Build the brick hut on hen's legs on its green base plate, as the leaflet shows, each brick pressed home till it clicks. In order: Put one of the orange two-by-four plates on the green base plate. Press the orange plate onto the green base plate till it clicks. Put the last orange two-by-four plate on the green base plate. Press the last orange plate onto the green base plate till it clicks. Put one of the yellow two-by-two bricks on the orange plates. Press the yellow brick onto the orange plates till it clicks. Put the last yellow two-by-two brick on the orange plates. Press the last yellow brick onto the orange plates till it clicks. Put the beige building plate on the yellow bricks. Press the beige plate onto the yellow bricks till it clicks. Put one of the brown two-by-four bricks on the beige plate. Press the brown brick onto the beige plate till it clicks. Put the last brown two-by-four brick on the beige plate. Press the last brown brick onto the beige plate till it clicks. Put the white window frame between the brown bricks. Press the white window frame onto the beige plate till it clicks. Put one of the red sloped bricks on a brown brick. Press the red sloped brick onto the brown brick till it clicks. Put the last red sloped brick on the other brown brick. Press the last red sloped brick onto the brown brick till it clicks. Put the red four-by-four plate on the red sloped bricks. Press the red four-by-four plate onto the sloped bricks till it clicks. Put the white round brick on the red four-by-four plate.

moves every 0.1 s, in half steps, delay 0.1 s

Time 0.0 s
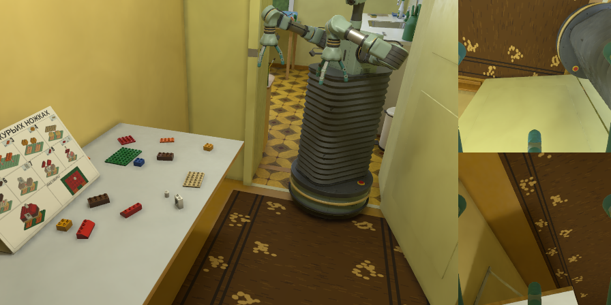C528 R555613725500600500538500407142t500418647i571541647m429541647e566567790 L620615655500600500461500592142t500582647i571459647m429459647e673583618

R497502497 L498504496
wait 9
B503502503
B512508511
R497504492 B524516521
B534524531
B543530539
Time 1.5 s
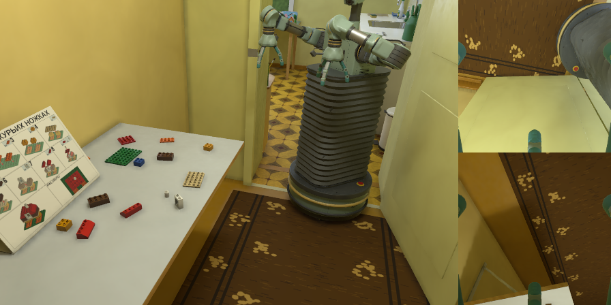C528 R552613715500600499542499409142t500418647i571541647m429541647e562567782 L620615648500600499458501591142t500582647i571459647m429459647e674583613

B548534544
B552538548
B552539546
B547534542
B540528536
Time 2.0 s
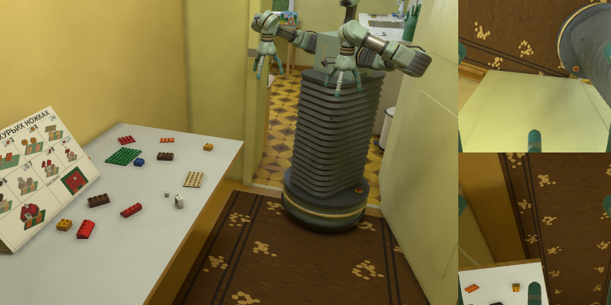C528 R546614665500600500556500417142t500418647i571541647m429541647e546567737 L623616610500600500444500583142t500582647i571459647m429459647e684584588

B530521528
B517512517
B505505506
B500501499
B503502498
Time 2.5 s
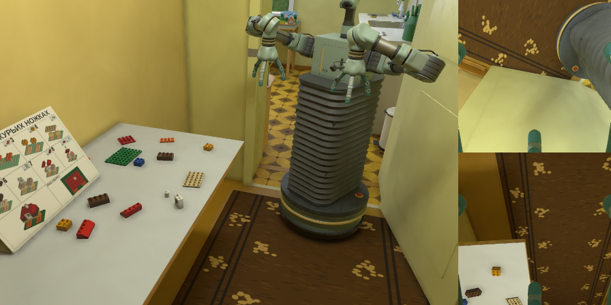C528 R546613647500600499562500421142t500418647i571541647m429541647e537567713 L627615597500600499438501578142t500582647i571459647m429459647e689583574

B510504500
B516506502
B520508502
B524510502
B527511501
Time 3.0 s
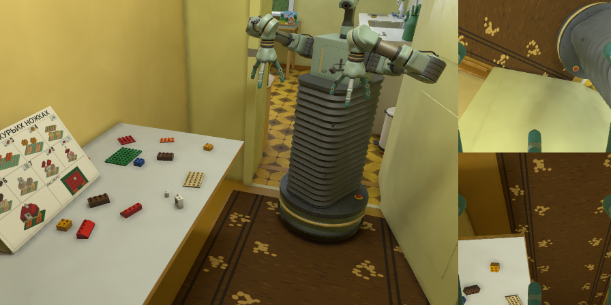C528 R543614638500600500561500421142t500418647i571541647m429541647e537567705 L624616589500600500438500578142t500582647i571459647m429459647e688584569

B530512501
B534514501
B539517502
B543519502
B544519501
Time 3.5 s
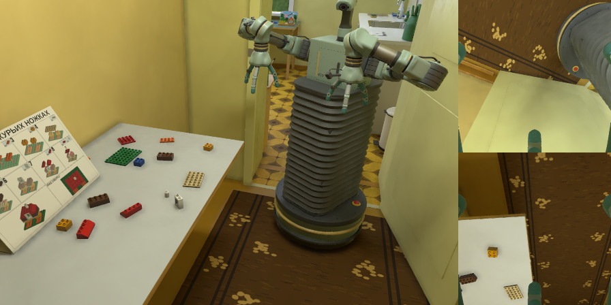C528 R534614619500600501562501421142t500418647i571541647m429541647e527567691 L615616571500600500437500578142t500582647i571459647m429459647e679583554

B546519501
B548519501
B550521502
B553523502
B555524502
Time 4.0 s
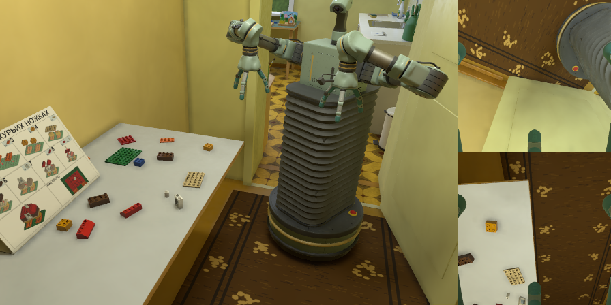C528 R521613597500600500562500422142t500418647i571541647m429541647e513567669 L603615548500600500437500578142t500582647i571459647m429459647e666583530

B557524502
B558525502
B559525502
B560525501
B561526502
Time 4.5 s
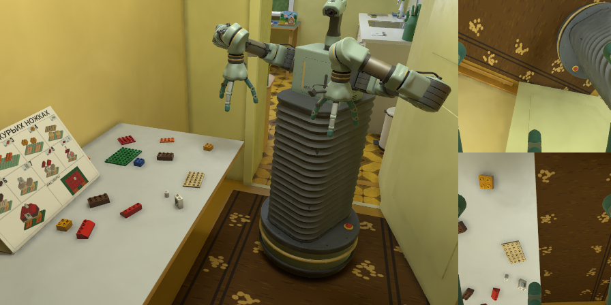C528 R508613570500600500563500422142t500418647i571541647m429541647e498567639 L590615522500600500437500577142t500582647i571459647m429459647e652583502

B561526502
B561526502
B560525502
B559525502
B558525502
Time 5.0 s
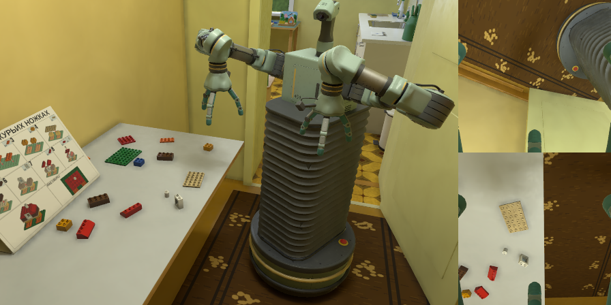C528 R491613535500600500563500423142t500418647i571541647m429541647e482567608 L573615488500600500436500577142t500582647i571459647m429459647e637583472

B557525501
B556524502
B554523502
B552522502
B549521501
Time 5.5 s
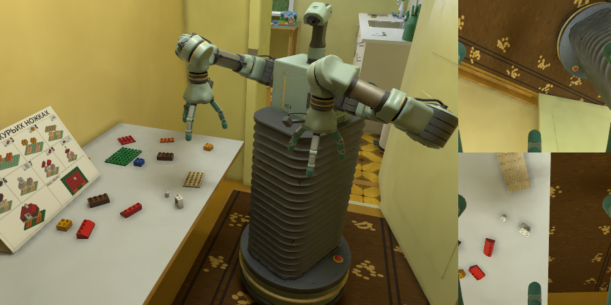C528 R477613506500600500564500423142t500418647i571541647m429541647e467567578 L559615459500600500435500576142t500582647i571459647m429459647e623583443

B546520501
B543518501
B541517502
B538516502
B534515501
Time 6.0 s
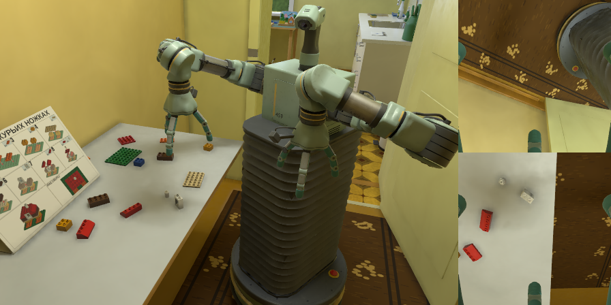C528 R466613483500600500564500423142t500418647i571541647m429541647e456567555 L549615437500600500435500576142t500582647i571459647m429459647e612583420

B530513500
B527511501
B523510501
B519508501
B515506500
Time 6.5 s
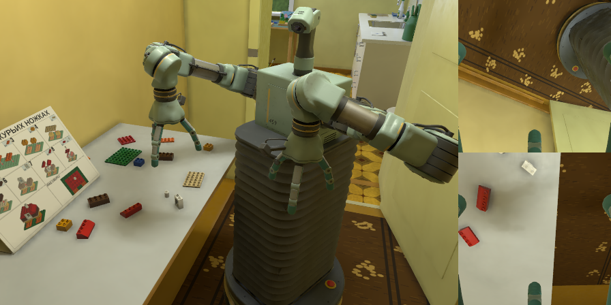C528 R459613469500600500565500424142t500418647i571541647m429541647e448567539 L542615423500600500435500576142t500582647i571459647m429459647e605583405

B511504500
B507503500
hold
hold
B500500500
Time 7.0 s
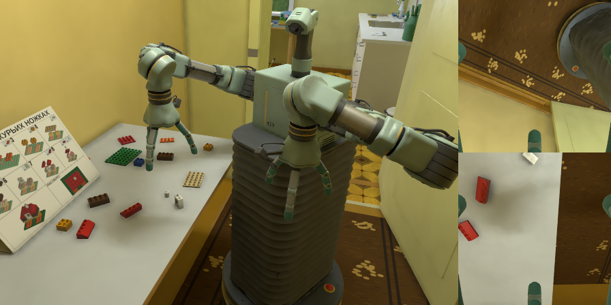C528 R457613465500600500565500424142t500418647i571541647m429541647e445567534 L540615419500600500435500576142t500582647i571459647m429459647e603583400

B502501500
B503502500
B504502500
B505502500
B506502500
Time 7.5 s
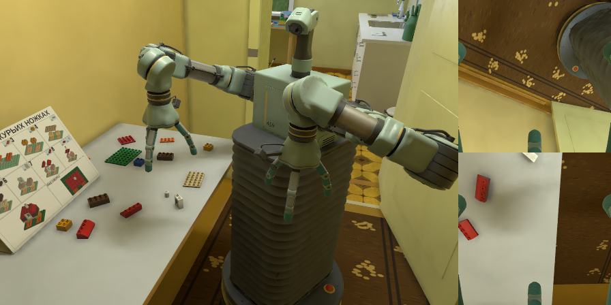C528 R456613463500600500565500424142t500418647i571541647m429541647e445567533 L539615417500600500435500576142t500582647i571459647m429459647e602583399

B507503501
L500500504 B507503501
B508503500
B508503500
B509504500
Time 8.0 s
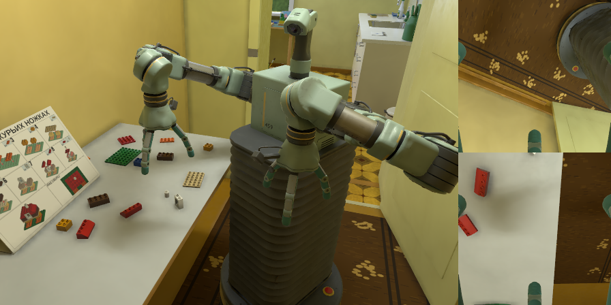C528 R455613460500600500565500424142t500418647i571541647m429541647e443567529 L538615414500600500435500576142t500582647i571459647m429459647e601583396

B509504500
B510504500
B510504501
B510505501
B510505500
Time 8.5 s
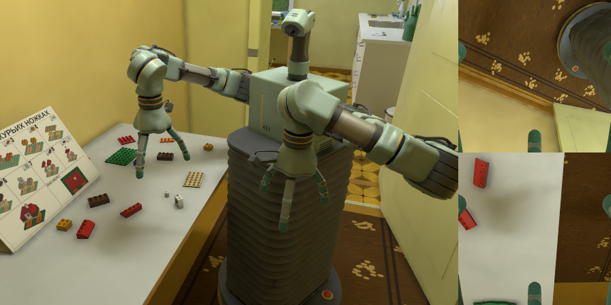C528 R452613455500600500565500424142t500418647i571541647m429541647e441567524 L535615409500600500435500576142t500582647i571459647m429459647e598583391

B510504500
B510504500
B510504501
B510504500
B510504500
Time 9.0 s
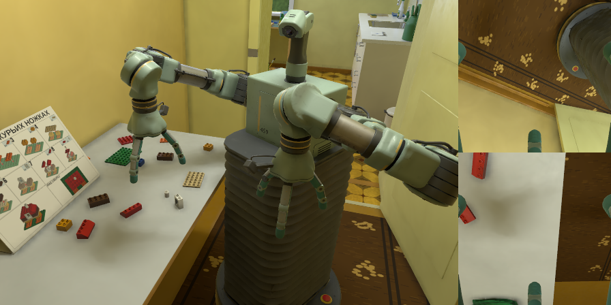C528 R450613450500600500565500424142t500418647i571541647m429541647e438567519 L533615404500600500434500576142t500582647i571459647m429459647e596583386

B510504500
B509504501
B509504501
B508504500
B507503500
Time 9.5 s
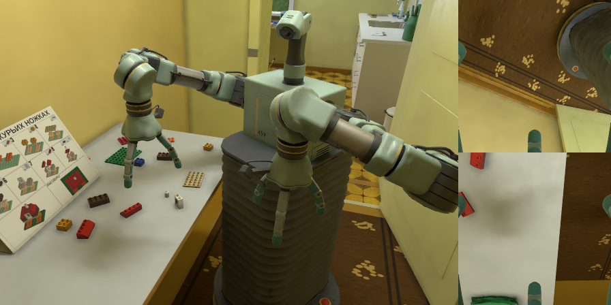C528 R447613445500600500565500424142t500418647i571541647m429541647e436567514 L531615399500600500434500575142t500582647i571459647m429459647e594583381

B506503500
B506503500
B506502500
B505502500
B504501500
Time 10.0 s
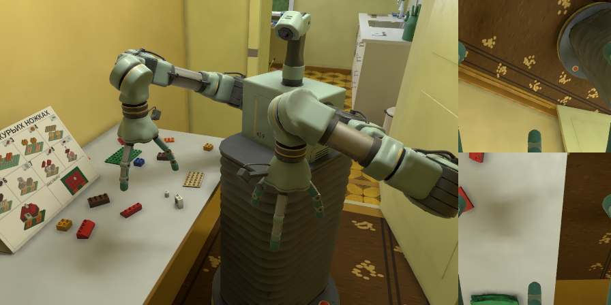C528 R446613441500600500565500424142t500418647i571541647m429541647e434567511 L529615396500600500434500575142t500582647i571459647m429459647e592583378

B503501500
hold
hold
hold
hold
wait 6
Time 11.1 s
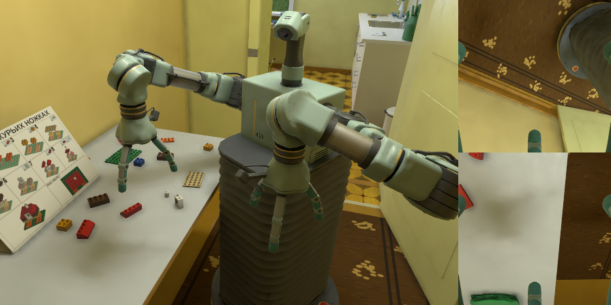C528 R445613440500600500565500424142t500418647i571541647m429541647e434567510 L529615395500600500434500575142t500582647i571459647m429459647e592583377

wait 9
R499508526500504500500t500508500i493496500m507496500
R496516551500510500500t500512500i490494500m510494500
R492528596500518500500t500511500i490494500m510494500
R487538631500524500500t500509499i491495499m509495499
R486546657500530500500t500506500i491495500m509495500
R486550669500532500500t500505500i491495500m510495500
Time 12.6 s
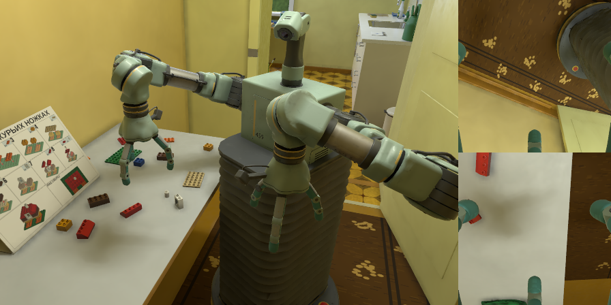C528 R444616451499600500559500419120t500431647i559534647m441534647e429570519 L529615395500600500434500575142t500582647i571459647m429459647e592583377

R487550670500532500500t500505500i490494500m510494500
R485552671502532499500t500507500i490494500m510494500
R485552671502534499500t500508500i490494500m510494500
R485552671502534499500t500508500i490494499m510494499
R486552673502534499500t500508500i490494495m510494495
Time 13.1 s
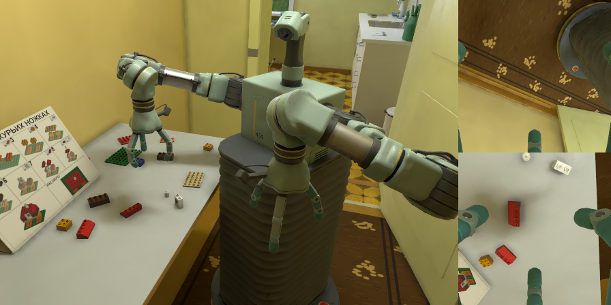C528 R441626483499600499541500409092t500441647i545526647m455526647e421579550 L529615395500600500434500575142t500582647i571459647m429459647e592583377

R486550673502532499500t500508500i490494491m510494491
R486550673500532500500t500509500i489494487m510494487
R485552671500532500500t500511495i496498494m504498494
R485552671500534500500t500512491i496498494m504498494
R487552670502534499500t500512489
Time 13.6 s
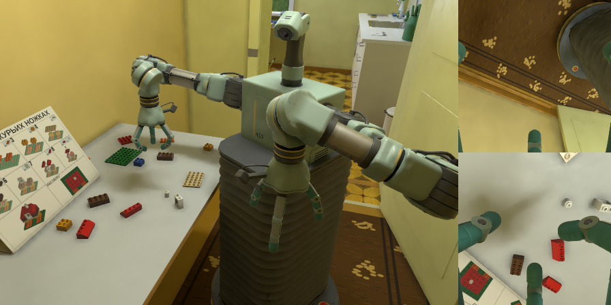C528 R438635515499600499520499402059t500455646i529517635m471517635e427589584 L529615395500600500434500575142t500582647i571459647m429459647e592583377

R487552670502534499500t500510493i497498498m503498498
R487552670502532499500t500509499i491495495m509495495
R487552670502532499500t500499500i501500500m499500500
R486552673500532500500t500500497i501501500m499501500e649542621
R485550671500534500500t500498497i505503502m495503502e650540604
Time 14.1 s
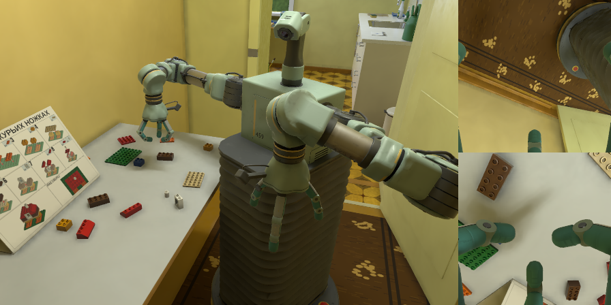C528 R435644548500600499498499400040t500470637i523513631m477513631e449599616 L529615395500600500434500575142t500582647i571459647m429459647e592583377

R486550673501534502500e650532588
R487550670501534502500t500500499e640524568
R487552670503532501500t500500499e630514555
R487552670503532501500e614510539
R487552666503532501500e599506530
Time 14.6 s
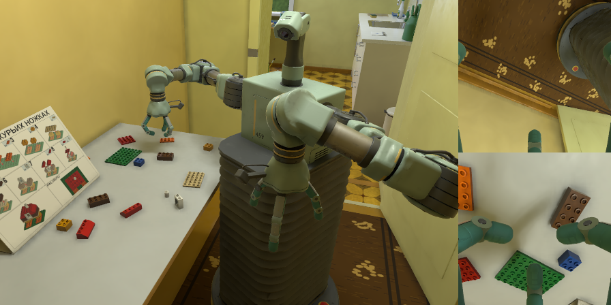C528 R432654580500600499476499403048t500468633i528516633m472516633e478605634 L529615395500600500434500575142t500582647i571459647m429459647e591583377

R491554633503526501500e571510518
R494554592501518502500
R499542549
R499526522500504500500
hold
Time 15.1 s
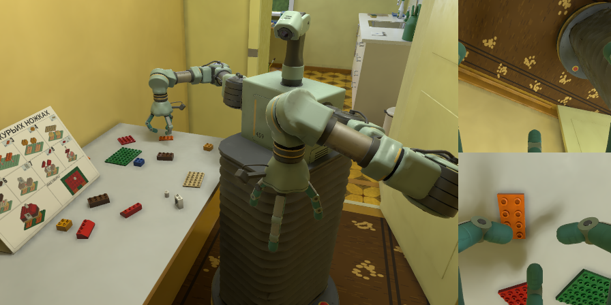C528 R430663603500600499462499408048t500468633i528516633m472516633e492608638 L529615395500600500434500575142t500582647i571459647m429459647e591583377

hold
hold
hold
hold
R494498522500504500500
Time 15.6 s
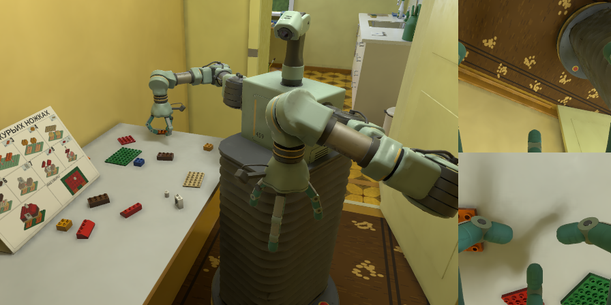C528 R430665605500600500461500408048t500468633i528516633m472516633e492608638 L529615395500600500434500575142t500582647i571459647m429459647e591583377

R485492546500506500500
R470486587500512500500
R460482617501514502500e498482501
R463496610501514502500e496486500
R473512584501510502500e495500499
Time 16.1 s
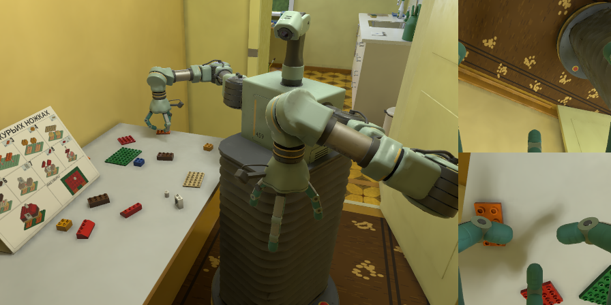C528 R426663615501600499457500410048t500468633i528516633m472516633e493606638 L529615395500600500434500575142t500582647i571459647m429459647e591583377

R486520548e495502499
hold
hold
R499504503
R500502500500502500500
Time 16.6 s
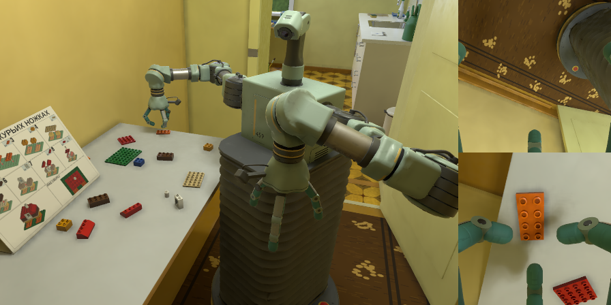C528 R423665625500600500453500412048t500468633i528516633m472516633e492607638 L529615395500600500434500575142t500582647i571459647m429459647e591583377

hold
R502502499
R502504499500500500500
R502512499500498500500
R501524502
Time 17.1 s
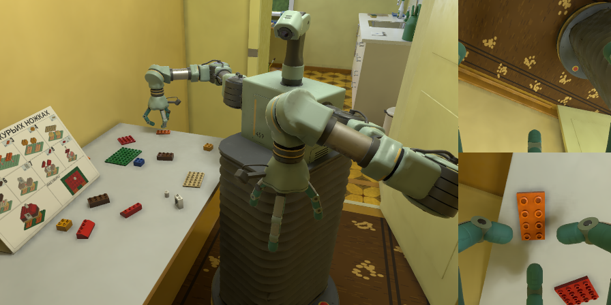C528 R423665626500600500452500412048t500468633i528516633m472516633e492607638 L529615395500600500434500575142t500582647i571459647m429459647e591583377

R501538502500496500500
R499548503500494500500
R499550503
R499544503
R501530502
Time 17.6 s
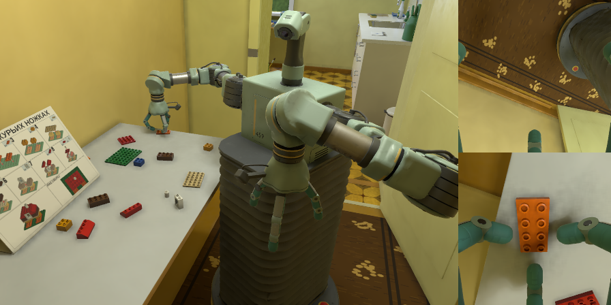C528 R422671626500600500454500411048t500468633i528516633m472516633e491609637 L529615395500600500434500575142t500582647i571459647m429459647e591583377

R501518502500498500500t500504500i496498500m504498500
Ri495497500m504497500
Rm504497500
Rt500503500i496497500m504497500
Rt500507500i496497500m504498500
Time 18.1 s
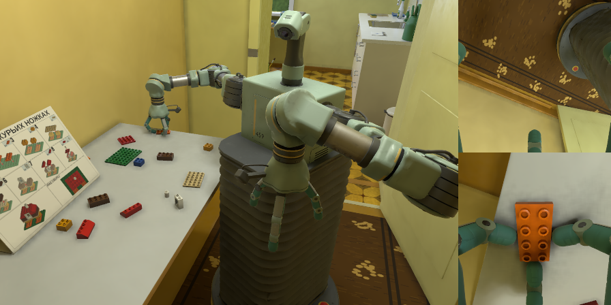C528 R422675626501600500455500410039t500472633i524514633m476514633e491610637 L529615395500600500434500575142t500582647i571459647m429459647e591583377

Rt500506500i496498500m504498500
Rt500500499i499500500m501500500
Rt500501497i496497497m503498498
Rt500502497i495496496m505497497
R502500499i495496497
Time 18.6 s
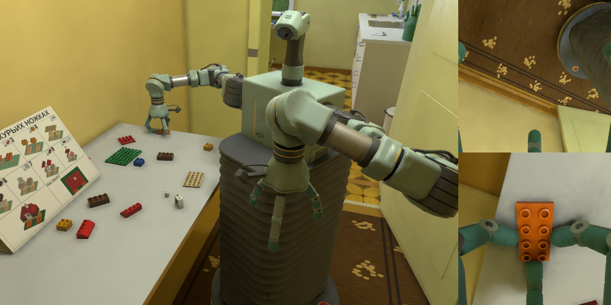C528 R422675626501600500456500410035t500474633i522513633m478512633e491610637 L529615395500600500434500575142t500582647i571459647m429459647e591583377

R502498499t500504499
R503494501m502499500
R501492502i497496498m499501501
R501488502m498501501
R501484502t500503499i498496499m499500500
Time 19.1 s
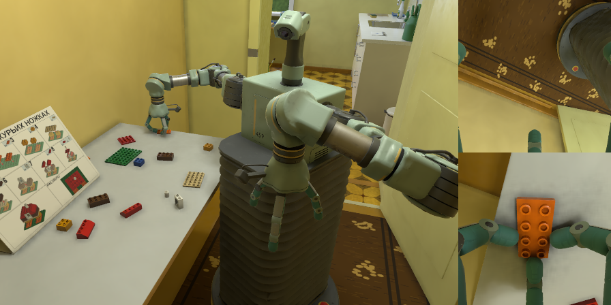C528 R422674626500600500455500410032t500474633i521513632m482511631e491610637 L529615395500600500434500575142t500582647i571459647m429459647e591583377

R500472500500502500500
R498460501500508500500m501500500
R497464502500534500500e493494500
R493474504500562500500
R491486505500584500500
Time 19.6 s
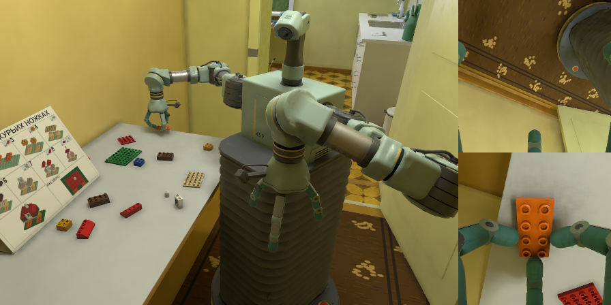C528 R422668626501600500448500414032t500474633i521513633m481511631e491607637 L529615395500600500434500575142t500582647i571459647m429459647e591583377

R490492503500592500500
R492496502500582500500
R495498503500564500500
R497500502500540500500t500503498i497495498m501499499
Ri498496498m500500499
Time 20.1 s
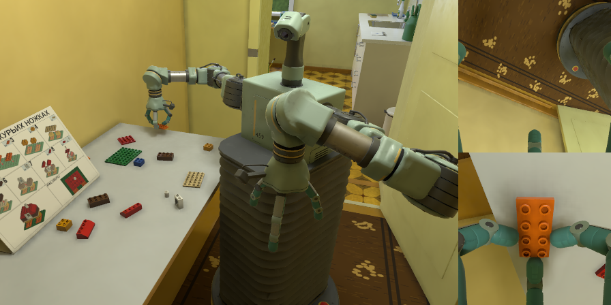C528 R420666627500600500413500452032t500474633i521513633m482511631e489610637 L529615395500600500434500575142t500582647i571459647m429459647e591583377

hold
Rm499500500
Rt500502499
hold
B500500501
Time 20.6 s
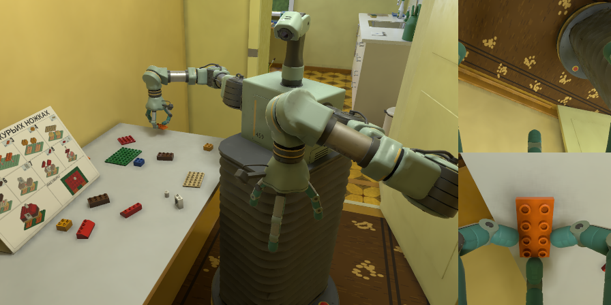C528 R420666627500600500410500457032t500474633i521513633m481511631e489611637 L529615395500600500434500575142t500582647i571459647m429459647e591583377

B501502510
B503506526
B505511544
B506515557
B507516564
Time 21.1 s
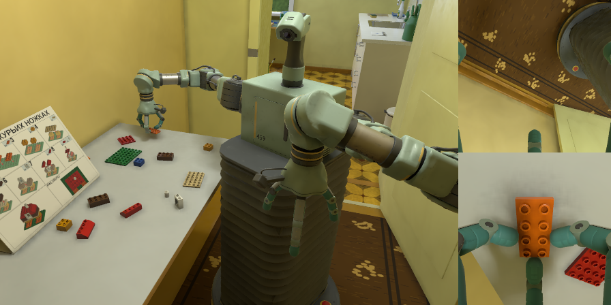C528 R411667612501600499414500449032t500474633i521513633m481510631e482611630 L540615391500600499428501569142t500582647i571459647m429459647e601583377

B507516564
B506514556
B505511543
B503506526
hold
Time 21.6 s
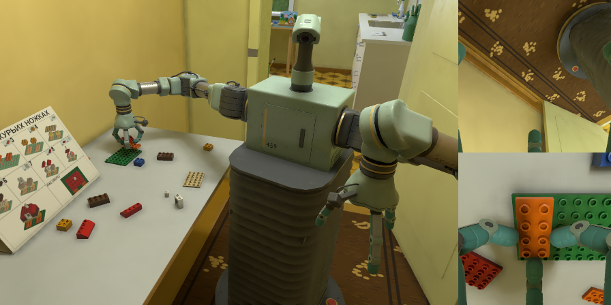C528 R398666574501600500426500433032t500474633i521513633m481510631e462611605 L568615383500600500416500554142t500582647i571459647m429459647e631583382

hold
hold
hold
hold
hold
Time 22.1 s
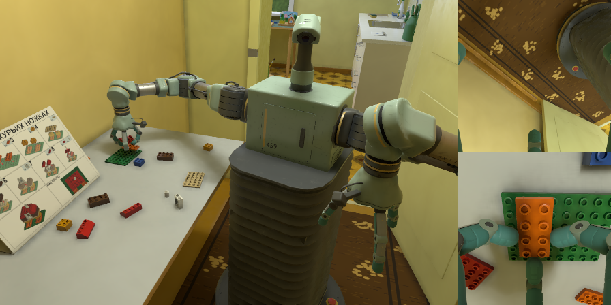C528 R397666573501600500426500433032t500474633i521513633m481510631e461611603 L568615383500600500415500553142t500582647i571459647m429459647e633583383

hold
hold
R503510503
R505518505500502502500
R505524505
R505526503
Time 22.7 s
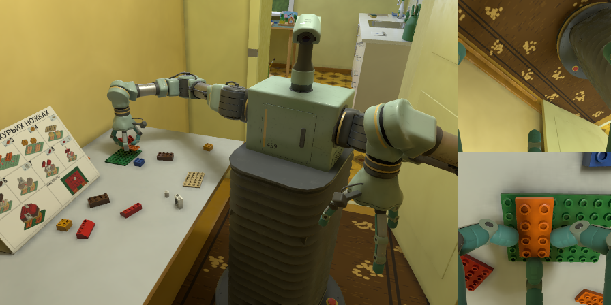C528 R397667573501600500426500433032t500474633i521513633m481510631e461611603 L568615383500600500415500553142t500582647i571459647m429459647e633583383

R502520501
R502514501
hold
hold
hold
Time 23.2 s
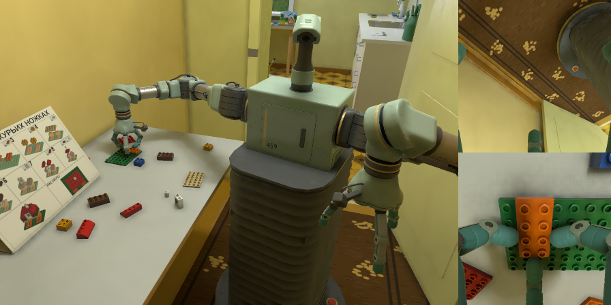C528 R397671574500600500426500433032t500474633i521513633m481510631e462613603 L568615383500600500415500553142t500582647i571459647m429459647e633583383

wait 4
R504502501
hold
hold
R502500501
hold
hold
R497498503
R493498506499500502500
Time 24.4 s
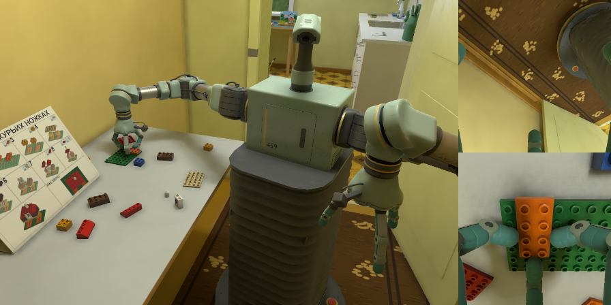C528 R398671574500600500426500433032t500474633i521513633m481510631e462613603 L568615383500600500415500553142t500582647i571459647m429459647e633583383

R491500506
R495504505
R499508504
R500510502
R502510501
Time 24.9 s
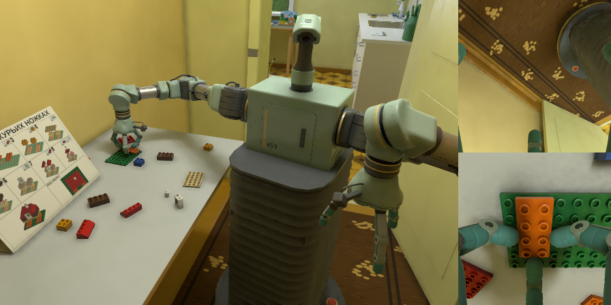C528 R396671575499600499426499433032t500474633i521513633m481510631e462613603 L568615383500600500415500553142t500582647i571459647m429459647e633583383

R502508500
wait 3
Rt500501499i499498499
R502500501t500501500i500500501
Rt500498500i501501500m499501500
R502494501t500497500i503502500m497502500
R502484501t500496500i504502500m496502500
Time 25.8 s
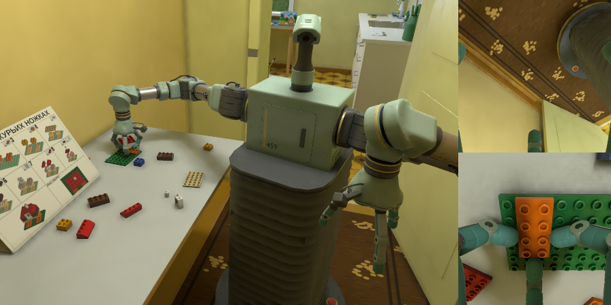C528 R396672575499600499426499433033t500474633i522513633m481511631e462613603 L568615383500600500415500553142t500582647i571459647m429459647e633583383

R504476499t500506500i496497500m502499502
R510478498t500509500i492495500m506497502
R517486496t500503498i492495497m507496499
R525494494501502498500t500502500i498498500m502499500
R527498493t500503500i498499500m501499500
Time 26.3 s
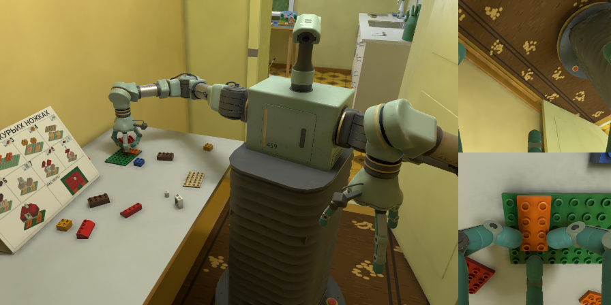C528 R397669574499600499426499433025t500478632i518510632m483510632e462612603 L568615383500600500415500553142t500582647i571459647m429459647e633583383

R521500495t500503501i499499501m500500501
Rt500504500
Rt500502499i497498499m504498499
Rt500503500i497499500m503499500
R502506501t500502499i497498499m503498499
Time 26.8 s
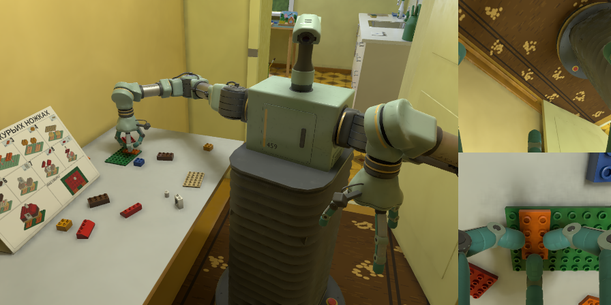C528 R400668574500600500425500434021t500481633i516509632m484509632e464611604 L568615383500600500415500553142t500582647i571459647m429459647e633583383

R502510501t500507496i491495494m508495494
R502518500t500501500i499499500m501499500
R502522500t500504498i495497497m506497497e500512498
R502522500t500499503i504502504m496502504e500512498
R502520501e500510498
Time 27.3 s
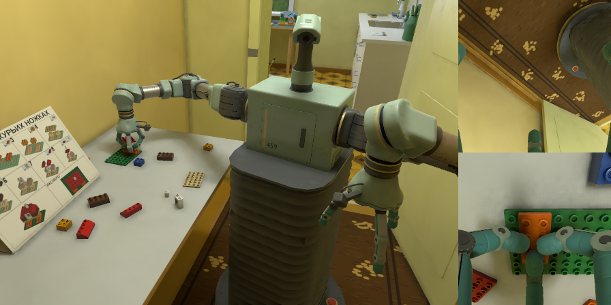C528 R401670573500600500425500434009t500485631i510506630m490505630e464612604 L568615383500600500415500553142t500582647i571459647m429459647e633583383

R502522501e500510498
R502526501i505503503m496503503
R500526502t500497504i505503504m495503503
R500524502t500496504i506503504m494503504
Rt500496505i506503505m494503505
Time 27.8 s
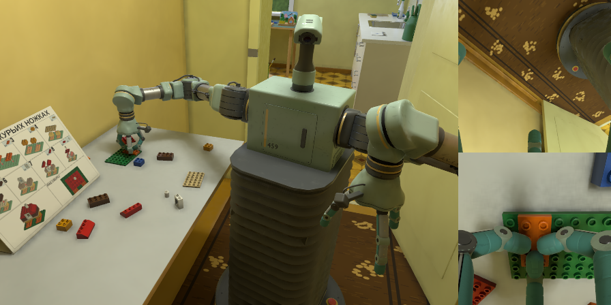C528 R401672573499600500425500434008t500487630i510506630m490506630e464614604 L569615383500600500415500553142t500582647i571459647m429459647e633583383

Rt500495506i507504506m494503505
Ri508504506m494503505
Rt500494507m493504506
R500520502t500492507i510505507m492505506
R500514502t500491507i510506507m491505506
R502506501t500488506i513507506m488507505
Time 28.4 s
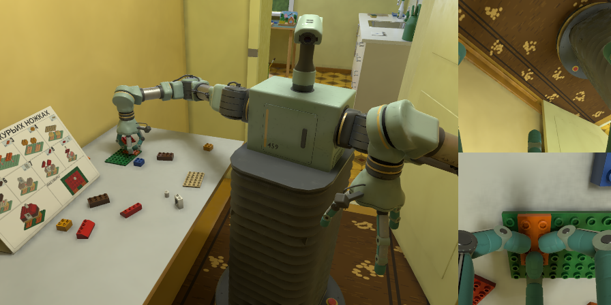C528 R400671573499600500425500434011t500487631i512507631m488507631e464614604 L569615383500600500415500553142t500582647i571459647m429459647e633583383

R503498503t500487506i513508506m488507505
R501488504t500487505i512507505m489507504
R493472504500498500500t500480504i509506499m486509501
R474458504t500484500i505503496m484510499
R427460506499494502500t500495497i502502496m493504498
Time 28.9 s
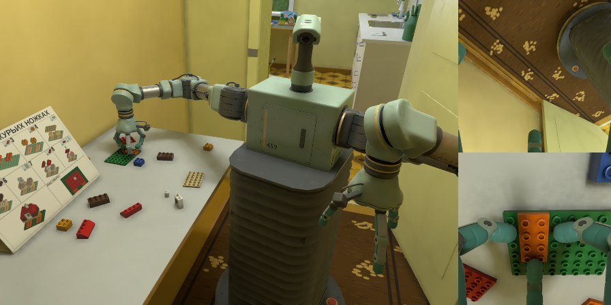C528 R400669574500600500425500434047t500467637i527515636m473516635e464613604 L568615383500600500415500553142t500582647i571459647m429459647e633583383

R376472508497490505500t500503497i500500498m501499498
R343486508498486507500t500505497m505497498e386474421
R331494509498486507500e375474401
R350496508499488506500e388478398
R378496507499490506500m501499500
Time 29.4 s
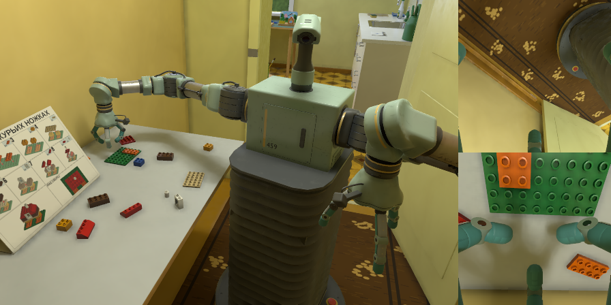C528 R375664575498600498430497429049t500468633i528516633m471517632e448607594 L568615383500600500415500553142t500582647i571459647m429459647e633583383

R417496506500492506500
hold
R482498502501498504500
R494500501
hold
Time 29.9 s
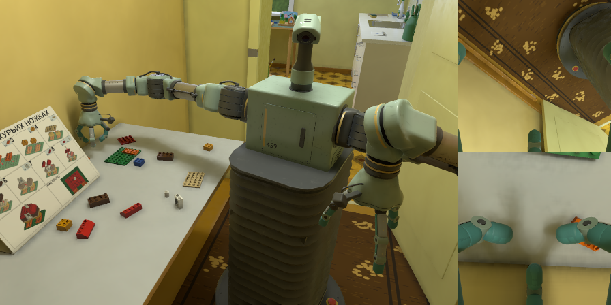C528 R362664576496600498433495426048t500468633i528516633m472516633e435604581 L568615383500600500415500553142t500582647i571459647m429459647e634583383

hold
hold
B506501500
B518503499
B531506498
B538507498
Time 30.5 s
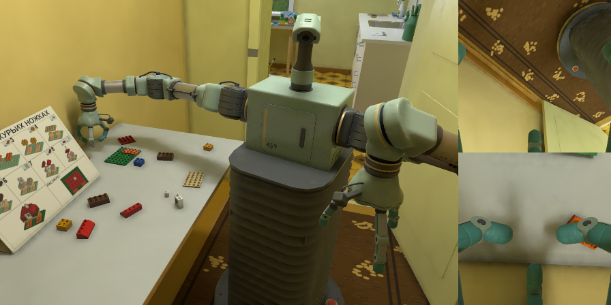C528 R361664575495600497433495426048t500468633i528516633m472516633e434604578 L567614382500600499415500553142t500582647i571459647m429459647e632583380

B537507498
B527505499
hold
hold
hold
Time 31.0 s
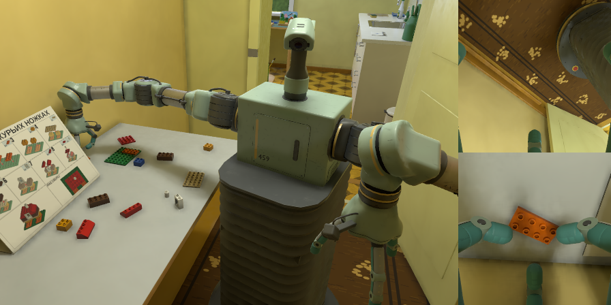C528 R354664558495600499433496426048t500468633i528516633m472516633e429604565 L560616364501600501416500554142t500582647i571459647m429459647e626583366

hold
hold
R497500488
hold
hold
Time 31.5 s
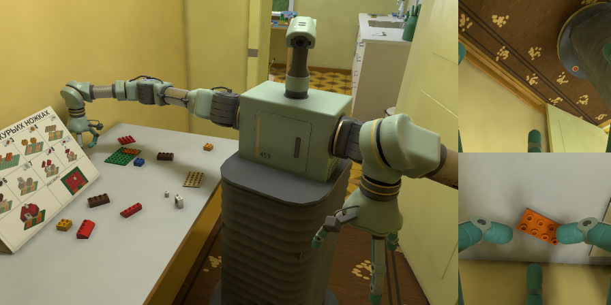C528 R355664560495600498433495426048t500468633i528516633m472516633e429604565 L561615366500600500416500554142t500582647i571459647m429459647e626583366

hold
hold
hold
hold
hold
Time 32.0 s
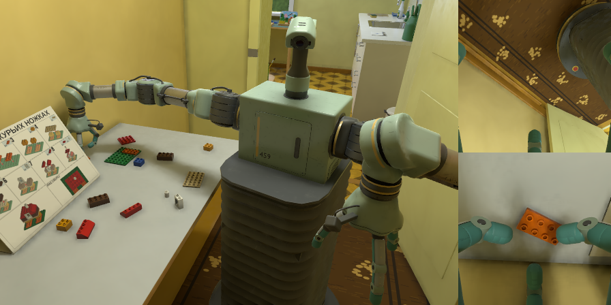C528 R356664561495600498433495426048t500468633i528516633m472516633e429604565 L561615367500600500416500554142t500582647i571459647m429459647e626583366

hold
R502510500
R500520500
R500528500
R500530498
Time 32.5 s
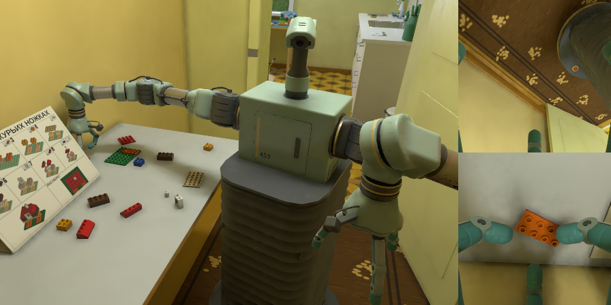C528 R355665561495600498433495426048t500468633i528516633m472516633e429604565 L561615366500600500416500554142t500582647i571459647m429459647e626583366

R502522500
R502514500
hold
hold
hold
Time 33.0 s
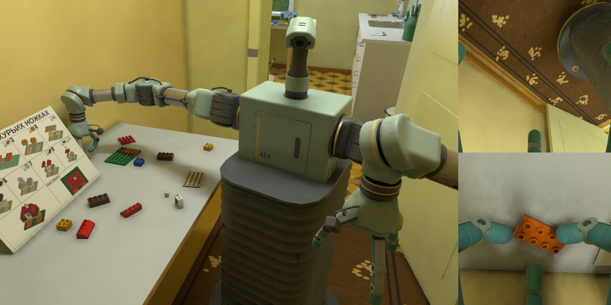C528 R355668560495600498433495426048t500468633i528516633m472516633e428605565 L561615366500600500416500554142t500582647i571459647m429459647e626583366

hold
R500512500
R500524502500498500500
R500536502
R499538502
R500530500500498500500
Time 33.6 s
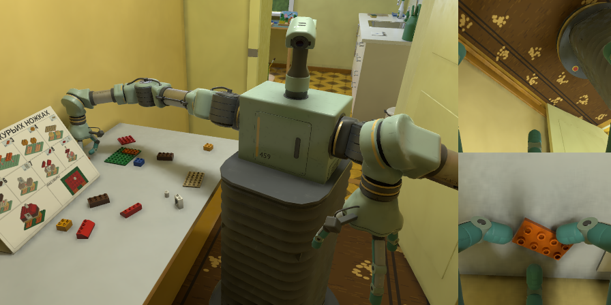C528 R355672561495600498433495426048t500468633i528516633m472516633e428605564 L561615366500600500416500554142t500582647i571459647m429459647e626583366

Rt500504500i497498500m504498500
Ri496498500m505497500
Ri495497500
Ri495497500m504498500
Rt500507500i495497500m504498500
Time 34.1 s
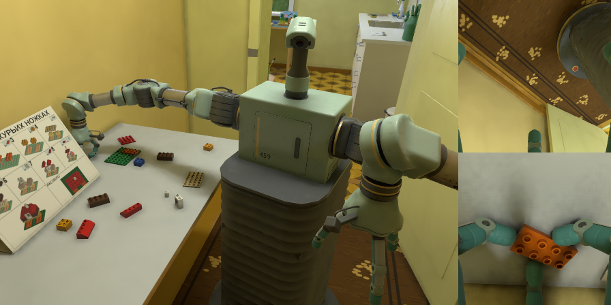C528 R355675561495600498434495425039t500472633i524514633m476514633e427606563 L561615366500600500416500554142t500582647i571459647m429459647e626583366

Rt500506500i495497500m504498500
Rt500500499i499500500m501500500
R500502502t500499499i496498497m504498498
Rt500501498i494497496m506497496
R500500502m505497497
R502496500
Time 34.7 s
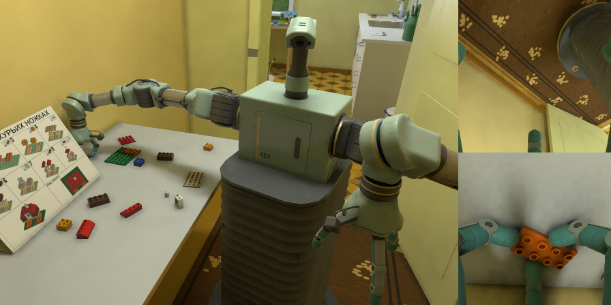C528 R355675561495600498434495425034t500474632i522511633m477512633e427605563 L561615366500600500416500554142t500582647i571459647m429459647e626583366

R502494500
R502492500
R502490501
R502484501m506499498
R506472500500496500500
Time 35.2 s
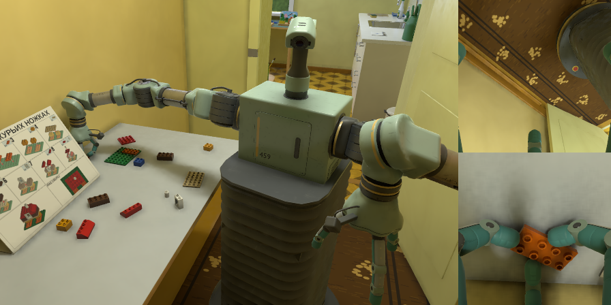C528 R355673561495600498434495425033t500475631i521511633m477511633e427605563 L561615366500600500416500554142t500582647i571459647m429459647e626583366

R515462500500488500500i495499498m507500497
R529464499500464500500
R543474499500438500500e535504541
R556484500500416500500
R562492499500404500500i494500497
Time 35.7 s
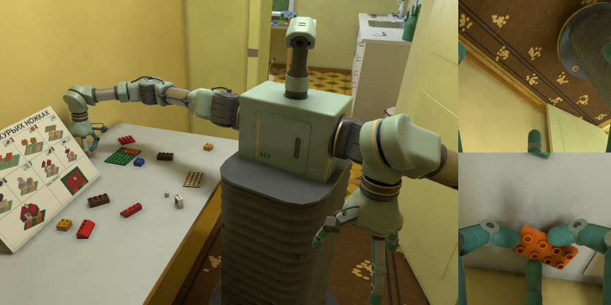C528 R359668560496600497450496414033t500475631i522511633m478512633e431605567 L561615366500600500416500554142t500582647i571459647m429459647e626583366

R566496500500400500500
R568498499500398500500
R570498499498398500500i494499497m505498498e551494545
R569498497498398500500e545490540
R570500499500398500500e547490538
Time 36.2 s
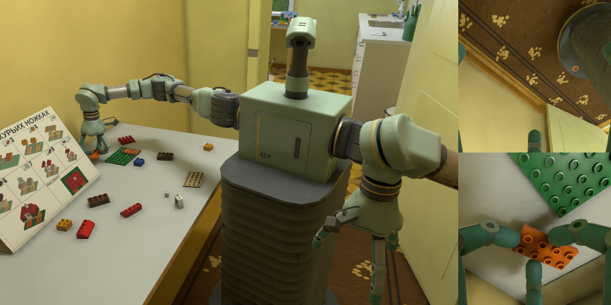C528 R371667560498600495513495401033t500475631i522511633m478512633e440605577 L561615366500600500416500554142t500582647i571459647m429459647e626583366

R567500497500398500500e541484533
R568500499500398500500e541484531
R567500497500398500500m506499497
R568500499500398500500i495498498
R565502498500402498500
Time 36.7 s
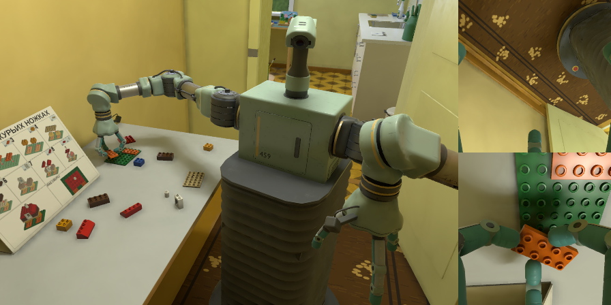C528 R384666560502600495572496431033t500475631i522511632m477511633e449603584 L561615366500600500416500554142t500582647i571459647m429459647e626583366

R553514499500422498500
R539526498500446498500
R522526498
Rm505499498
hold
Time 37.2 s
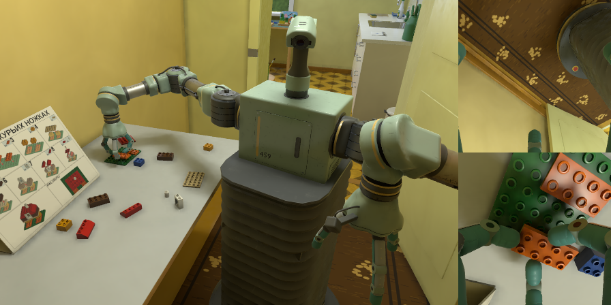C528 R392669559504600497594495467033t500475631i522510633m478512632e454600587 L561615366500600500416500554142t500582647i571459647m429459647e626583366

hold
hold
R500504502503502505500
R499506504506502509500e505506503
R499508504
R500510502
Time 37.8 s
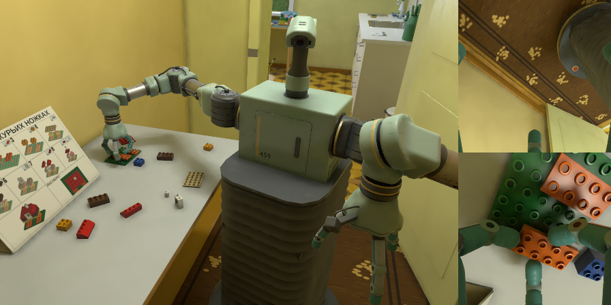C528 R392670559503600497595496468033t500475631i522510633m478512632e455600588 L561615366500600500416500554142t500582647i571459647m429459647e626583366

R502510500
R502510500
R502508500
R502508501
hold
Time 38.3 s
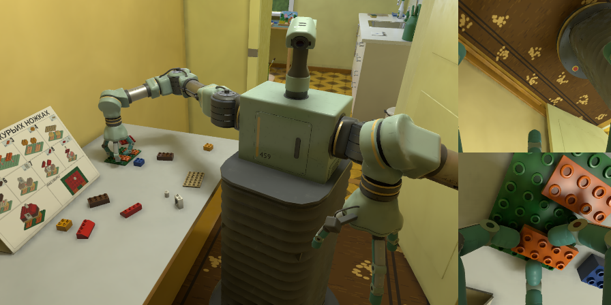C528 R392672560501600499595499467033t500475631i522510633m478512632e455602588 L561615366500600500416500554142t500582647i571459647m429459647e626583366

R502504501m505498498
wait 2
Ri497500499m503499499
R502502501t500501500i499500500m501500500
R502500501t500498500i501501500m499501500
R502496501t500497500i503502500m497502500
R502486501t500496500
R502476500t500504501i495499500m504499500
R508476498t500513501i489496500m511495500
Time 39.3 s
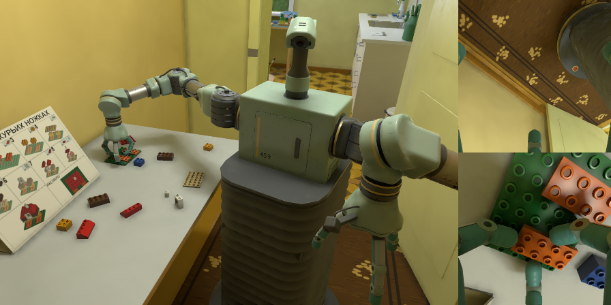C528 R392672560501600499595499467038t500472631i524512633m476513632e455601588 L561615366500600500416500554142t500582647i571459647m429459647e626583366

R515484494500498502500t500512501
R521494493t500501499i497499498m502499498
R523498492500496502500t500503497i493496495m506496495
Rt500499500i501501500m500500501
R512500497m500500502
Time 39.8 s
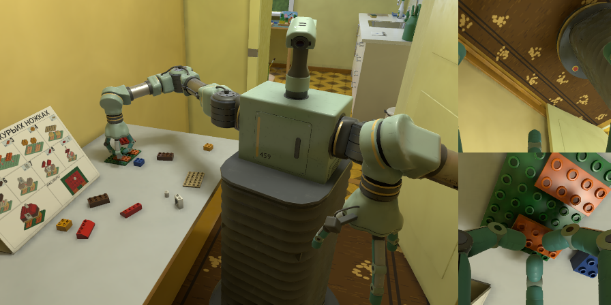C528 R394668559500600500595500468020t500482632i515508632m484509632e457600589 L561615366500600500416500554142t500582647i571459647m429459647e626583366

hold
R504502499t500502501i499499501m502499501
R502506500t500502499i497498498m503498498
R502512500t500502500i498499500m502499500
R502518500t500503499i496498498m504498498
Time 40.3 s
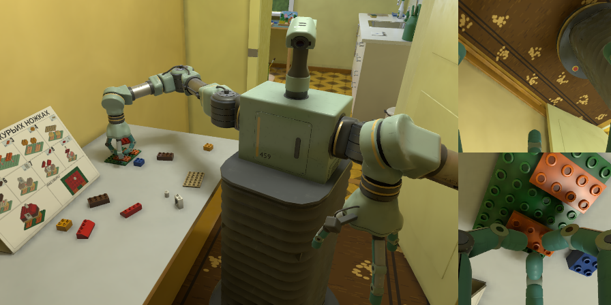C528 R395668558500600500595500469016t500484632i514508632m486508633e458600589 L561615366500600500416500554142t500582647i571459647m429459647e626583366

R502522500t500501501i500500501m500500501
R502522500t500502499i497498499m503498498e495512497
R502522501t500499501i502501501m499501501
R502524501i502501502m498501502
R500528502m497502503
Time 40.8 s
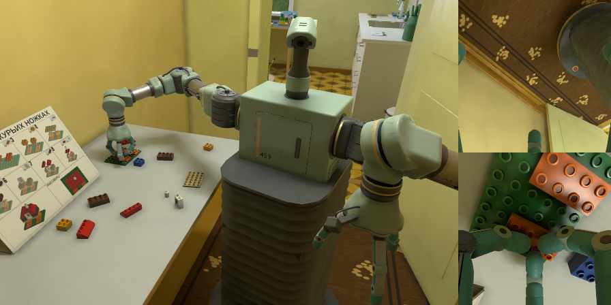C528 R395671558500600500595500469009t500487631i511506630m489506630e458601589 L561615366500600500416500554142t500582647i571459647m429459647e626583366

Rt500497503i504502504
Rt500497504i504502505m496503504
Ri505503505
Ri505503506m495503505
Rt500496505
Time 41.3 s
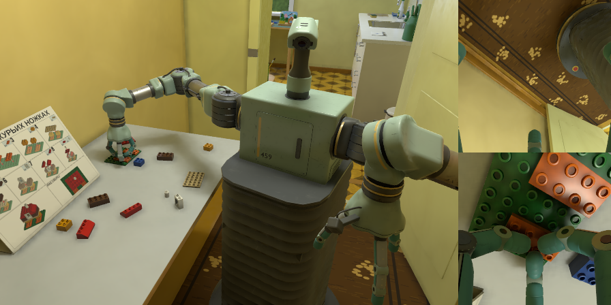C528 R395672558499600499595501469009t500487631i511506630m489506630e457602589 L561615366500600500416500554142t500582647i571459647m429459647e626583366

Rt500495505i506504506m494504505
Rt500493505i508505507m492505506
R503514503t500492505i509505507m491505506
R503504503t500488505i512507507m488507506
R503494503t500488506i513508507m488507506
R503484503t500489505i513509506m488507505
R501470498500496500500t500484503i519512504m491505499
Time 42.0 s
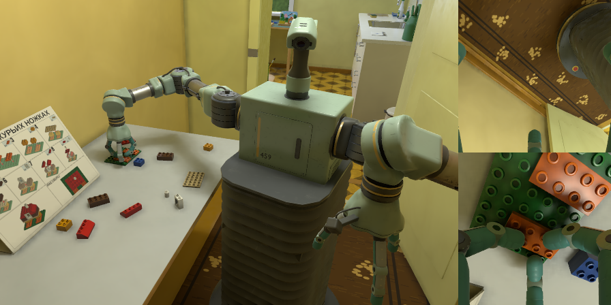C528 R395671558500600500595500469024t500480633i516509633m481511635e457601589 L561615366500600500416500554142t500582647i571459647m429459647e626583366

R502460485500488500500t500484501i513508500m496502497
R509460452500462500500t500494498i503501496e483478492
R512472418500436500500t500503497i496497496m500500498e468480481
R516484391500414500500t500506497e456480474
R517494378500402500500t500504498e444484465
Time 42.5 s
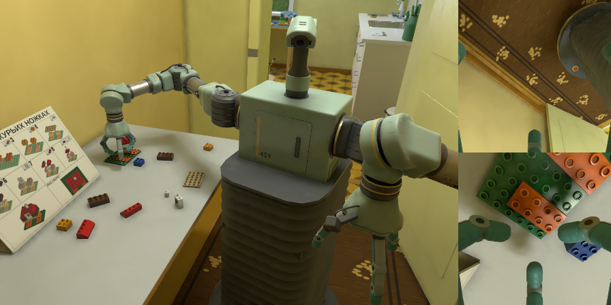C528 R396664551500600500599500489047t500467634i528516633m474515633e456598588 L561615366500600500416500554142t500582647i571459647m429459647e626583366

R517496372500398500500e441486461
R517498370500396500500e432492453
R513498371500398500500
R509498372500398500500
R503498373500398500500
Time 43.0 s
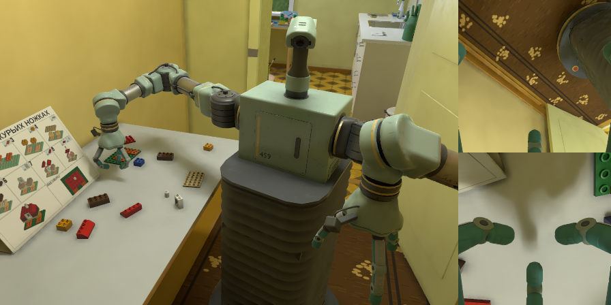C528 R398663526500600500584500554045t500470633i526515633m474515633e445596581 L561615366500600500416500554142t500582647i571459647m429459647e626583366

R497498373498396500500
R489498375498396500500
R481498375498396500500
R473498377500398500500
R465498379500398500500
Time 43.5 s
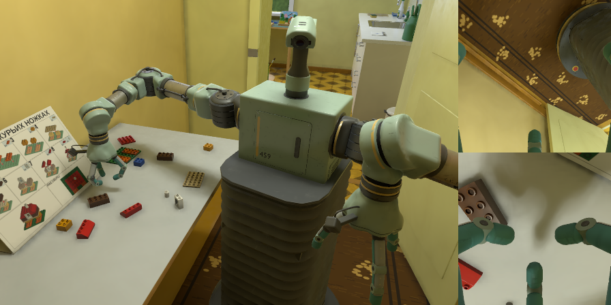C528 R396663502500600500531500595045t500470633i526515633m474515633e430595566 L561615366500600500416500554142t500582647i571459647m429459647e626583366

R459498380500398500500
R453498382500396500500
R449498381500396500500
R445498382498396500500
R443496382498396500500e456514375
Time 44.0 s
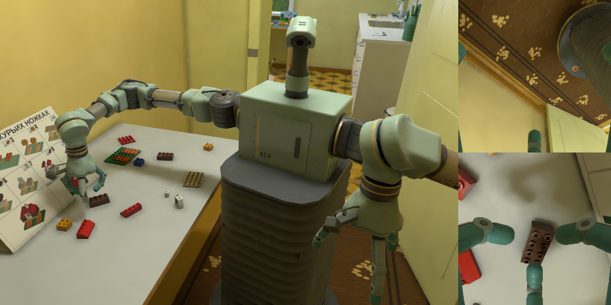C528 R387662479501600500465500594045t500470633i526515633m474515633e417601546 L561615366500600500416500554142t500582647i571459647m429459647e626583366

R447498388498400500500e465506377
R457512412500420502500
R472524439500444502500
R486526469
hold
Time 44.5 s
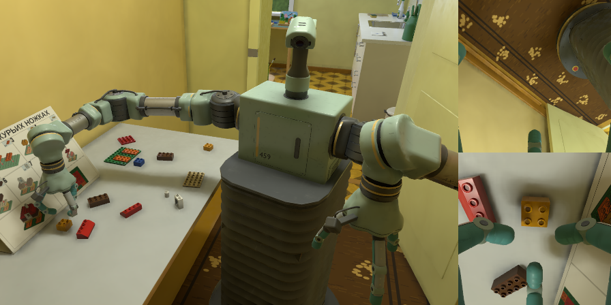C528 R378664461501600500421500561045t500470633i526515633m474515633e410603525 L561615366500600500416500554142t500582647i571459647m429459647e626583366

hold
hold
hold
R504504501498510500500
R507510502498518500500
R507524502500522500500
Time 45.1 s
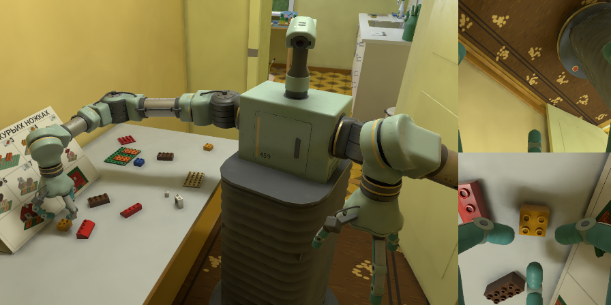C528 R378665460500600500419500559045t500470633i526515633m474515633e410604523 L561615366500600500416500554142t500582647i571459647m429459647e626583366

R507536502500518500500
R505542503
R502540501t500501500i496498500m504498500
R502528501t500509500i491495500
Ri495497500m504497500
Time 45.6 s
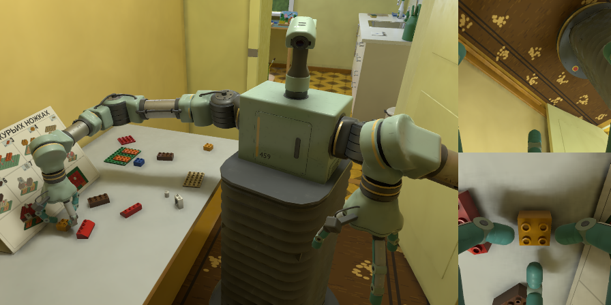C528 R379671460500600500426500567044t500470633i526515633m474515633e410606523 L561615366500600500416500554142t500582647i571459647m429459647e626583366

Rt500506500i495497500m504497500
Rt500499499i500499499m504497500
Rm505498500
Rt500501498i496496497m502499498
R502504501t500505498i494495497m504498497
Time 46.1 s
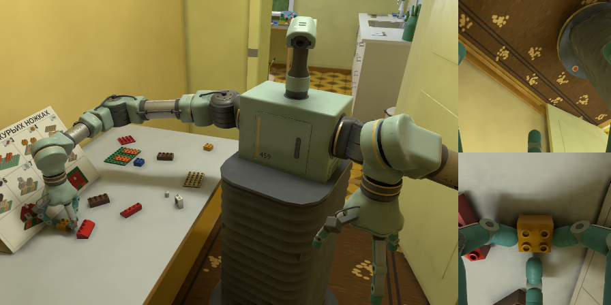C528 R379673460500600500426500567033t500474633i522514633m481511633e410607523 L561615366500600500416500554142t500582647i571459647m429459647e626583366

R502502501t500506497i492495496m505497496
R502498501
R502490501t500506497i493493496
R503470503t500506498
R505452511500502500500i495491497
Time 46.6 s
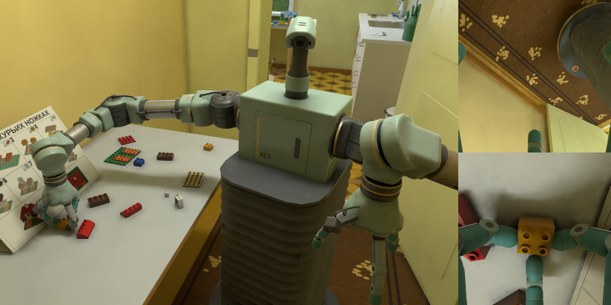C528 R379672460500600500426500567027t500475632i519515632m486508629e410607523 L561615366500600500416500554142t500582647i571459647m429459647e626583366

R522446546500504500500
R538450585500506500500
R556466622500508500500
R563480643500510500500
R566492654500510500500
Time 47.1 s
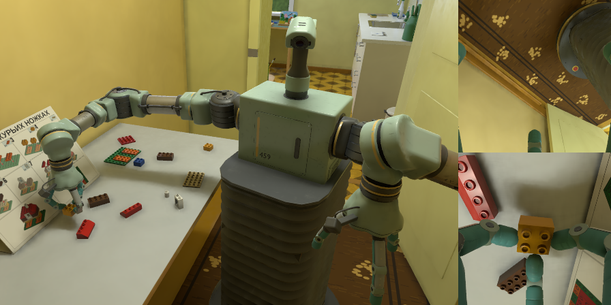C528 R383664470500600500428500569027t500475633i519515633m487508629e412603534 L561615366500600500416500554142t500582647i571459647m429459647e626583366

R565498657500510500500i496490496
R557500661500510500500e581470638
R550502663500508500500
R538502666
R528502668502504500500
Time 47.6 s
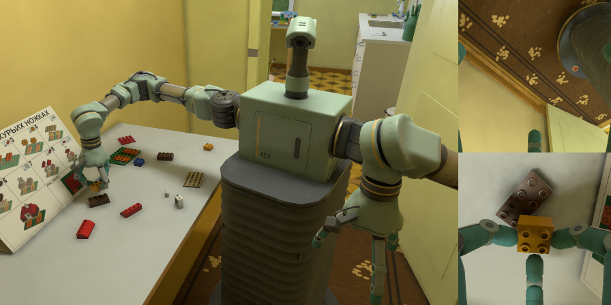C528 R394663500499600500432500574027t500474633i519514633m487508629e426597562 L561615366500600500416500554142t500582647i571459647m429459647e626583366

R514502670e598476595
R504500670
R491500669500500500500
R485502669
R479502670e569478542
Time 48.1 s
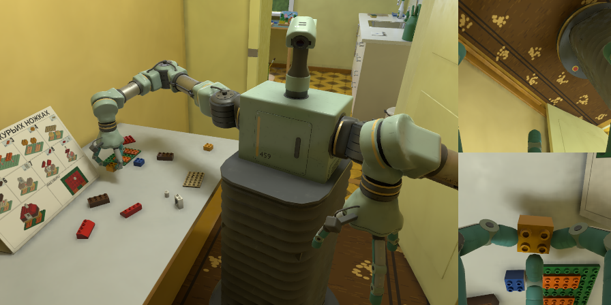C528 R397663529500600500434500575027t500474633i519514633m487508629e445592581 L561615366500600500416500554142t500582647i571459647m429459647e626583366

R477502663i496490495e553486532
R482514631
R490526591
R496528549502498500500
hold
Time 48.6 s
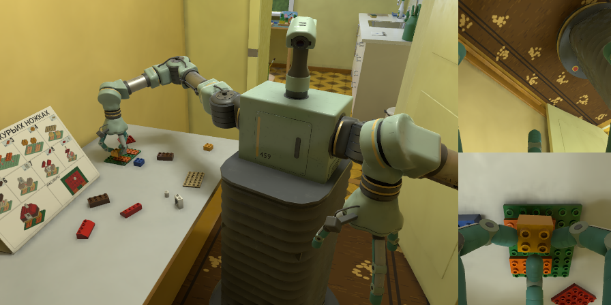C528 R392664560500600500434500575028t500474633i520513633m487508629e455590587 L561615367500600500416500554142t500582647i571459647m429459647e626583366

hold
R501502504500500502500
hold
hold
R500502502501498498500
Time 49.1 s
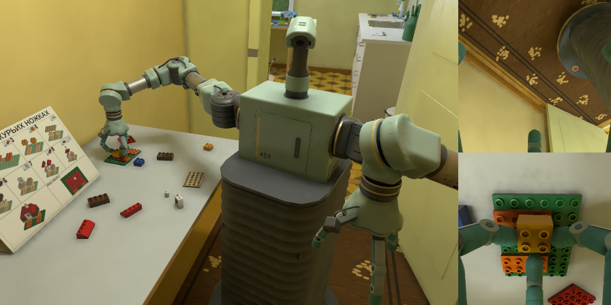C528 R392667563500600500433500574028t500474633i521513633m487508629e455591588 L561615366500600500416500554142t500582647i571459647m429459647e626583366

R499506504501494498500
R497508503
R499510502501496498500
R500510502
R502510501
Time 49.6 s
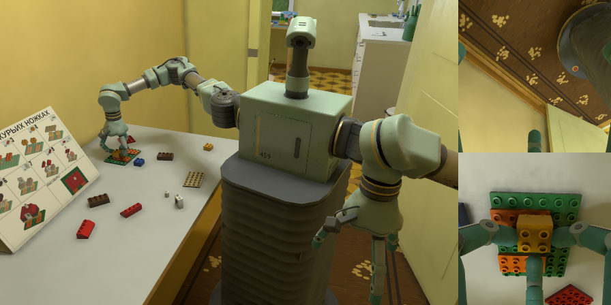C528 R391667563501600501431500573028t500474633i521513633m487508629e454591587 L561615366500600500416500554142t500582647i571459647m429459647e626583366

R502508501
R502508500
hold
hold
hold
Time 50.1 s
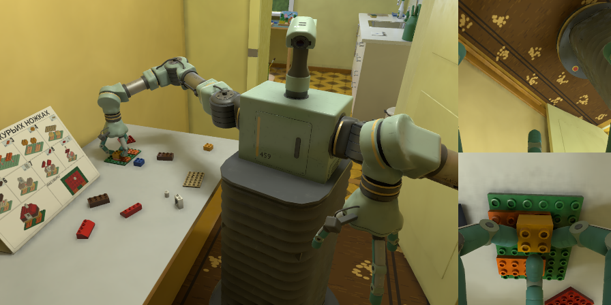C528 R391669563502600501431500573028t500474633i521513633m487508629e454591587 L561615366500600500416500554142t500582647i571459647m429459647e626583366

R502502501t500503499i497495498
Rt500500501i499500500
R502500501t500498500i501501500m499501500
R502496501t500497500i503502500m497502500
R502480501t500496499i504502500m496502500
R502466500t500508499i496496499m500500504
R500466494499502502500t500501499i496496499m500500504
R498478486499504502500e500498500
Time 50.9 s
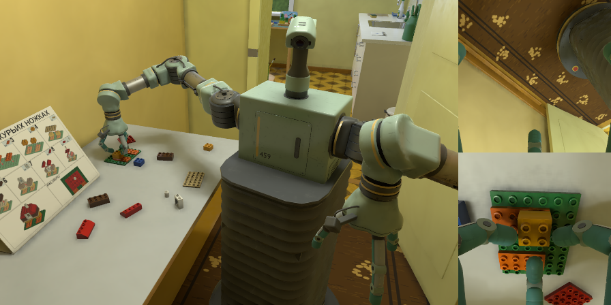C528 R391666563502600501431500573033t500472633i523515633m484509629e454590587 L561615366500600500416500554142t500582647i571459647m429459647e626583366

R498490482499506502500t500505500i496497500m503498501e500504500
R497498480499506502500t500506500i496497500m504498500
Ri496498500m504498500
Rt500504500i496498500m504497500
R501506498t500504500i496498500m504498500
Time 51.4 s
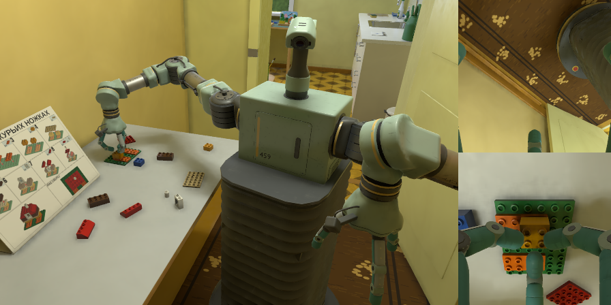C528 R391664560500600500434500575019t500480632i516509632m488507633e454590587 L561615366500600500416500554142t500582647i571459647m429459647e626583366

R502510500498500500500t500504500i496498500m503498500
R502516500t500504500i496497500
R502520500t500505500i496497500
R502520500t500505500
R502520501t500502500i499500500
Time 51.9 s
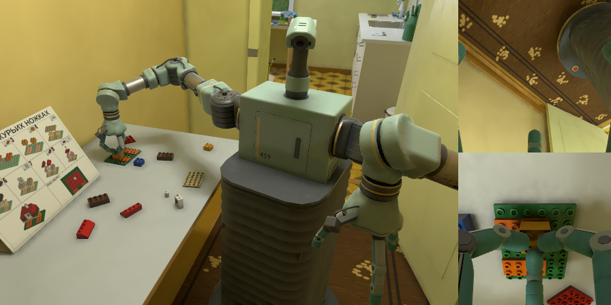C528 R391666560500600500434500575007t500487632i510506632m491505632e454591587 L561615366500600500416500554142t500582647i571459647m429459647e626583366

R502522501t500504498i493497496m507496496
R503524503t500508494i488493491m512493491
Ri488493491m512493491
R501518504t500505497i491495494m509495494
Rt500504499i493497496m507497496
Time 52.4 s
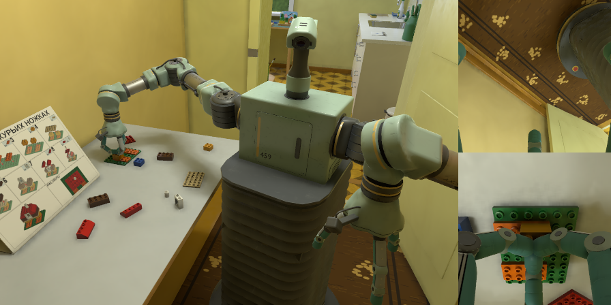C528 R391667560500600499434500575000t500491629i506502629m494502629e453592586 L561615366500600500416500554142t500582647i571459647m429459647e626583366

Rt500503499i494498497m506498497
hold
Rt500502500i495498498m505498498
R501514504m504499498
R501504504t500501500
R501492504
R500482502i496499499
R502476501m504499498
R505480503t500500503i503502503m497503503
hold
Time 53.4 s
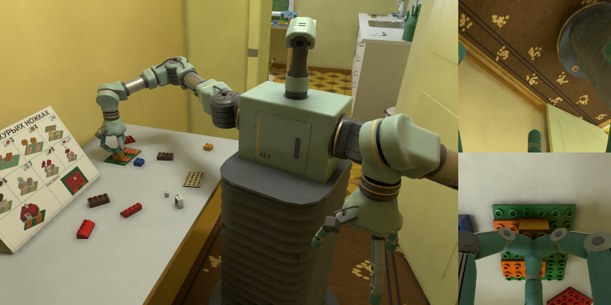C528 R390665560500600500434501575000t500490630i506503630m494502630e454590586 L561615367500600500416500554142t500582647i571459647m429459647e626583366

R505496505t500500502i502502502
R503500505
R503506505
R503510503
R502510501
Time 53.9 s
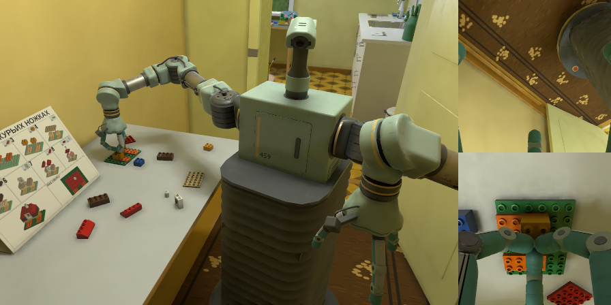C528 R391664560500600500434500575003t500490633i508505632m491505633e454589587 L561615366500600500416500554142t500582647i571459647m429459647e626583366

hold
hold
hold
R502508500
R502516500
R502522500
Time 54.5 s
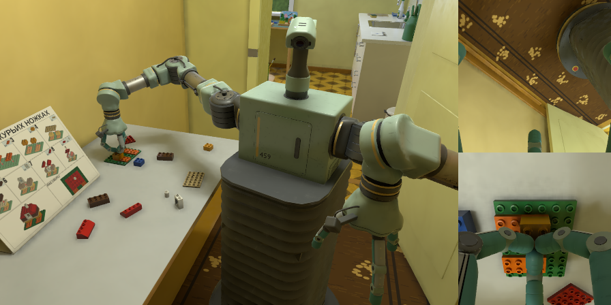C528 R391665561500600500434500575003t500490633i508505632m491505633e454590587 L561615366500600500416500554142t500582647i571459647m429459647e626583366

R502522500
R502524501
R502526501t500499501
R500526502t500498502i502500502
R500526502
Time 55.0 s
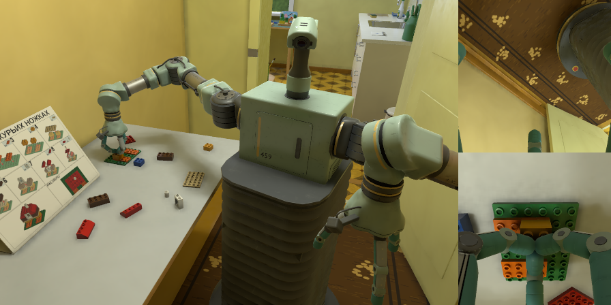C528 R391667560499600500434500575001t500492631i507505631m492505631e454591587 L561615366500600500416500554142t500582647i571459647m429459647e626583366

Rt500497503m498501503
Rt500497504i503501504
Rm498501504
Rt500496505
R500524502t500493505i506502505m495503505
R500514502i507503505m494503505
R500504502t500489505i510505505m491505505
R500494502t500488506i511506506m490506506
R500484502t500488505i512506505m490506505
R502470501m492505504
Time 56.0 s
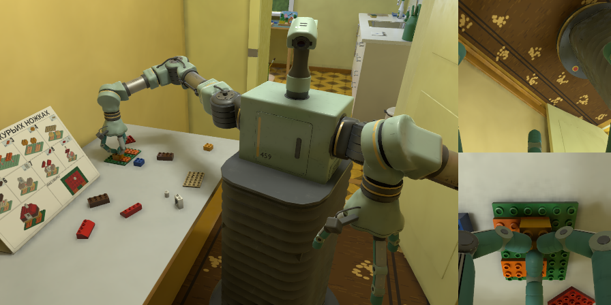C528 R391666561500600499434500575011t500486633i512507633m488506633e454590586 L561615366500600500416500554142t500582647i571459647m429459647e626583366

R504454501m499501500e509478502
R504442501t500503498i497499498m503498497e509476502
R504440501t500506497i495498497m505497497
R502454501t500506497i494497497
Rm502499499
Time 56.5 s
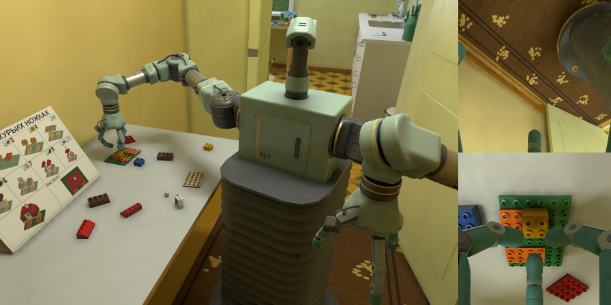C528 R391658561500600500434500575021t500481634i517509634m485509634e455587587 L561615366500600500416500554142t500582647i571459647m429459647e626583366

hold
hold
hold
hold
B500500497
B499502490
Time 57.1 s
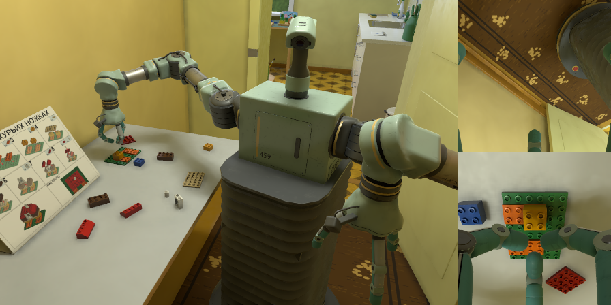C528 R391655561500600500434500575015t500484633i513508633m487508633e455585587 L561615366500600500416500554142t500582647i571459647m429459647e626583366

B498503478
B497505466
R504500501 B496507455
B496508445
B495509437
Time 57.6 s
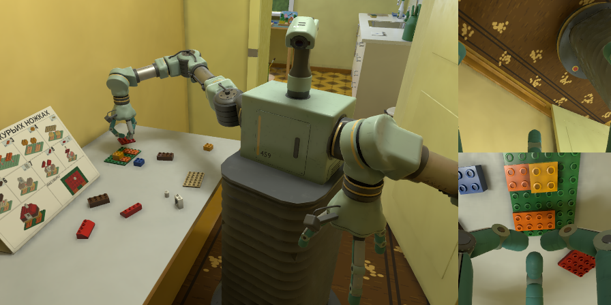C528 R400655575500600500441500581015t500484633i513508633m487508633e467585595 L552615366500600500421500561142t500582647i571459647m429459647e617583360

B495511430
B494512424
B494512420
B494512419
B494512419
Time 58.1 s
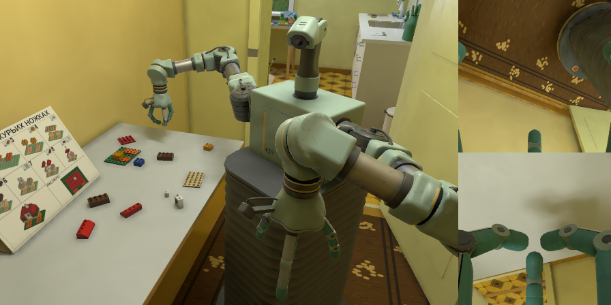C528 R434655609500600500463500593015t500484633i513508633m487508633e504585612 L527615369500600500439500580142t500582647i571459647m429459647e588583346

B494512420
B494511424
B495511430
B495509437
B496508445
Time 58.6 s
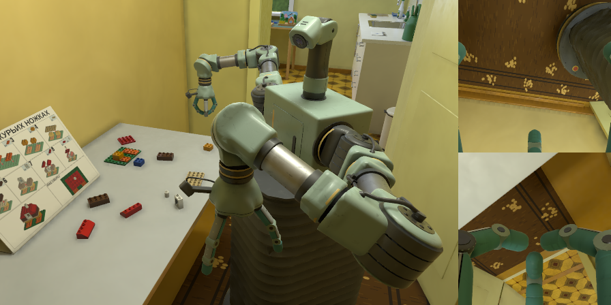C528 R480655636500600499491501600015t500484633i513508633m487508633e547585619 L502615379500600500464500593142t500582647i571459647m429459647e554583340

B496507455
B497505466
B498503477
B499501489
hold
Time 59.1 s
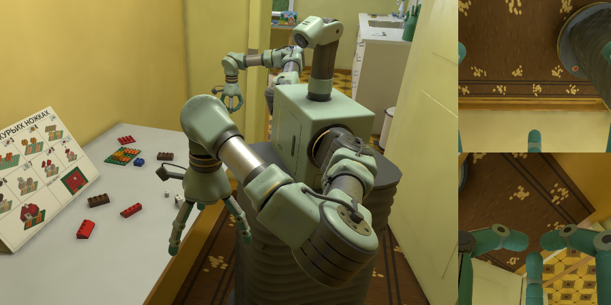C528 R507655645500600500506500600015t500484633i513508633m487508633e571585618 L490615387500600500478500598142t500582647i571459647m429459647e536583341

hold
hold
hold
R493502477t500497500i503502500m498502500
R479506453t500489500i510506500m490506500
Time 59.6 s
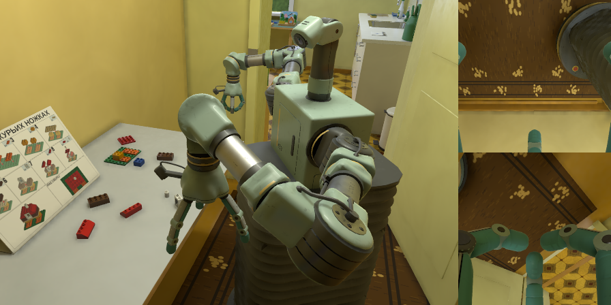C528 R507655645500600500506500600015t500484633i513508633m487508633e571585618 L489615388500600500479500598142t500582647i571459647m429459647e535583341

R459512413t500484502i514508500m486508500
R441516379e472510509
R428518355e455516513
R423518343t500497500e437524516
R421518339500498500500t500499499e420526518
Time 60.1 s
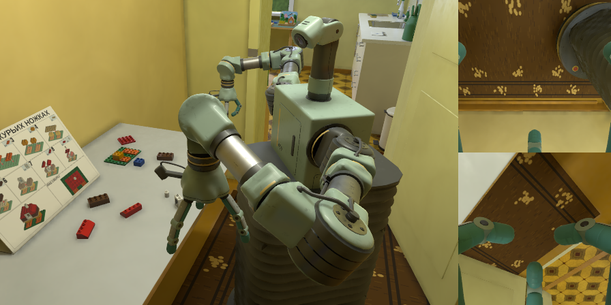C528 R499657629500600500506500600046t500469634i527515633m473515633e568586619 L489615388500600500479500598142t500582647i571459647m429459647e535583341

R421520339t500500498e404530518
R421520339e387534515
R426522345
R441530375
R460538414
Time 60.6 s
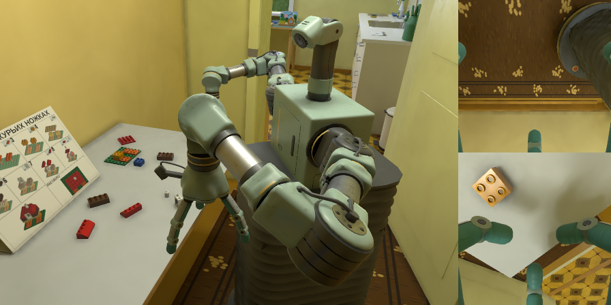C528 R484660599500600500505500600047t500468633i527516633m472516633e549592622 L489615388500600500479500598142t500582647i571459647m429459647e535583341

R480532451
hold
hold
hold
hold
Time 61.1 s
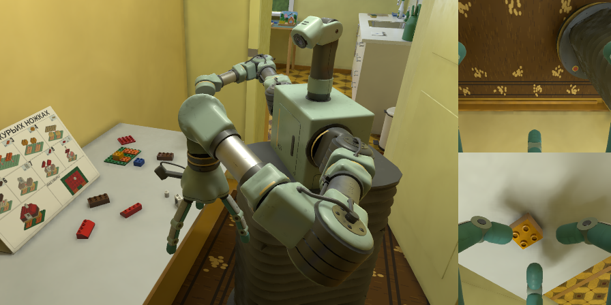C528 R478665588500600500506500600047t500468632i527516633m472516633e539595622 L489615388500600500479500598142t500582647i571459647m429459647e535583341

R499508497500490500500
R499514497500482500500
R499528497500480500500
R501540498
R501544498
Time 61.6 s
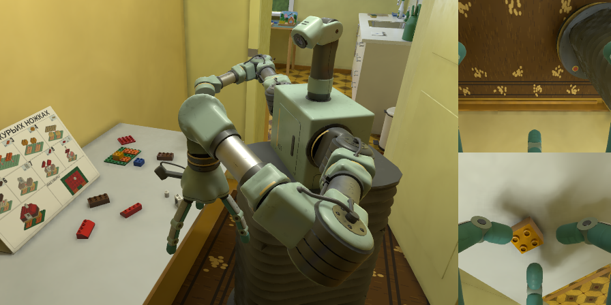C528 R478667587500600500499500600047t500468632i527516633m472516633e538595622 L489615388500600500479500598142t500582647i571459647m429459647e535583341

R501540498t500504500i496498500m503498500
R501528498t500511500i490494500m510494500
hold
R503508499t500506500i495497500m505497500
Rt500500499i499500499m502498498
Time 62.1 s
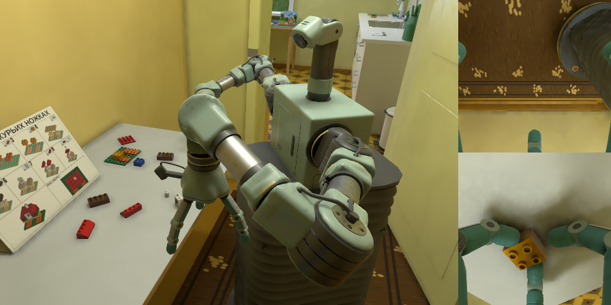C528 R478673587501600500496500600034t500475633i520512633m478513634e536596621 L489615388500600500479500598142t500582647i571459647m429459647e535583341

Rt500502498i498499498m505496496
Rt500504497i495497496m507494495
Rt500506497i494497496m508494495
Rm507493496
R503496499i498499499
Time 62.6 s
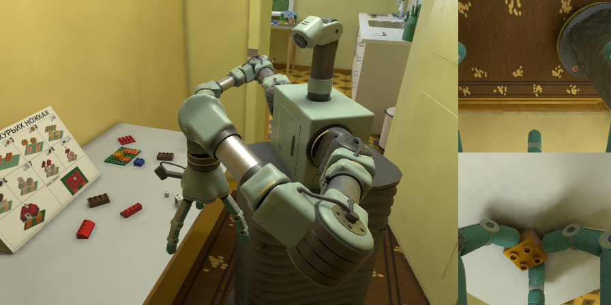C528 R478673587500600500496500600029t500475632i515509630m480514633e536596621 L489615388500600500479500598142t500582647i571459647m429459647e535583341

R500490500m505492496
R494474499502502501500
R481460496501508503500
R442462492500530500500
R398470488500552500500
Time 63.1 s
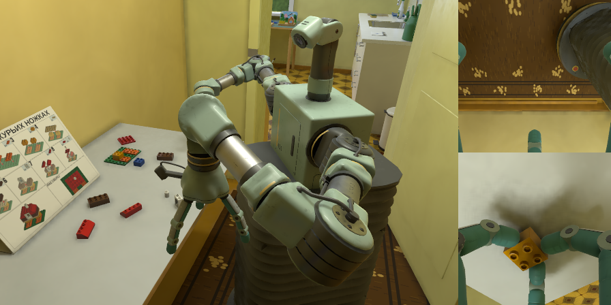C528 R476669587500600500498500600027t500475633i513508628m480515633e536596621 L489615388500600500479500598142t500582647i571459647m429459647e535583341

R361482483500570500500m504491496
R342488481500580500500
R338492479500582500500
R338492479500584500500e356524441
R338492479499584502500e361522429
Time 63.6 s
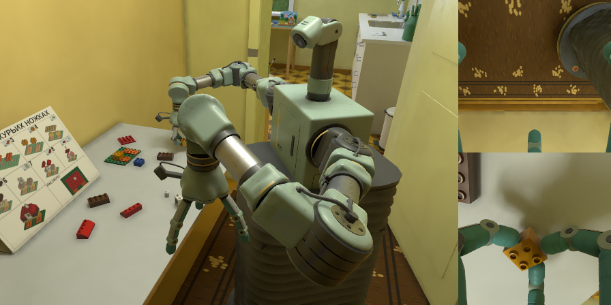C528 R449666584501600500543500590027t500475633i513508628m480514633e515601616 L489615388500600500479500598142t500582647i571459647m429459647e535583341

R336490480501584503500e360516418
R336490480502584501500e360510403
R338492479502582501500e359506389
R352492480502576501500e374502384
R366492484502568501500m504490496
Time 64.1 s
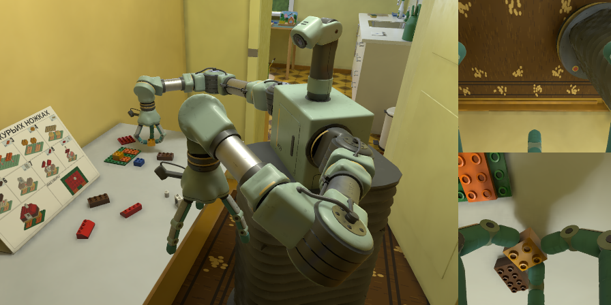C528 R418664581501600499584500554028t500475633i513508628m479514633e489605601 L489615388500600500479500598142t500582647i571459647m429459647e535583341

R385498486502560501500
R413512490502546501500
R441524493503532502500
R469524498
R487518499501508503500
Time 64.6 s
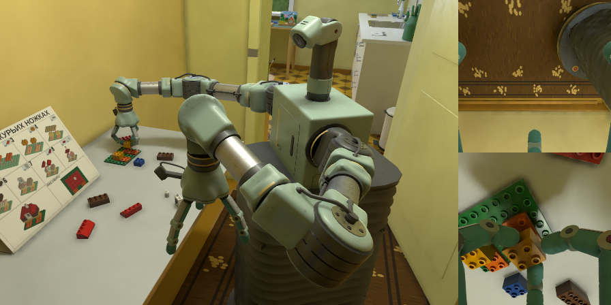C528 R398665578501600500597499522028t500475633i513508628m478513633e470605579 L489615387500600500479500598142t500582647i571459647m429459647e535583341

hold
hold
hold
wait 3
R505500499
hold
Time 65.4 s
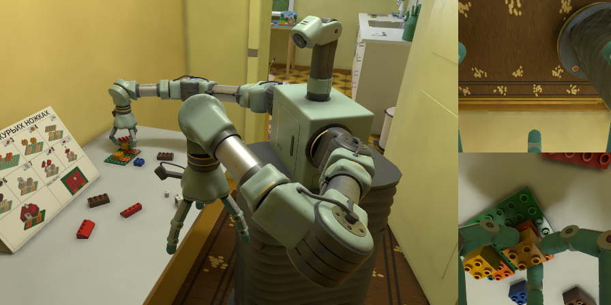C528 R397667578500600500598500520028t500475633i513508628m478513633e468606576 L489615387500600500479500598142t500582647i571459647m429459647e536583341

hold
R504500500
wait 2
R503504499502502501500
R499506497503502502500
R500510496
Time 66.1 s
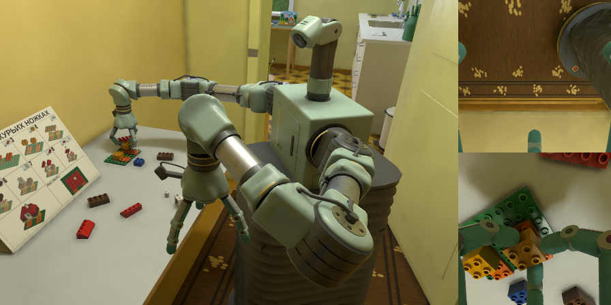C528 R397667578500600500598500520028t500475633i513508628m478513633e468606577 L489615387500600500479500598142t500582647i571459647m429459647e535583341

R500510496
R502510497
R503510499
R504510500
R504508500
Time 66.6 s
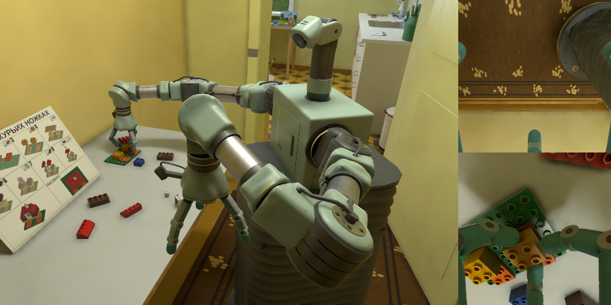C528 R397668578499600501598501519028t500475633i513508628m478513633e468607576 L489615387500600500479500598142t500582647i571459647m429459647e535583341

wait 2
Rt500505497m504494497
R503502499t500502499m501498499
R503500499t500499500i501500500m499500500
R503494499t500498500i502501500m498501500
R503478499t500496500i503502500m497502500
R504462498t500502500i500500504m501499500
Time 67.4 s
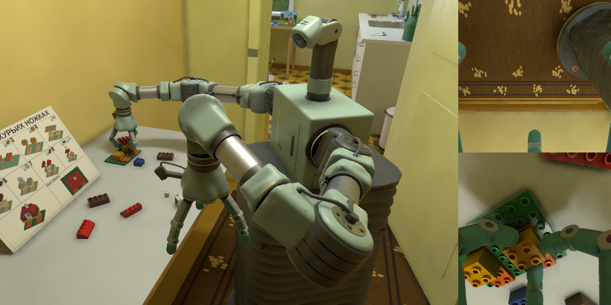C528 R397669578499600501598501519030t500473633i514508629m477514633e468608576 L489615387500600500479500598142t500582647i571459647m429459647e535583341

R502462492500500500500i500500504m501499500
R501474487498500499500t500495501m500499500
R500490481t500493501i497498501
R498496480i496498501
R498500483i496497500
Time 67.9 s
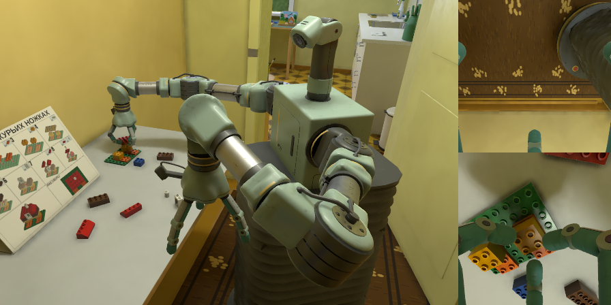C528 R396664577499600501598501519032t500471633i515509632m477513633e468605576 L489615387500600500479500598142t500582647i571459647m429459647e535583341

Ri496497500
R503506495t500506498i494496495m509496496
R504510498t500503499i498499500m504498500
R503518499t500504499m504498500
R503522499m503498501
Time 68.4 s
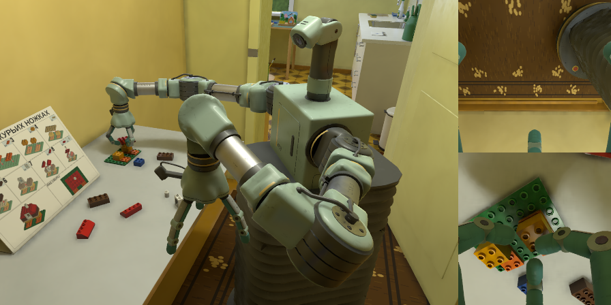C528 R396664575500600500598500519024t500471632i508504630m481511631e467605575 L489615387500600500479500598142t500582647i571459647m429459647e535583341

R504522500t500501500m504498500
R505520499m504498500
R505524499m504498500
R503526499t500496501i501501501m501499499
Rt500499500i498498499m504497497
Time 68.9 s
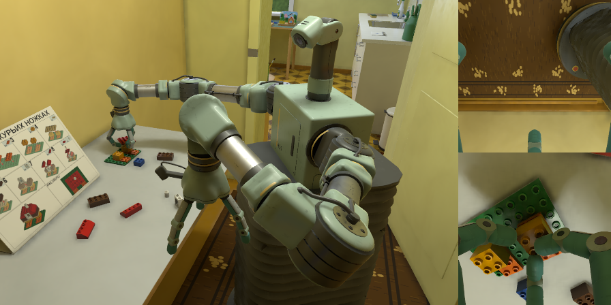C528 R396666575499600500598501519020t500472632i507504630m484510632e467606575 L489615387500600500479500598142t500582647i571459647m429459647e535583341

R502522501i498499500
R502518501
Rm503498500
Ri501501503
hold
hold
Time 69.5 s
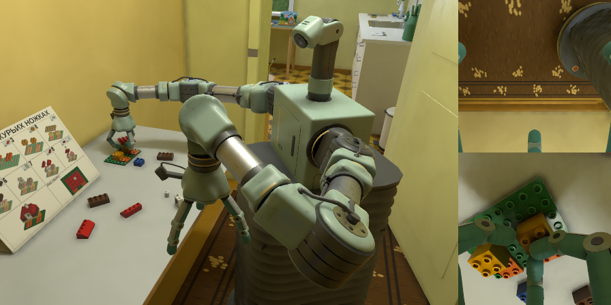C528 R396668574499600500598501519016t500471632i504502627m486508630e467607574 L489615387500600500479500598142t500582647i571459647m429459647e535583341

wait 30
R502506504
R502500504i507504505m499500501
R502488504i515509506m493503502
R503474502500498500500t500501500i518511505m490506502
R511458497500496500500t500495503i526515510m483510507
R520450489500492500500t500490510i526515515m483510514
R541458473500482500500t500479514i520512512m483510512
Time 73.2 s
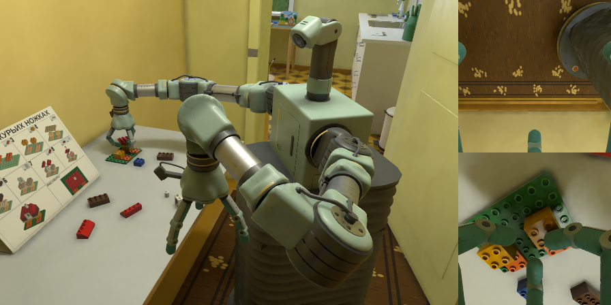C528 R396665574500600500598500520036t500471633i520511633m477513633e467605575 L489615387500600500479500598142t500582647i571459647m429459647e535583341

R564474454500472500500i515509508m486508508
R584490440500462500500
R604496426498454499500t500495501
R620500415498446499500t500499499i501501500
R632500406498440499500
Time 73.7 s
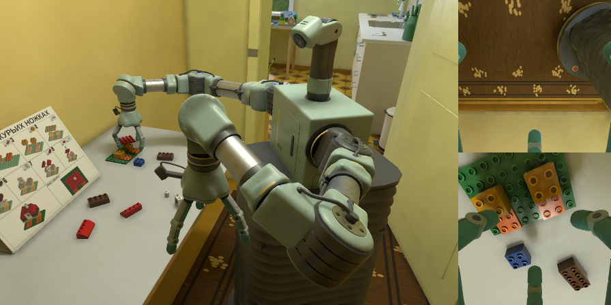C528 R407659566499600500593501537083t500450648i543525646m458525646e475603587 L489615387500600500479500598142t500582647i571459647m429459647e536583341

R640502401501436498500
R641502399501434498500
R641502399499434497500
R641502399499434497500
R641502399499436497500
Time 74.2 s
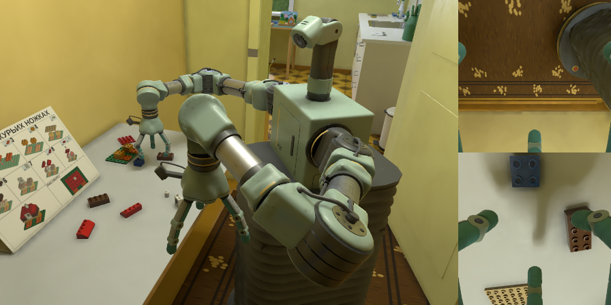C528 R429659550499600501573500568084t500450646i543525646m457525646e483604596 L489615387500600500479500598142t500582647i571459647m429459647e535583341

R641502399498436499500e490510489
R638502400498434499500
R638506400498434499500
R630512405498436499500
R600530429501452498500
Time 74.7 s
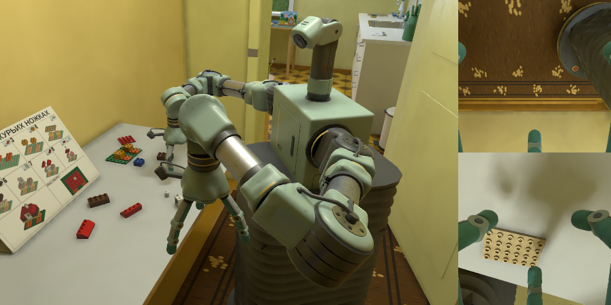C528 R458659529499600500534500594084t500450646i543525646m457525646e482606595 L489615387500600500479500598142t500582647i571459647m429459647e535583341

R565544457
R533540480
R514528492498496499500
hold
hold
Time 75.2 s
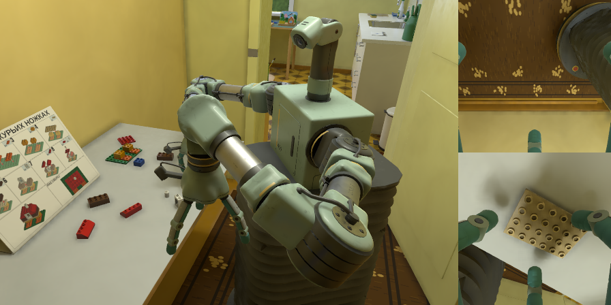C528 R471665519500600501514499599084t500450646i543525646m457525646e477610589 L489615387500600500479500598142t500582647i571459647m429459647e535583341

hold
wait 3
R499502502
hold
hold
hold
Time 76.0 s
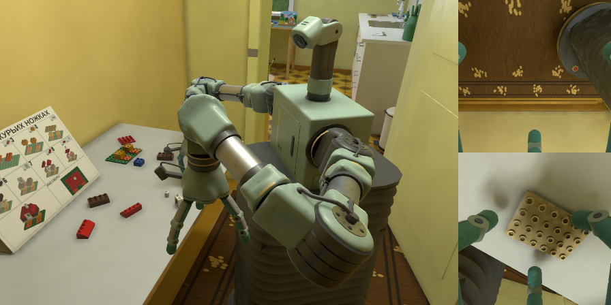C528 R471666519500600500513500599084t500450646i543525646m457525646e478610589 L489615387500600500479500598142t500582647i571459647m429459647e535583341

hold
R499512502
R499524502
R497534501
R497534501
R498526499
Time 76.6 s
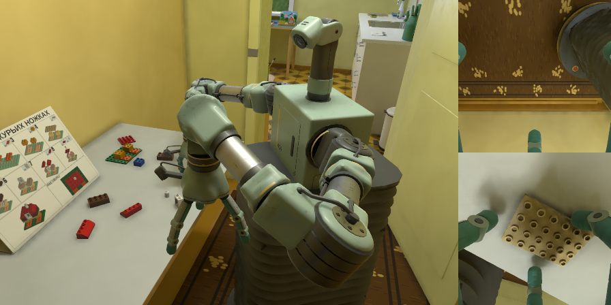C528 R470669519500600500513500599084t500450646i543525646m457525646e478612589 L489615387500600500479500598142t500582647i571459647m429459647e535583341

R500516500t500504500i496498500m504498500
R502510501t500511494i490494493m510494492
R502510501t500512493i490494493m510494492
R502510501t500510492m506496494
R502510501t500506494i499500500m501500500
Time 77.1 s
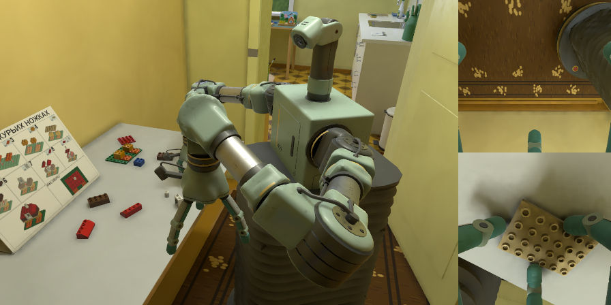C528 R470672519500600500513500599064t500461641i536520641m465520640e478613589 L489615387500600500479500598142t500582647i571459647m429459647e535583341

Rt500504500i494497500m506497500
Rt500505501i487494497m513494497
R502506501t500503503i489495498m511495498
hold
Rt500502500i488495497m512495497
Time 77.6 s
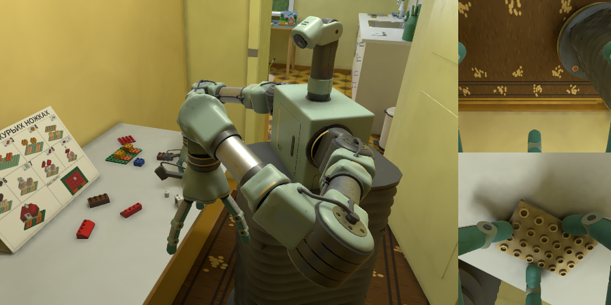C528 R470672519500600500513500599059t500467639i536519641m465519641e478614589 L489615387500600500479500598142t500582647i571459647m429459647e535583341

hold
Rt500503499i486494496m514494496
Rt500504499i485493496m515493495
hold
Rt500505499i484492495m516492495
Rt500504499i486494496m514494495
Rt500502500i487495497m513495496
Rt500501500i489496497m512496497
R503506499m511496497
R503504499t500500501i490496498
R503500499i490497498m510497498
R503498499i491497498
R502492501m509497498
R500486500
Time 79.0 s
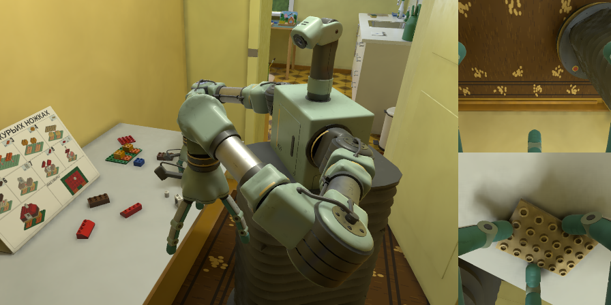C528 R470672519500600500513500599059t500467640i536518641m465518641e478614589 L489615387500600500479500598142t500582647i571459647m429459647e535583341

R492470505i491498498m508498498
R481456512500502500500
R440456534500504500500t500499500
R401464558500508500500
R366474577500510500500
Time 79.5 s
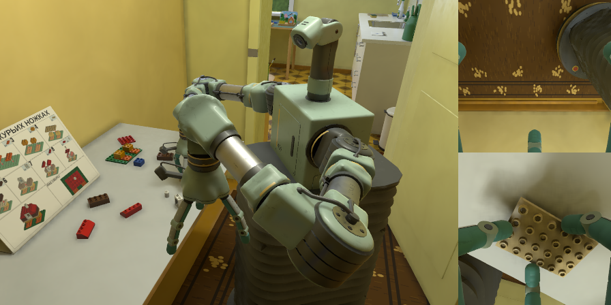C528 R465665522500600500514500599059t500466640i536518641m465517641e478610590 L489615387500600500479500598142t500582647i571459647m429459647e535583341

R351480587500510500500
R345482590499510502500
R344484591501512503500
R344482591501512503500
R344482591501512503500
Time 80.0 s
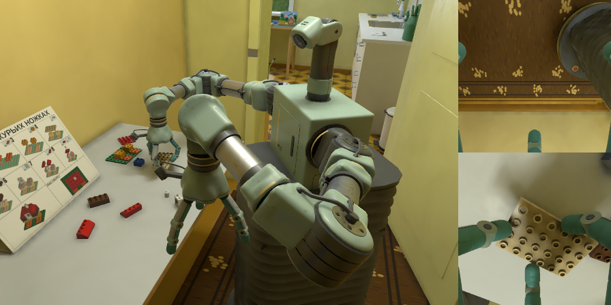C528 R436661538500600500521500598059t500466640i536518641m465517641e481604594 L489615387500600500479500598142t500582647i571459647m429459647e535583341

R342482590501510503500
R346484588501510503500
R361484578501510503500
R379486571
R394490561502508501500
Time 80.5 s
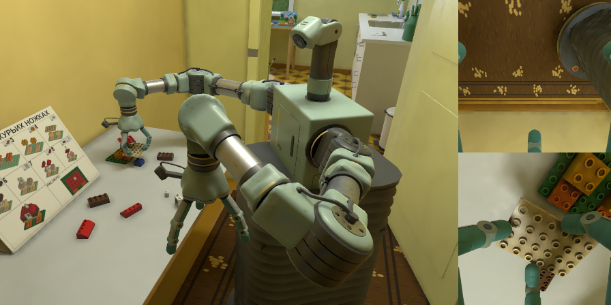C528 R407658555500600499528501596059t500466640i536518641m465517641e473601585 L489615387500600500479500598142t500582647i571459647m429459647e535583341

R416502548
R438518535502506501500
R462522522
hold
hold
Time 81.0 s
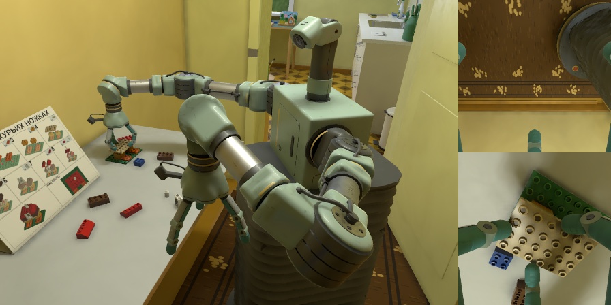C528 R392659563500600499532501595059t500466640i536518641m465517641e464600569 L489615387500600500479500598142t500582647i571459647m429459647e535583341

R500504500501500503500
hold
hold
R504502500
hold
hold
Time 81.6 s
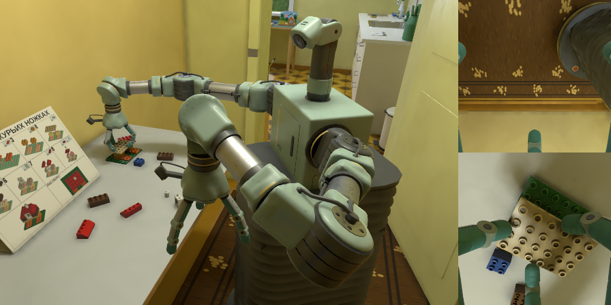C528 R392660563499600500532501595059t500466640i536518641m465517641e463600567 L489615387500600500479500598142t500582647i571459647m429459647e536583341

hold
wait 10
R505488508497498501500
R507480516495498501500
R509488524491498504500
R511506525491498504500
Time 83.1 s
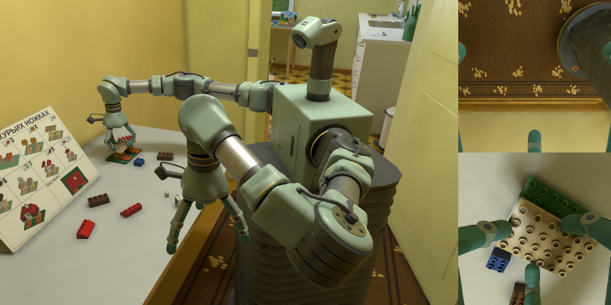C528 R392658564499600499531502595059t500466640i536518641m465517641e463600568 L489615387500600500479500598142t500582647i571459647m429459647e535583341

R510514518
R507512511495500501500
R505506503497500501500
hold
hold
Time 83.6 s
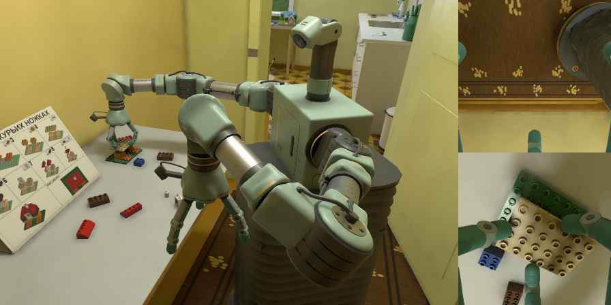C528 R393659567498600494531506595059t500466640i536518641m465517641e465601572 L489615388500600500479500598142t500582647i571459647m429459647e535583341

hold
hold
hold
R507500500
hold
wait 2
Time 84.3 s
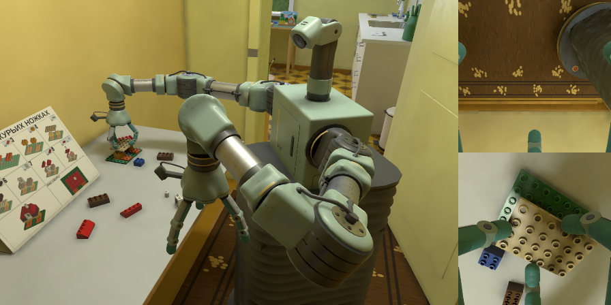C528 R393659567498600494531506595059t500466640i536518641m465517641e465601572 L489615387500600500479500598142t500582647i571459647m429459647e535583341

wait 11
R503508499
R501514498
R501516498
R503516499
R503512499
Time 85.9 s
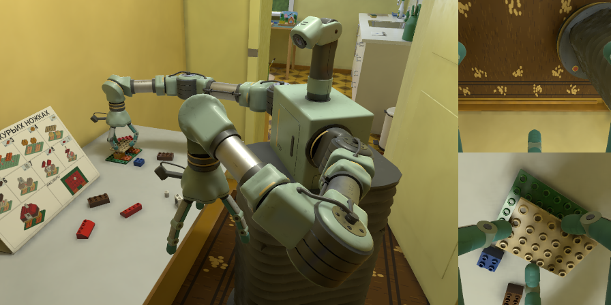C528 R393661567498600494531506595059t500466640i536518641m465517641e465601572 L489615387500600500479500598142t500582647i571459647m429459647e535583341

R504510498
R503508499
R504508498
hold
hold
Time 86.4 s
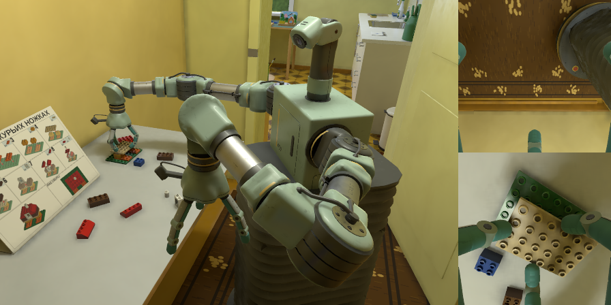C528 R393662567497600494531506595059t500466640i536518641m465517641e465602572 L489615387500600500479500598142t500582647i571459647m429459647e535583341

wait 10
R503504499
R503502499t500499500i493499499m507499499
Rt500495503i497501502m503502502
R504496500t500492506i501504505m499504505
R504484500t500492505i502504505m498504505
R506474501t500499499i500502500m500502500
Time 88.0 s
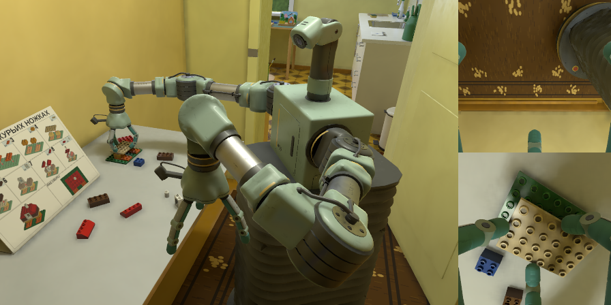C528 R393662567498600494531506595063t500461643i535519643m465518643e465602571 L489615387500600500479500598142t500582647i571459647m429459647e535583341

R506476506503500499500t500508492i500501500m500501500
R510482511506500497500t500511487
R511492516509500496500t500511490i501501501m499501501
R511498516511500497500t500506499i493496498m507496498
R509500512508500498500t500494505i497498496m503498496
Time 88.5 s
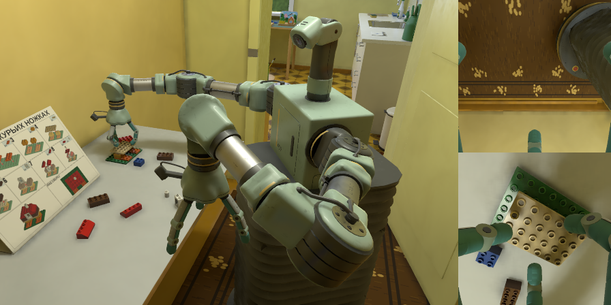C528 R393658569499600497531504595061t500469634i537521645m463521645e465600572 L489615387500600500479500598142t500582647i571459647m429459647e535583341

Rt500495502i491495488m509495488
Rm504498492
Rt500500497i498499494m502499494
Rt500501498i499499497m501499497
Rt500501498
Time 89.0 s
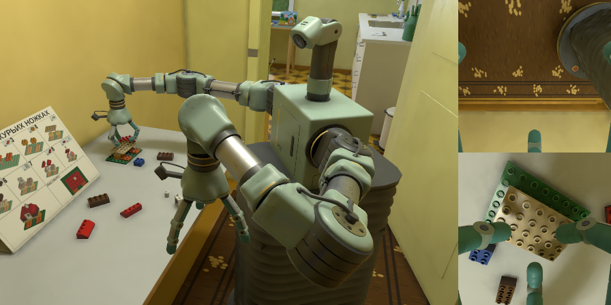C528 R394658570500600500531500595049t500466636i527516634m472516635e465599572 L489615387500600500479500598142t500582647i571459647m429459647e535583341

Rt500502498
Rt500503499i497498498m504498498
Rt500507498i490494495m510494495
R505504499t500504499i498499500m502499500
R505516499t500499500i500500501m500500501
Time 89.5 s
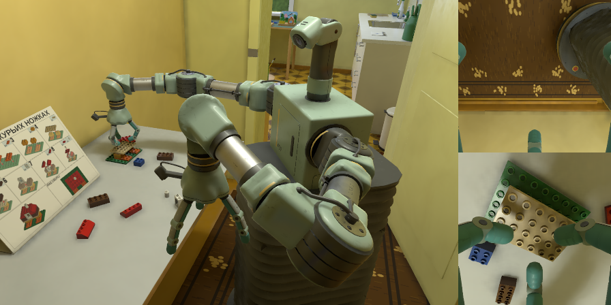C528 R394658570500600500531500595041t500470633i524514631m476514631e465599572 L489615387500600500479500598142t500582647i571459647m429459647e535583341

R504528500t500500501i503502503m497502503
R504532500
R503526499t500502500
R503524499
R503524499
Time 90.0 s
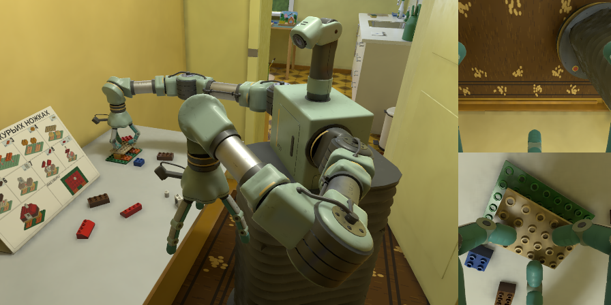C528 R394662570500600500531500595039t500472633i524514633m476514633e465602572 L489615387500600500479500598142t500582647i571459647m429459647e535583341

R504524500
R504526500
R504530500t500499500i501500501
R503534499
R503538499t500499501i501501502
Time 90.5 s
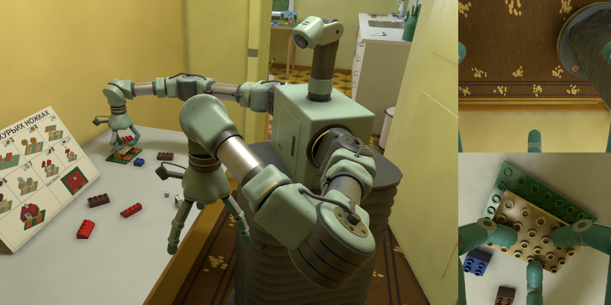C528 R394664570499600500531500595038t500473632i524513631m476514632e465603571 L490615387500600500479500598142t500582647i571459647m429459647e535583341

R503538499i501501503m499501502
Rm498501503
R504536500t500498503i502501504m498501504
Rt500500501i500500501m499500502
Rt500502501i497498500m502498501
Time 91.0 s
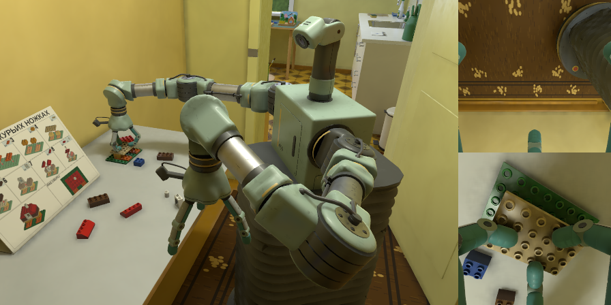C528 R394665570498600500531501595038t500473631i523514631m477514630e465604571 L490615387500600500479500598142t500582647i571459647m429459647e535583341

Rm503498501
Rt500502501i497497500m503497501
hold
R505530503
R504516505t500499503i501500503m498500503
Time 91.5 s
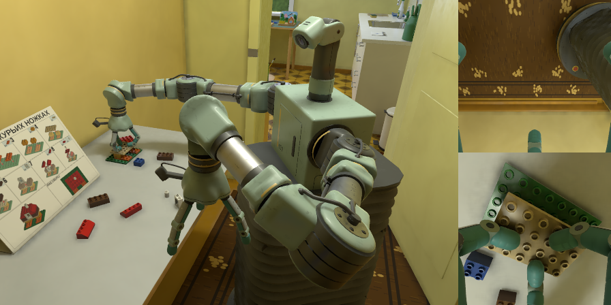C528 R394665570499600499531501595030t500476629i519512628m481512628e465604570 L490615387500600500479500598142t500582647i571459647m429459647e535583341

R504502505t500494504i506503504m494502504
R504490505t500491505i509505505m491504506
R507480504t500492504m491504505
R513466501500502500500t500492503i509504503m492505503
R527456497500504500500t500496501i505503501m494504501
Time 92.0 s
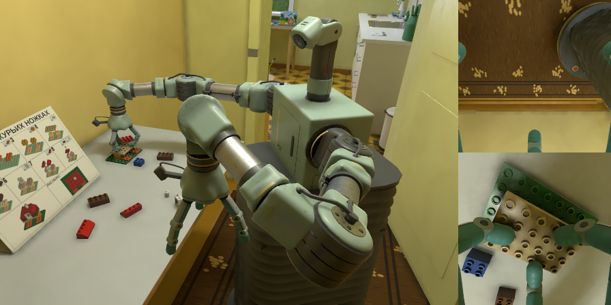C528 R394664570500600500531500595045t500469633i526515633m474515633e465603571 L489615387500600500479500598142t500582647i571459647m429459647e535583341

R553462492500508500500t500499500i501500500m498501500
R581480489500512500500t500501499m501499499
R600496487500516500500e568506598 Le496494502
R620506485500520500500
R641510481500524500500m501500500
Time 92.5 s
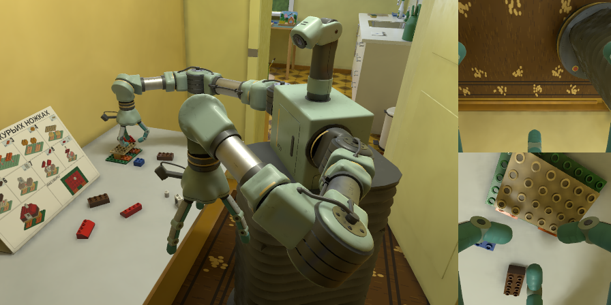C528 R406659569500600500537500593049t500468632i529516633m472516632e473600585 L489615387500600500479500598142t500582647i571459647m429459647e536583341

R661512479500526500500
R674512477498528499500
R655520478498524499500
R617532483499518497500
R572534489
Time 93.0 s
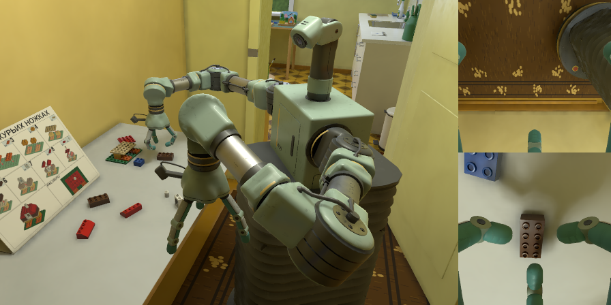C528 R434661565499600500552500585049t500467632i528516633m472516632e492603604 L489615388500600500479500598142t500582647i571459647m429459647e536583341

R536526494499506497500
hold
R508506498
hold
hold
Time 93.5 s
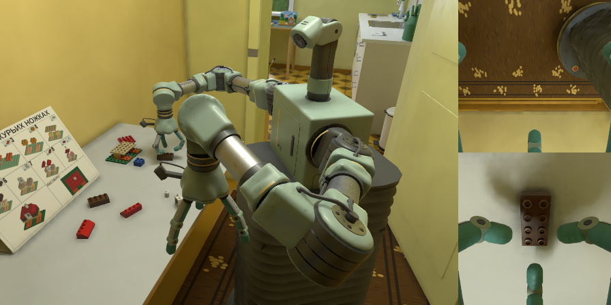C528 R441665564500600500555500583049t500467632i528516633m472516632e497604607 L489615387500600500479500598142t500582647i571459647m429459647e535583341

hold
hold
R500502500
R498502499
hold
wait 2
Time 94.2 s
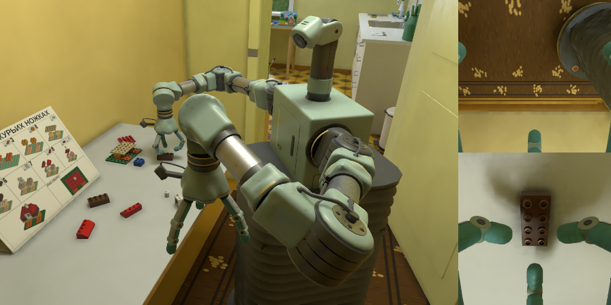C528 R441665564500600500555500583049t500467632i528516633m472516632e497604607 L489615387500600500479500598142t500582647i571459647m429459647e535583341

R502504501
R502512501
R503524499500502500500
R504532500
R505536499500504500500
R503528499
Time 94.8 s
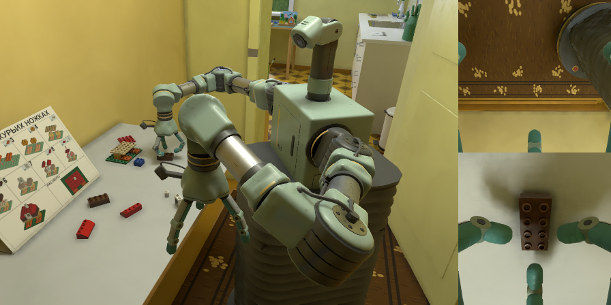C528 R441667564500600500556500583049t500467632i528516633m472516632e497605607 L489615387500600500479500598142t500582647i571459647m429459647e535583341

hold
hold
Rt500504500i496498499m504498500
Rt500505500i495498499m504497500
Ri496498500m504497500
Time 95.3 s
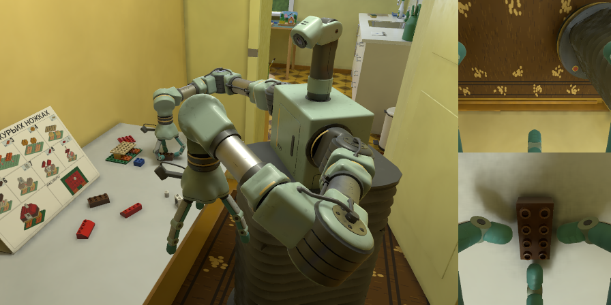C528 R441671564500600500557500582047t500468632i528516633m473516632e497606607 L489615387500600500479500598142t500582647i571459647m429459647e535583341

Ri496498500m504497500
Rt500506500i496498500m504498500
Ri496497500m504498500
Ri496497500m504498500
Rt500499499i498498499m501499499
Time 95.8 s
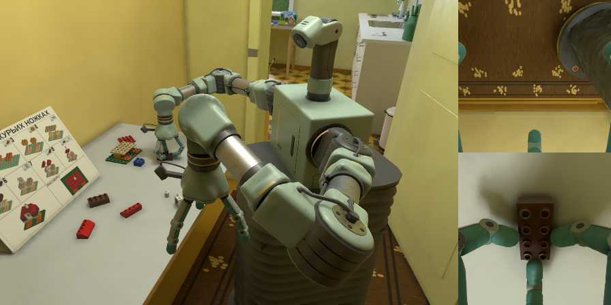C528 R441671564500600500557500582034t500475633i522514633m479512633e497606607 L489615387500600500479500598142t500582647i571459647m429459647e535583341

Rt500501498i495497497m504498498
Rt500504497i493495495m506497496
Rt500506497i493495495m506497497
R503496499
R503488499i494494496m503498499
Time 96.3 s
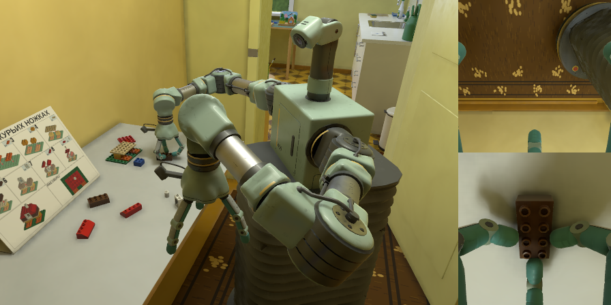C528 R441671564500600500557500582032t500474633i521514632m482511631e497606607 L489615387500600500479500598142t500582647i571459647m429459647e535583341

R503472499
R502456501i495493496m500499500
R502444501m502499498
R502442501t500504497i497493497m501500499
R503456499t500503498i498494498m500501500
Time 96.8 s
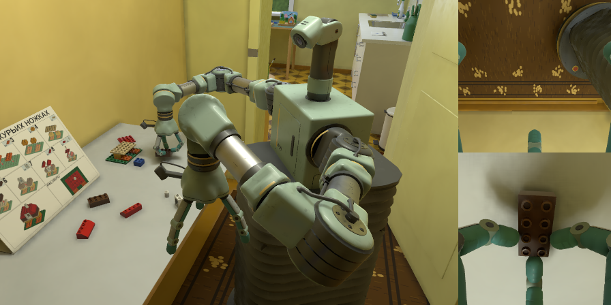C528 R441666564500600500557500582030t500474633i520514632m484509630e497604607 L489615388500600500479500598142t500582647i571459647m429459647e535583341

hold
R503490499i498495499m499501501
Rt500503499i499496499m498501501
hold
hold
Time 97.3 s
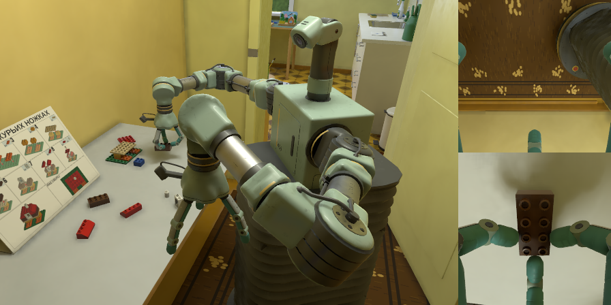C528 R441660564500600500557500582031t500474632i522513633m483510631e497603607 L489615387500600500479500598142t500582647i571459647m429459647e535583341

B500500501
B500496510
B501490527
B501484545
B501480557
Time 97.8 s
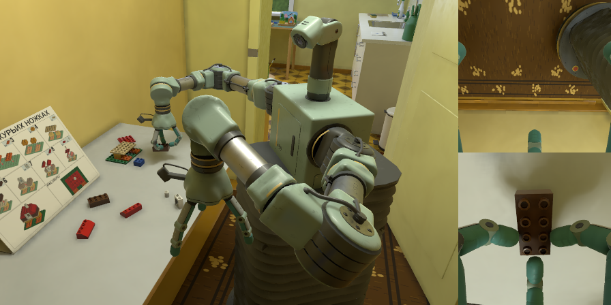C528 R438659561500600500554500584032t500474633i522513633m482511631e492602606 L492615386500600500476500597142t500582647i571459647m429459647e540583342

B502478562
B502479560
B501482550
B501488534
B501495516
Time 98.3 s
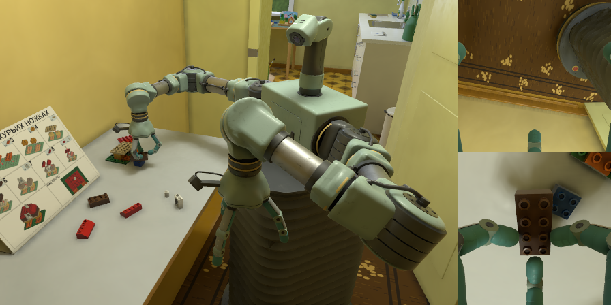C528 R420660543500600500536500593032t500474633i522513633m482511631e464603598 L509615383500600500456500590142t500582647i571459647m429459647e565583349

hold
hold
hold
hold
hold
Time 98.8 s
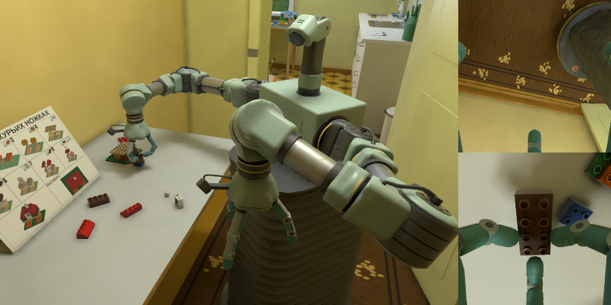C528 R418660540500600500533500594032t500474633i522513633m482511631e461602596 L511615382500600500454500589142t500582647i571459647m429459647e568583350

hold
hold
hold
R488496514500510500500
R468492531500520500500
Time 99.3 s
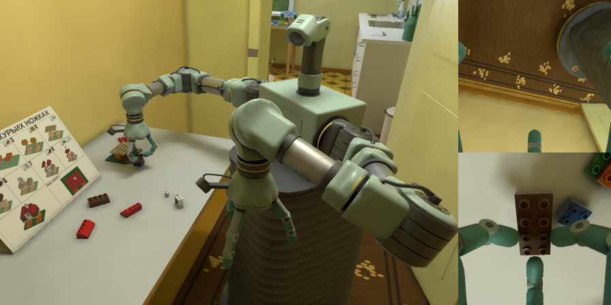C528 R418660540500600500533500594032t500474633i522513633m482511631e461602596 L511615382500600500454500589142t500582647i571459647m429459647e568583350

R438484557500538500500
R415478579500552500500
R398474596501564501500
R395476599501566501500
R415492582501554501500i497496498
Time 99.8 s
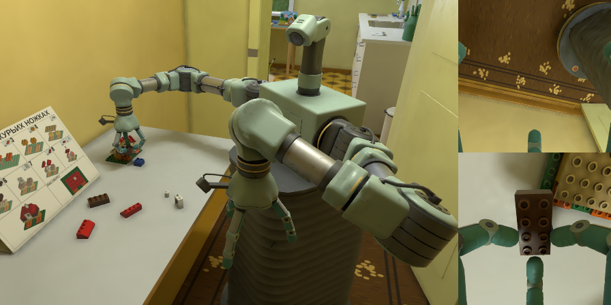C528 R404656552501600500559500581032t500474633i522513633m482511631e460601596 L511615382500600500454500589142t500582647i571459647m429459647e568583350

R441512557501538501500i496495497m501499499
R468518531t500503498
Rt500502499i497496498m499500500
R497506506500504503500m499500501
hold
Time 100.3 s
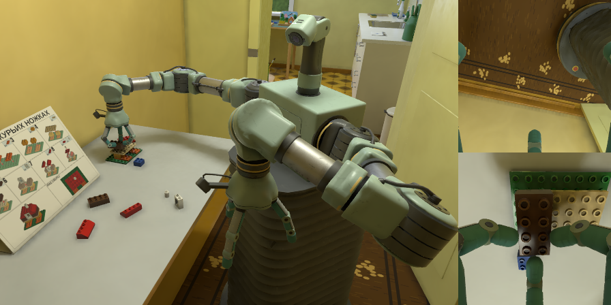C528 R394657562500600500574499567031t500474633i522513633m483510630e458602593 L511615382500600500454500589142t500582647i571459647m429459647e568583350

hold
hold
R506506497501500501500
R510508496501500504500
R513512496503500506500
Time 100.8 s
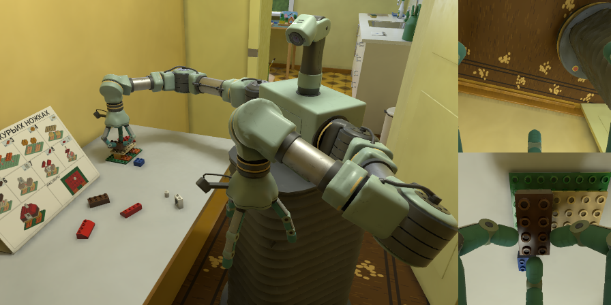C528 R395658562499600500575500567032t500474633i522513633m482510631e458602593 L511615382500600500454500589142t500582647i571459647m429459647e568583350

R514512497504500507500
R511512497
R507512499
R504510499
R503510500
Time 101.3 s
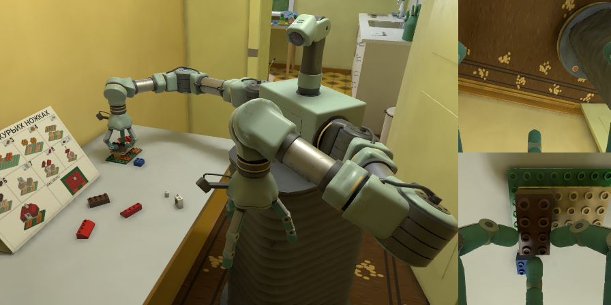C528 R396660561496600502575501567032t500474633i522513633m482510631e460603595 L511615382500600500454500589142t500582647i571459647m429459647e568583350

R501510499
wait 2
R503504500
hold
Rt500503498m501500499
Ri496495497m502499499
Rt500504498
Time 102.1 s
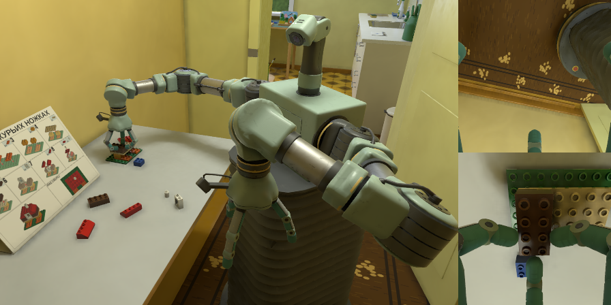C528 R396661561496600502575501567032t500474632i522513632m482510631e460603595 L511615382500600500454500589142t500582647i571459647m429459647e568583350

Ri496496497
Rt500501500i499499500m499500500
R503500500t500499500i501500500m498501500
Rt500497500i502501500m497502500
R503494500t500496500i503502500m496503500
R501484499i503502500m494503501
R501476499t500507500i496498500m502499502
R493478501499500499500t500509500i490494500m508496502
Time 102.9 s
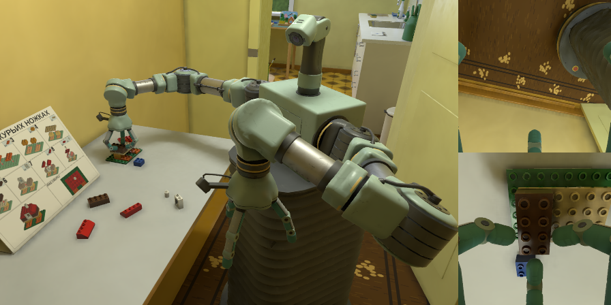C528 R396660561496600502575501567038t500470632i524514632m479512631e460603595 L511615382500600500454500589142t500582647i571459647m429459647e568583350

R483486505497500497500t500509500
R474494508497500494500t500506500i496497500m504498500
R473500510496500493500t500502500i498499500
R482500507t500502500m499500500
R490502504t500500499i496498498m504497498
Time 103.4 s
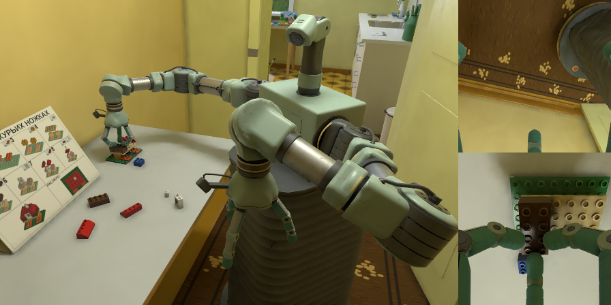C528 R393657562499600501575500567020t500481633i516509633m486509632e457602592 L511615382500600500454500589142t500582647i571459647m429459647e568583350

R499506501t500502500i497498500m502499500
R501514501t500503498i496497497m504498497
R503522500t500508496i491495494m509495494
R503526500t500501500i499500500m501499500
R503526500t500502499i496498498m504498498
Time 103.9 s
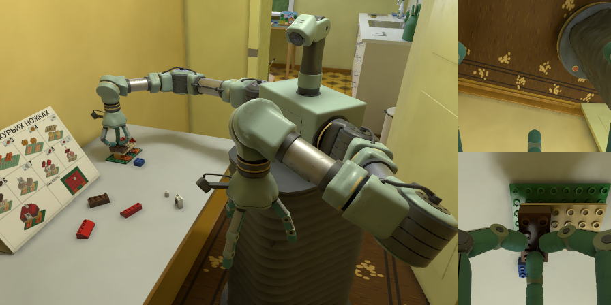C528 R391659563500600500575500567010t500485631i511506630m490506630e456602591 L511615382500600500454500589142t500582647i571459647m429459647e568583350

R503526500t500498504i505503504m495503504
R503532500t500497505i506503505m494504505
R501536501t500496506i507504507m492504506
Ri508504507m492504506
Rt500494506i509504507m491504506
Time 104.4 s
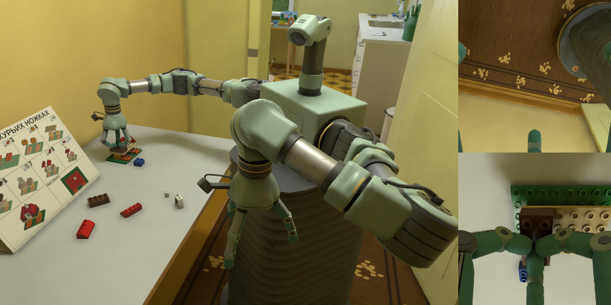C528 R391660562499600500575501567005t500488629i509506628m492506629e456603591 L512615382500600500454500589142t500582647i571459647m429459647e568583350

R503532503t500493507i510505508m490504507
Rt500492508i511505509m489504508
Rt500491508i512505509m489505508
Rt500490508i513505509m488505508
R503532503t500488508i514506509m487506508
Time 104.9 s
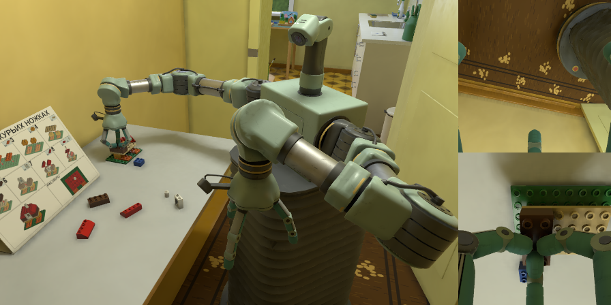C528 R391660562498600499575502566007t500489630i509506630m490506630e456604591 L512615382500600500454500589142t500582647i571459647m429459647e568583350

R503518503t500488509i515507510
R503506506t500485508i518509509m484508508
R503496506t500484508i518509509
R503488503500498497500t500484506i517509507m486508506
R509474494501496499500t500490499i522512504m481511503
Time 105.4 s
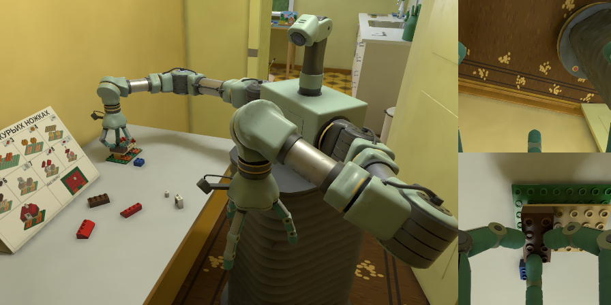C528 R391659562499600500575501567027t500476637i518510634m481510634e456603591 L511615382500600500454500589142t500582647i571459647m429459647e568583350

R517462478500490500500t500495495i510506498m479512501
R538468435500478500500t500499495i499501495m487508498
R558486390500462500500i493497495m503499496
R568506352500450500500m510495496
R570516334500444500500t500500499
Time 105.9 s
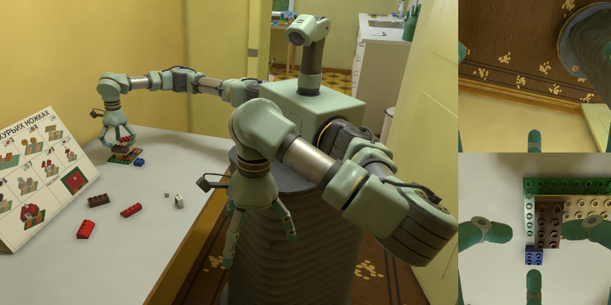C528 R395655555500600500568500573058t500468633i531518634m462521635e456601591 L511615383500600500454500589142t500582647i571459647m429459647e568583350

R556520325500440500500m506497499
R538522321500440500500
R511522319500438500500
R487522317499440499500
R469520319499440499500
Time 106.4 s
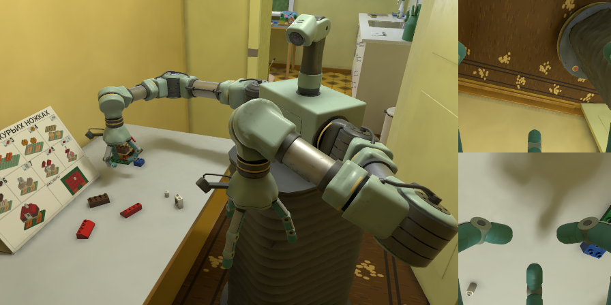C528 R404658522500600500535500594048t500468632i528516633m472516633e448603578 L511615382500600500454500589142t500582647i571459647m429459647e568583350

R459522325500444500500
R462530361499456501500
R473536403499468501500
R487532449
hold
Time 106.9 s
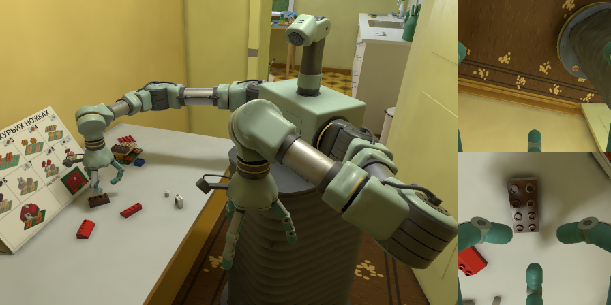C528 R398662493501600501504499600048t500468632i528516633m472516633e439604549 L511615382500600500454500589142t500582647i571459647m429459647e568583350

hold
hold
hold
hold
R503514503
R501524504
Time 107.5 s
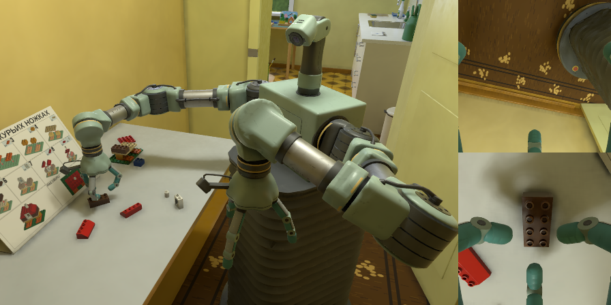C528 R396665489500600500498500600048t500468632i528516633m472516633e439605546 L511615382500600500454500589142t500582647i571459647m429459647e568583350

R503534506500502500500
R503536506t500503500i496498500m504498500
R501528504t500504500
Rm505497500
Ri495497500m505497500
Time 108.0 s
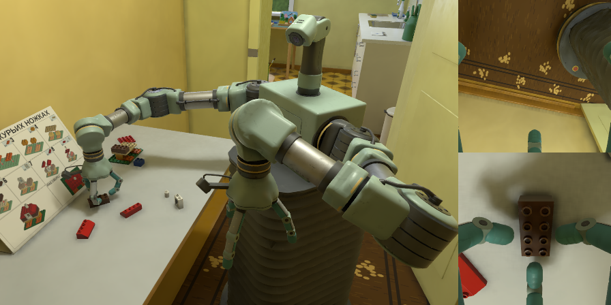C528 R397670489500600500499500600043t500470632i526515633m475515633e439608546 L511615382500600500454500589142t500582647i571459647m429459647e568583350

Rt500502500i495497500m504497500
Rt500506500i495497500m505497500
Rt500505500i495497500m505497500
Rt500500499i499499499m501500500
Rt500501498i495497496m503498497
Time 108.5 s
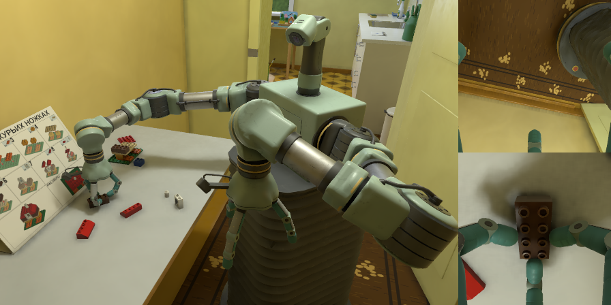C528 R396671489500600500499500600033t500474633i521513634m480512633e439609546 L511615382500600500454500589142t500582647i571459647m429459647e568583350

Rt500504497i492495495m506497496
Rt500506497i492494495m507496496
R503496500m506497497
R503488500
R501468501m502499499
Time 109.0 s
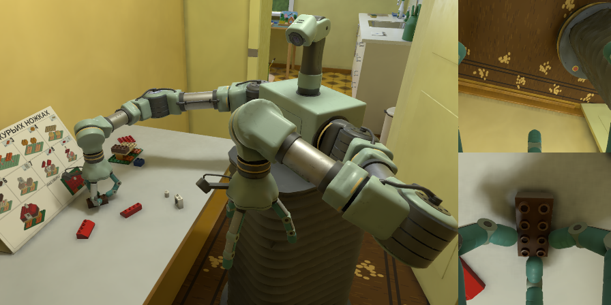C528 R396671490500600500499500600031t500473633i520513633m483510631e439609546 L511615382500600500454500589142t500582647i571459647m429459647e568583350

R501442504i494492495
R501404518t500504498i497493497m497501502
R504374538500504500500i498492497
R505380582500520500500i499494498m499501500
R508406623500536500500t500503498i499495498
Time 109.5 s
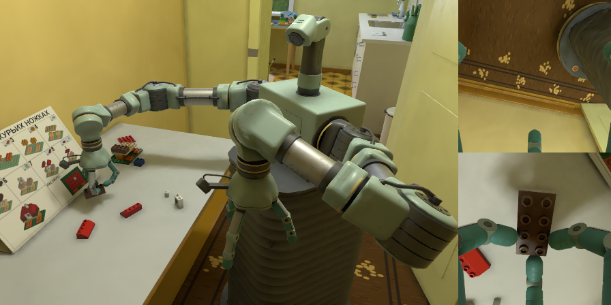C528 R396658491500600500500500600030t500473633i519513633m484509631e439601548 L511615382500600500454500589142t500582647i571459647m429459647e568583350

R509444659500550500500m500500499
R509472678500554500500
R510490685500554500500
R509498687500552500500
R510502688500552500500
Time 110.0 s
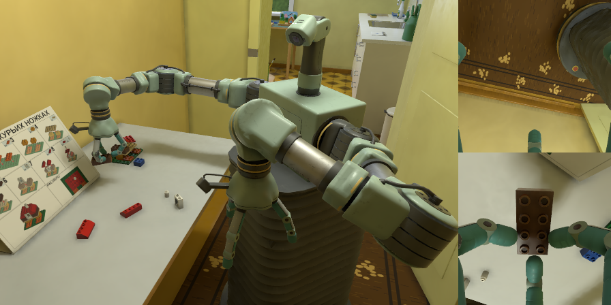C528 R397646519500600500528500596030t500473632i520512633m483509631e445595571 L511615382500600500454500589142t500582647i571459647m429459647e568583350

R509502687500552500500
R510502688501552499500
R510504685501552499500
R509520678503550500500
R509542661501546501500
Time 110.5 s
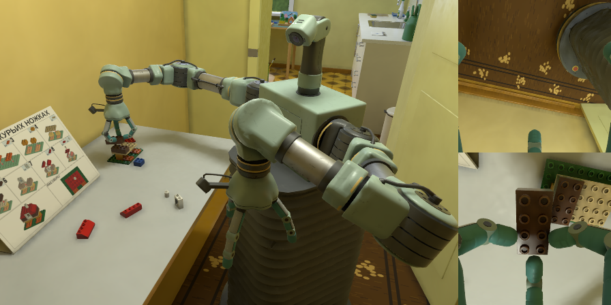C528 R399646555500600500559500581031t500473632i520512633m483509631e458596593 L511615382500600500454500589142t500582647i571459647m429459647e568583350

R507562616501532501500
R506568569
R504554530500508500500
hold
hold
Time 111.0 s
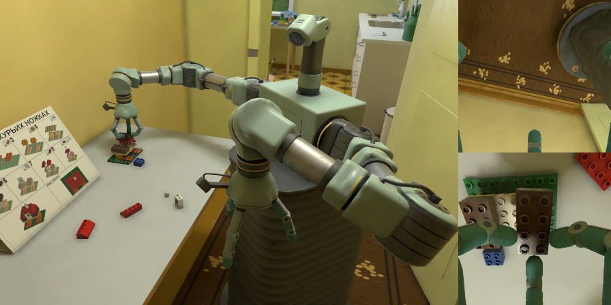C528 R399656576500600500574500567031t500473632i520512633m483509631e466599602 L511615383500600500454500589142t500582647i571459647m429459647e568583350

hold
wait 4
R503500497
hold
hold
R510502496503494506500
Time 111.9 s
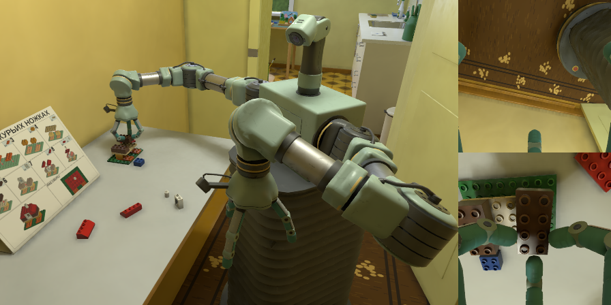C528 R400657577500600500575500567031t500473632i520512633m483509631e466600602 L511615383500600500454500589142t500582647i571459647m429459647e568583350

R516506496506488511500
R523510495507484516500
R523512495508482517500
R518512496
R511512497504492507500
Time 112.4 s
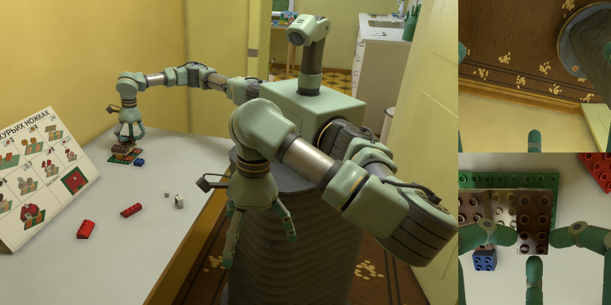C528 R402659576492600503569503573031t500473632i520512633m483509631e470600605 L511615383500600500454500589142t500582647i571459647m429459647e568583350

R506512500
R503512500
R503510500
hold
hold
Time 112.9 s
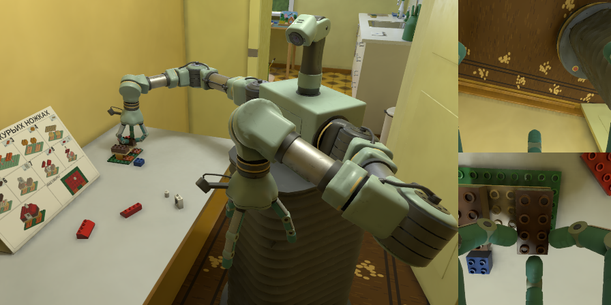C528 R403661576490599504567503574031t500473632i520512633m483509631e471600606 L511615382500600500454500589142t500582647i571459647m429459647e568583350

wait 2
R501500499
R503498500
R501500501
R501500501500498500500
R501502501
hold
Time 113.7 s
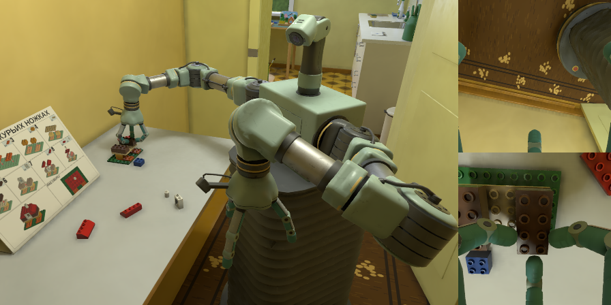C528 R403661576490599504567503574031t500473632i520512633m483509631e471600606 L511615383500600500454500589142t500582647i571459647m429459647e568583350

hold
R503502500
hold
hold
Rt500502499i499498499
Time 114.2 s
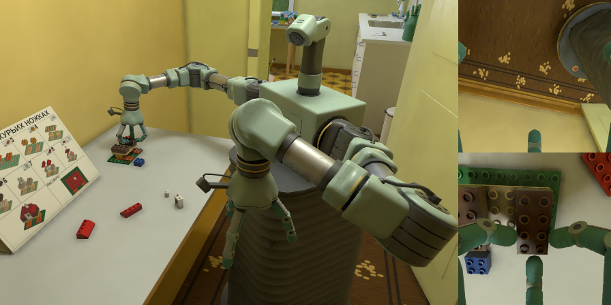C528 R403661576490599504566503575031t500473632i520512633m483509631e471600606 L511615382500600500454500589142t500582647i571459647m429459647e568583350

R503500500t500501500i499500500
R503498500t500498500i501501500m499501500
R503494500t500497500i503502500m497502500
R501484499t500495500i504502500m496502500
R500474500499502499500t500501500i496497500m502499502
R490476501497504494500t500509500i491494500m502499502
R480484503496506490500t500510500
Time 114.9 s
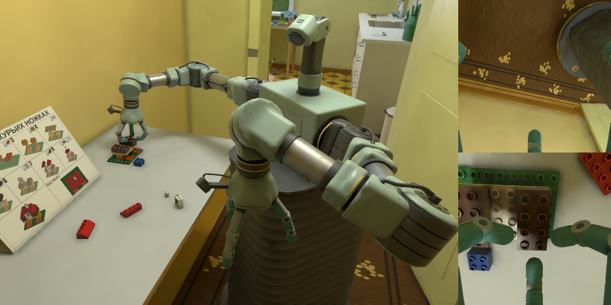C528 R403658576491599504567503574034t500470633i521513633m481510632e471600606 L511615383500600500454500589142t500582647i571459647m429459647e568583350

R472494502495506486500t500509500i495497499m504498500
R470500504493508484500t500500499m502499499
R477500503494506489500t500503498i494496496m508496496
R487502501t500503500i499499500m502499500
R497506500t500504501
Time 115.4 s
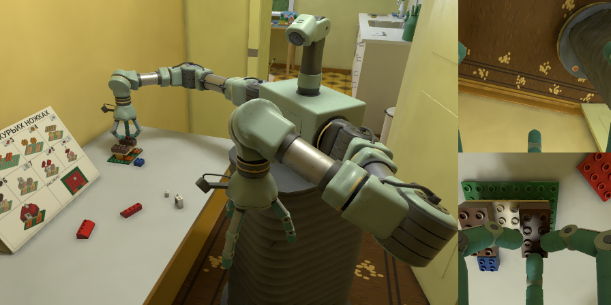C528 R398657577499600500570500571016t500480631i512507631m487507631e465600601 L511615382500600500454500589142t500582647i571459647m429459647e568583350

R501514499t500504501
R503522500t500501500i498499500m502499500
R503526500t500503498i495497497m506497497
R501526499t500501500i499500500m501499500
R503528500i503502502m498501502
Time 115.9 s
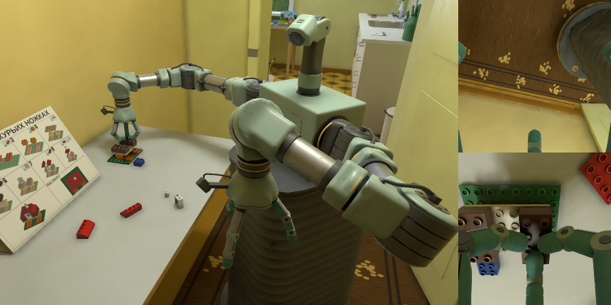C528 R397659577500600500570500571009t500485631i509505630m490506630e464600600 L511615382500600500454500589142t500582647i571459647m429459647e568583350

R503530503t500500503i505503504m496502503
R503536503i506503504m495502503
Rt500499504i507503506m494503504
Ri507503506
Rt500497505i508503506m493502505
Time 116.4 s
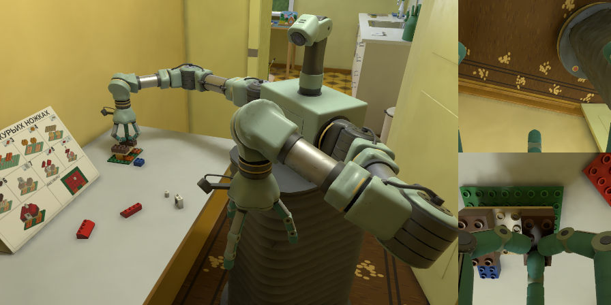C528 R397660576498600500570501571008t500487630i510507629m490507630e464601600 L512615382500600500454500589142t500582647i571459647m429459647e568583350

Ri509503507m492502506
Rt500496505m491502506
Rt500495506i510503508m491502507
R506528506t500492507i512504508m488503507
R506516506i513504508m488503507
R504504504t500488507i517506508m485505507
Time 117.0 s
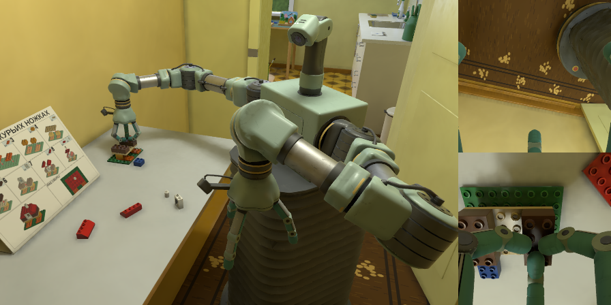C528 R397660576498600500570501571009t500488631i510507630m489507630e464601600 L512615382500600500454500589142t500582647i571459647m429459647e568583350

R504494504t500487506i517507507m485506506
R503486503t500487505i515507506m487506505
R509472497500498497500t500485502i519511503m483509502
R519458482500496500500t500491498i509507498m482511501
R545462445500486500500t500495497i500502496m491507498
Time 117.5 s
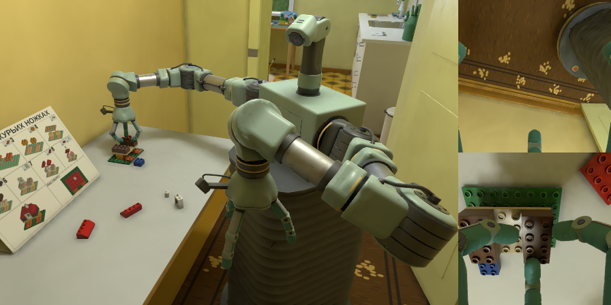C528 R397658577500600500570500571044t500472637i529514637m473513636e464600600 L511615382500600500454500589142t500582647i571459647m429459647e568583350

R572476408500478500500t500500497i495499496m503501497
R592492377500470500500t500501497m508497497
R602502364500466500500m507497498
R605504359500466500500t500499500m504498499
R608506359500464500500t500500501
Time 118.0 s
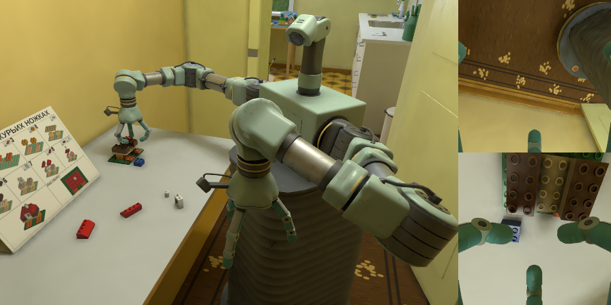C528 R409654560500600500560500580050t500468633i528516633m470517633e466599602 L511615382500600500454500589142t500582647i571459647m429459647e568583350

R609506357499464499500t500500501
R609508357499464499500
R607508357499466499500t500500499
R607508357499466499500
R607506357499466499500
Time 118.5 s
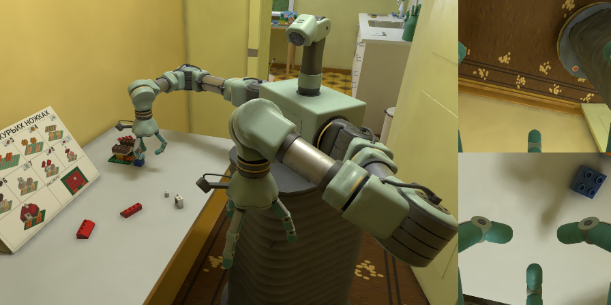C528 R429655533500600500539500592049t500468633i528516633m472516633e461601596 L511615382500600500454500589142t500582647i571459647m429459647e568583350

R608506359499464499500
R608506359499464499500
R607508360499464499500
R607508360500464500500
R602510364500466500500
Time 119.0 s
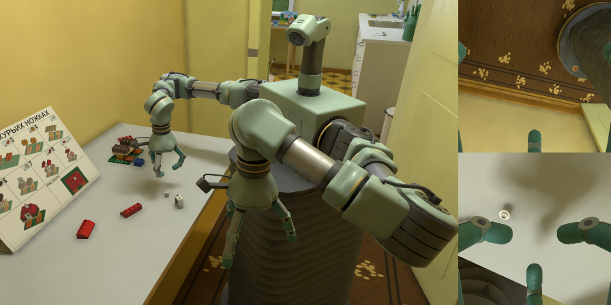C528 R449656506500600500517500599049t500468633i528516633m472516633e447603576 L511615382500600500454500589142t500582647i571459647m429459647e568583350

R584520391500474500500
R559530426499482499500
R534528461
R516520485
hold
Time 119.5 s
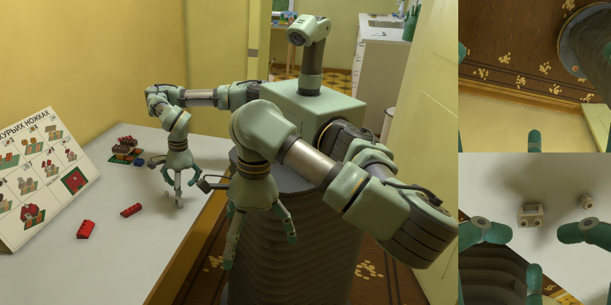C528 R463659486500600501500499600049t500468633i528516633m472516633e439607551 L511615382500600500454500589142t500582647i571459647m429459647e568583350

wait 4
R501502501
R500502503
hold
hold
hold
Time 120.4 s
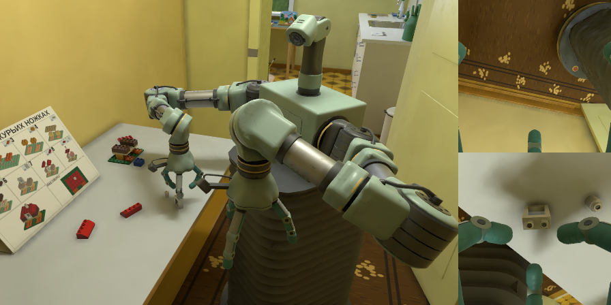C528 R464660485500600500500500600049t500468633i528516633m472516633e439608551 L511615382500600500454500589142t500582647i571459647m429459647e568583350

R501510504499498501500
R501518504499496501500
R501530504
R501536504500494500500
R501536504500494500500
R501532504t500504500i496498500m504498500
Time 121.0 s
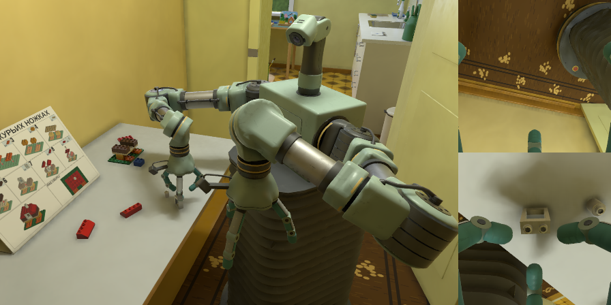C528 R464663485500600500498500600049t500468633i528516633m472516633e440610551 L511615382500600500454500589142t500582647i571459647m429459647e568583350

R501522504t500511500i489494500m511494500
R501514504500498500500t500511500
Rt500507500i495497500m505497500
Rt500501499
R501504501t500503498i496495497m502499498
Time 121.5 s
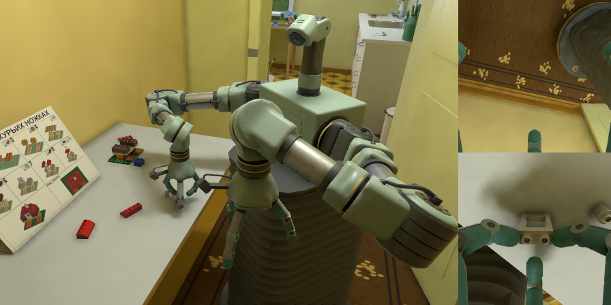C528 R464667486500600500495500600032t500475634i521514634m481511633e440612552 L511615382500600500454500589142t500582647i571459647m429459647e568583350

Rt500505496i494493495m505497496
Rt500506497i492493495m506497496
R501502501i493493495
R501496501t500506497m502499499
R501488501i494492495
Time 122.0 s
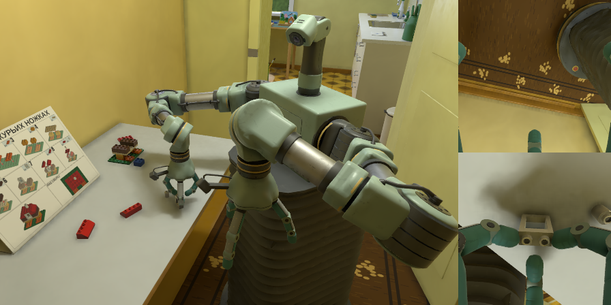C528 R464667486500600500495500600028t500475633i520515633m486508629e440612552 L511615382500600500454500589142t500582647i571459647m429459647e568583350

R501470501
R499448504
R490414518500502500500i495491496
R475390538500508500500
R451400570500518500500
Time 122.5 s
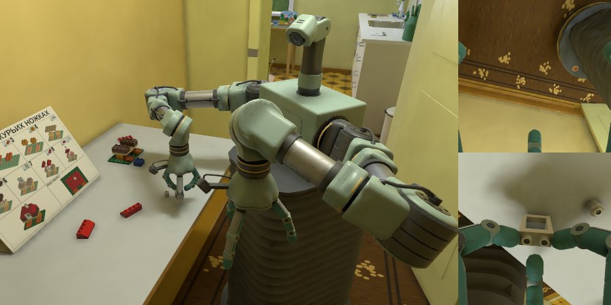C528 R464661486500600500495500600027t500475633i520515633m486508629e440608552 L511615382500600500454500589142t500582647i571459647m429459647e568583350

R431428601500530500500
R413462623500538500500
R406484636500542500500i495490496
R402496640500542500500
R400500641500540500500
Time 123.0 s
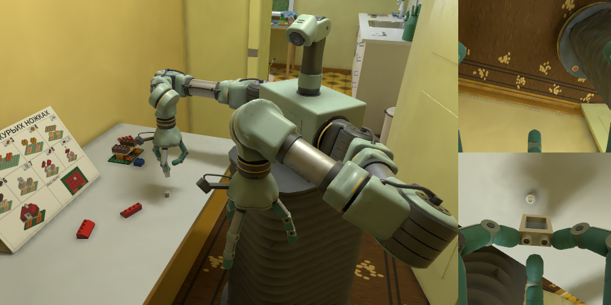C528 R451647504500600500513500599027t500475633i520515633m486508629e446598574 L511615382500600500454500589142t500582647i571459647m429459647e568583350

R400502641501540501500
R400502641501540501500
R400502641501542501500
R400502641501542501500
R400502641501542501500
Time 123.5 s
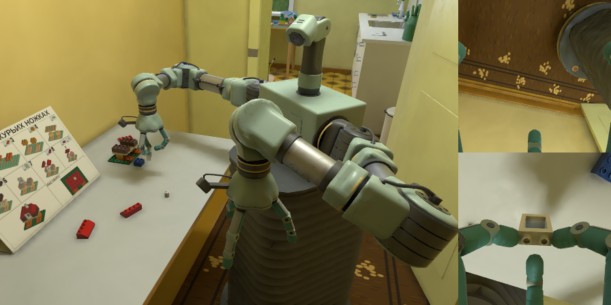C528 R431647530500600499539500592028t500475633i521514633m486508629e459597595 L511615382500600500454500589142t500582647i571459647m429459647e568583350

R400502641501540501500
R400502641501540501500
R405504637501538501500i495490495
R425516609501532501500
R449528577501522501500
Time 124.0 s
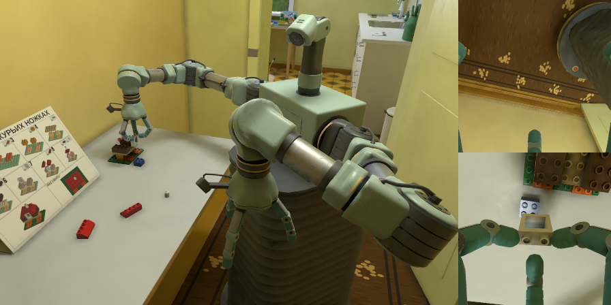C528 R411647557500600499563500578028t500475633i521514633m486508629e466597602 L511615382500600500454500589142t500582647i571459647m429459647e568583350

R474528542
hold
hold
hold
hold
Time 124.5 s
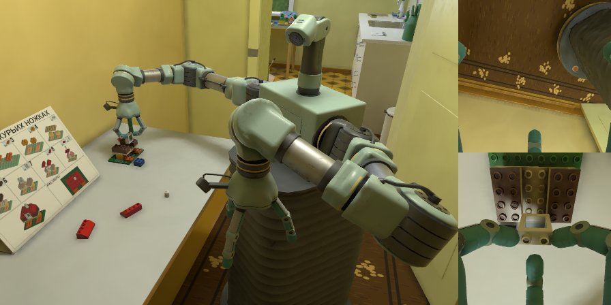C528 R405650567500600500570500572028t500475633i521514633m486508629e466598602 L511615383500600500454500589142t500582647i571459647m429459647e568583350

hold
hold
R503500497
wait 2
R503502494506500497500
R503506492513500493500
R503512492
R503514494
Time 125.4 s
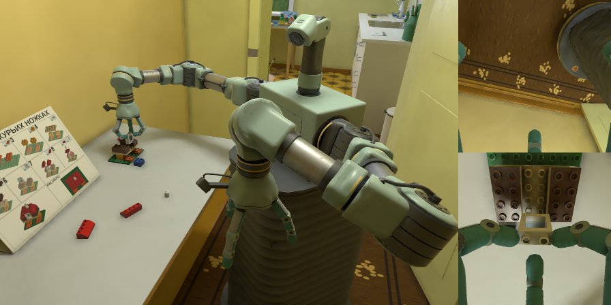C528 R405651567502600503570496572028t500475633i521514633m486508629e465598601 L511615383500600500454500589142t500582647i571459647m429459647e568583350

R503514497
R503512500501500499500
R503510500
R501506499
R501504496
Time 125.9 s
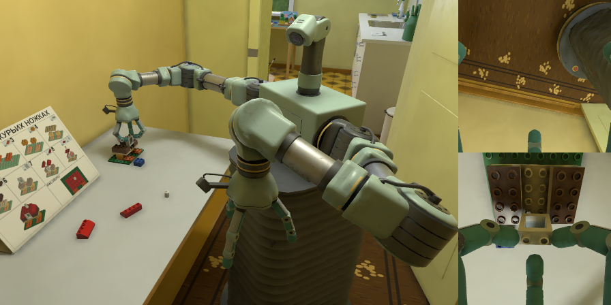C528 R405653566503600506570493571028t500475633i521514633m486508629e464599599 L511615383500600500454500589142t500582647i571459647m429459647e568583350

R501504496
hold
R501504499499500501500
R503504500494500503500
R503504503491500503500
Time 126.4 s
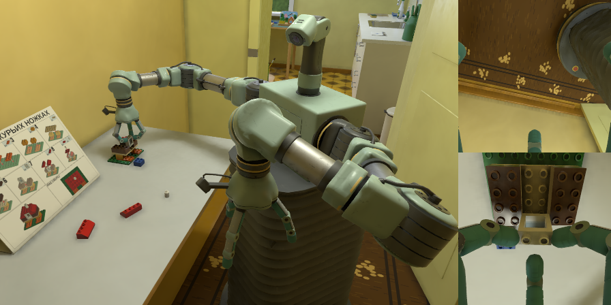C528 R405654566504600506570493571028t500475633i521514633m486508629e463599599 L511615382500600500454500589142t500582647i571459647m429459647e568583350

R504504504491500503500
hold
Ri495490495
hold
hold
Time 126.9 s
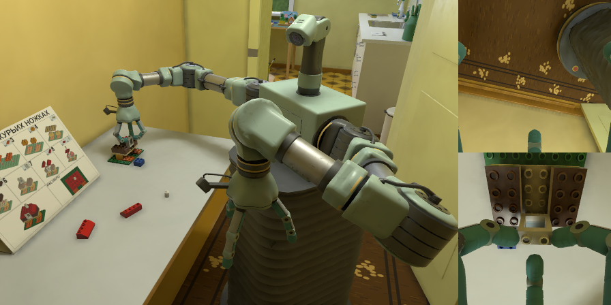C528 R405654566502600501570497572028t500475633i521514633m486508629e465599601 L511615383500600500454500589142t500582647i571459647m429459647e568583350

R503502500496502501500
R501506501493502501500
R501510501493502501500
R501514501
R503514500
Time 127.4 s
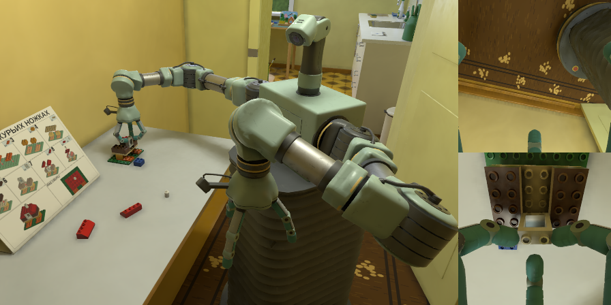C528 R405655566502600498570500571028t500475633i522513633m486508629e466600601 L511615383500600500454500589142t500582647i571459647m429459647e568583350

R503512500
R503510500
hold
hold
R501504499
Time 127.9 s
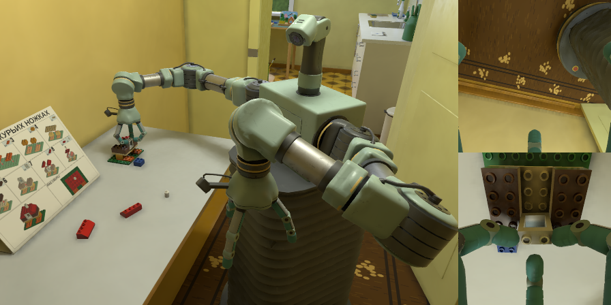C528 R405657566502600498571500571028t500475633i522513633m486508629e466600602 L511615382500600500454500589142t500582647i571459647m429459647e568583350

hold
R501504499
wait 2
R503502500
R503500500
R501498499500504500500
R503500497500508497500
R503502497
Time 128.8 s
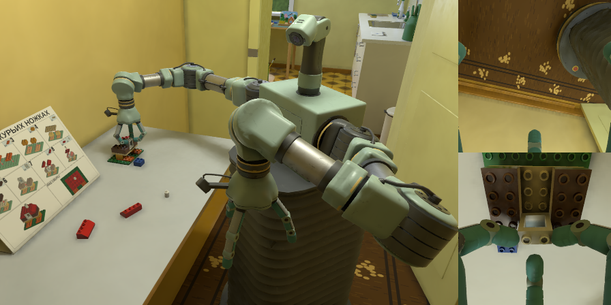C528 R405657566502600498571500570028t500475633i522513633m486508629e466600602 L511615382500600500454500589142t500582647i571459647m429459647e568583350

R504504499501506499500
hold
hold
hold
hold
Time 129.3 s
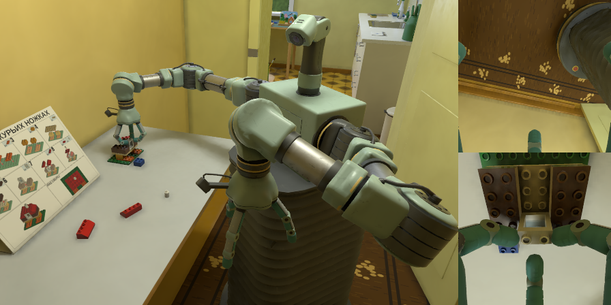C528 R405657566502600498573499568028t500475633i522513633m486508629e466600601 L511615382500600500454500589142t500582647i571459647m429459647e568583350

Rt500503498i497496498
R501500499t500500501i499500500
R501498499t500498500i501501500m499501500
R501494499t500497500i503501500m497502500
R503482500t500496500i504502500m496502500
R503470500t500507499i495497499m500500504
R499472501i495497499m500500504
R494482503500498503500t500503499m501499503
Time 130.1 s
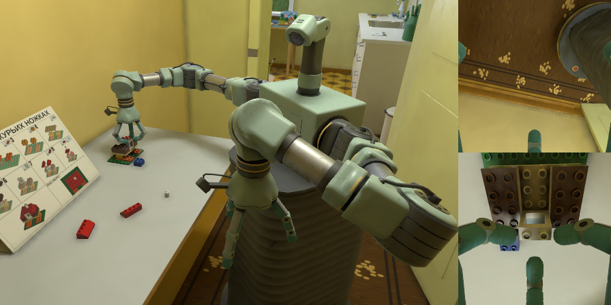C528 R405655566502600498573499568034t500473633i525514633m484510630e465600601 L511615382500600500454500589142t500582647i571459647m429459647e568583350

R490492504501496504500t500504500i495497500m503498501
R489498503503496506500t500503500m504497500
Ri496497500m504497500
R497502500t500504500i495497500m505497500
R500506500t500504500
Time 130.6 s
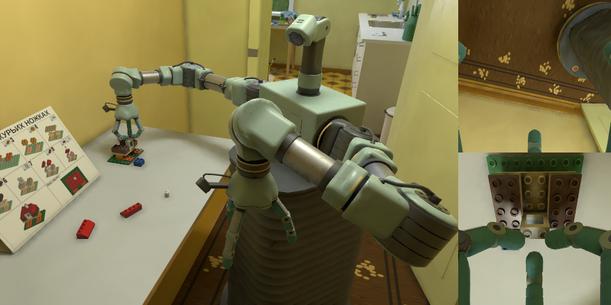C528 R403652567500600499572500569019t500481632i517510633m487507633e465599601 L511615382500600500454500589142t500582647i571459647m429459647e568583350

R503512500t500504500i495498500
R503518500t500504500i495497500
R503522500t500504500
R503522500t500504500i497498500
R503522500t500504497i494496495m507496495
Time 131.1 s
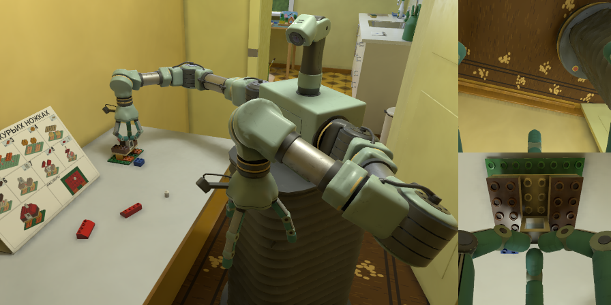C528 R403654567500600500572500569007t500487632i510506632m491505633e465600601 L511615382500600500454500589142t500582647i571459647m429459647e568583350

R503524500t500508494i489493491m513493490
R503524500t500507495i489493491m513493490
Rt500505498i492496495m508496494
Rt500502500i495498498m507497497
Rt500499502i498500501m504499500
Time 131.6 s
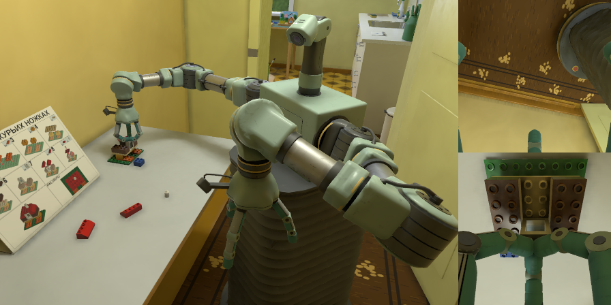C528 R403656567499600500572501569000t500491629i506503629m494502630e465600601 L512615382500600500454500589142t500582647i571459647m429459647e568583350

Rm503499500
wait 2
R503510500i499501501m503500500
R503502500t500497502i502502502m499502501
R503492500t500494503i506504503m494505502
R503480500t500493503i507505503m493505502
R503464494t500484505i515510504m487508502
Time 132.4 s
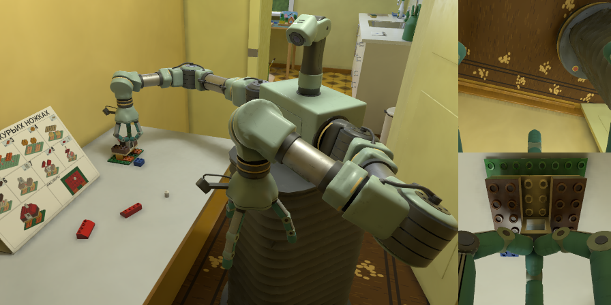C528 R403655567500600500572500569005t500488630i509505630m491505631e465600601 L511615382500600500454500589142t500582647i571459647m429459647e568583350

R503452477500498500500t500479503i519511502m482510501
R501458435500494500500t500481506i522513511m478513511
R502474390500492500500t500475512i522513513m476514513
R499488353500490500500t500480511i517510511m482511511
R498498337500488500500i510506505m489507505
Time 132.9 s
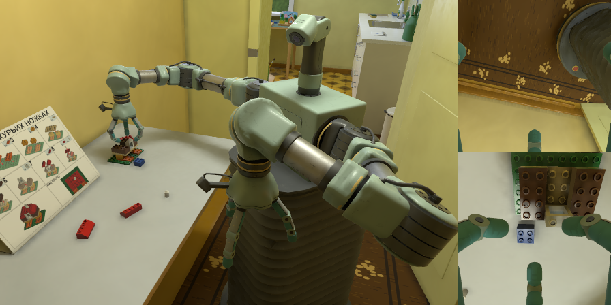C528 R402648557500600499570501571069t500458643i537521644m463521644e462598597 L511615383500600500454500589142t500582647i571459647m429459647e568583350

R500500330500488500500t500495502m495503502e429492401 Le496496501
R500500330500488500500
R499500330500488500500
R499500330500488500500
R499502330500488500500
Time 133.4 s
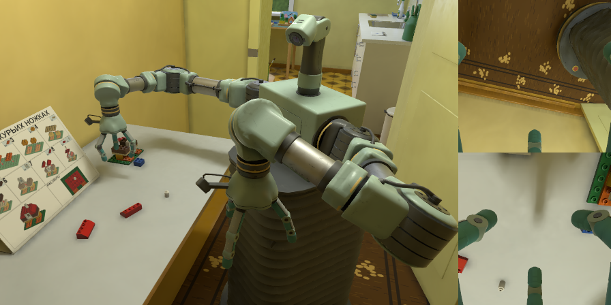C528 R401648525500600500564500577086t500449647i544525646m456526647e449598580 L511615382500600500454500589142t500582647i571459647m429459647e568583350

R501500329500488500500
R501502329499488501500
R499500330499488501500
R499500330499490501500
R499500330499490501500
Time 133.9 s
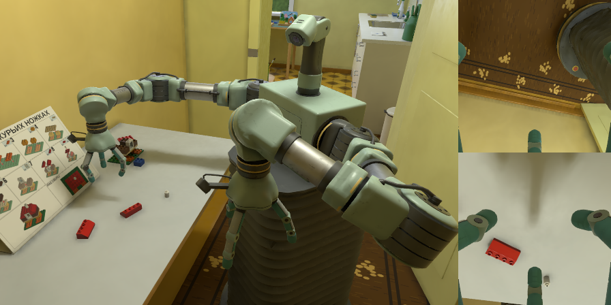C528 R401648492500600500558500581086t500449647i544525646m456526647e440597554 L511615382500600500454500589142t500582647i571459647m429459647e568583350

R499502330500488500500
R501508335500488500500
R502534350499490501500
R502564373499492501500
R503582417499494501500
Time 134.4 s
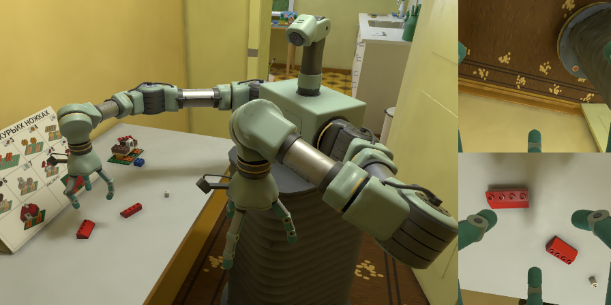C528 R400650460501600500552499585086t500449647i544525646m456526647e439596522 L511615382500600500454500589142t500582647i571459647m429459647e568583350

R501580455
R502558484
hold
hold
R503506503
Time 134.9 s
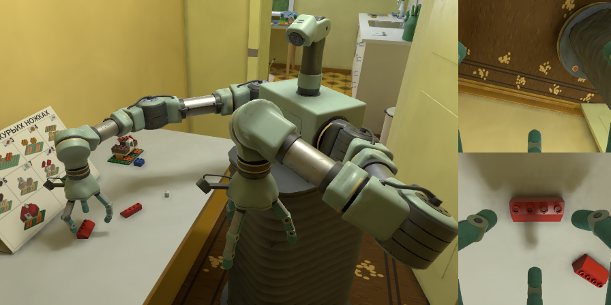C528 R400662452500600500550500586086t500449647i544525646m456526647e442603509 L511615382500600500454500589142t500582647i571459647m429459647e568583350

hold
hold
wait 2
R503500506
R501500507
hold
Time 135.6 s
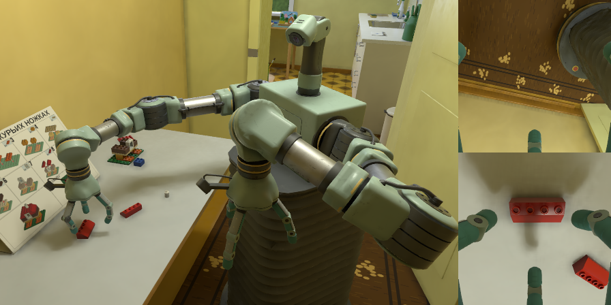C528 R400662452500600500550500586086t500449647i544525646m456526647e442604510 L511615382500600500454500589142t500582647i571459647m429459647e568583350

R501502507
hold
hold
hold
R503508503
R503518503
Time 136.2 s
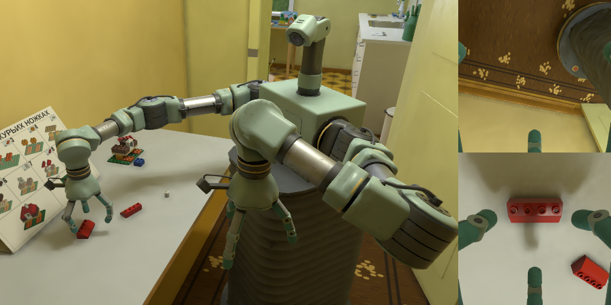C528 R400662452500600500550500586086t500449647i544525646m456526647e441604510 L511615382500600500454500589142t500582647i571459647m429459647e568583350

R503530503
R503536503
R503536503
R503532503t500504500i496498500m503498500
R503524503t500512494i490494493m510494494
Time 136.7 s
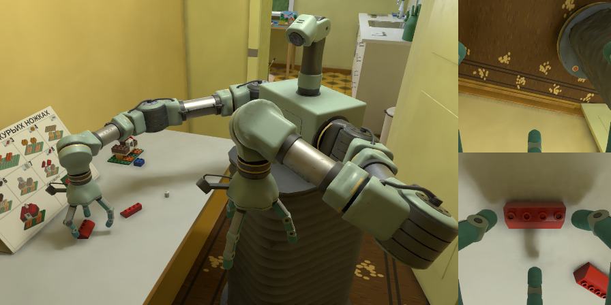C528 R400667452500600500550500586086t500449647i544525646m456526647e442606510 L511615382500600500454500589142t500582647i571459647m429459647e568583350

Rt500512494i490494493m510494494
Rt500510492i493496494m510494491
Rt500503500i498497500m504498496
Rt500506500i493493499m503498500
Rt500508500i489490498m505497501
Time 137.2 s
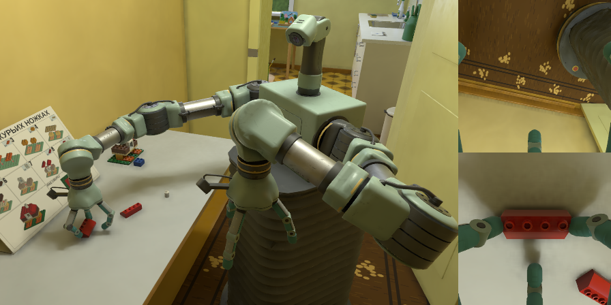C528 R400670452500600500550500586066t500458640i537524641m468518638e442608510 L511615382500600500454500589142t500582647i571459647m429459647e568583350

Rt500511498i486489496m508495500
hold
R503496503i489489497
R501488504i491487497
R500472511500504500500e499486501
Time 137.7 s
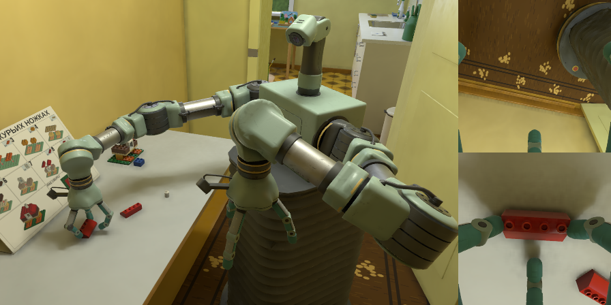C528 R400670452500600500550500586058t500458642i533525641m476514639e442608510 L511615382500600500454500589142t500582647i571459647m429459647e568583350

R500456525500510500500e493480518
R496454571500534500500
R494458620500560500500t500511497i492486497
R489466661500580500500
R488470679500590500500
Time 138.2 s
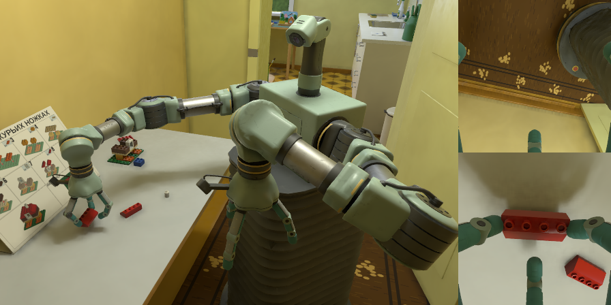C528 R400663460500600500562500579058t500458642i533524641m476514639e439606519 L511615382500600500454500589142t500582647i571459647m429459647e568583350

R489474684500592500500
R490474685500594500500
R490474685500594500500
R489474684499594499500i493486497
R489474684500594497500
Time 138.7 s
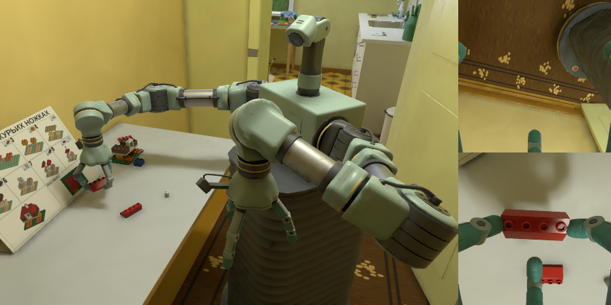C528 R397657494499600499595501530058t500458642i534524642m476514639e439605552 L511615382500600500454500589142t500582647i571459647m429459647e568583350

R489474684501594499500e541494619
R489474684501594499500
R490474682500594500500
R490474682500594500500
R491478677500592500500
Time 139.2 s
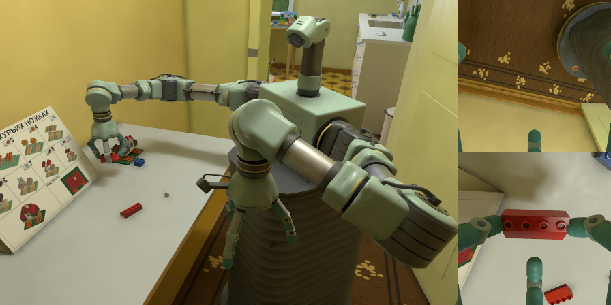C528 R394652529500600499595500468058t500458642i535523642m476514639e447604576 L511615382500600500454500589142t500582647i571459647m429459647e568583350

R492494641500574500500
R496512599500552500500
R499520554
hold
R501506507503504500500
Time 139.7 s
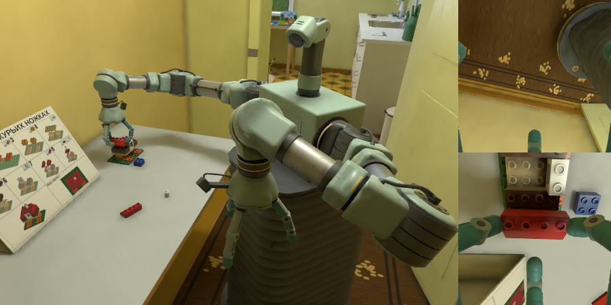C528 R393651555500600499571500429058t500458642i535523642m476514639e455604588 L511615383500600500454500589142t500582647i571459647m429459647e568583350

hold
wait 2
R503502500
hold
R503502497
R504502496
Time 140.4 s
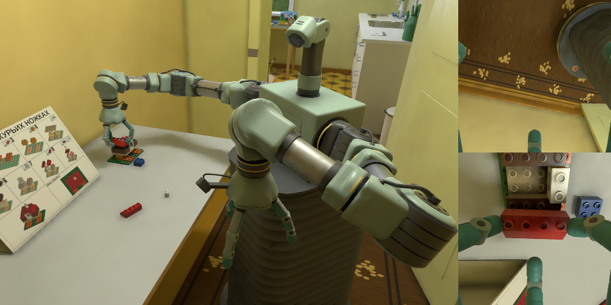C528 R392652556500600500569500428058t500458642i535523642m476514639e455604588 L511615382500600500454500589142t500582647i571459647m429459647e568583350

hold
hold
hold
R501504501503498500500
R503508506506496500500
R503512509510494499500
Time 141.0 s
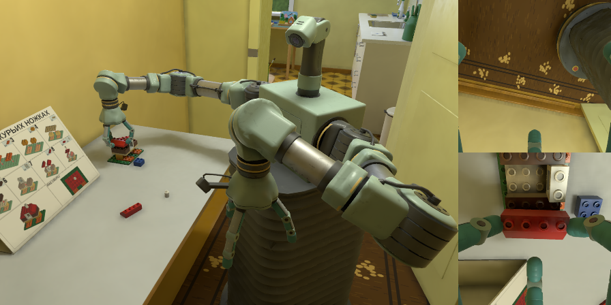C528 R393652555500600501570501428058t500458642i535523642m476514639e455604588 L511615382500600500454500589142t500582647i571459647m429459647e568583350

R503512509510494499500
R504512507509496497500
R504512504
R504512501
R504512501
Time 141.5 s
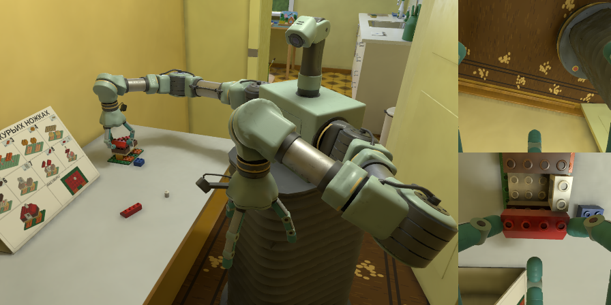C528 R393654557501600506572503431058t500458642i535523642m476514639e454604588 L511615382500600500454500589142t500582647i571459647m429459647e568583350

R503510500
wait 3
R503502500
R501500501
hold
R500500503
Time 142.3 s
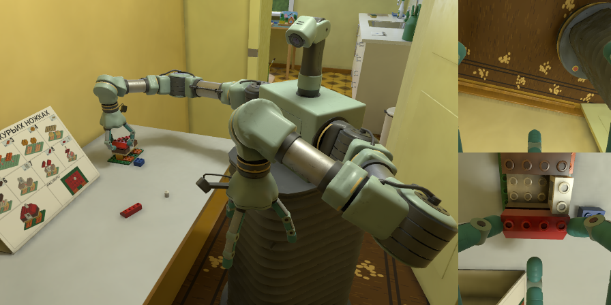C528 R393655557501600506572504431058t500458642i535523642m476514639e454605587 L511615382500600500454500589142t500582647i571459647m429459647e568583350

R500502503
R501504501
hold
Ri493486497
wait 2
Rt500506499i496494499
R503502500t500501500i499500500
R503500500t500498502i501501502m499501502
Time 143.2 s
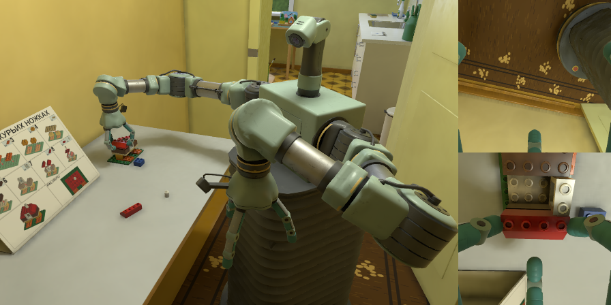C528 R393655557501600506572504430059t500457643i535524642m476514639e454605587 L511615382500600500454500589142t500582647i571459647m429459647e568583350

R503496500t500497503i502501504m498501504
R503486500t500496504i503501504m497502506
R501474501t500494503i506502503m491505506
R501464501t500497502i504500502m489506504
R504462501499494501500t500504500i495494495m495503495
R504472504499470501500t500511493i491492491m504498486
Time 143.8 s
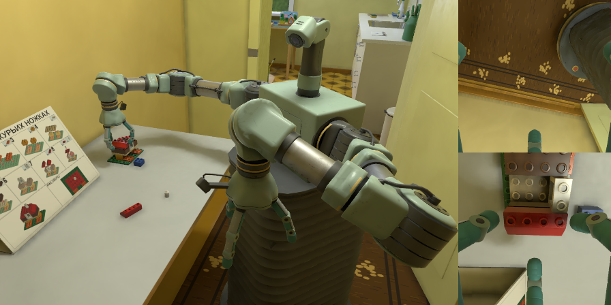C528 R393652558501600506572503430074t500450647i541526647m468518646e454603587 L511615382500600500454500589142t500582647i571459647m429459647e568583350

R506484509497444500500t500512491i490493490m507496487
R507494513496422499500t500511488i489493490m508495492
R507498516494412497500t500512491i490494494m509495498
R507500516494408497500i490495496m510494499
R507500516494406497500i494497499m505497500
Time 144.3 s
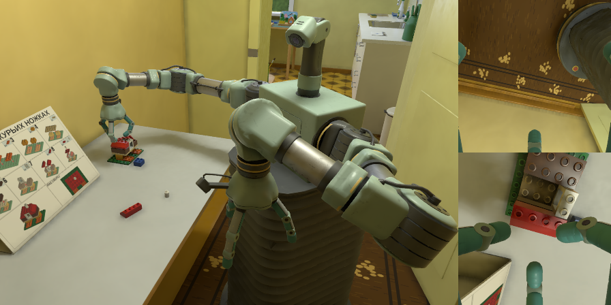C528 R393649559500600504591502459044t500467635i526515634m476514633e455601589 L511615382500600500454500589142t500582647i571459647m429459647e568583350

R505500514493406498500t500503500i495497500m505497500
R505500514494410500500t500504500i497498500m501500500
R506502511496432499500t500506500
R504504507t500501498i493496497m506497497
R504516501t500503500i497498500m502499500
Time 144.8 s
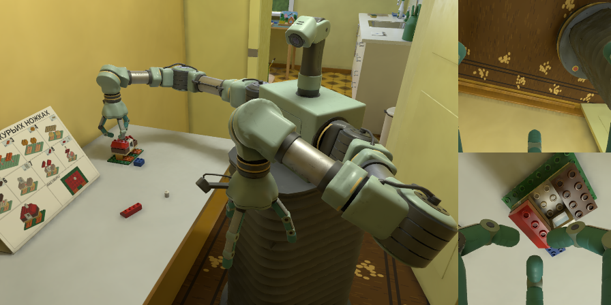C528 R394649562500600500599500516028t500476633i519511633m482510633e457599592 L511615382500600500454500589142t500582647i571459647m429459647e568583350

R503530500t500502498i497498498m503498498
R504536499t500509497i492496495m508495495
R503536500t500501500i499500500m500499500
R503530500t500503499i495497498m504497498
R503528500t500499502i505503503m495503503
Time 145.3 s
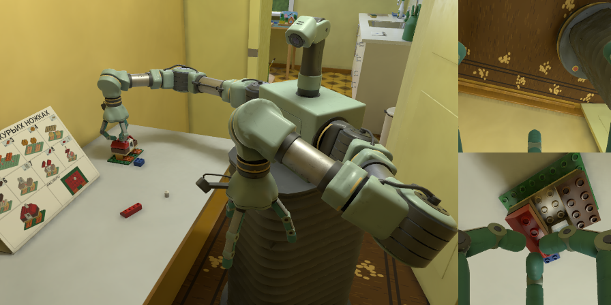C528 R394653562501600500597499524013t500482630i511507629m489506629e458601592 L511615382500600500454500589142t500582647i571459647m429459647e568583350

R503524500m496503503
R503522500i505503504m495503504
R503524500i502501502m494504506
R503530500500500500500m492504506
R503534500t500499502i502501501m491505507
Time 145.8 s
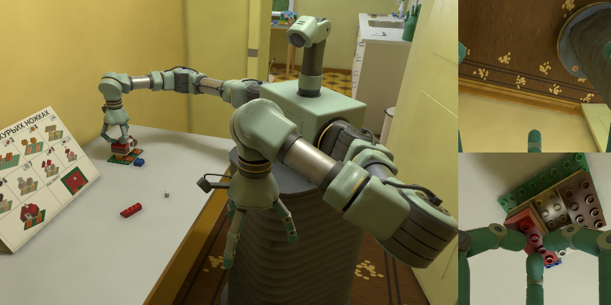C528 R394656562500600500597500524016t500482631i515509631m489507628e458602593 L512615382500600500454500589142t500582647i571459647m429459647e568583350

R503536500i502501502m490505508
Rt500498503m489506509
R504532501t500498504m487506511
Ri502501503m486506511
Rt500497504i503501504m485507512
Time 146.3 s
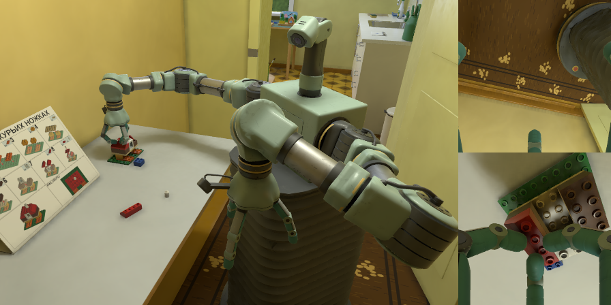C528 R394656562499600499597501524016t500483631i515509631m489507627e458603593 L512615382500600500454500589142t500582647i571459647m429459647e568583350

Rm483508512
Rt500496505i503501505m482508514
R504530501t500494505i505502505m479510514
R504518501i506502505m486507509
R503504503t500490505i509504505m483509508
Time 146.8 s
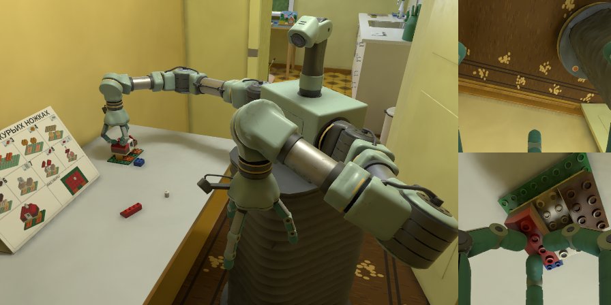C528 R394656562499600499597501524019t500483632i515509631m484509632e458603593 L512615382500600500454500589142t500582647i571459647m429459647e568583350

R503492503t500489505i510505505m483509508
R503478503t500489504i510506504m489507503
R506460497500498500500t500486501i516510503m497503496
R512448480500492500500t500488503i514509507m495504503
R523456438500476500500t500482510i516509510m490507508
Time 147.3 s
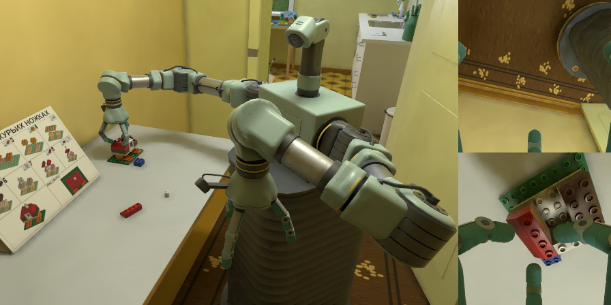C528 R394653562500600500597500524052t500466636i528516636m468518637e458601593 L511615383500600500454500589142t500582647i571459647m429459647e568583350

R535472396500458500500t500486510i511507509
R544488362500446500500t500490506i508505505m493505505
R552496347500438500500
R555500341500436500500t500499500
R556500340500436500500m499500500
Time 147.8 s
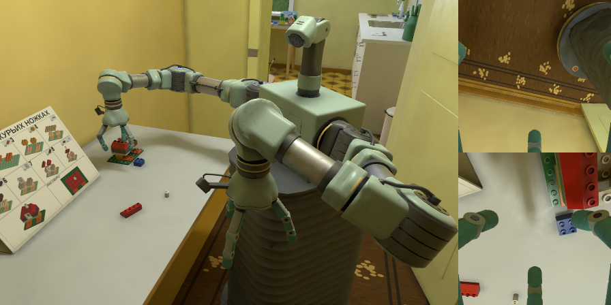C528 R400648541500600500586500551084t500450646i544525646m457525647e454599588 L511615382500600500454500589142t500582647i571459647m429459647e568583350

R556500340500436500500t500499500
R556500340500436500500
R554502341500436500500
R554502341500436500500
R554502341499436499500
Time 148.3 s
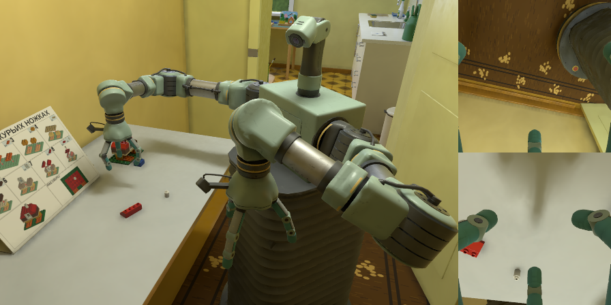C528 R410648510500600501557500582085t500449647i544525646m456525647e446599573 L511615382500600500454500589142t500582647i571459647m429459647e568583350

R553508342497436500500
R549534358497442500500e470518384 Le494496500
R540564380499452501500e480536399
R529582421500468500500e490552429
R516582456e496548459
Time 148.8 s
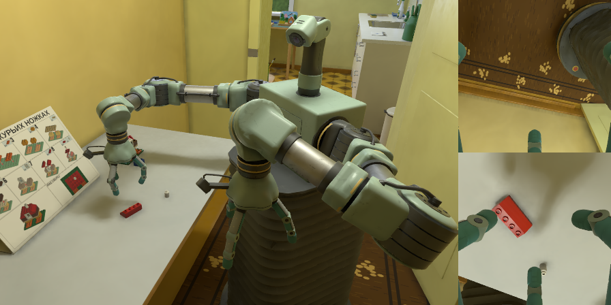C528 R419653482500600500522500598085t500449646i544525646m456525647e439600552 L511615382500600500454500589142t500582647i571459647m429459647e568583350

R507558485
hold
hold
hold
hold
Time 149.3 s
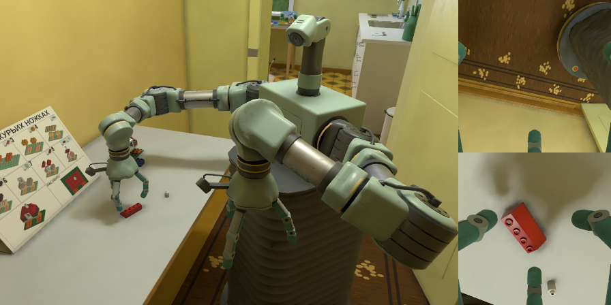C528 R420662479500600500517500599085t500449646i544525646m456525647e439607547 L511615382500600500454500589142t500582647i571459647m429459647e568583350

R501502501
hold
hold
hold
R501502504
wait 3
R501500501
hold
hold
R501510501
R501518501
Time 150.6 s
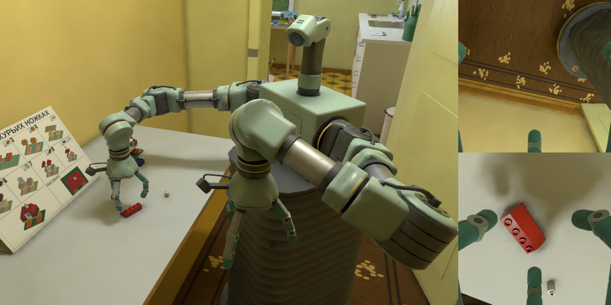C528 R420662479500600500517500599085t500449646i544525646m456525647e439607547 L511615382500600500454500589142t500582647i571459647m429459647e568583350

R501530501
R501538501500498500500
R501538504
R501534504t500504500i496498500m504498500
R503524503t500512495i490494494m511494494
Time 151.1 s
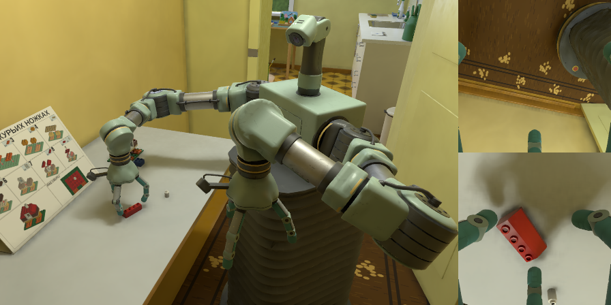C528 R420667479500600500516500599085t500449646i544525646m456525647e439610547 L511615382500600500454500589142t500582647i571459647m429459647e568583350

Rt500512493i490494493
R501506501t500510493i493496496m508495494
Rt500503503i495497499m504496503
Rt500505505i492496499m507492503
Rt500507504i490494498m511490502
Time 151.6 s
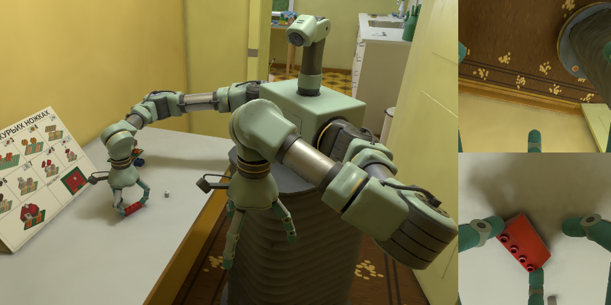C528 R420670479500600500516500599067t500458642i533519641m463524642e439611547 L511615382500600500454500589142t500582647i571459647m429459647e568583350

R501498501t500508500
R501492501t500509498i496497498m511489497
R499472501i498499498
R500446503m508488496
R501404507
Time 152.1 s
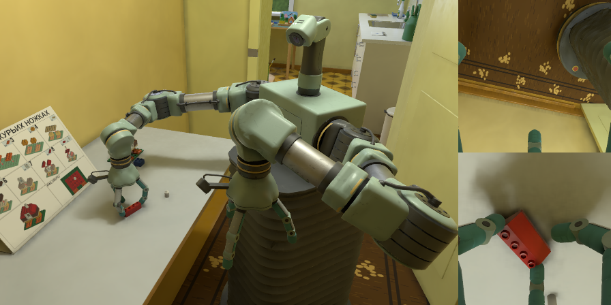C528 R420668479500600500516500599058t500457646i523513638m466524646e439610547 L511615382500600500454500589142t500582647i571459647m429459647e568583350

R500372520500502500500
R492362549500514500500i501500501m506488498
R486376586500528500500
R477414626500542500500t500509498i502501500m505488498
R472450652499550499500i500500499m507488498
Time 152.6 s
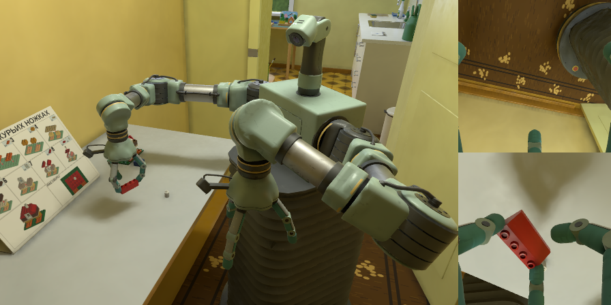C528 R419647484500600500521500598058t500457646i524513638m465523645e439597552 L511615382500600500454500589142t500582647i571459647m429459647e568583350

R469478669500556500500m508488497
R468492674500558500500t500510498e548504624
R469498675500558500500
R469502675500556500500
R469502678500558500500
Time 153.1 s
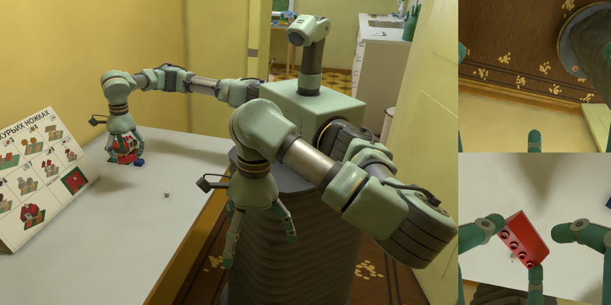C528 R413640515500600500554501584059t500457646i524513637m464522645e447595576 L511615382500600500454500589142t500582647i571459647m429459647e568583350

R468502676501558501500
R468502676501558501500
R469502675501556501500
R469502675500556500500
R469504675500556500500
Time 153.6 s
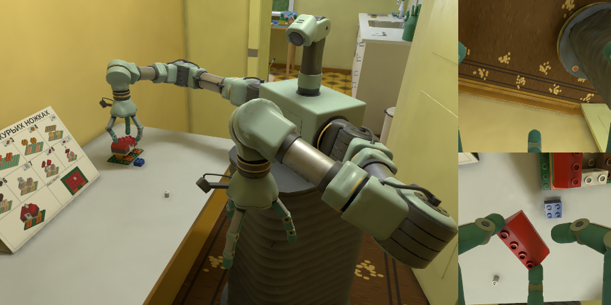C528 R406640548499600500581501558059t500457646i524513637m464522645e459596594 L511615382500600500454500589142t500582647i571459647m429459647e568583350

R471522665501554499500m507488497
R474542648503550500500
R483562606503536500500
R491568562
R498552527
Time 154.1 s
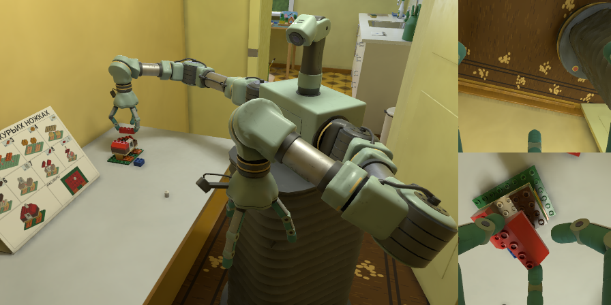C528 R401645579500600500596500527059t500457646i524513637m464522645e467597602 L511615383500600500454500589142t500582647i571459647m429459647e568583350

hold
R503514500
hold
hold
hold
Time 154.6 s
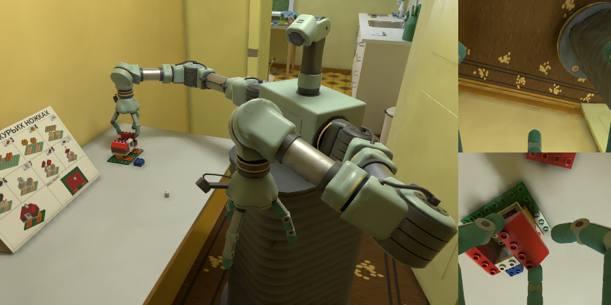C528 R400652582500600500597500524059t500457646i524513637m463522645e468599603 L511615382500600500454500589142t500582647i571459647m429459647e568583350

hold
hold
hold
R503498497
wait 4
R501502496
R499504493
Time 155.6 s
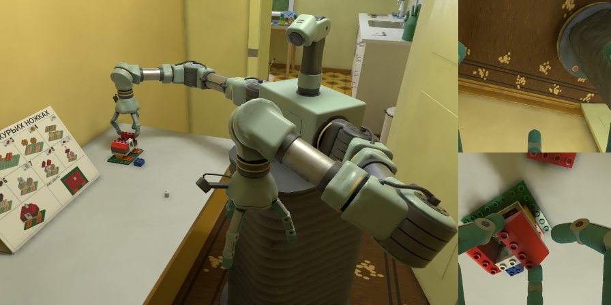C528 R400652582500600500597500524059t500457646i524513637m463522645e467599603 L511615383500600500454500589142t500582647i571459647m429459647e568583350

R497506489
R496508487
R497510489
R499510493
R501510496
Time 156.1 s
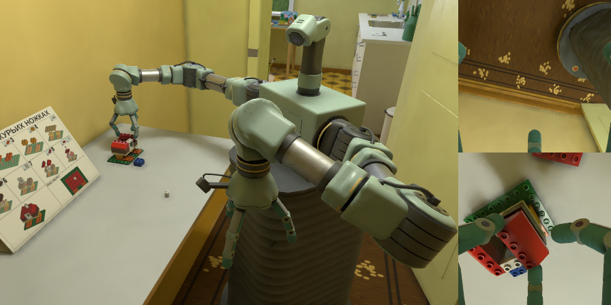C528 R399653580500600500597500524059t500457646i524513637m463522645e466599602 L511615382500600500454500589142t500582647i571459647m429459647e568583350

R501510499
hold
R503508500
hold
hold
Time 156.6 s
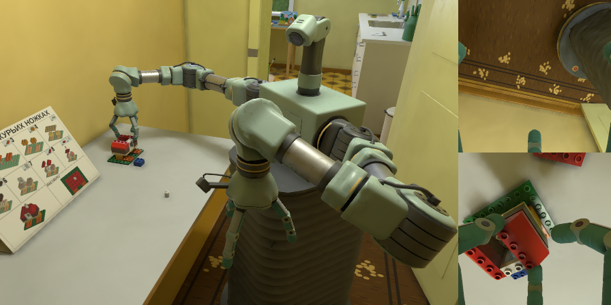C528 R399654580500600500597500524059t500457646i524513637m463522645e466600602 L511615383500600500454500589142t500582647i571459647m429459647e568583350

hold
R504502499t500508498m507492499
R504500499t500503500m502497500
R503498500t500499501i501500501m499500501
R501494499t500498500i502501503m498501501
R501478499t500497500i503502505m497501501
R503464497500504500500t500501500i504503496m501499500
R503464494500528500500t500500501i498499492
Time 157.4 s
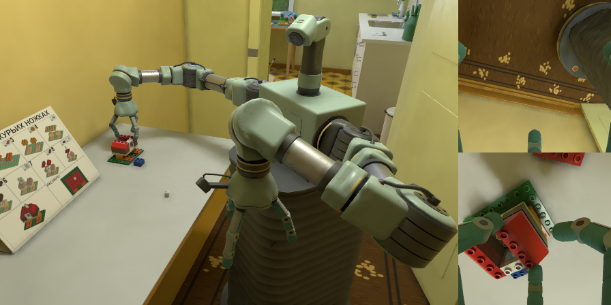C528 R399653580500600500597500524064t500455646i526515640m461523646e466600602 L511615383500600500454500589142t500582647i571459647m429459647e568583350

R500476492500558500500m500499500
R499490487500580500500t500499500i494497497
R499498484500592500500i495497499
R499500484500598500500
R500500483500598500500i496497500
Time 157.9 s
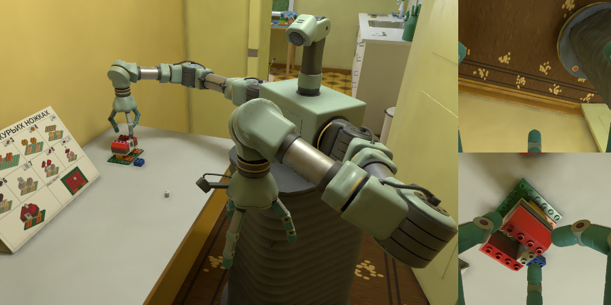C528 R399649578500600500599500489061t500454647i522513633m461522646e465599601 L511615383500600500454500589142t500582647i571459647m429459647e568583350

R502500484500600500500i496498500
R500502486500594500500t500508499i495497497m511494498
R500502489500570500500t500503498i500501500m504498496
R502502493499542501500t500507493i502501501m510495487
Rt500508490m506496488
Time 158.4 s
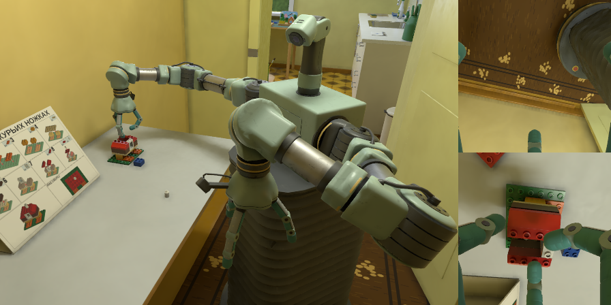C528 R398649575500600500575500434049t500459646i516509631m467519645e464600600 L511615383500600500454500589142t500582647i571459647m429459647e568583350

Rt500510488m507496491
R503500500500502500500t500510492m508495497
Rt500507496m505497499
Rt500506499m505497500
Rt500505500m504498500
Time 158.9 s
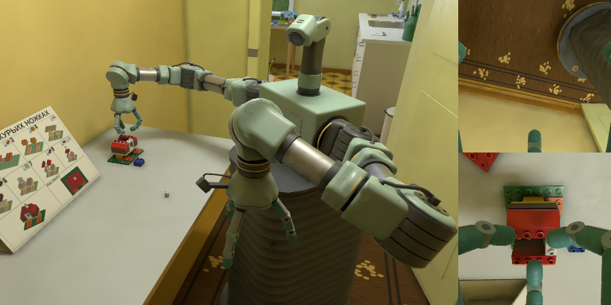C528 R398649575500600500569500428034t500472633i519511633m478513633e464600600 L511615383500600500454500589142t500582647i571459647m429459647e568583350

Rt500505500
R503502500t500500499i493496497m508495497
R503516500t500503497i487493493m513492493
R503530500t500504500i498499500m502499500
R503538500
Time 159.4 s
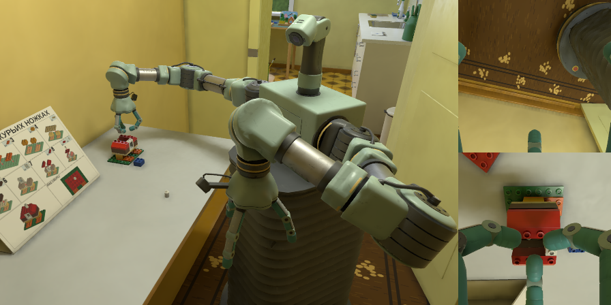C528 R398649575500600500569500428020t500477631i513508631m486508630e464600600 L511615382500600500454500589142t500582647i571459647m429459647e568583350

R503536500t500501501i505503503
R501530499t500501501
R503526497i501501501
R503524497
R504522499
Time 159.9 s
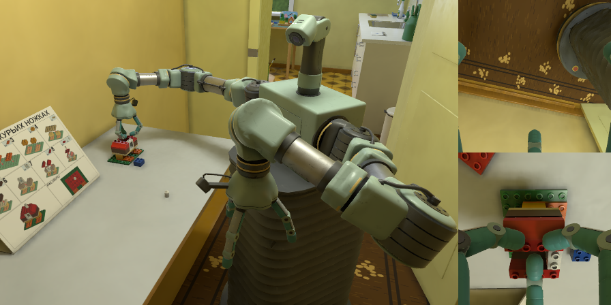C528 R398655575500600500569500428020t500481632i515509632m484509632e464602600 L511615383500600500454500589142t500582647i571459647m429459647e568583350

R503526500i501501501
R503528500
R503532500t500499503i502501503
R503534500t500498503i502501503
R503532500t500500501i499499501m503498498
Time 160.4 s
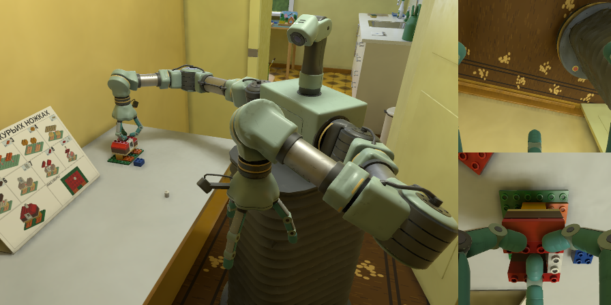C528 R398657575499600500569501427019t500483630i515509630m484509632e464603600 L512615382500600500454500589142t500582647i571459647m429459647e568583350

Rt500502500i497498499m506497496
Ri496498499
Rm505497497
Rt500502501
Ri496498500
R501524499i497498500m504497498
R501514499t500501500i499499500m502499499
R501500499t500499500i501500500m499500500
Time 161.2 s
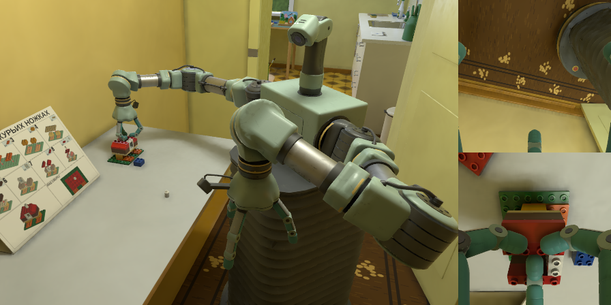C528 R398657575499600500569501427016t500483628i513508628m486508631e464603600 L512615382500600500454500589142t500582647i571459647m429459647e568583350

R501486499t500498500i502501500m498501500
R503470500t500499500i501501500m499501500
R501452507500504500500t500498500i501501500m498501500
R498442521500512500500t500493502i505503501m493504501
R482456556500540500500t500487506i514508509m485509507
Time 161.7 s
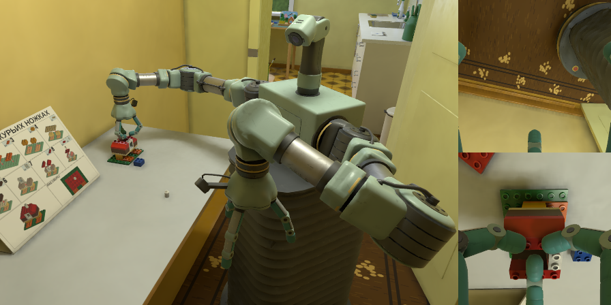C528 R398654575500600500569500427019t500482628i514508628m485509630e464602600 L511615382500600500454500589142t500582647i571459647m429459647e568583350

R466474594500568500500t500483513i519511517m482510514
R454494622500590500500t500475516i523514516m478513514
R453512632500598500500m484509509
R460546617500586500500i510506504
R470580596501566501500t500495502
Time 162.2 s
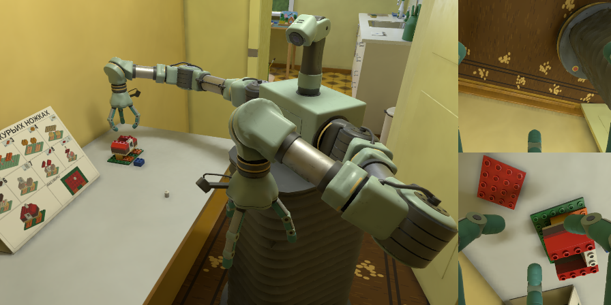C528 R391649592500600499534499406075t500454645i539523645m460523646e461600597 L511615383500600500454500589142t500582647i571459647m429459647e568583350

R482598562501542501500t500498500
R491594534i501500500
R498566513
hold
hold
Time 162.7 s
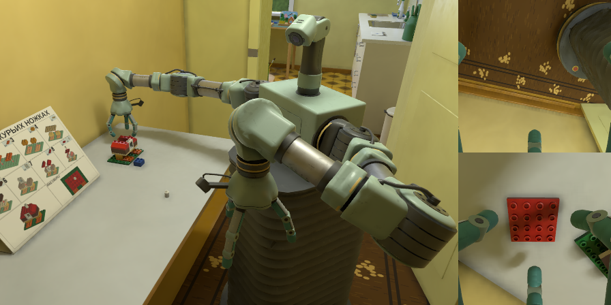C528 R387664604500600499505499400083t500450647i543525647m457525646e456606590 L511615383500600500454500589142t500582647i571459647m429459647e568583350

hold
hold
hold
R503512497
R503524497
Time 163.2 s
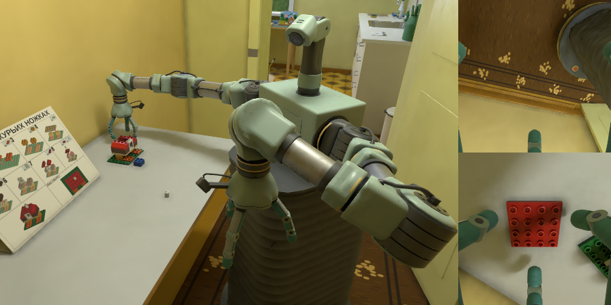C528 R387665604500600500504500400083t500450647i543525647m457525646e456606590 L511615383500600500454500589142t500582647i571459647m429459647e568583350

R503532497
R501534499500502500500
R501526499
Rt500504500i496498500m504498500
R504510499t500511494i490494492m510494492
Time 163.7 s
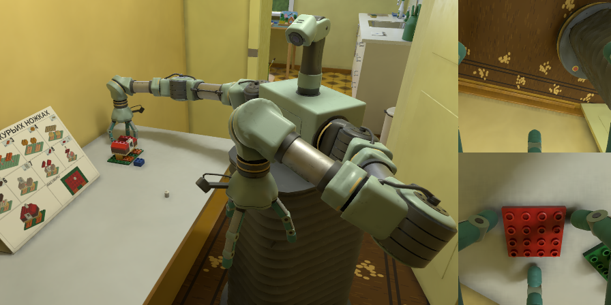C528 R387670604500600499504499400083t500450647i543525647m457525646e456609589 L511615383500600500454500589142t500582647i571459647m429459647e568583350

R504508499t500512493i490494492m510494492
R504510499t500511491i494496494m506496494
Rt500502500i499499500m503498497
R501508499t500505500i492495500m506497500
Rt500506501i490494499m507496500
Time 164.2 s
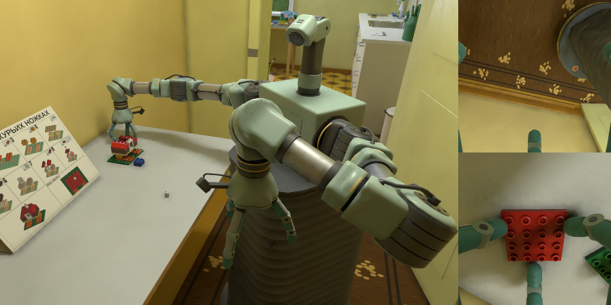C528 R387672604500600500503500400061t500461640i535521641m468518639e456610589 L511615383500600500454500589142t500582647i571459647m429459647e568583350

Rt500506498i491494497m505497499
Rt500507498i491493497m504498499
Rt500508497i490492496m504498498
Rt500509497i489492496m505497498
Rt500510497i488491496m506496498
Rt500511497i487490495m507496498
Ri486490495m508495497
Rt500512496i485489494
Rt500510497i487490496m506496498
Rt500509497i489491496m505497498
Rt500508498i490492497m504498499
R503506497i491492497m503498499
R503504497t500507498i492492497
R504500499m502499500
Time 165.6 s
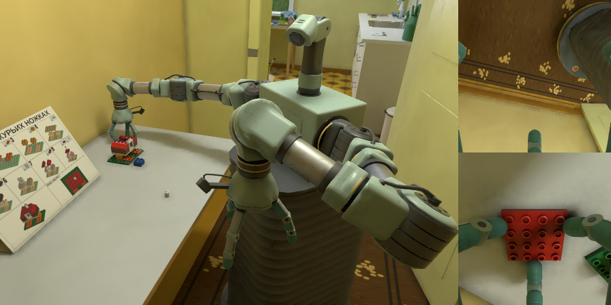C528 R387672604500600500503500400058t500461640i534521641m472516639e455610588 L511615382500600500454500589142t500582647i571459647m429459647e568583350

R504498499i493493498
R504492499500500500500t500506499m501499500
R503484500
R503466500
R503444497
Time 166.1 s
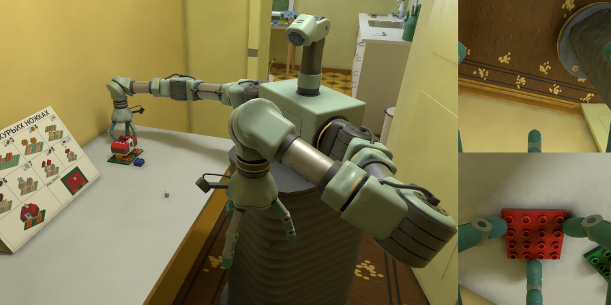C528 R387671604500600500503500400057t500461641i534521641m472515639e456609589 L511615383500600500454500589142t500582647i571459647m429459647e568583350

R506408489i495492498
R509382477500496500500
R516378454500480500500
R522394425500458500500
R531428394500436500500
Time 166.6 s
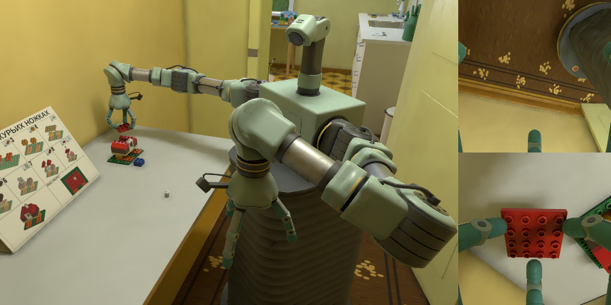C528 R387652600500600500508500400057t500461641i534521641m473515639e457602592 L511615383500600500454500589142t500582647i571459647m429459647e568583350

R537458372500420500500
R542480353501412499500
R543494349501412499500
R537512377500430500500
R528526417500452500500
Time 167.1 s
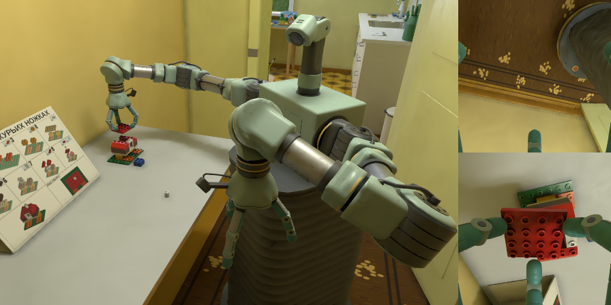C528 R393645578500600501552501415057t500461641i534521641m473515639e460599596 L511615383500600500454500589142t500582647i571459647m429459647e568583350

R516528456499474499500
hold
hold
hold
hold
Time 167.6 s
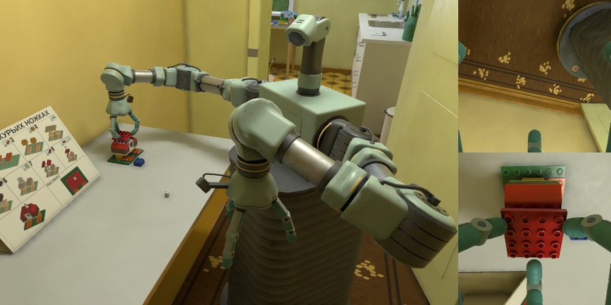C528 R396648568500600501569500428057t500461641i534521641m473515639e460600596 L511615383500600500454500589142t500582647i571459647m429459647e568583350

hold
R504502501494498503500
R503504503490498504500
R504506504487496507500
R504508504487496507500
R504510504
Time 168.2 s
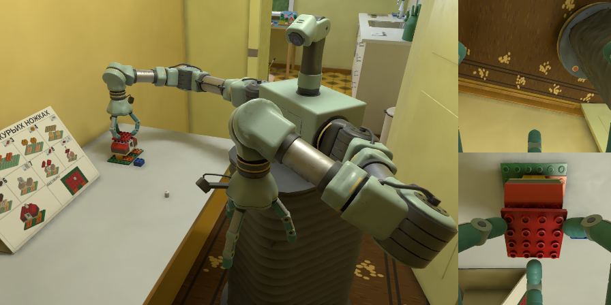C528 R396649568498600496570498429057t500461641i534521641m473515639e461601597 L511615382500600500454500589142t500582647i571459647m429459647e568583350

R503510503494498503500
R503510500
R503510500
R503508500
R503506500
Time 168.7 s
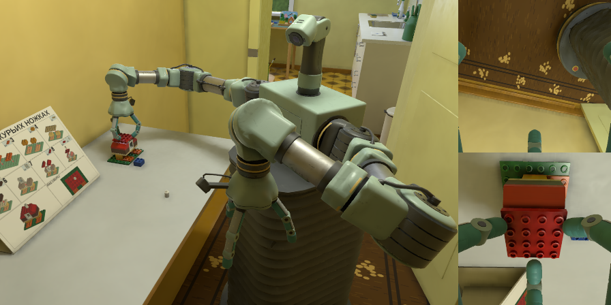C528 R396651568497600493571497430057t500461641i534521641m473515639e463602599 L511615382500600500454500589142t500582647i571459647m429459647e568583350

Ri496492498
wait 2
Rt500503499i498496499
Rt500501500i499500500
R501500499t500500501i501501502m499501502
R501496499t500497504i503502504m497501504
R504484499t500495505i504502505m496502506
R503474500t500501500i497497495m499501495
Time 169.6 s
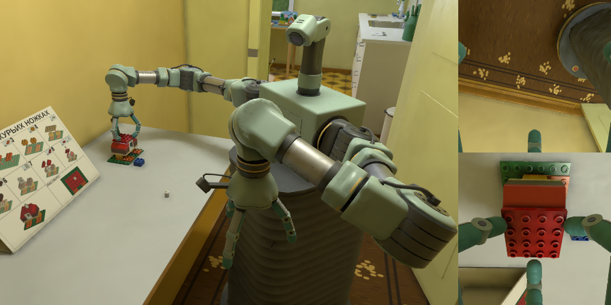C528 R396651568497600493571497430062t500459643i536522644m470516642e463602599 L511615382500600500454500589142t500582647i571459647m429459647e568583350

R503476500504502499500t500511492i490492488m505498490
R501484499509502497500t500512492i490493488
R500494497511502494500t500502496i496497494m501500495
R500498497511502494500t500499497i499500498
R500500497510502496500
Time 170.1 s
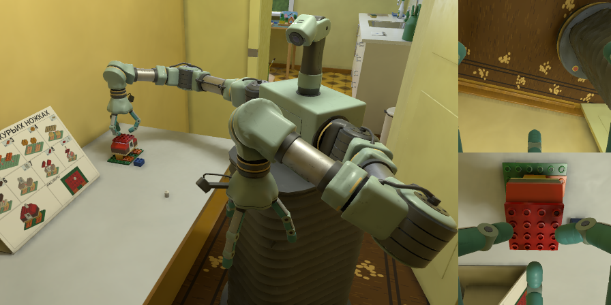C528 R396647568498600496570498429046t500468637i527515633m474515633e462600597 L511615383500600500454500589142t500582647i571459647m429459647e568583350

Rt500501496
Rt500502498i499499499m502499499
R503502500t500504499i494496497m507496497
R503516500t500501499i499499499m501499499
R503530500t500506497i493496497m507496497
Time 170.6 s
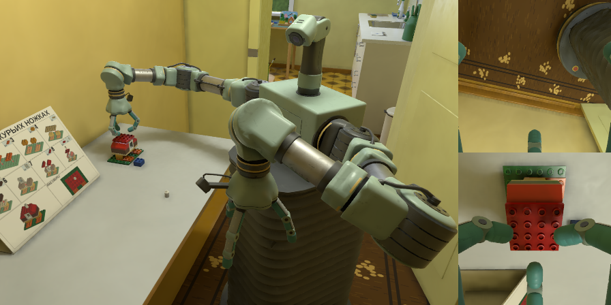C528 R396647568500600500570500428041t500469634i524514631m476514631e460600596 L511615383500600500454500589142t500582647i571459647m429459647e568583350

R503532500t500501499i501501502m499501502
R503528500t500502499i497498500m503498500
R503524500i503502502m497501502
R504524499t500501500i502501501m498501501
R504522499
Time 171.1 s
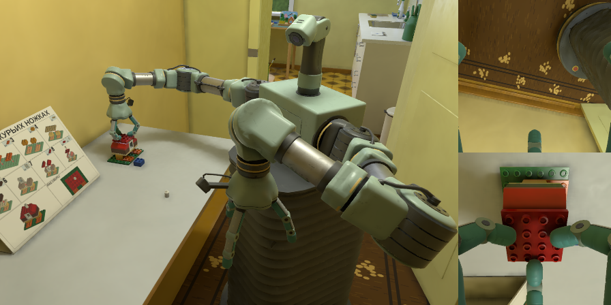C528 R396652568500600500570500428037t500472632i522513632m477513632e460602596 L511615382500600500454500589142t500582647i571459647m429459647e568583350

R504524499
R504530499
R503534500i502502502m498502502
R503538500t500500502i503502503
R503542500i503503504m497503503
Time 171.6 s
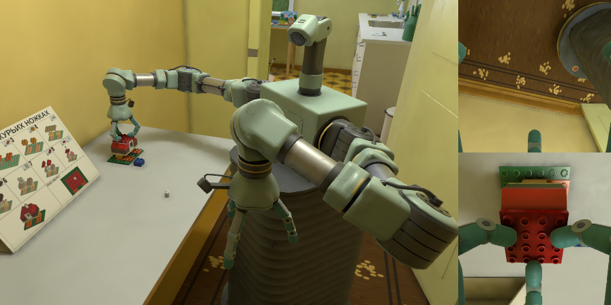C528 R396654568499600500570501428037t500472631i523512630m477512630e461603596 L512615382500600500454500589142t500582647i571459647m429459647e568583350

Rt500500503i503503505m497504504
Rt500499504m496504504
Ri504503506m496504505
hold
Rt500499504i504504506m495505505
Rt500499505i505504507m495505506
R503536500t500497505i507505507m493506506
R503520500t500496505i507506507m492506506
R503504500t500492505i511508507m489508506
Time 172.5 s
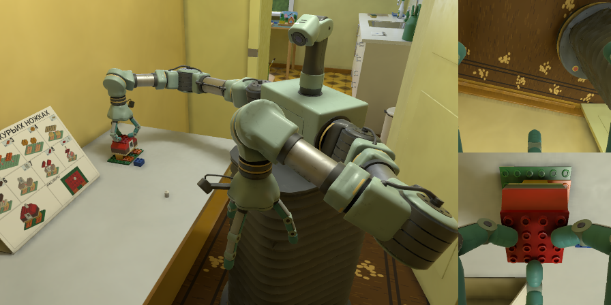C528 R396654568498600500569501428037t500473631i523513631m477513631e461603596 L512615382500600500454500589142t500582647i571459647m429459647e567583350

R503494500t500491505i512509507m488509506
R504484499t500498502i503503504m496503503
R511472495499498499500t500505498i494497498m510494495
R523462481500494500500t500513493i485490491m519487489
R549470444499484501500t500516491i479487485m523486485
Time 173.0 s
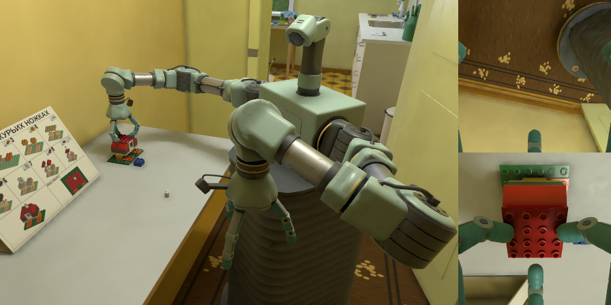C528 R396652567500600500570500429047t500470635i527516635m472518635e460602596 L511615382500600500454500589142t500582647i571459647m429459647e568583350

R575492405500474500500t500499500i501500500m500500501
R596514375500466500500
R607526363500462500500m489506507
R611530359500462500500
R612532357499462499500e472514466
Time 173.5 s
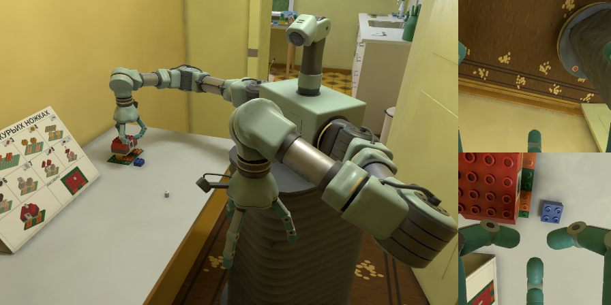C528 R408650551499600500580501440032t500475632i520512632m480512632e461602597 L511615382500600500454500589142t500582647i571459647m429459647e568583350

R612532357499462499500e462514453
R612532357499460499500
R612532357499460499500
R612532357499460499500
R612532357499460499500
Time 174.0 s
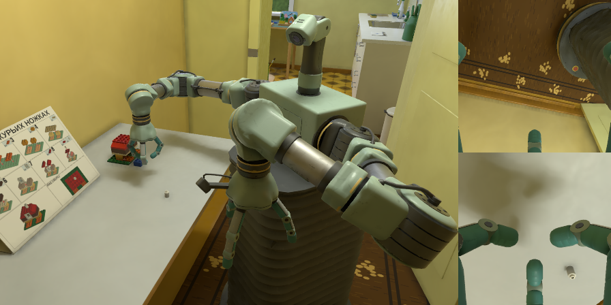C528 R429656523499600500593501463036t500474632i522513632m478513632e455606589 L511615382500600500454500589142t500582647i571459647m429459647e568583350

R609534363499462499500
R588540392499470499500
R562544426499480499500
R534536461
hold
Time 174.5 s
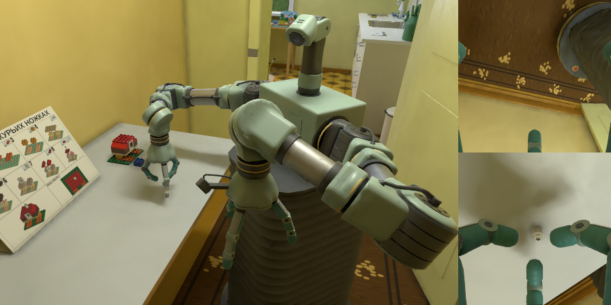C528 R447662500500600500599500485036t500474632i522513632m478513632e445612570 L511615382500600500454500589142t500582647i571459647m429459647e568583350

hold
hold
hold
hold
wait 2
R500502503
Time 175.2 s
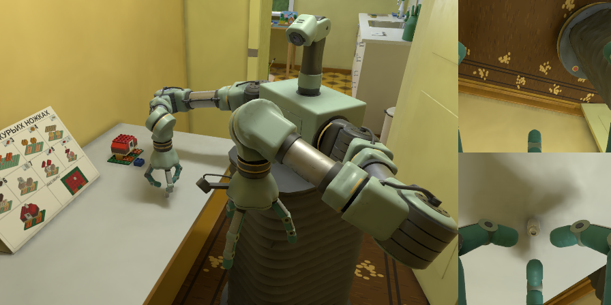C528 R449665497500600500599500487036t500474632i522513632m478513632e445614567 L511615382500600500454500589142t500582647i571459647m429459647e568583350

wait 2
R500512503
R500520503
R500532503
R500538503
R500538503
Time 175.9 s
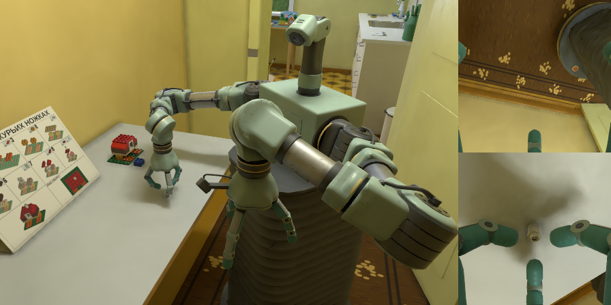C528 R449668498500600500599500487036t500474632i522513632m478513632e445616568 L511615382500600500454500589142t500582647i571459647m429459647e568583350

R501534501t500505500i497498500m503498500
R500524500t500506500i496498500m504498500
Rm504498500
Rt500503500i496498500m504498500
Rt500503500i496498500m504498500
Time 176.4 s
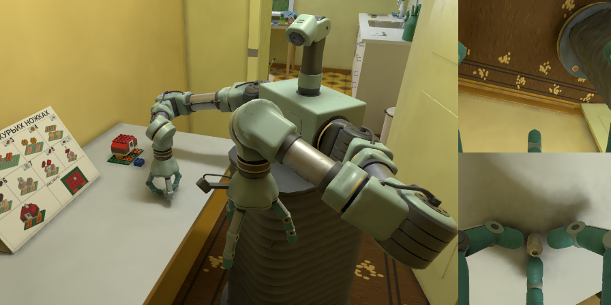C528 R449673498500600500599500487027t500479632i519511632m481511632e446619568 L511615382500600500454500589142t500582647i571459647m429459647e568583350

Rm504497500
Rt500503500i496498500m504497500
Rt500503500i496498500m504497500
Rt500504500i496498500m504498500
Rt500504500i496498500m504498500
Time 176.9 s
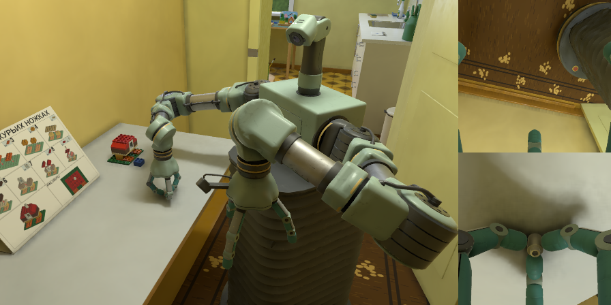C528 R449673498500600500599500487015t500483632i513508632m487507633e446619568 L511615382500600500454500589142t500582647i571459647m429459647e568583350

Rt500504500i496497500m505498500
Rt500501499i497498498m503498498
Rt500503497i494496495m506496495
Rt500505495i491495492m509495492
Ri492496494
R501496501m508496495
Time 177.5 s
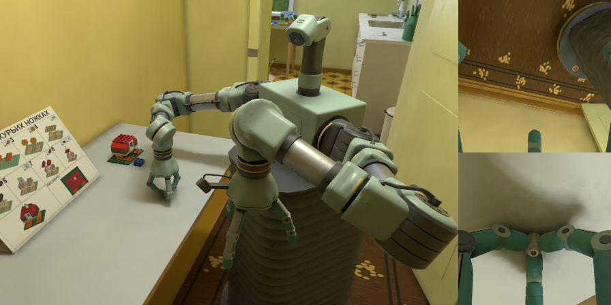C528 R449673498500600500599500487011t500485632i511506632m489506632e446619568 L511615382500600500454500589142t500582647i571459647m429459647e568583350

R501488501t500505497
R501470501
R500448503
R497410508
R490378515501502501500
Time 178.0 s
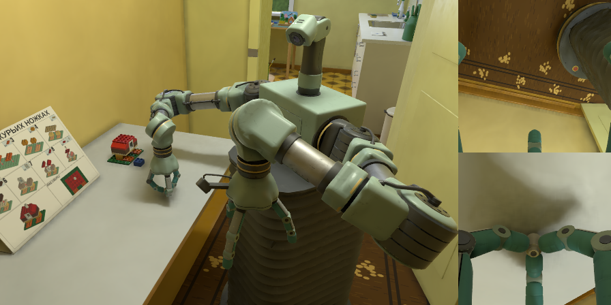C528 R449669498500600500599500487010t500485631i511506632m489506632e446617568 L511615382500600500454500589142t500582647i571459647m429459647e568583350

R475372538501518501500
R458388560500538500500
R438422591500562500500
R422454612499578499500
R409478627500588500500
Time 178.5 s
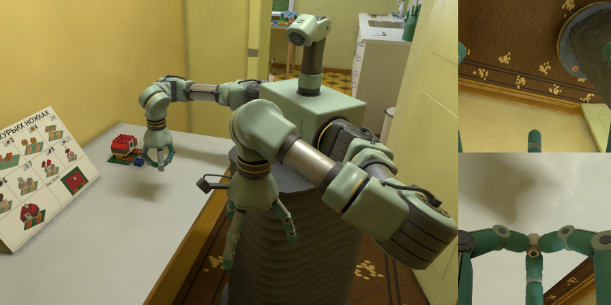C528 R443648505500600500596500472010t500485631i511506632m489506632e446604574 L511615382500600500454500589142t500582647i571459647m429459647e568583350

R405492634500592500500
R402498637500594500500
R401500639501594501500
R401502639501594501500
R401502639501594501500
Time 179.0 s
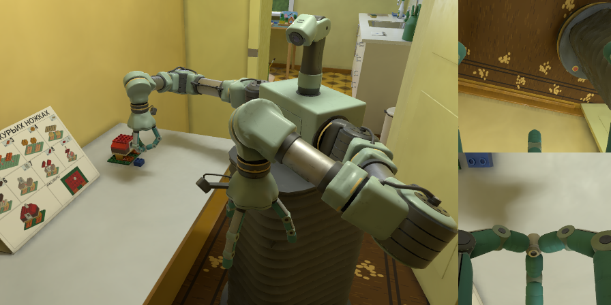C528 R425645530500600499563499423010t500485631i511506632m489506632e457602591 L511615382500600500454500589142t500582647i571459647m429459647e568583350

R399502640501594501500
R400502639500592500500
R400502641501592501500
R406504633501590501500
R426516605501572501500
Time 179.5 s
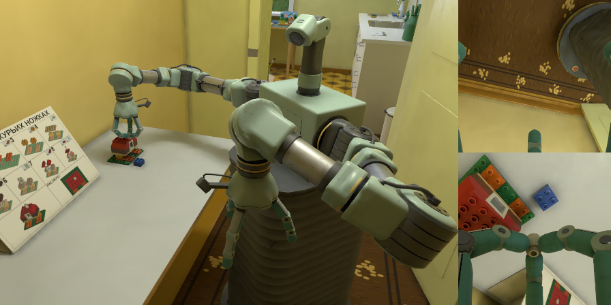C528 R405645556500600499506499400010t500485631i511506632m489506632e461601597 L511615382500600500454500589142t500582647i571459647m429459647e568583350

R452528571501548501500
R475528538501526501500
hold
hold
hold
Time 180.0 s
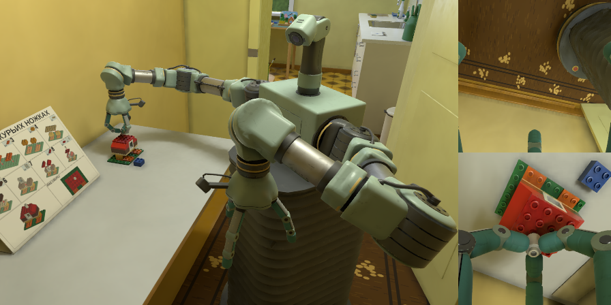C528 R395649571500600500473500404010t500485631i511507632m489506632e460602595 L511615383500600500454500589142t500582647i571459647m429459647e568583350

hold
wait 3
R504500496
hold
hold
hold
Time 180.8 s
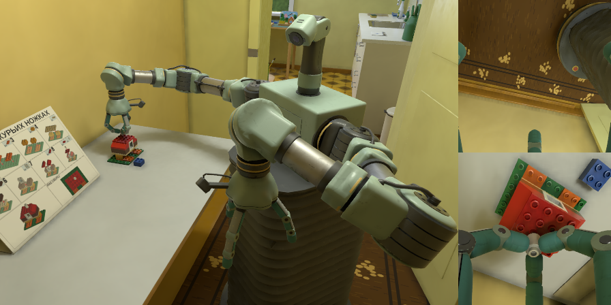C528 R395649571500600500473500404010t500485631i511507632m489506632e460602595 L511615382500600500454500589142t500582647i571459647m429459647e568583350

hold
R501506501499500499500
R500512503
R500516503
R500514500499500499500
R501512499
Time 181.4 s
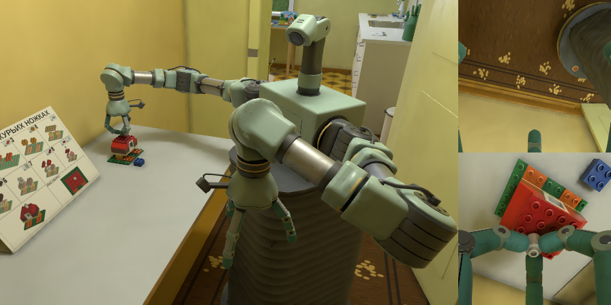C528 R394650571500600499473499404010t500485631i511507632m489506632e460603595 L511615382500600500454500589142t500582647i571459647m429459647e568583350

R504510499
R504510499
hold
hold
hold
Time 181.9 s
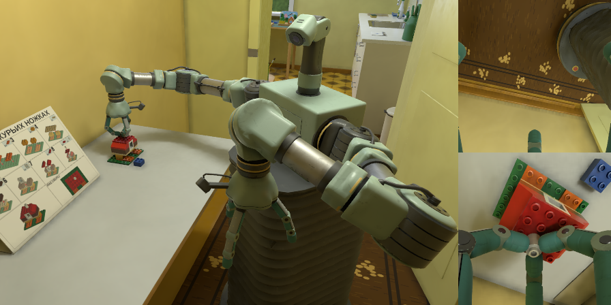C528 R394652571501600499473499404010t500485631i511507631m489506632e460604595 L511615382500600500454500589142t500582647i571459647m429459647e568583350

R503508500
R503510500
R503514500t500504498i493495495m507495494
R503514500
R503512500
hold
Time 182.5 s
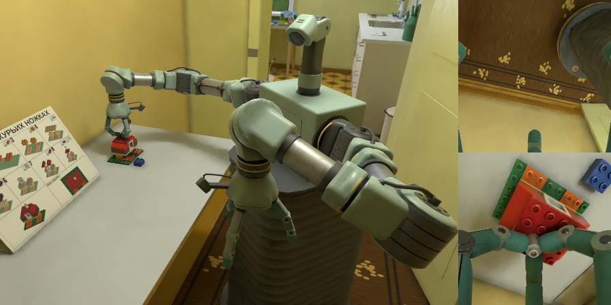C528 R394652571501600499473499404010t500485631i511506631m489506631e460604595 L511615382500600500454500589142t500582647i571459647m429459647e568583350

R503510500
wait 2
R503506500t500509496i489493492m512493492
R503502500t500508496
Rt500503499i496498498m504498498
R503502500t500499500i501500500m499500500
Rt500497500i502501500m498501500
Rt500496500i503502500m497502500
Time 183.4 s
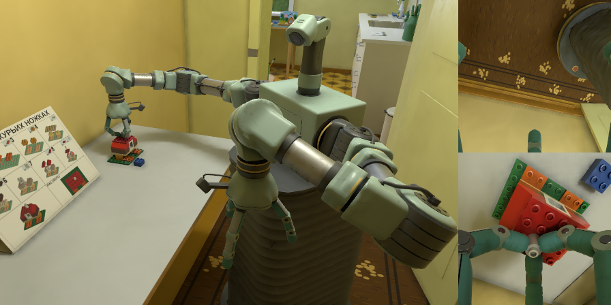C528 R394653571501600499472499404011t500485631i511506631m489506631e460604595 L511615382500600500454500589142t500582647i571459647m429459647e568583350

hold
Rt500499500m498501500
Ri502501500m497502500
R503498500t500497501i505503501m495503501
R503492500t500493501i507505501m493505501
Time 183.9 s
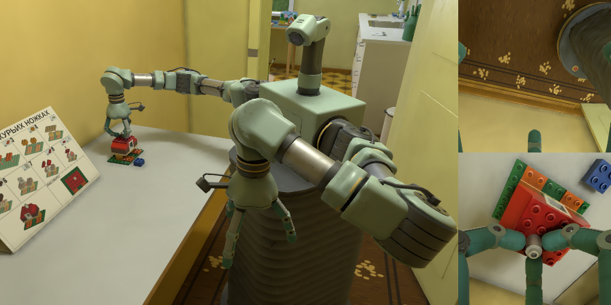C528 R394653571501600499473499404019t500481631i515508631m485508631e460604595 L511615383500600500454500589142t500582647i571459647m429459647e568583350

R503484500m494504501
R503472500i504503501
R503460500
R504446499m499501500
R508428500t500497500i503501500m497502500
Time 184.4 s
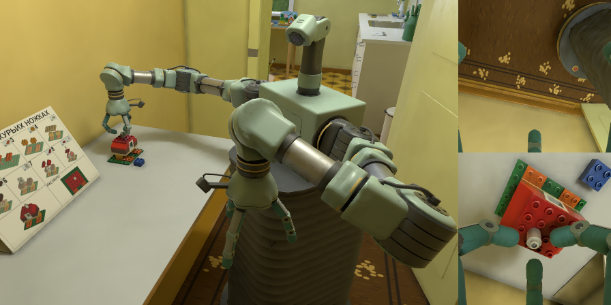C528 R394648571501600499473499404035t500474632i522513633m478512633e460603595 L511615383500600500454500589142t500582647i571459647m429459647e568583350

R525398503t500492503i510505505m490506505
R544372510t500487510i516509513m485509513
R552374511t500476513i517510511m483510511
R551396512t500480511i515509508m486508508e522440517
R535436508t500487505i509505503m490506503
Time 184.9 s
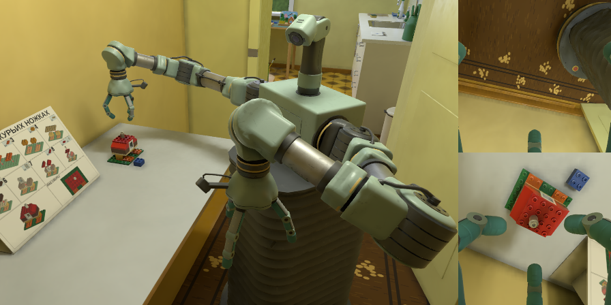C528 R400628572500600499473499404073t500455644i539522644m462522644e461594597 L511615382500600500454500589142t500582647i571459647m429459647e568583350

Rt500494502
Rt500499500
Rt500500499i501501500
hold
hold
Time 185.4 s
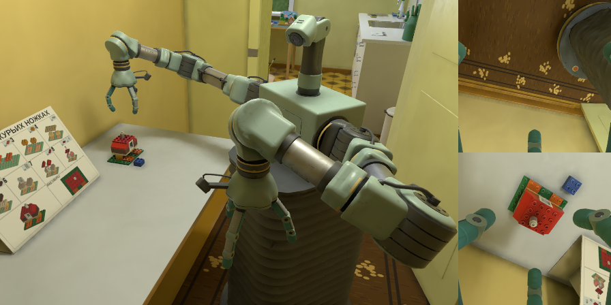C528 R403622573501600499472499404089t500447647i545526647m454527646e464590598 L511615382500600500454500589142t500582647i571459647m429459647e568583350

hold
hold
hold
hold
hold
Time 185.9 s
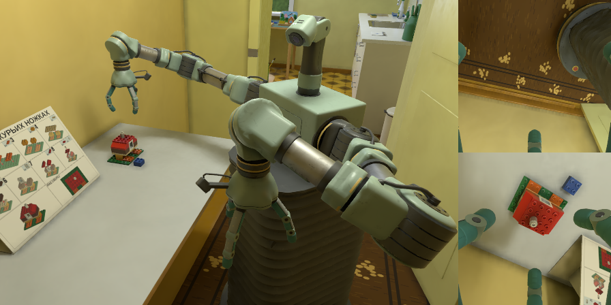C528 R403622573501600499472499404090t500447646i545527646m454527646e464590599 L511615383500600500454500589142t500582647i571459647m429459647e568583350

hold
hold
hold
hold
hold
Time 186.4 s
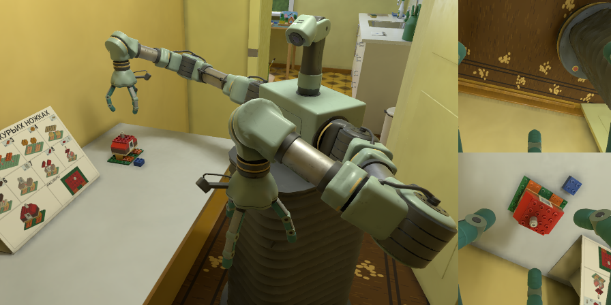C528 R403622573501600499472499404090t500447646i545527646m454527646e464590599 L511615383500600500454500589142t500582647i571459647m429459647e568583350

done
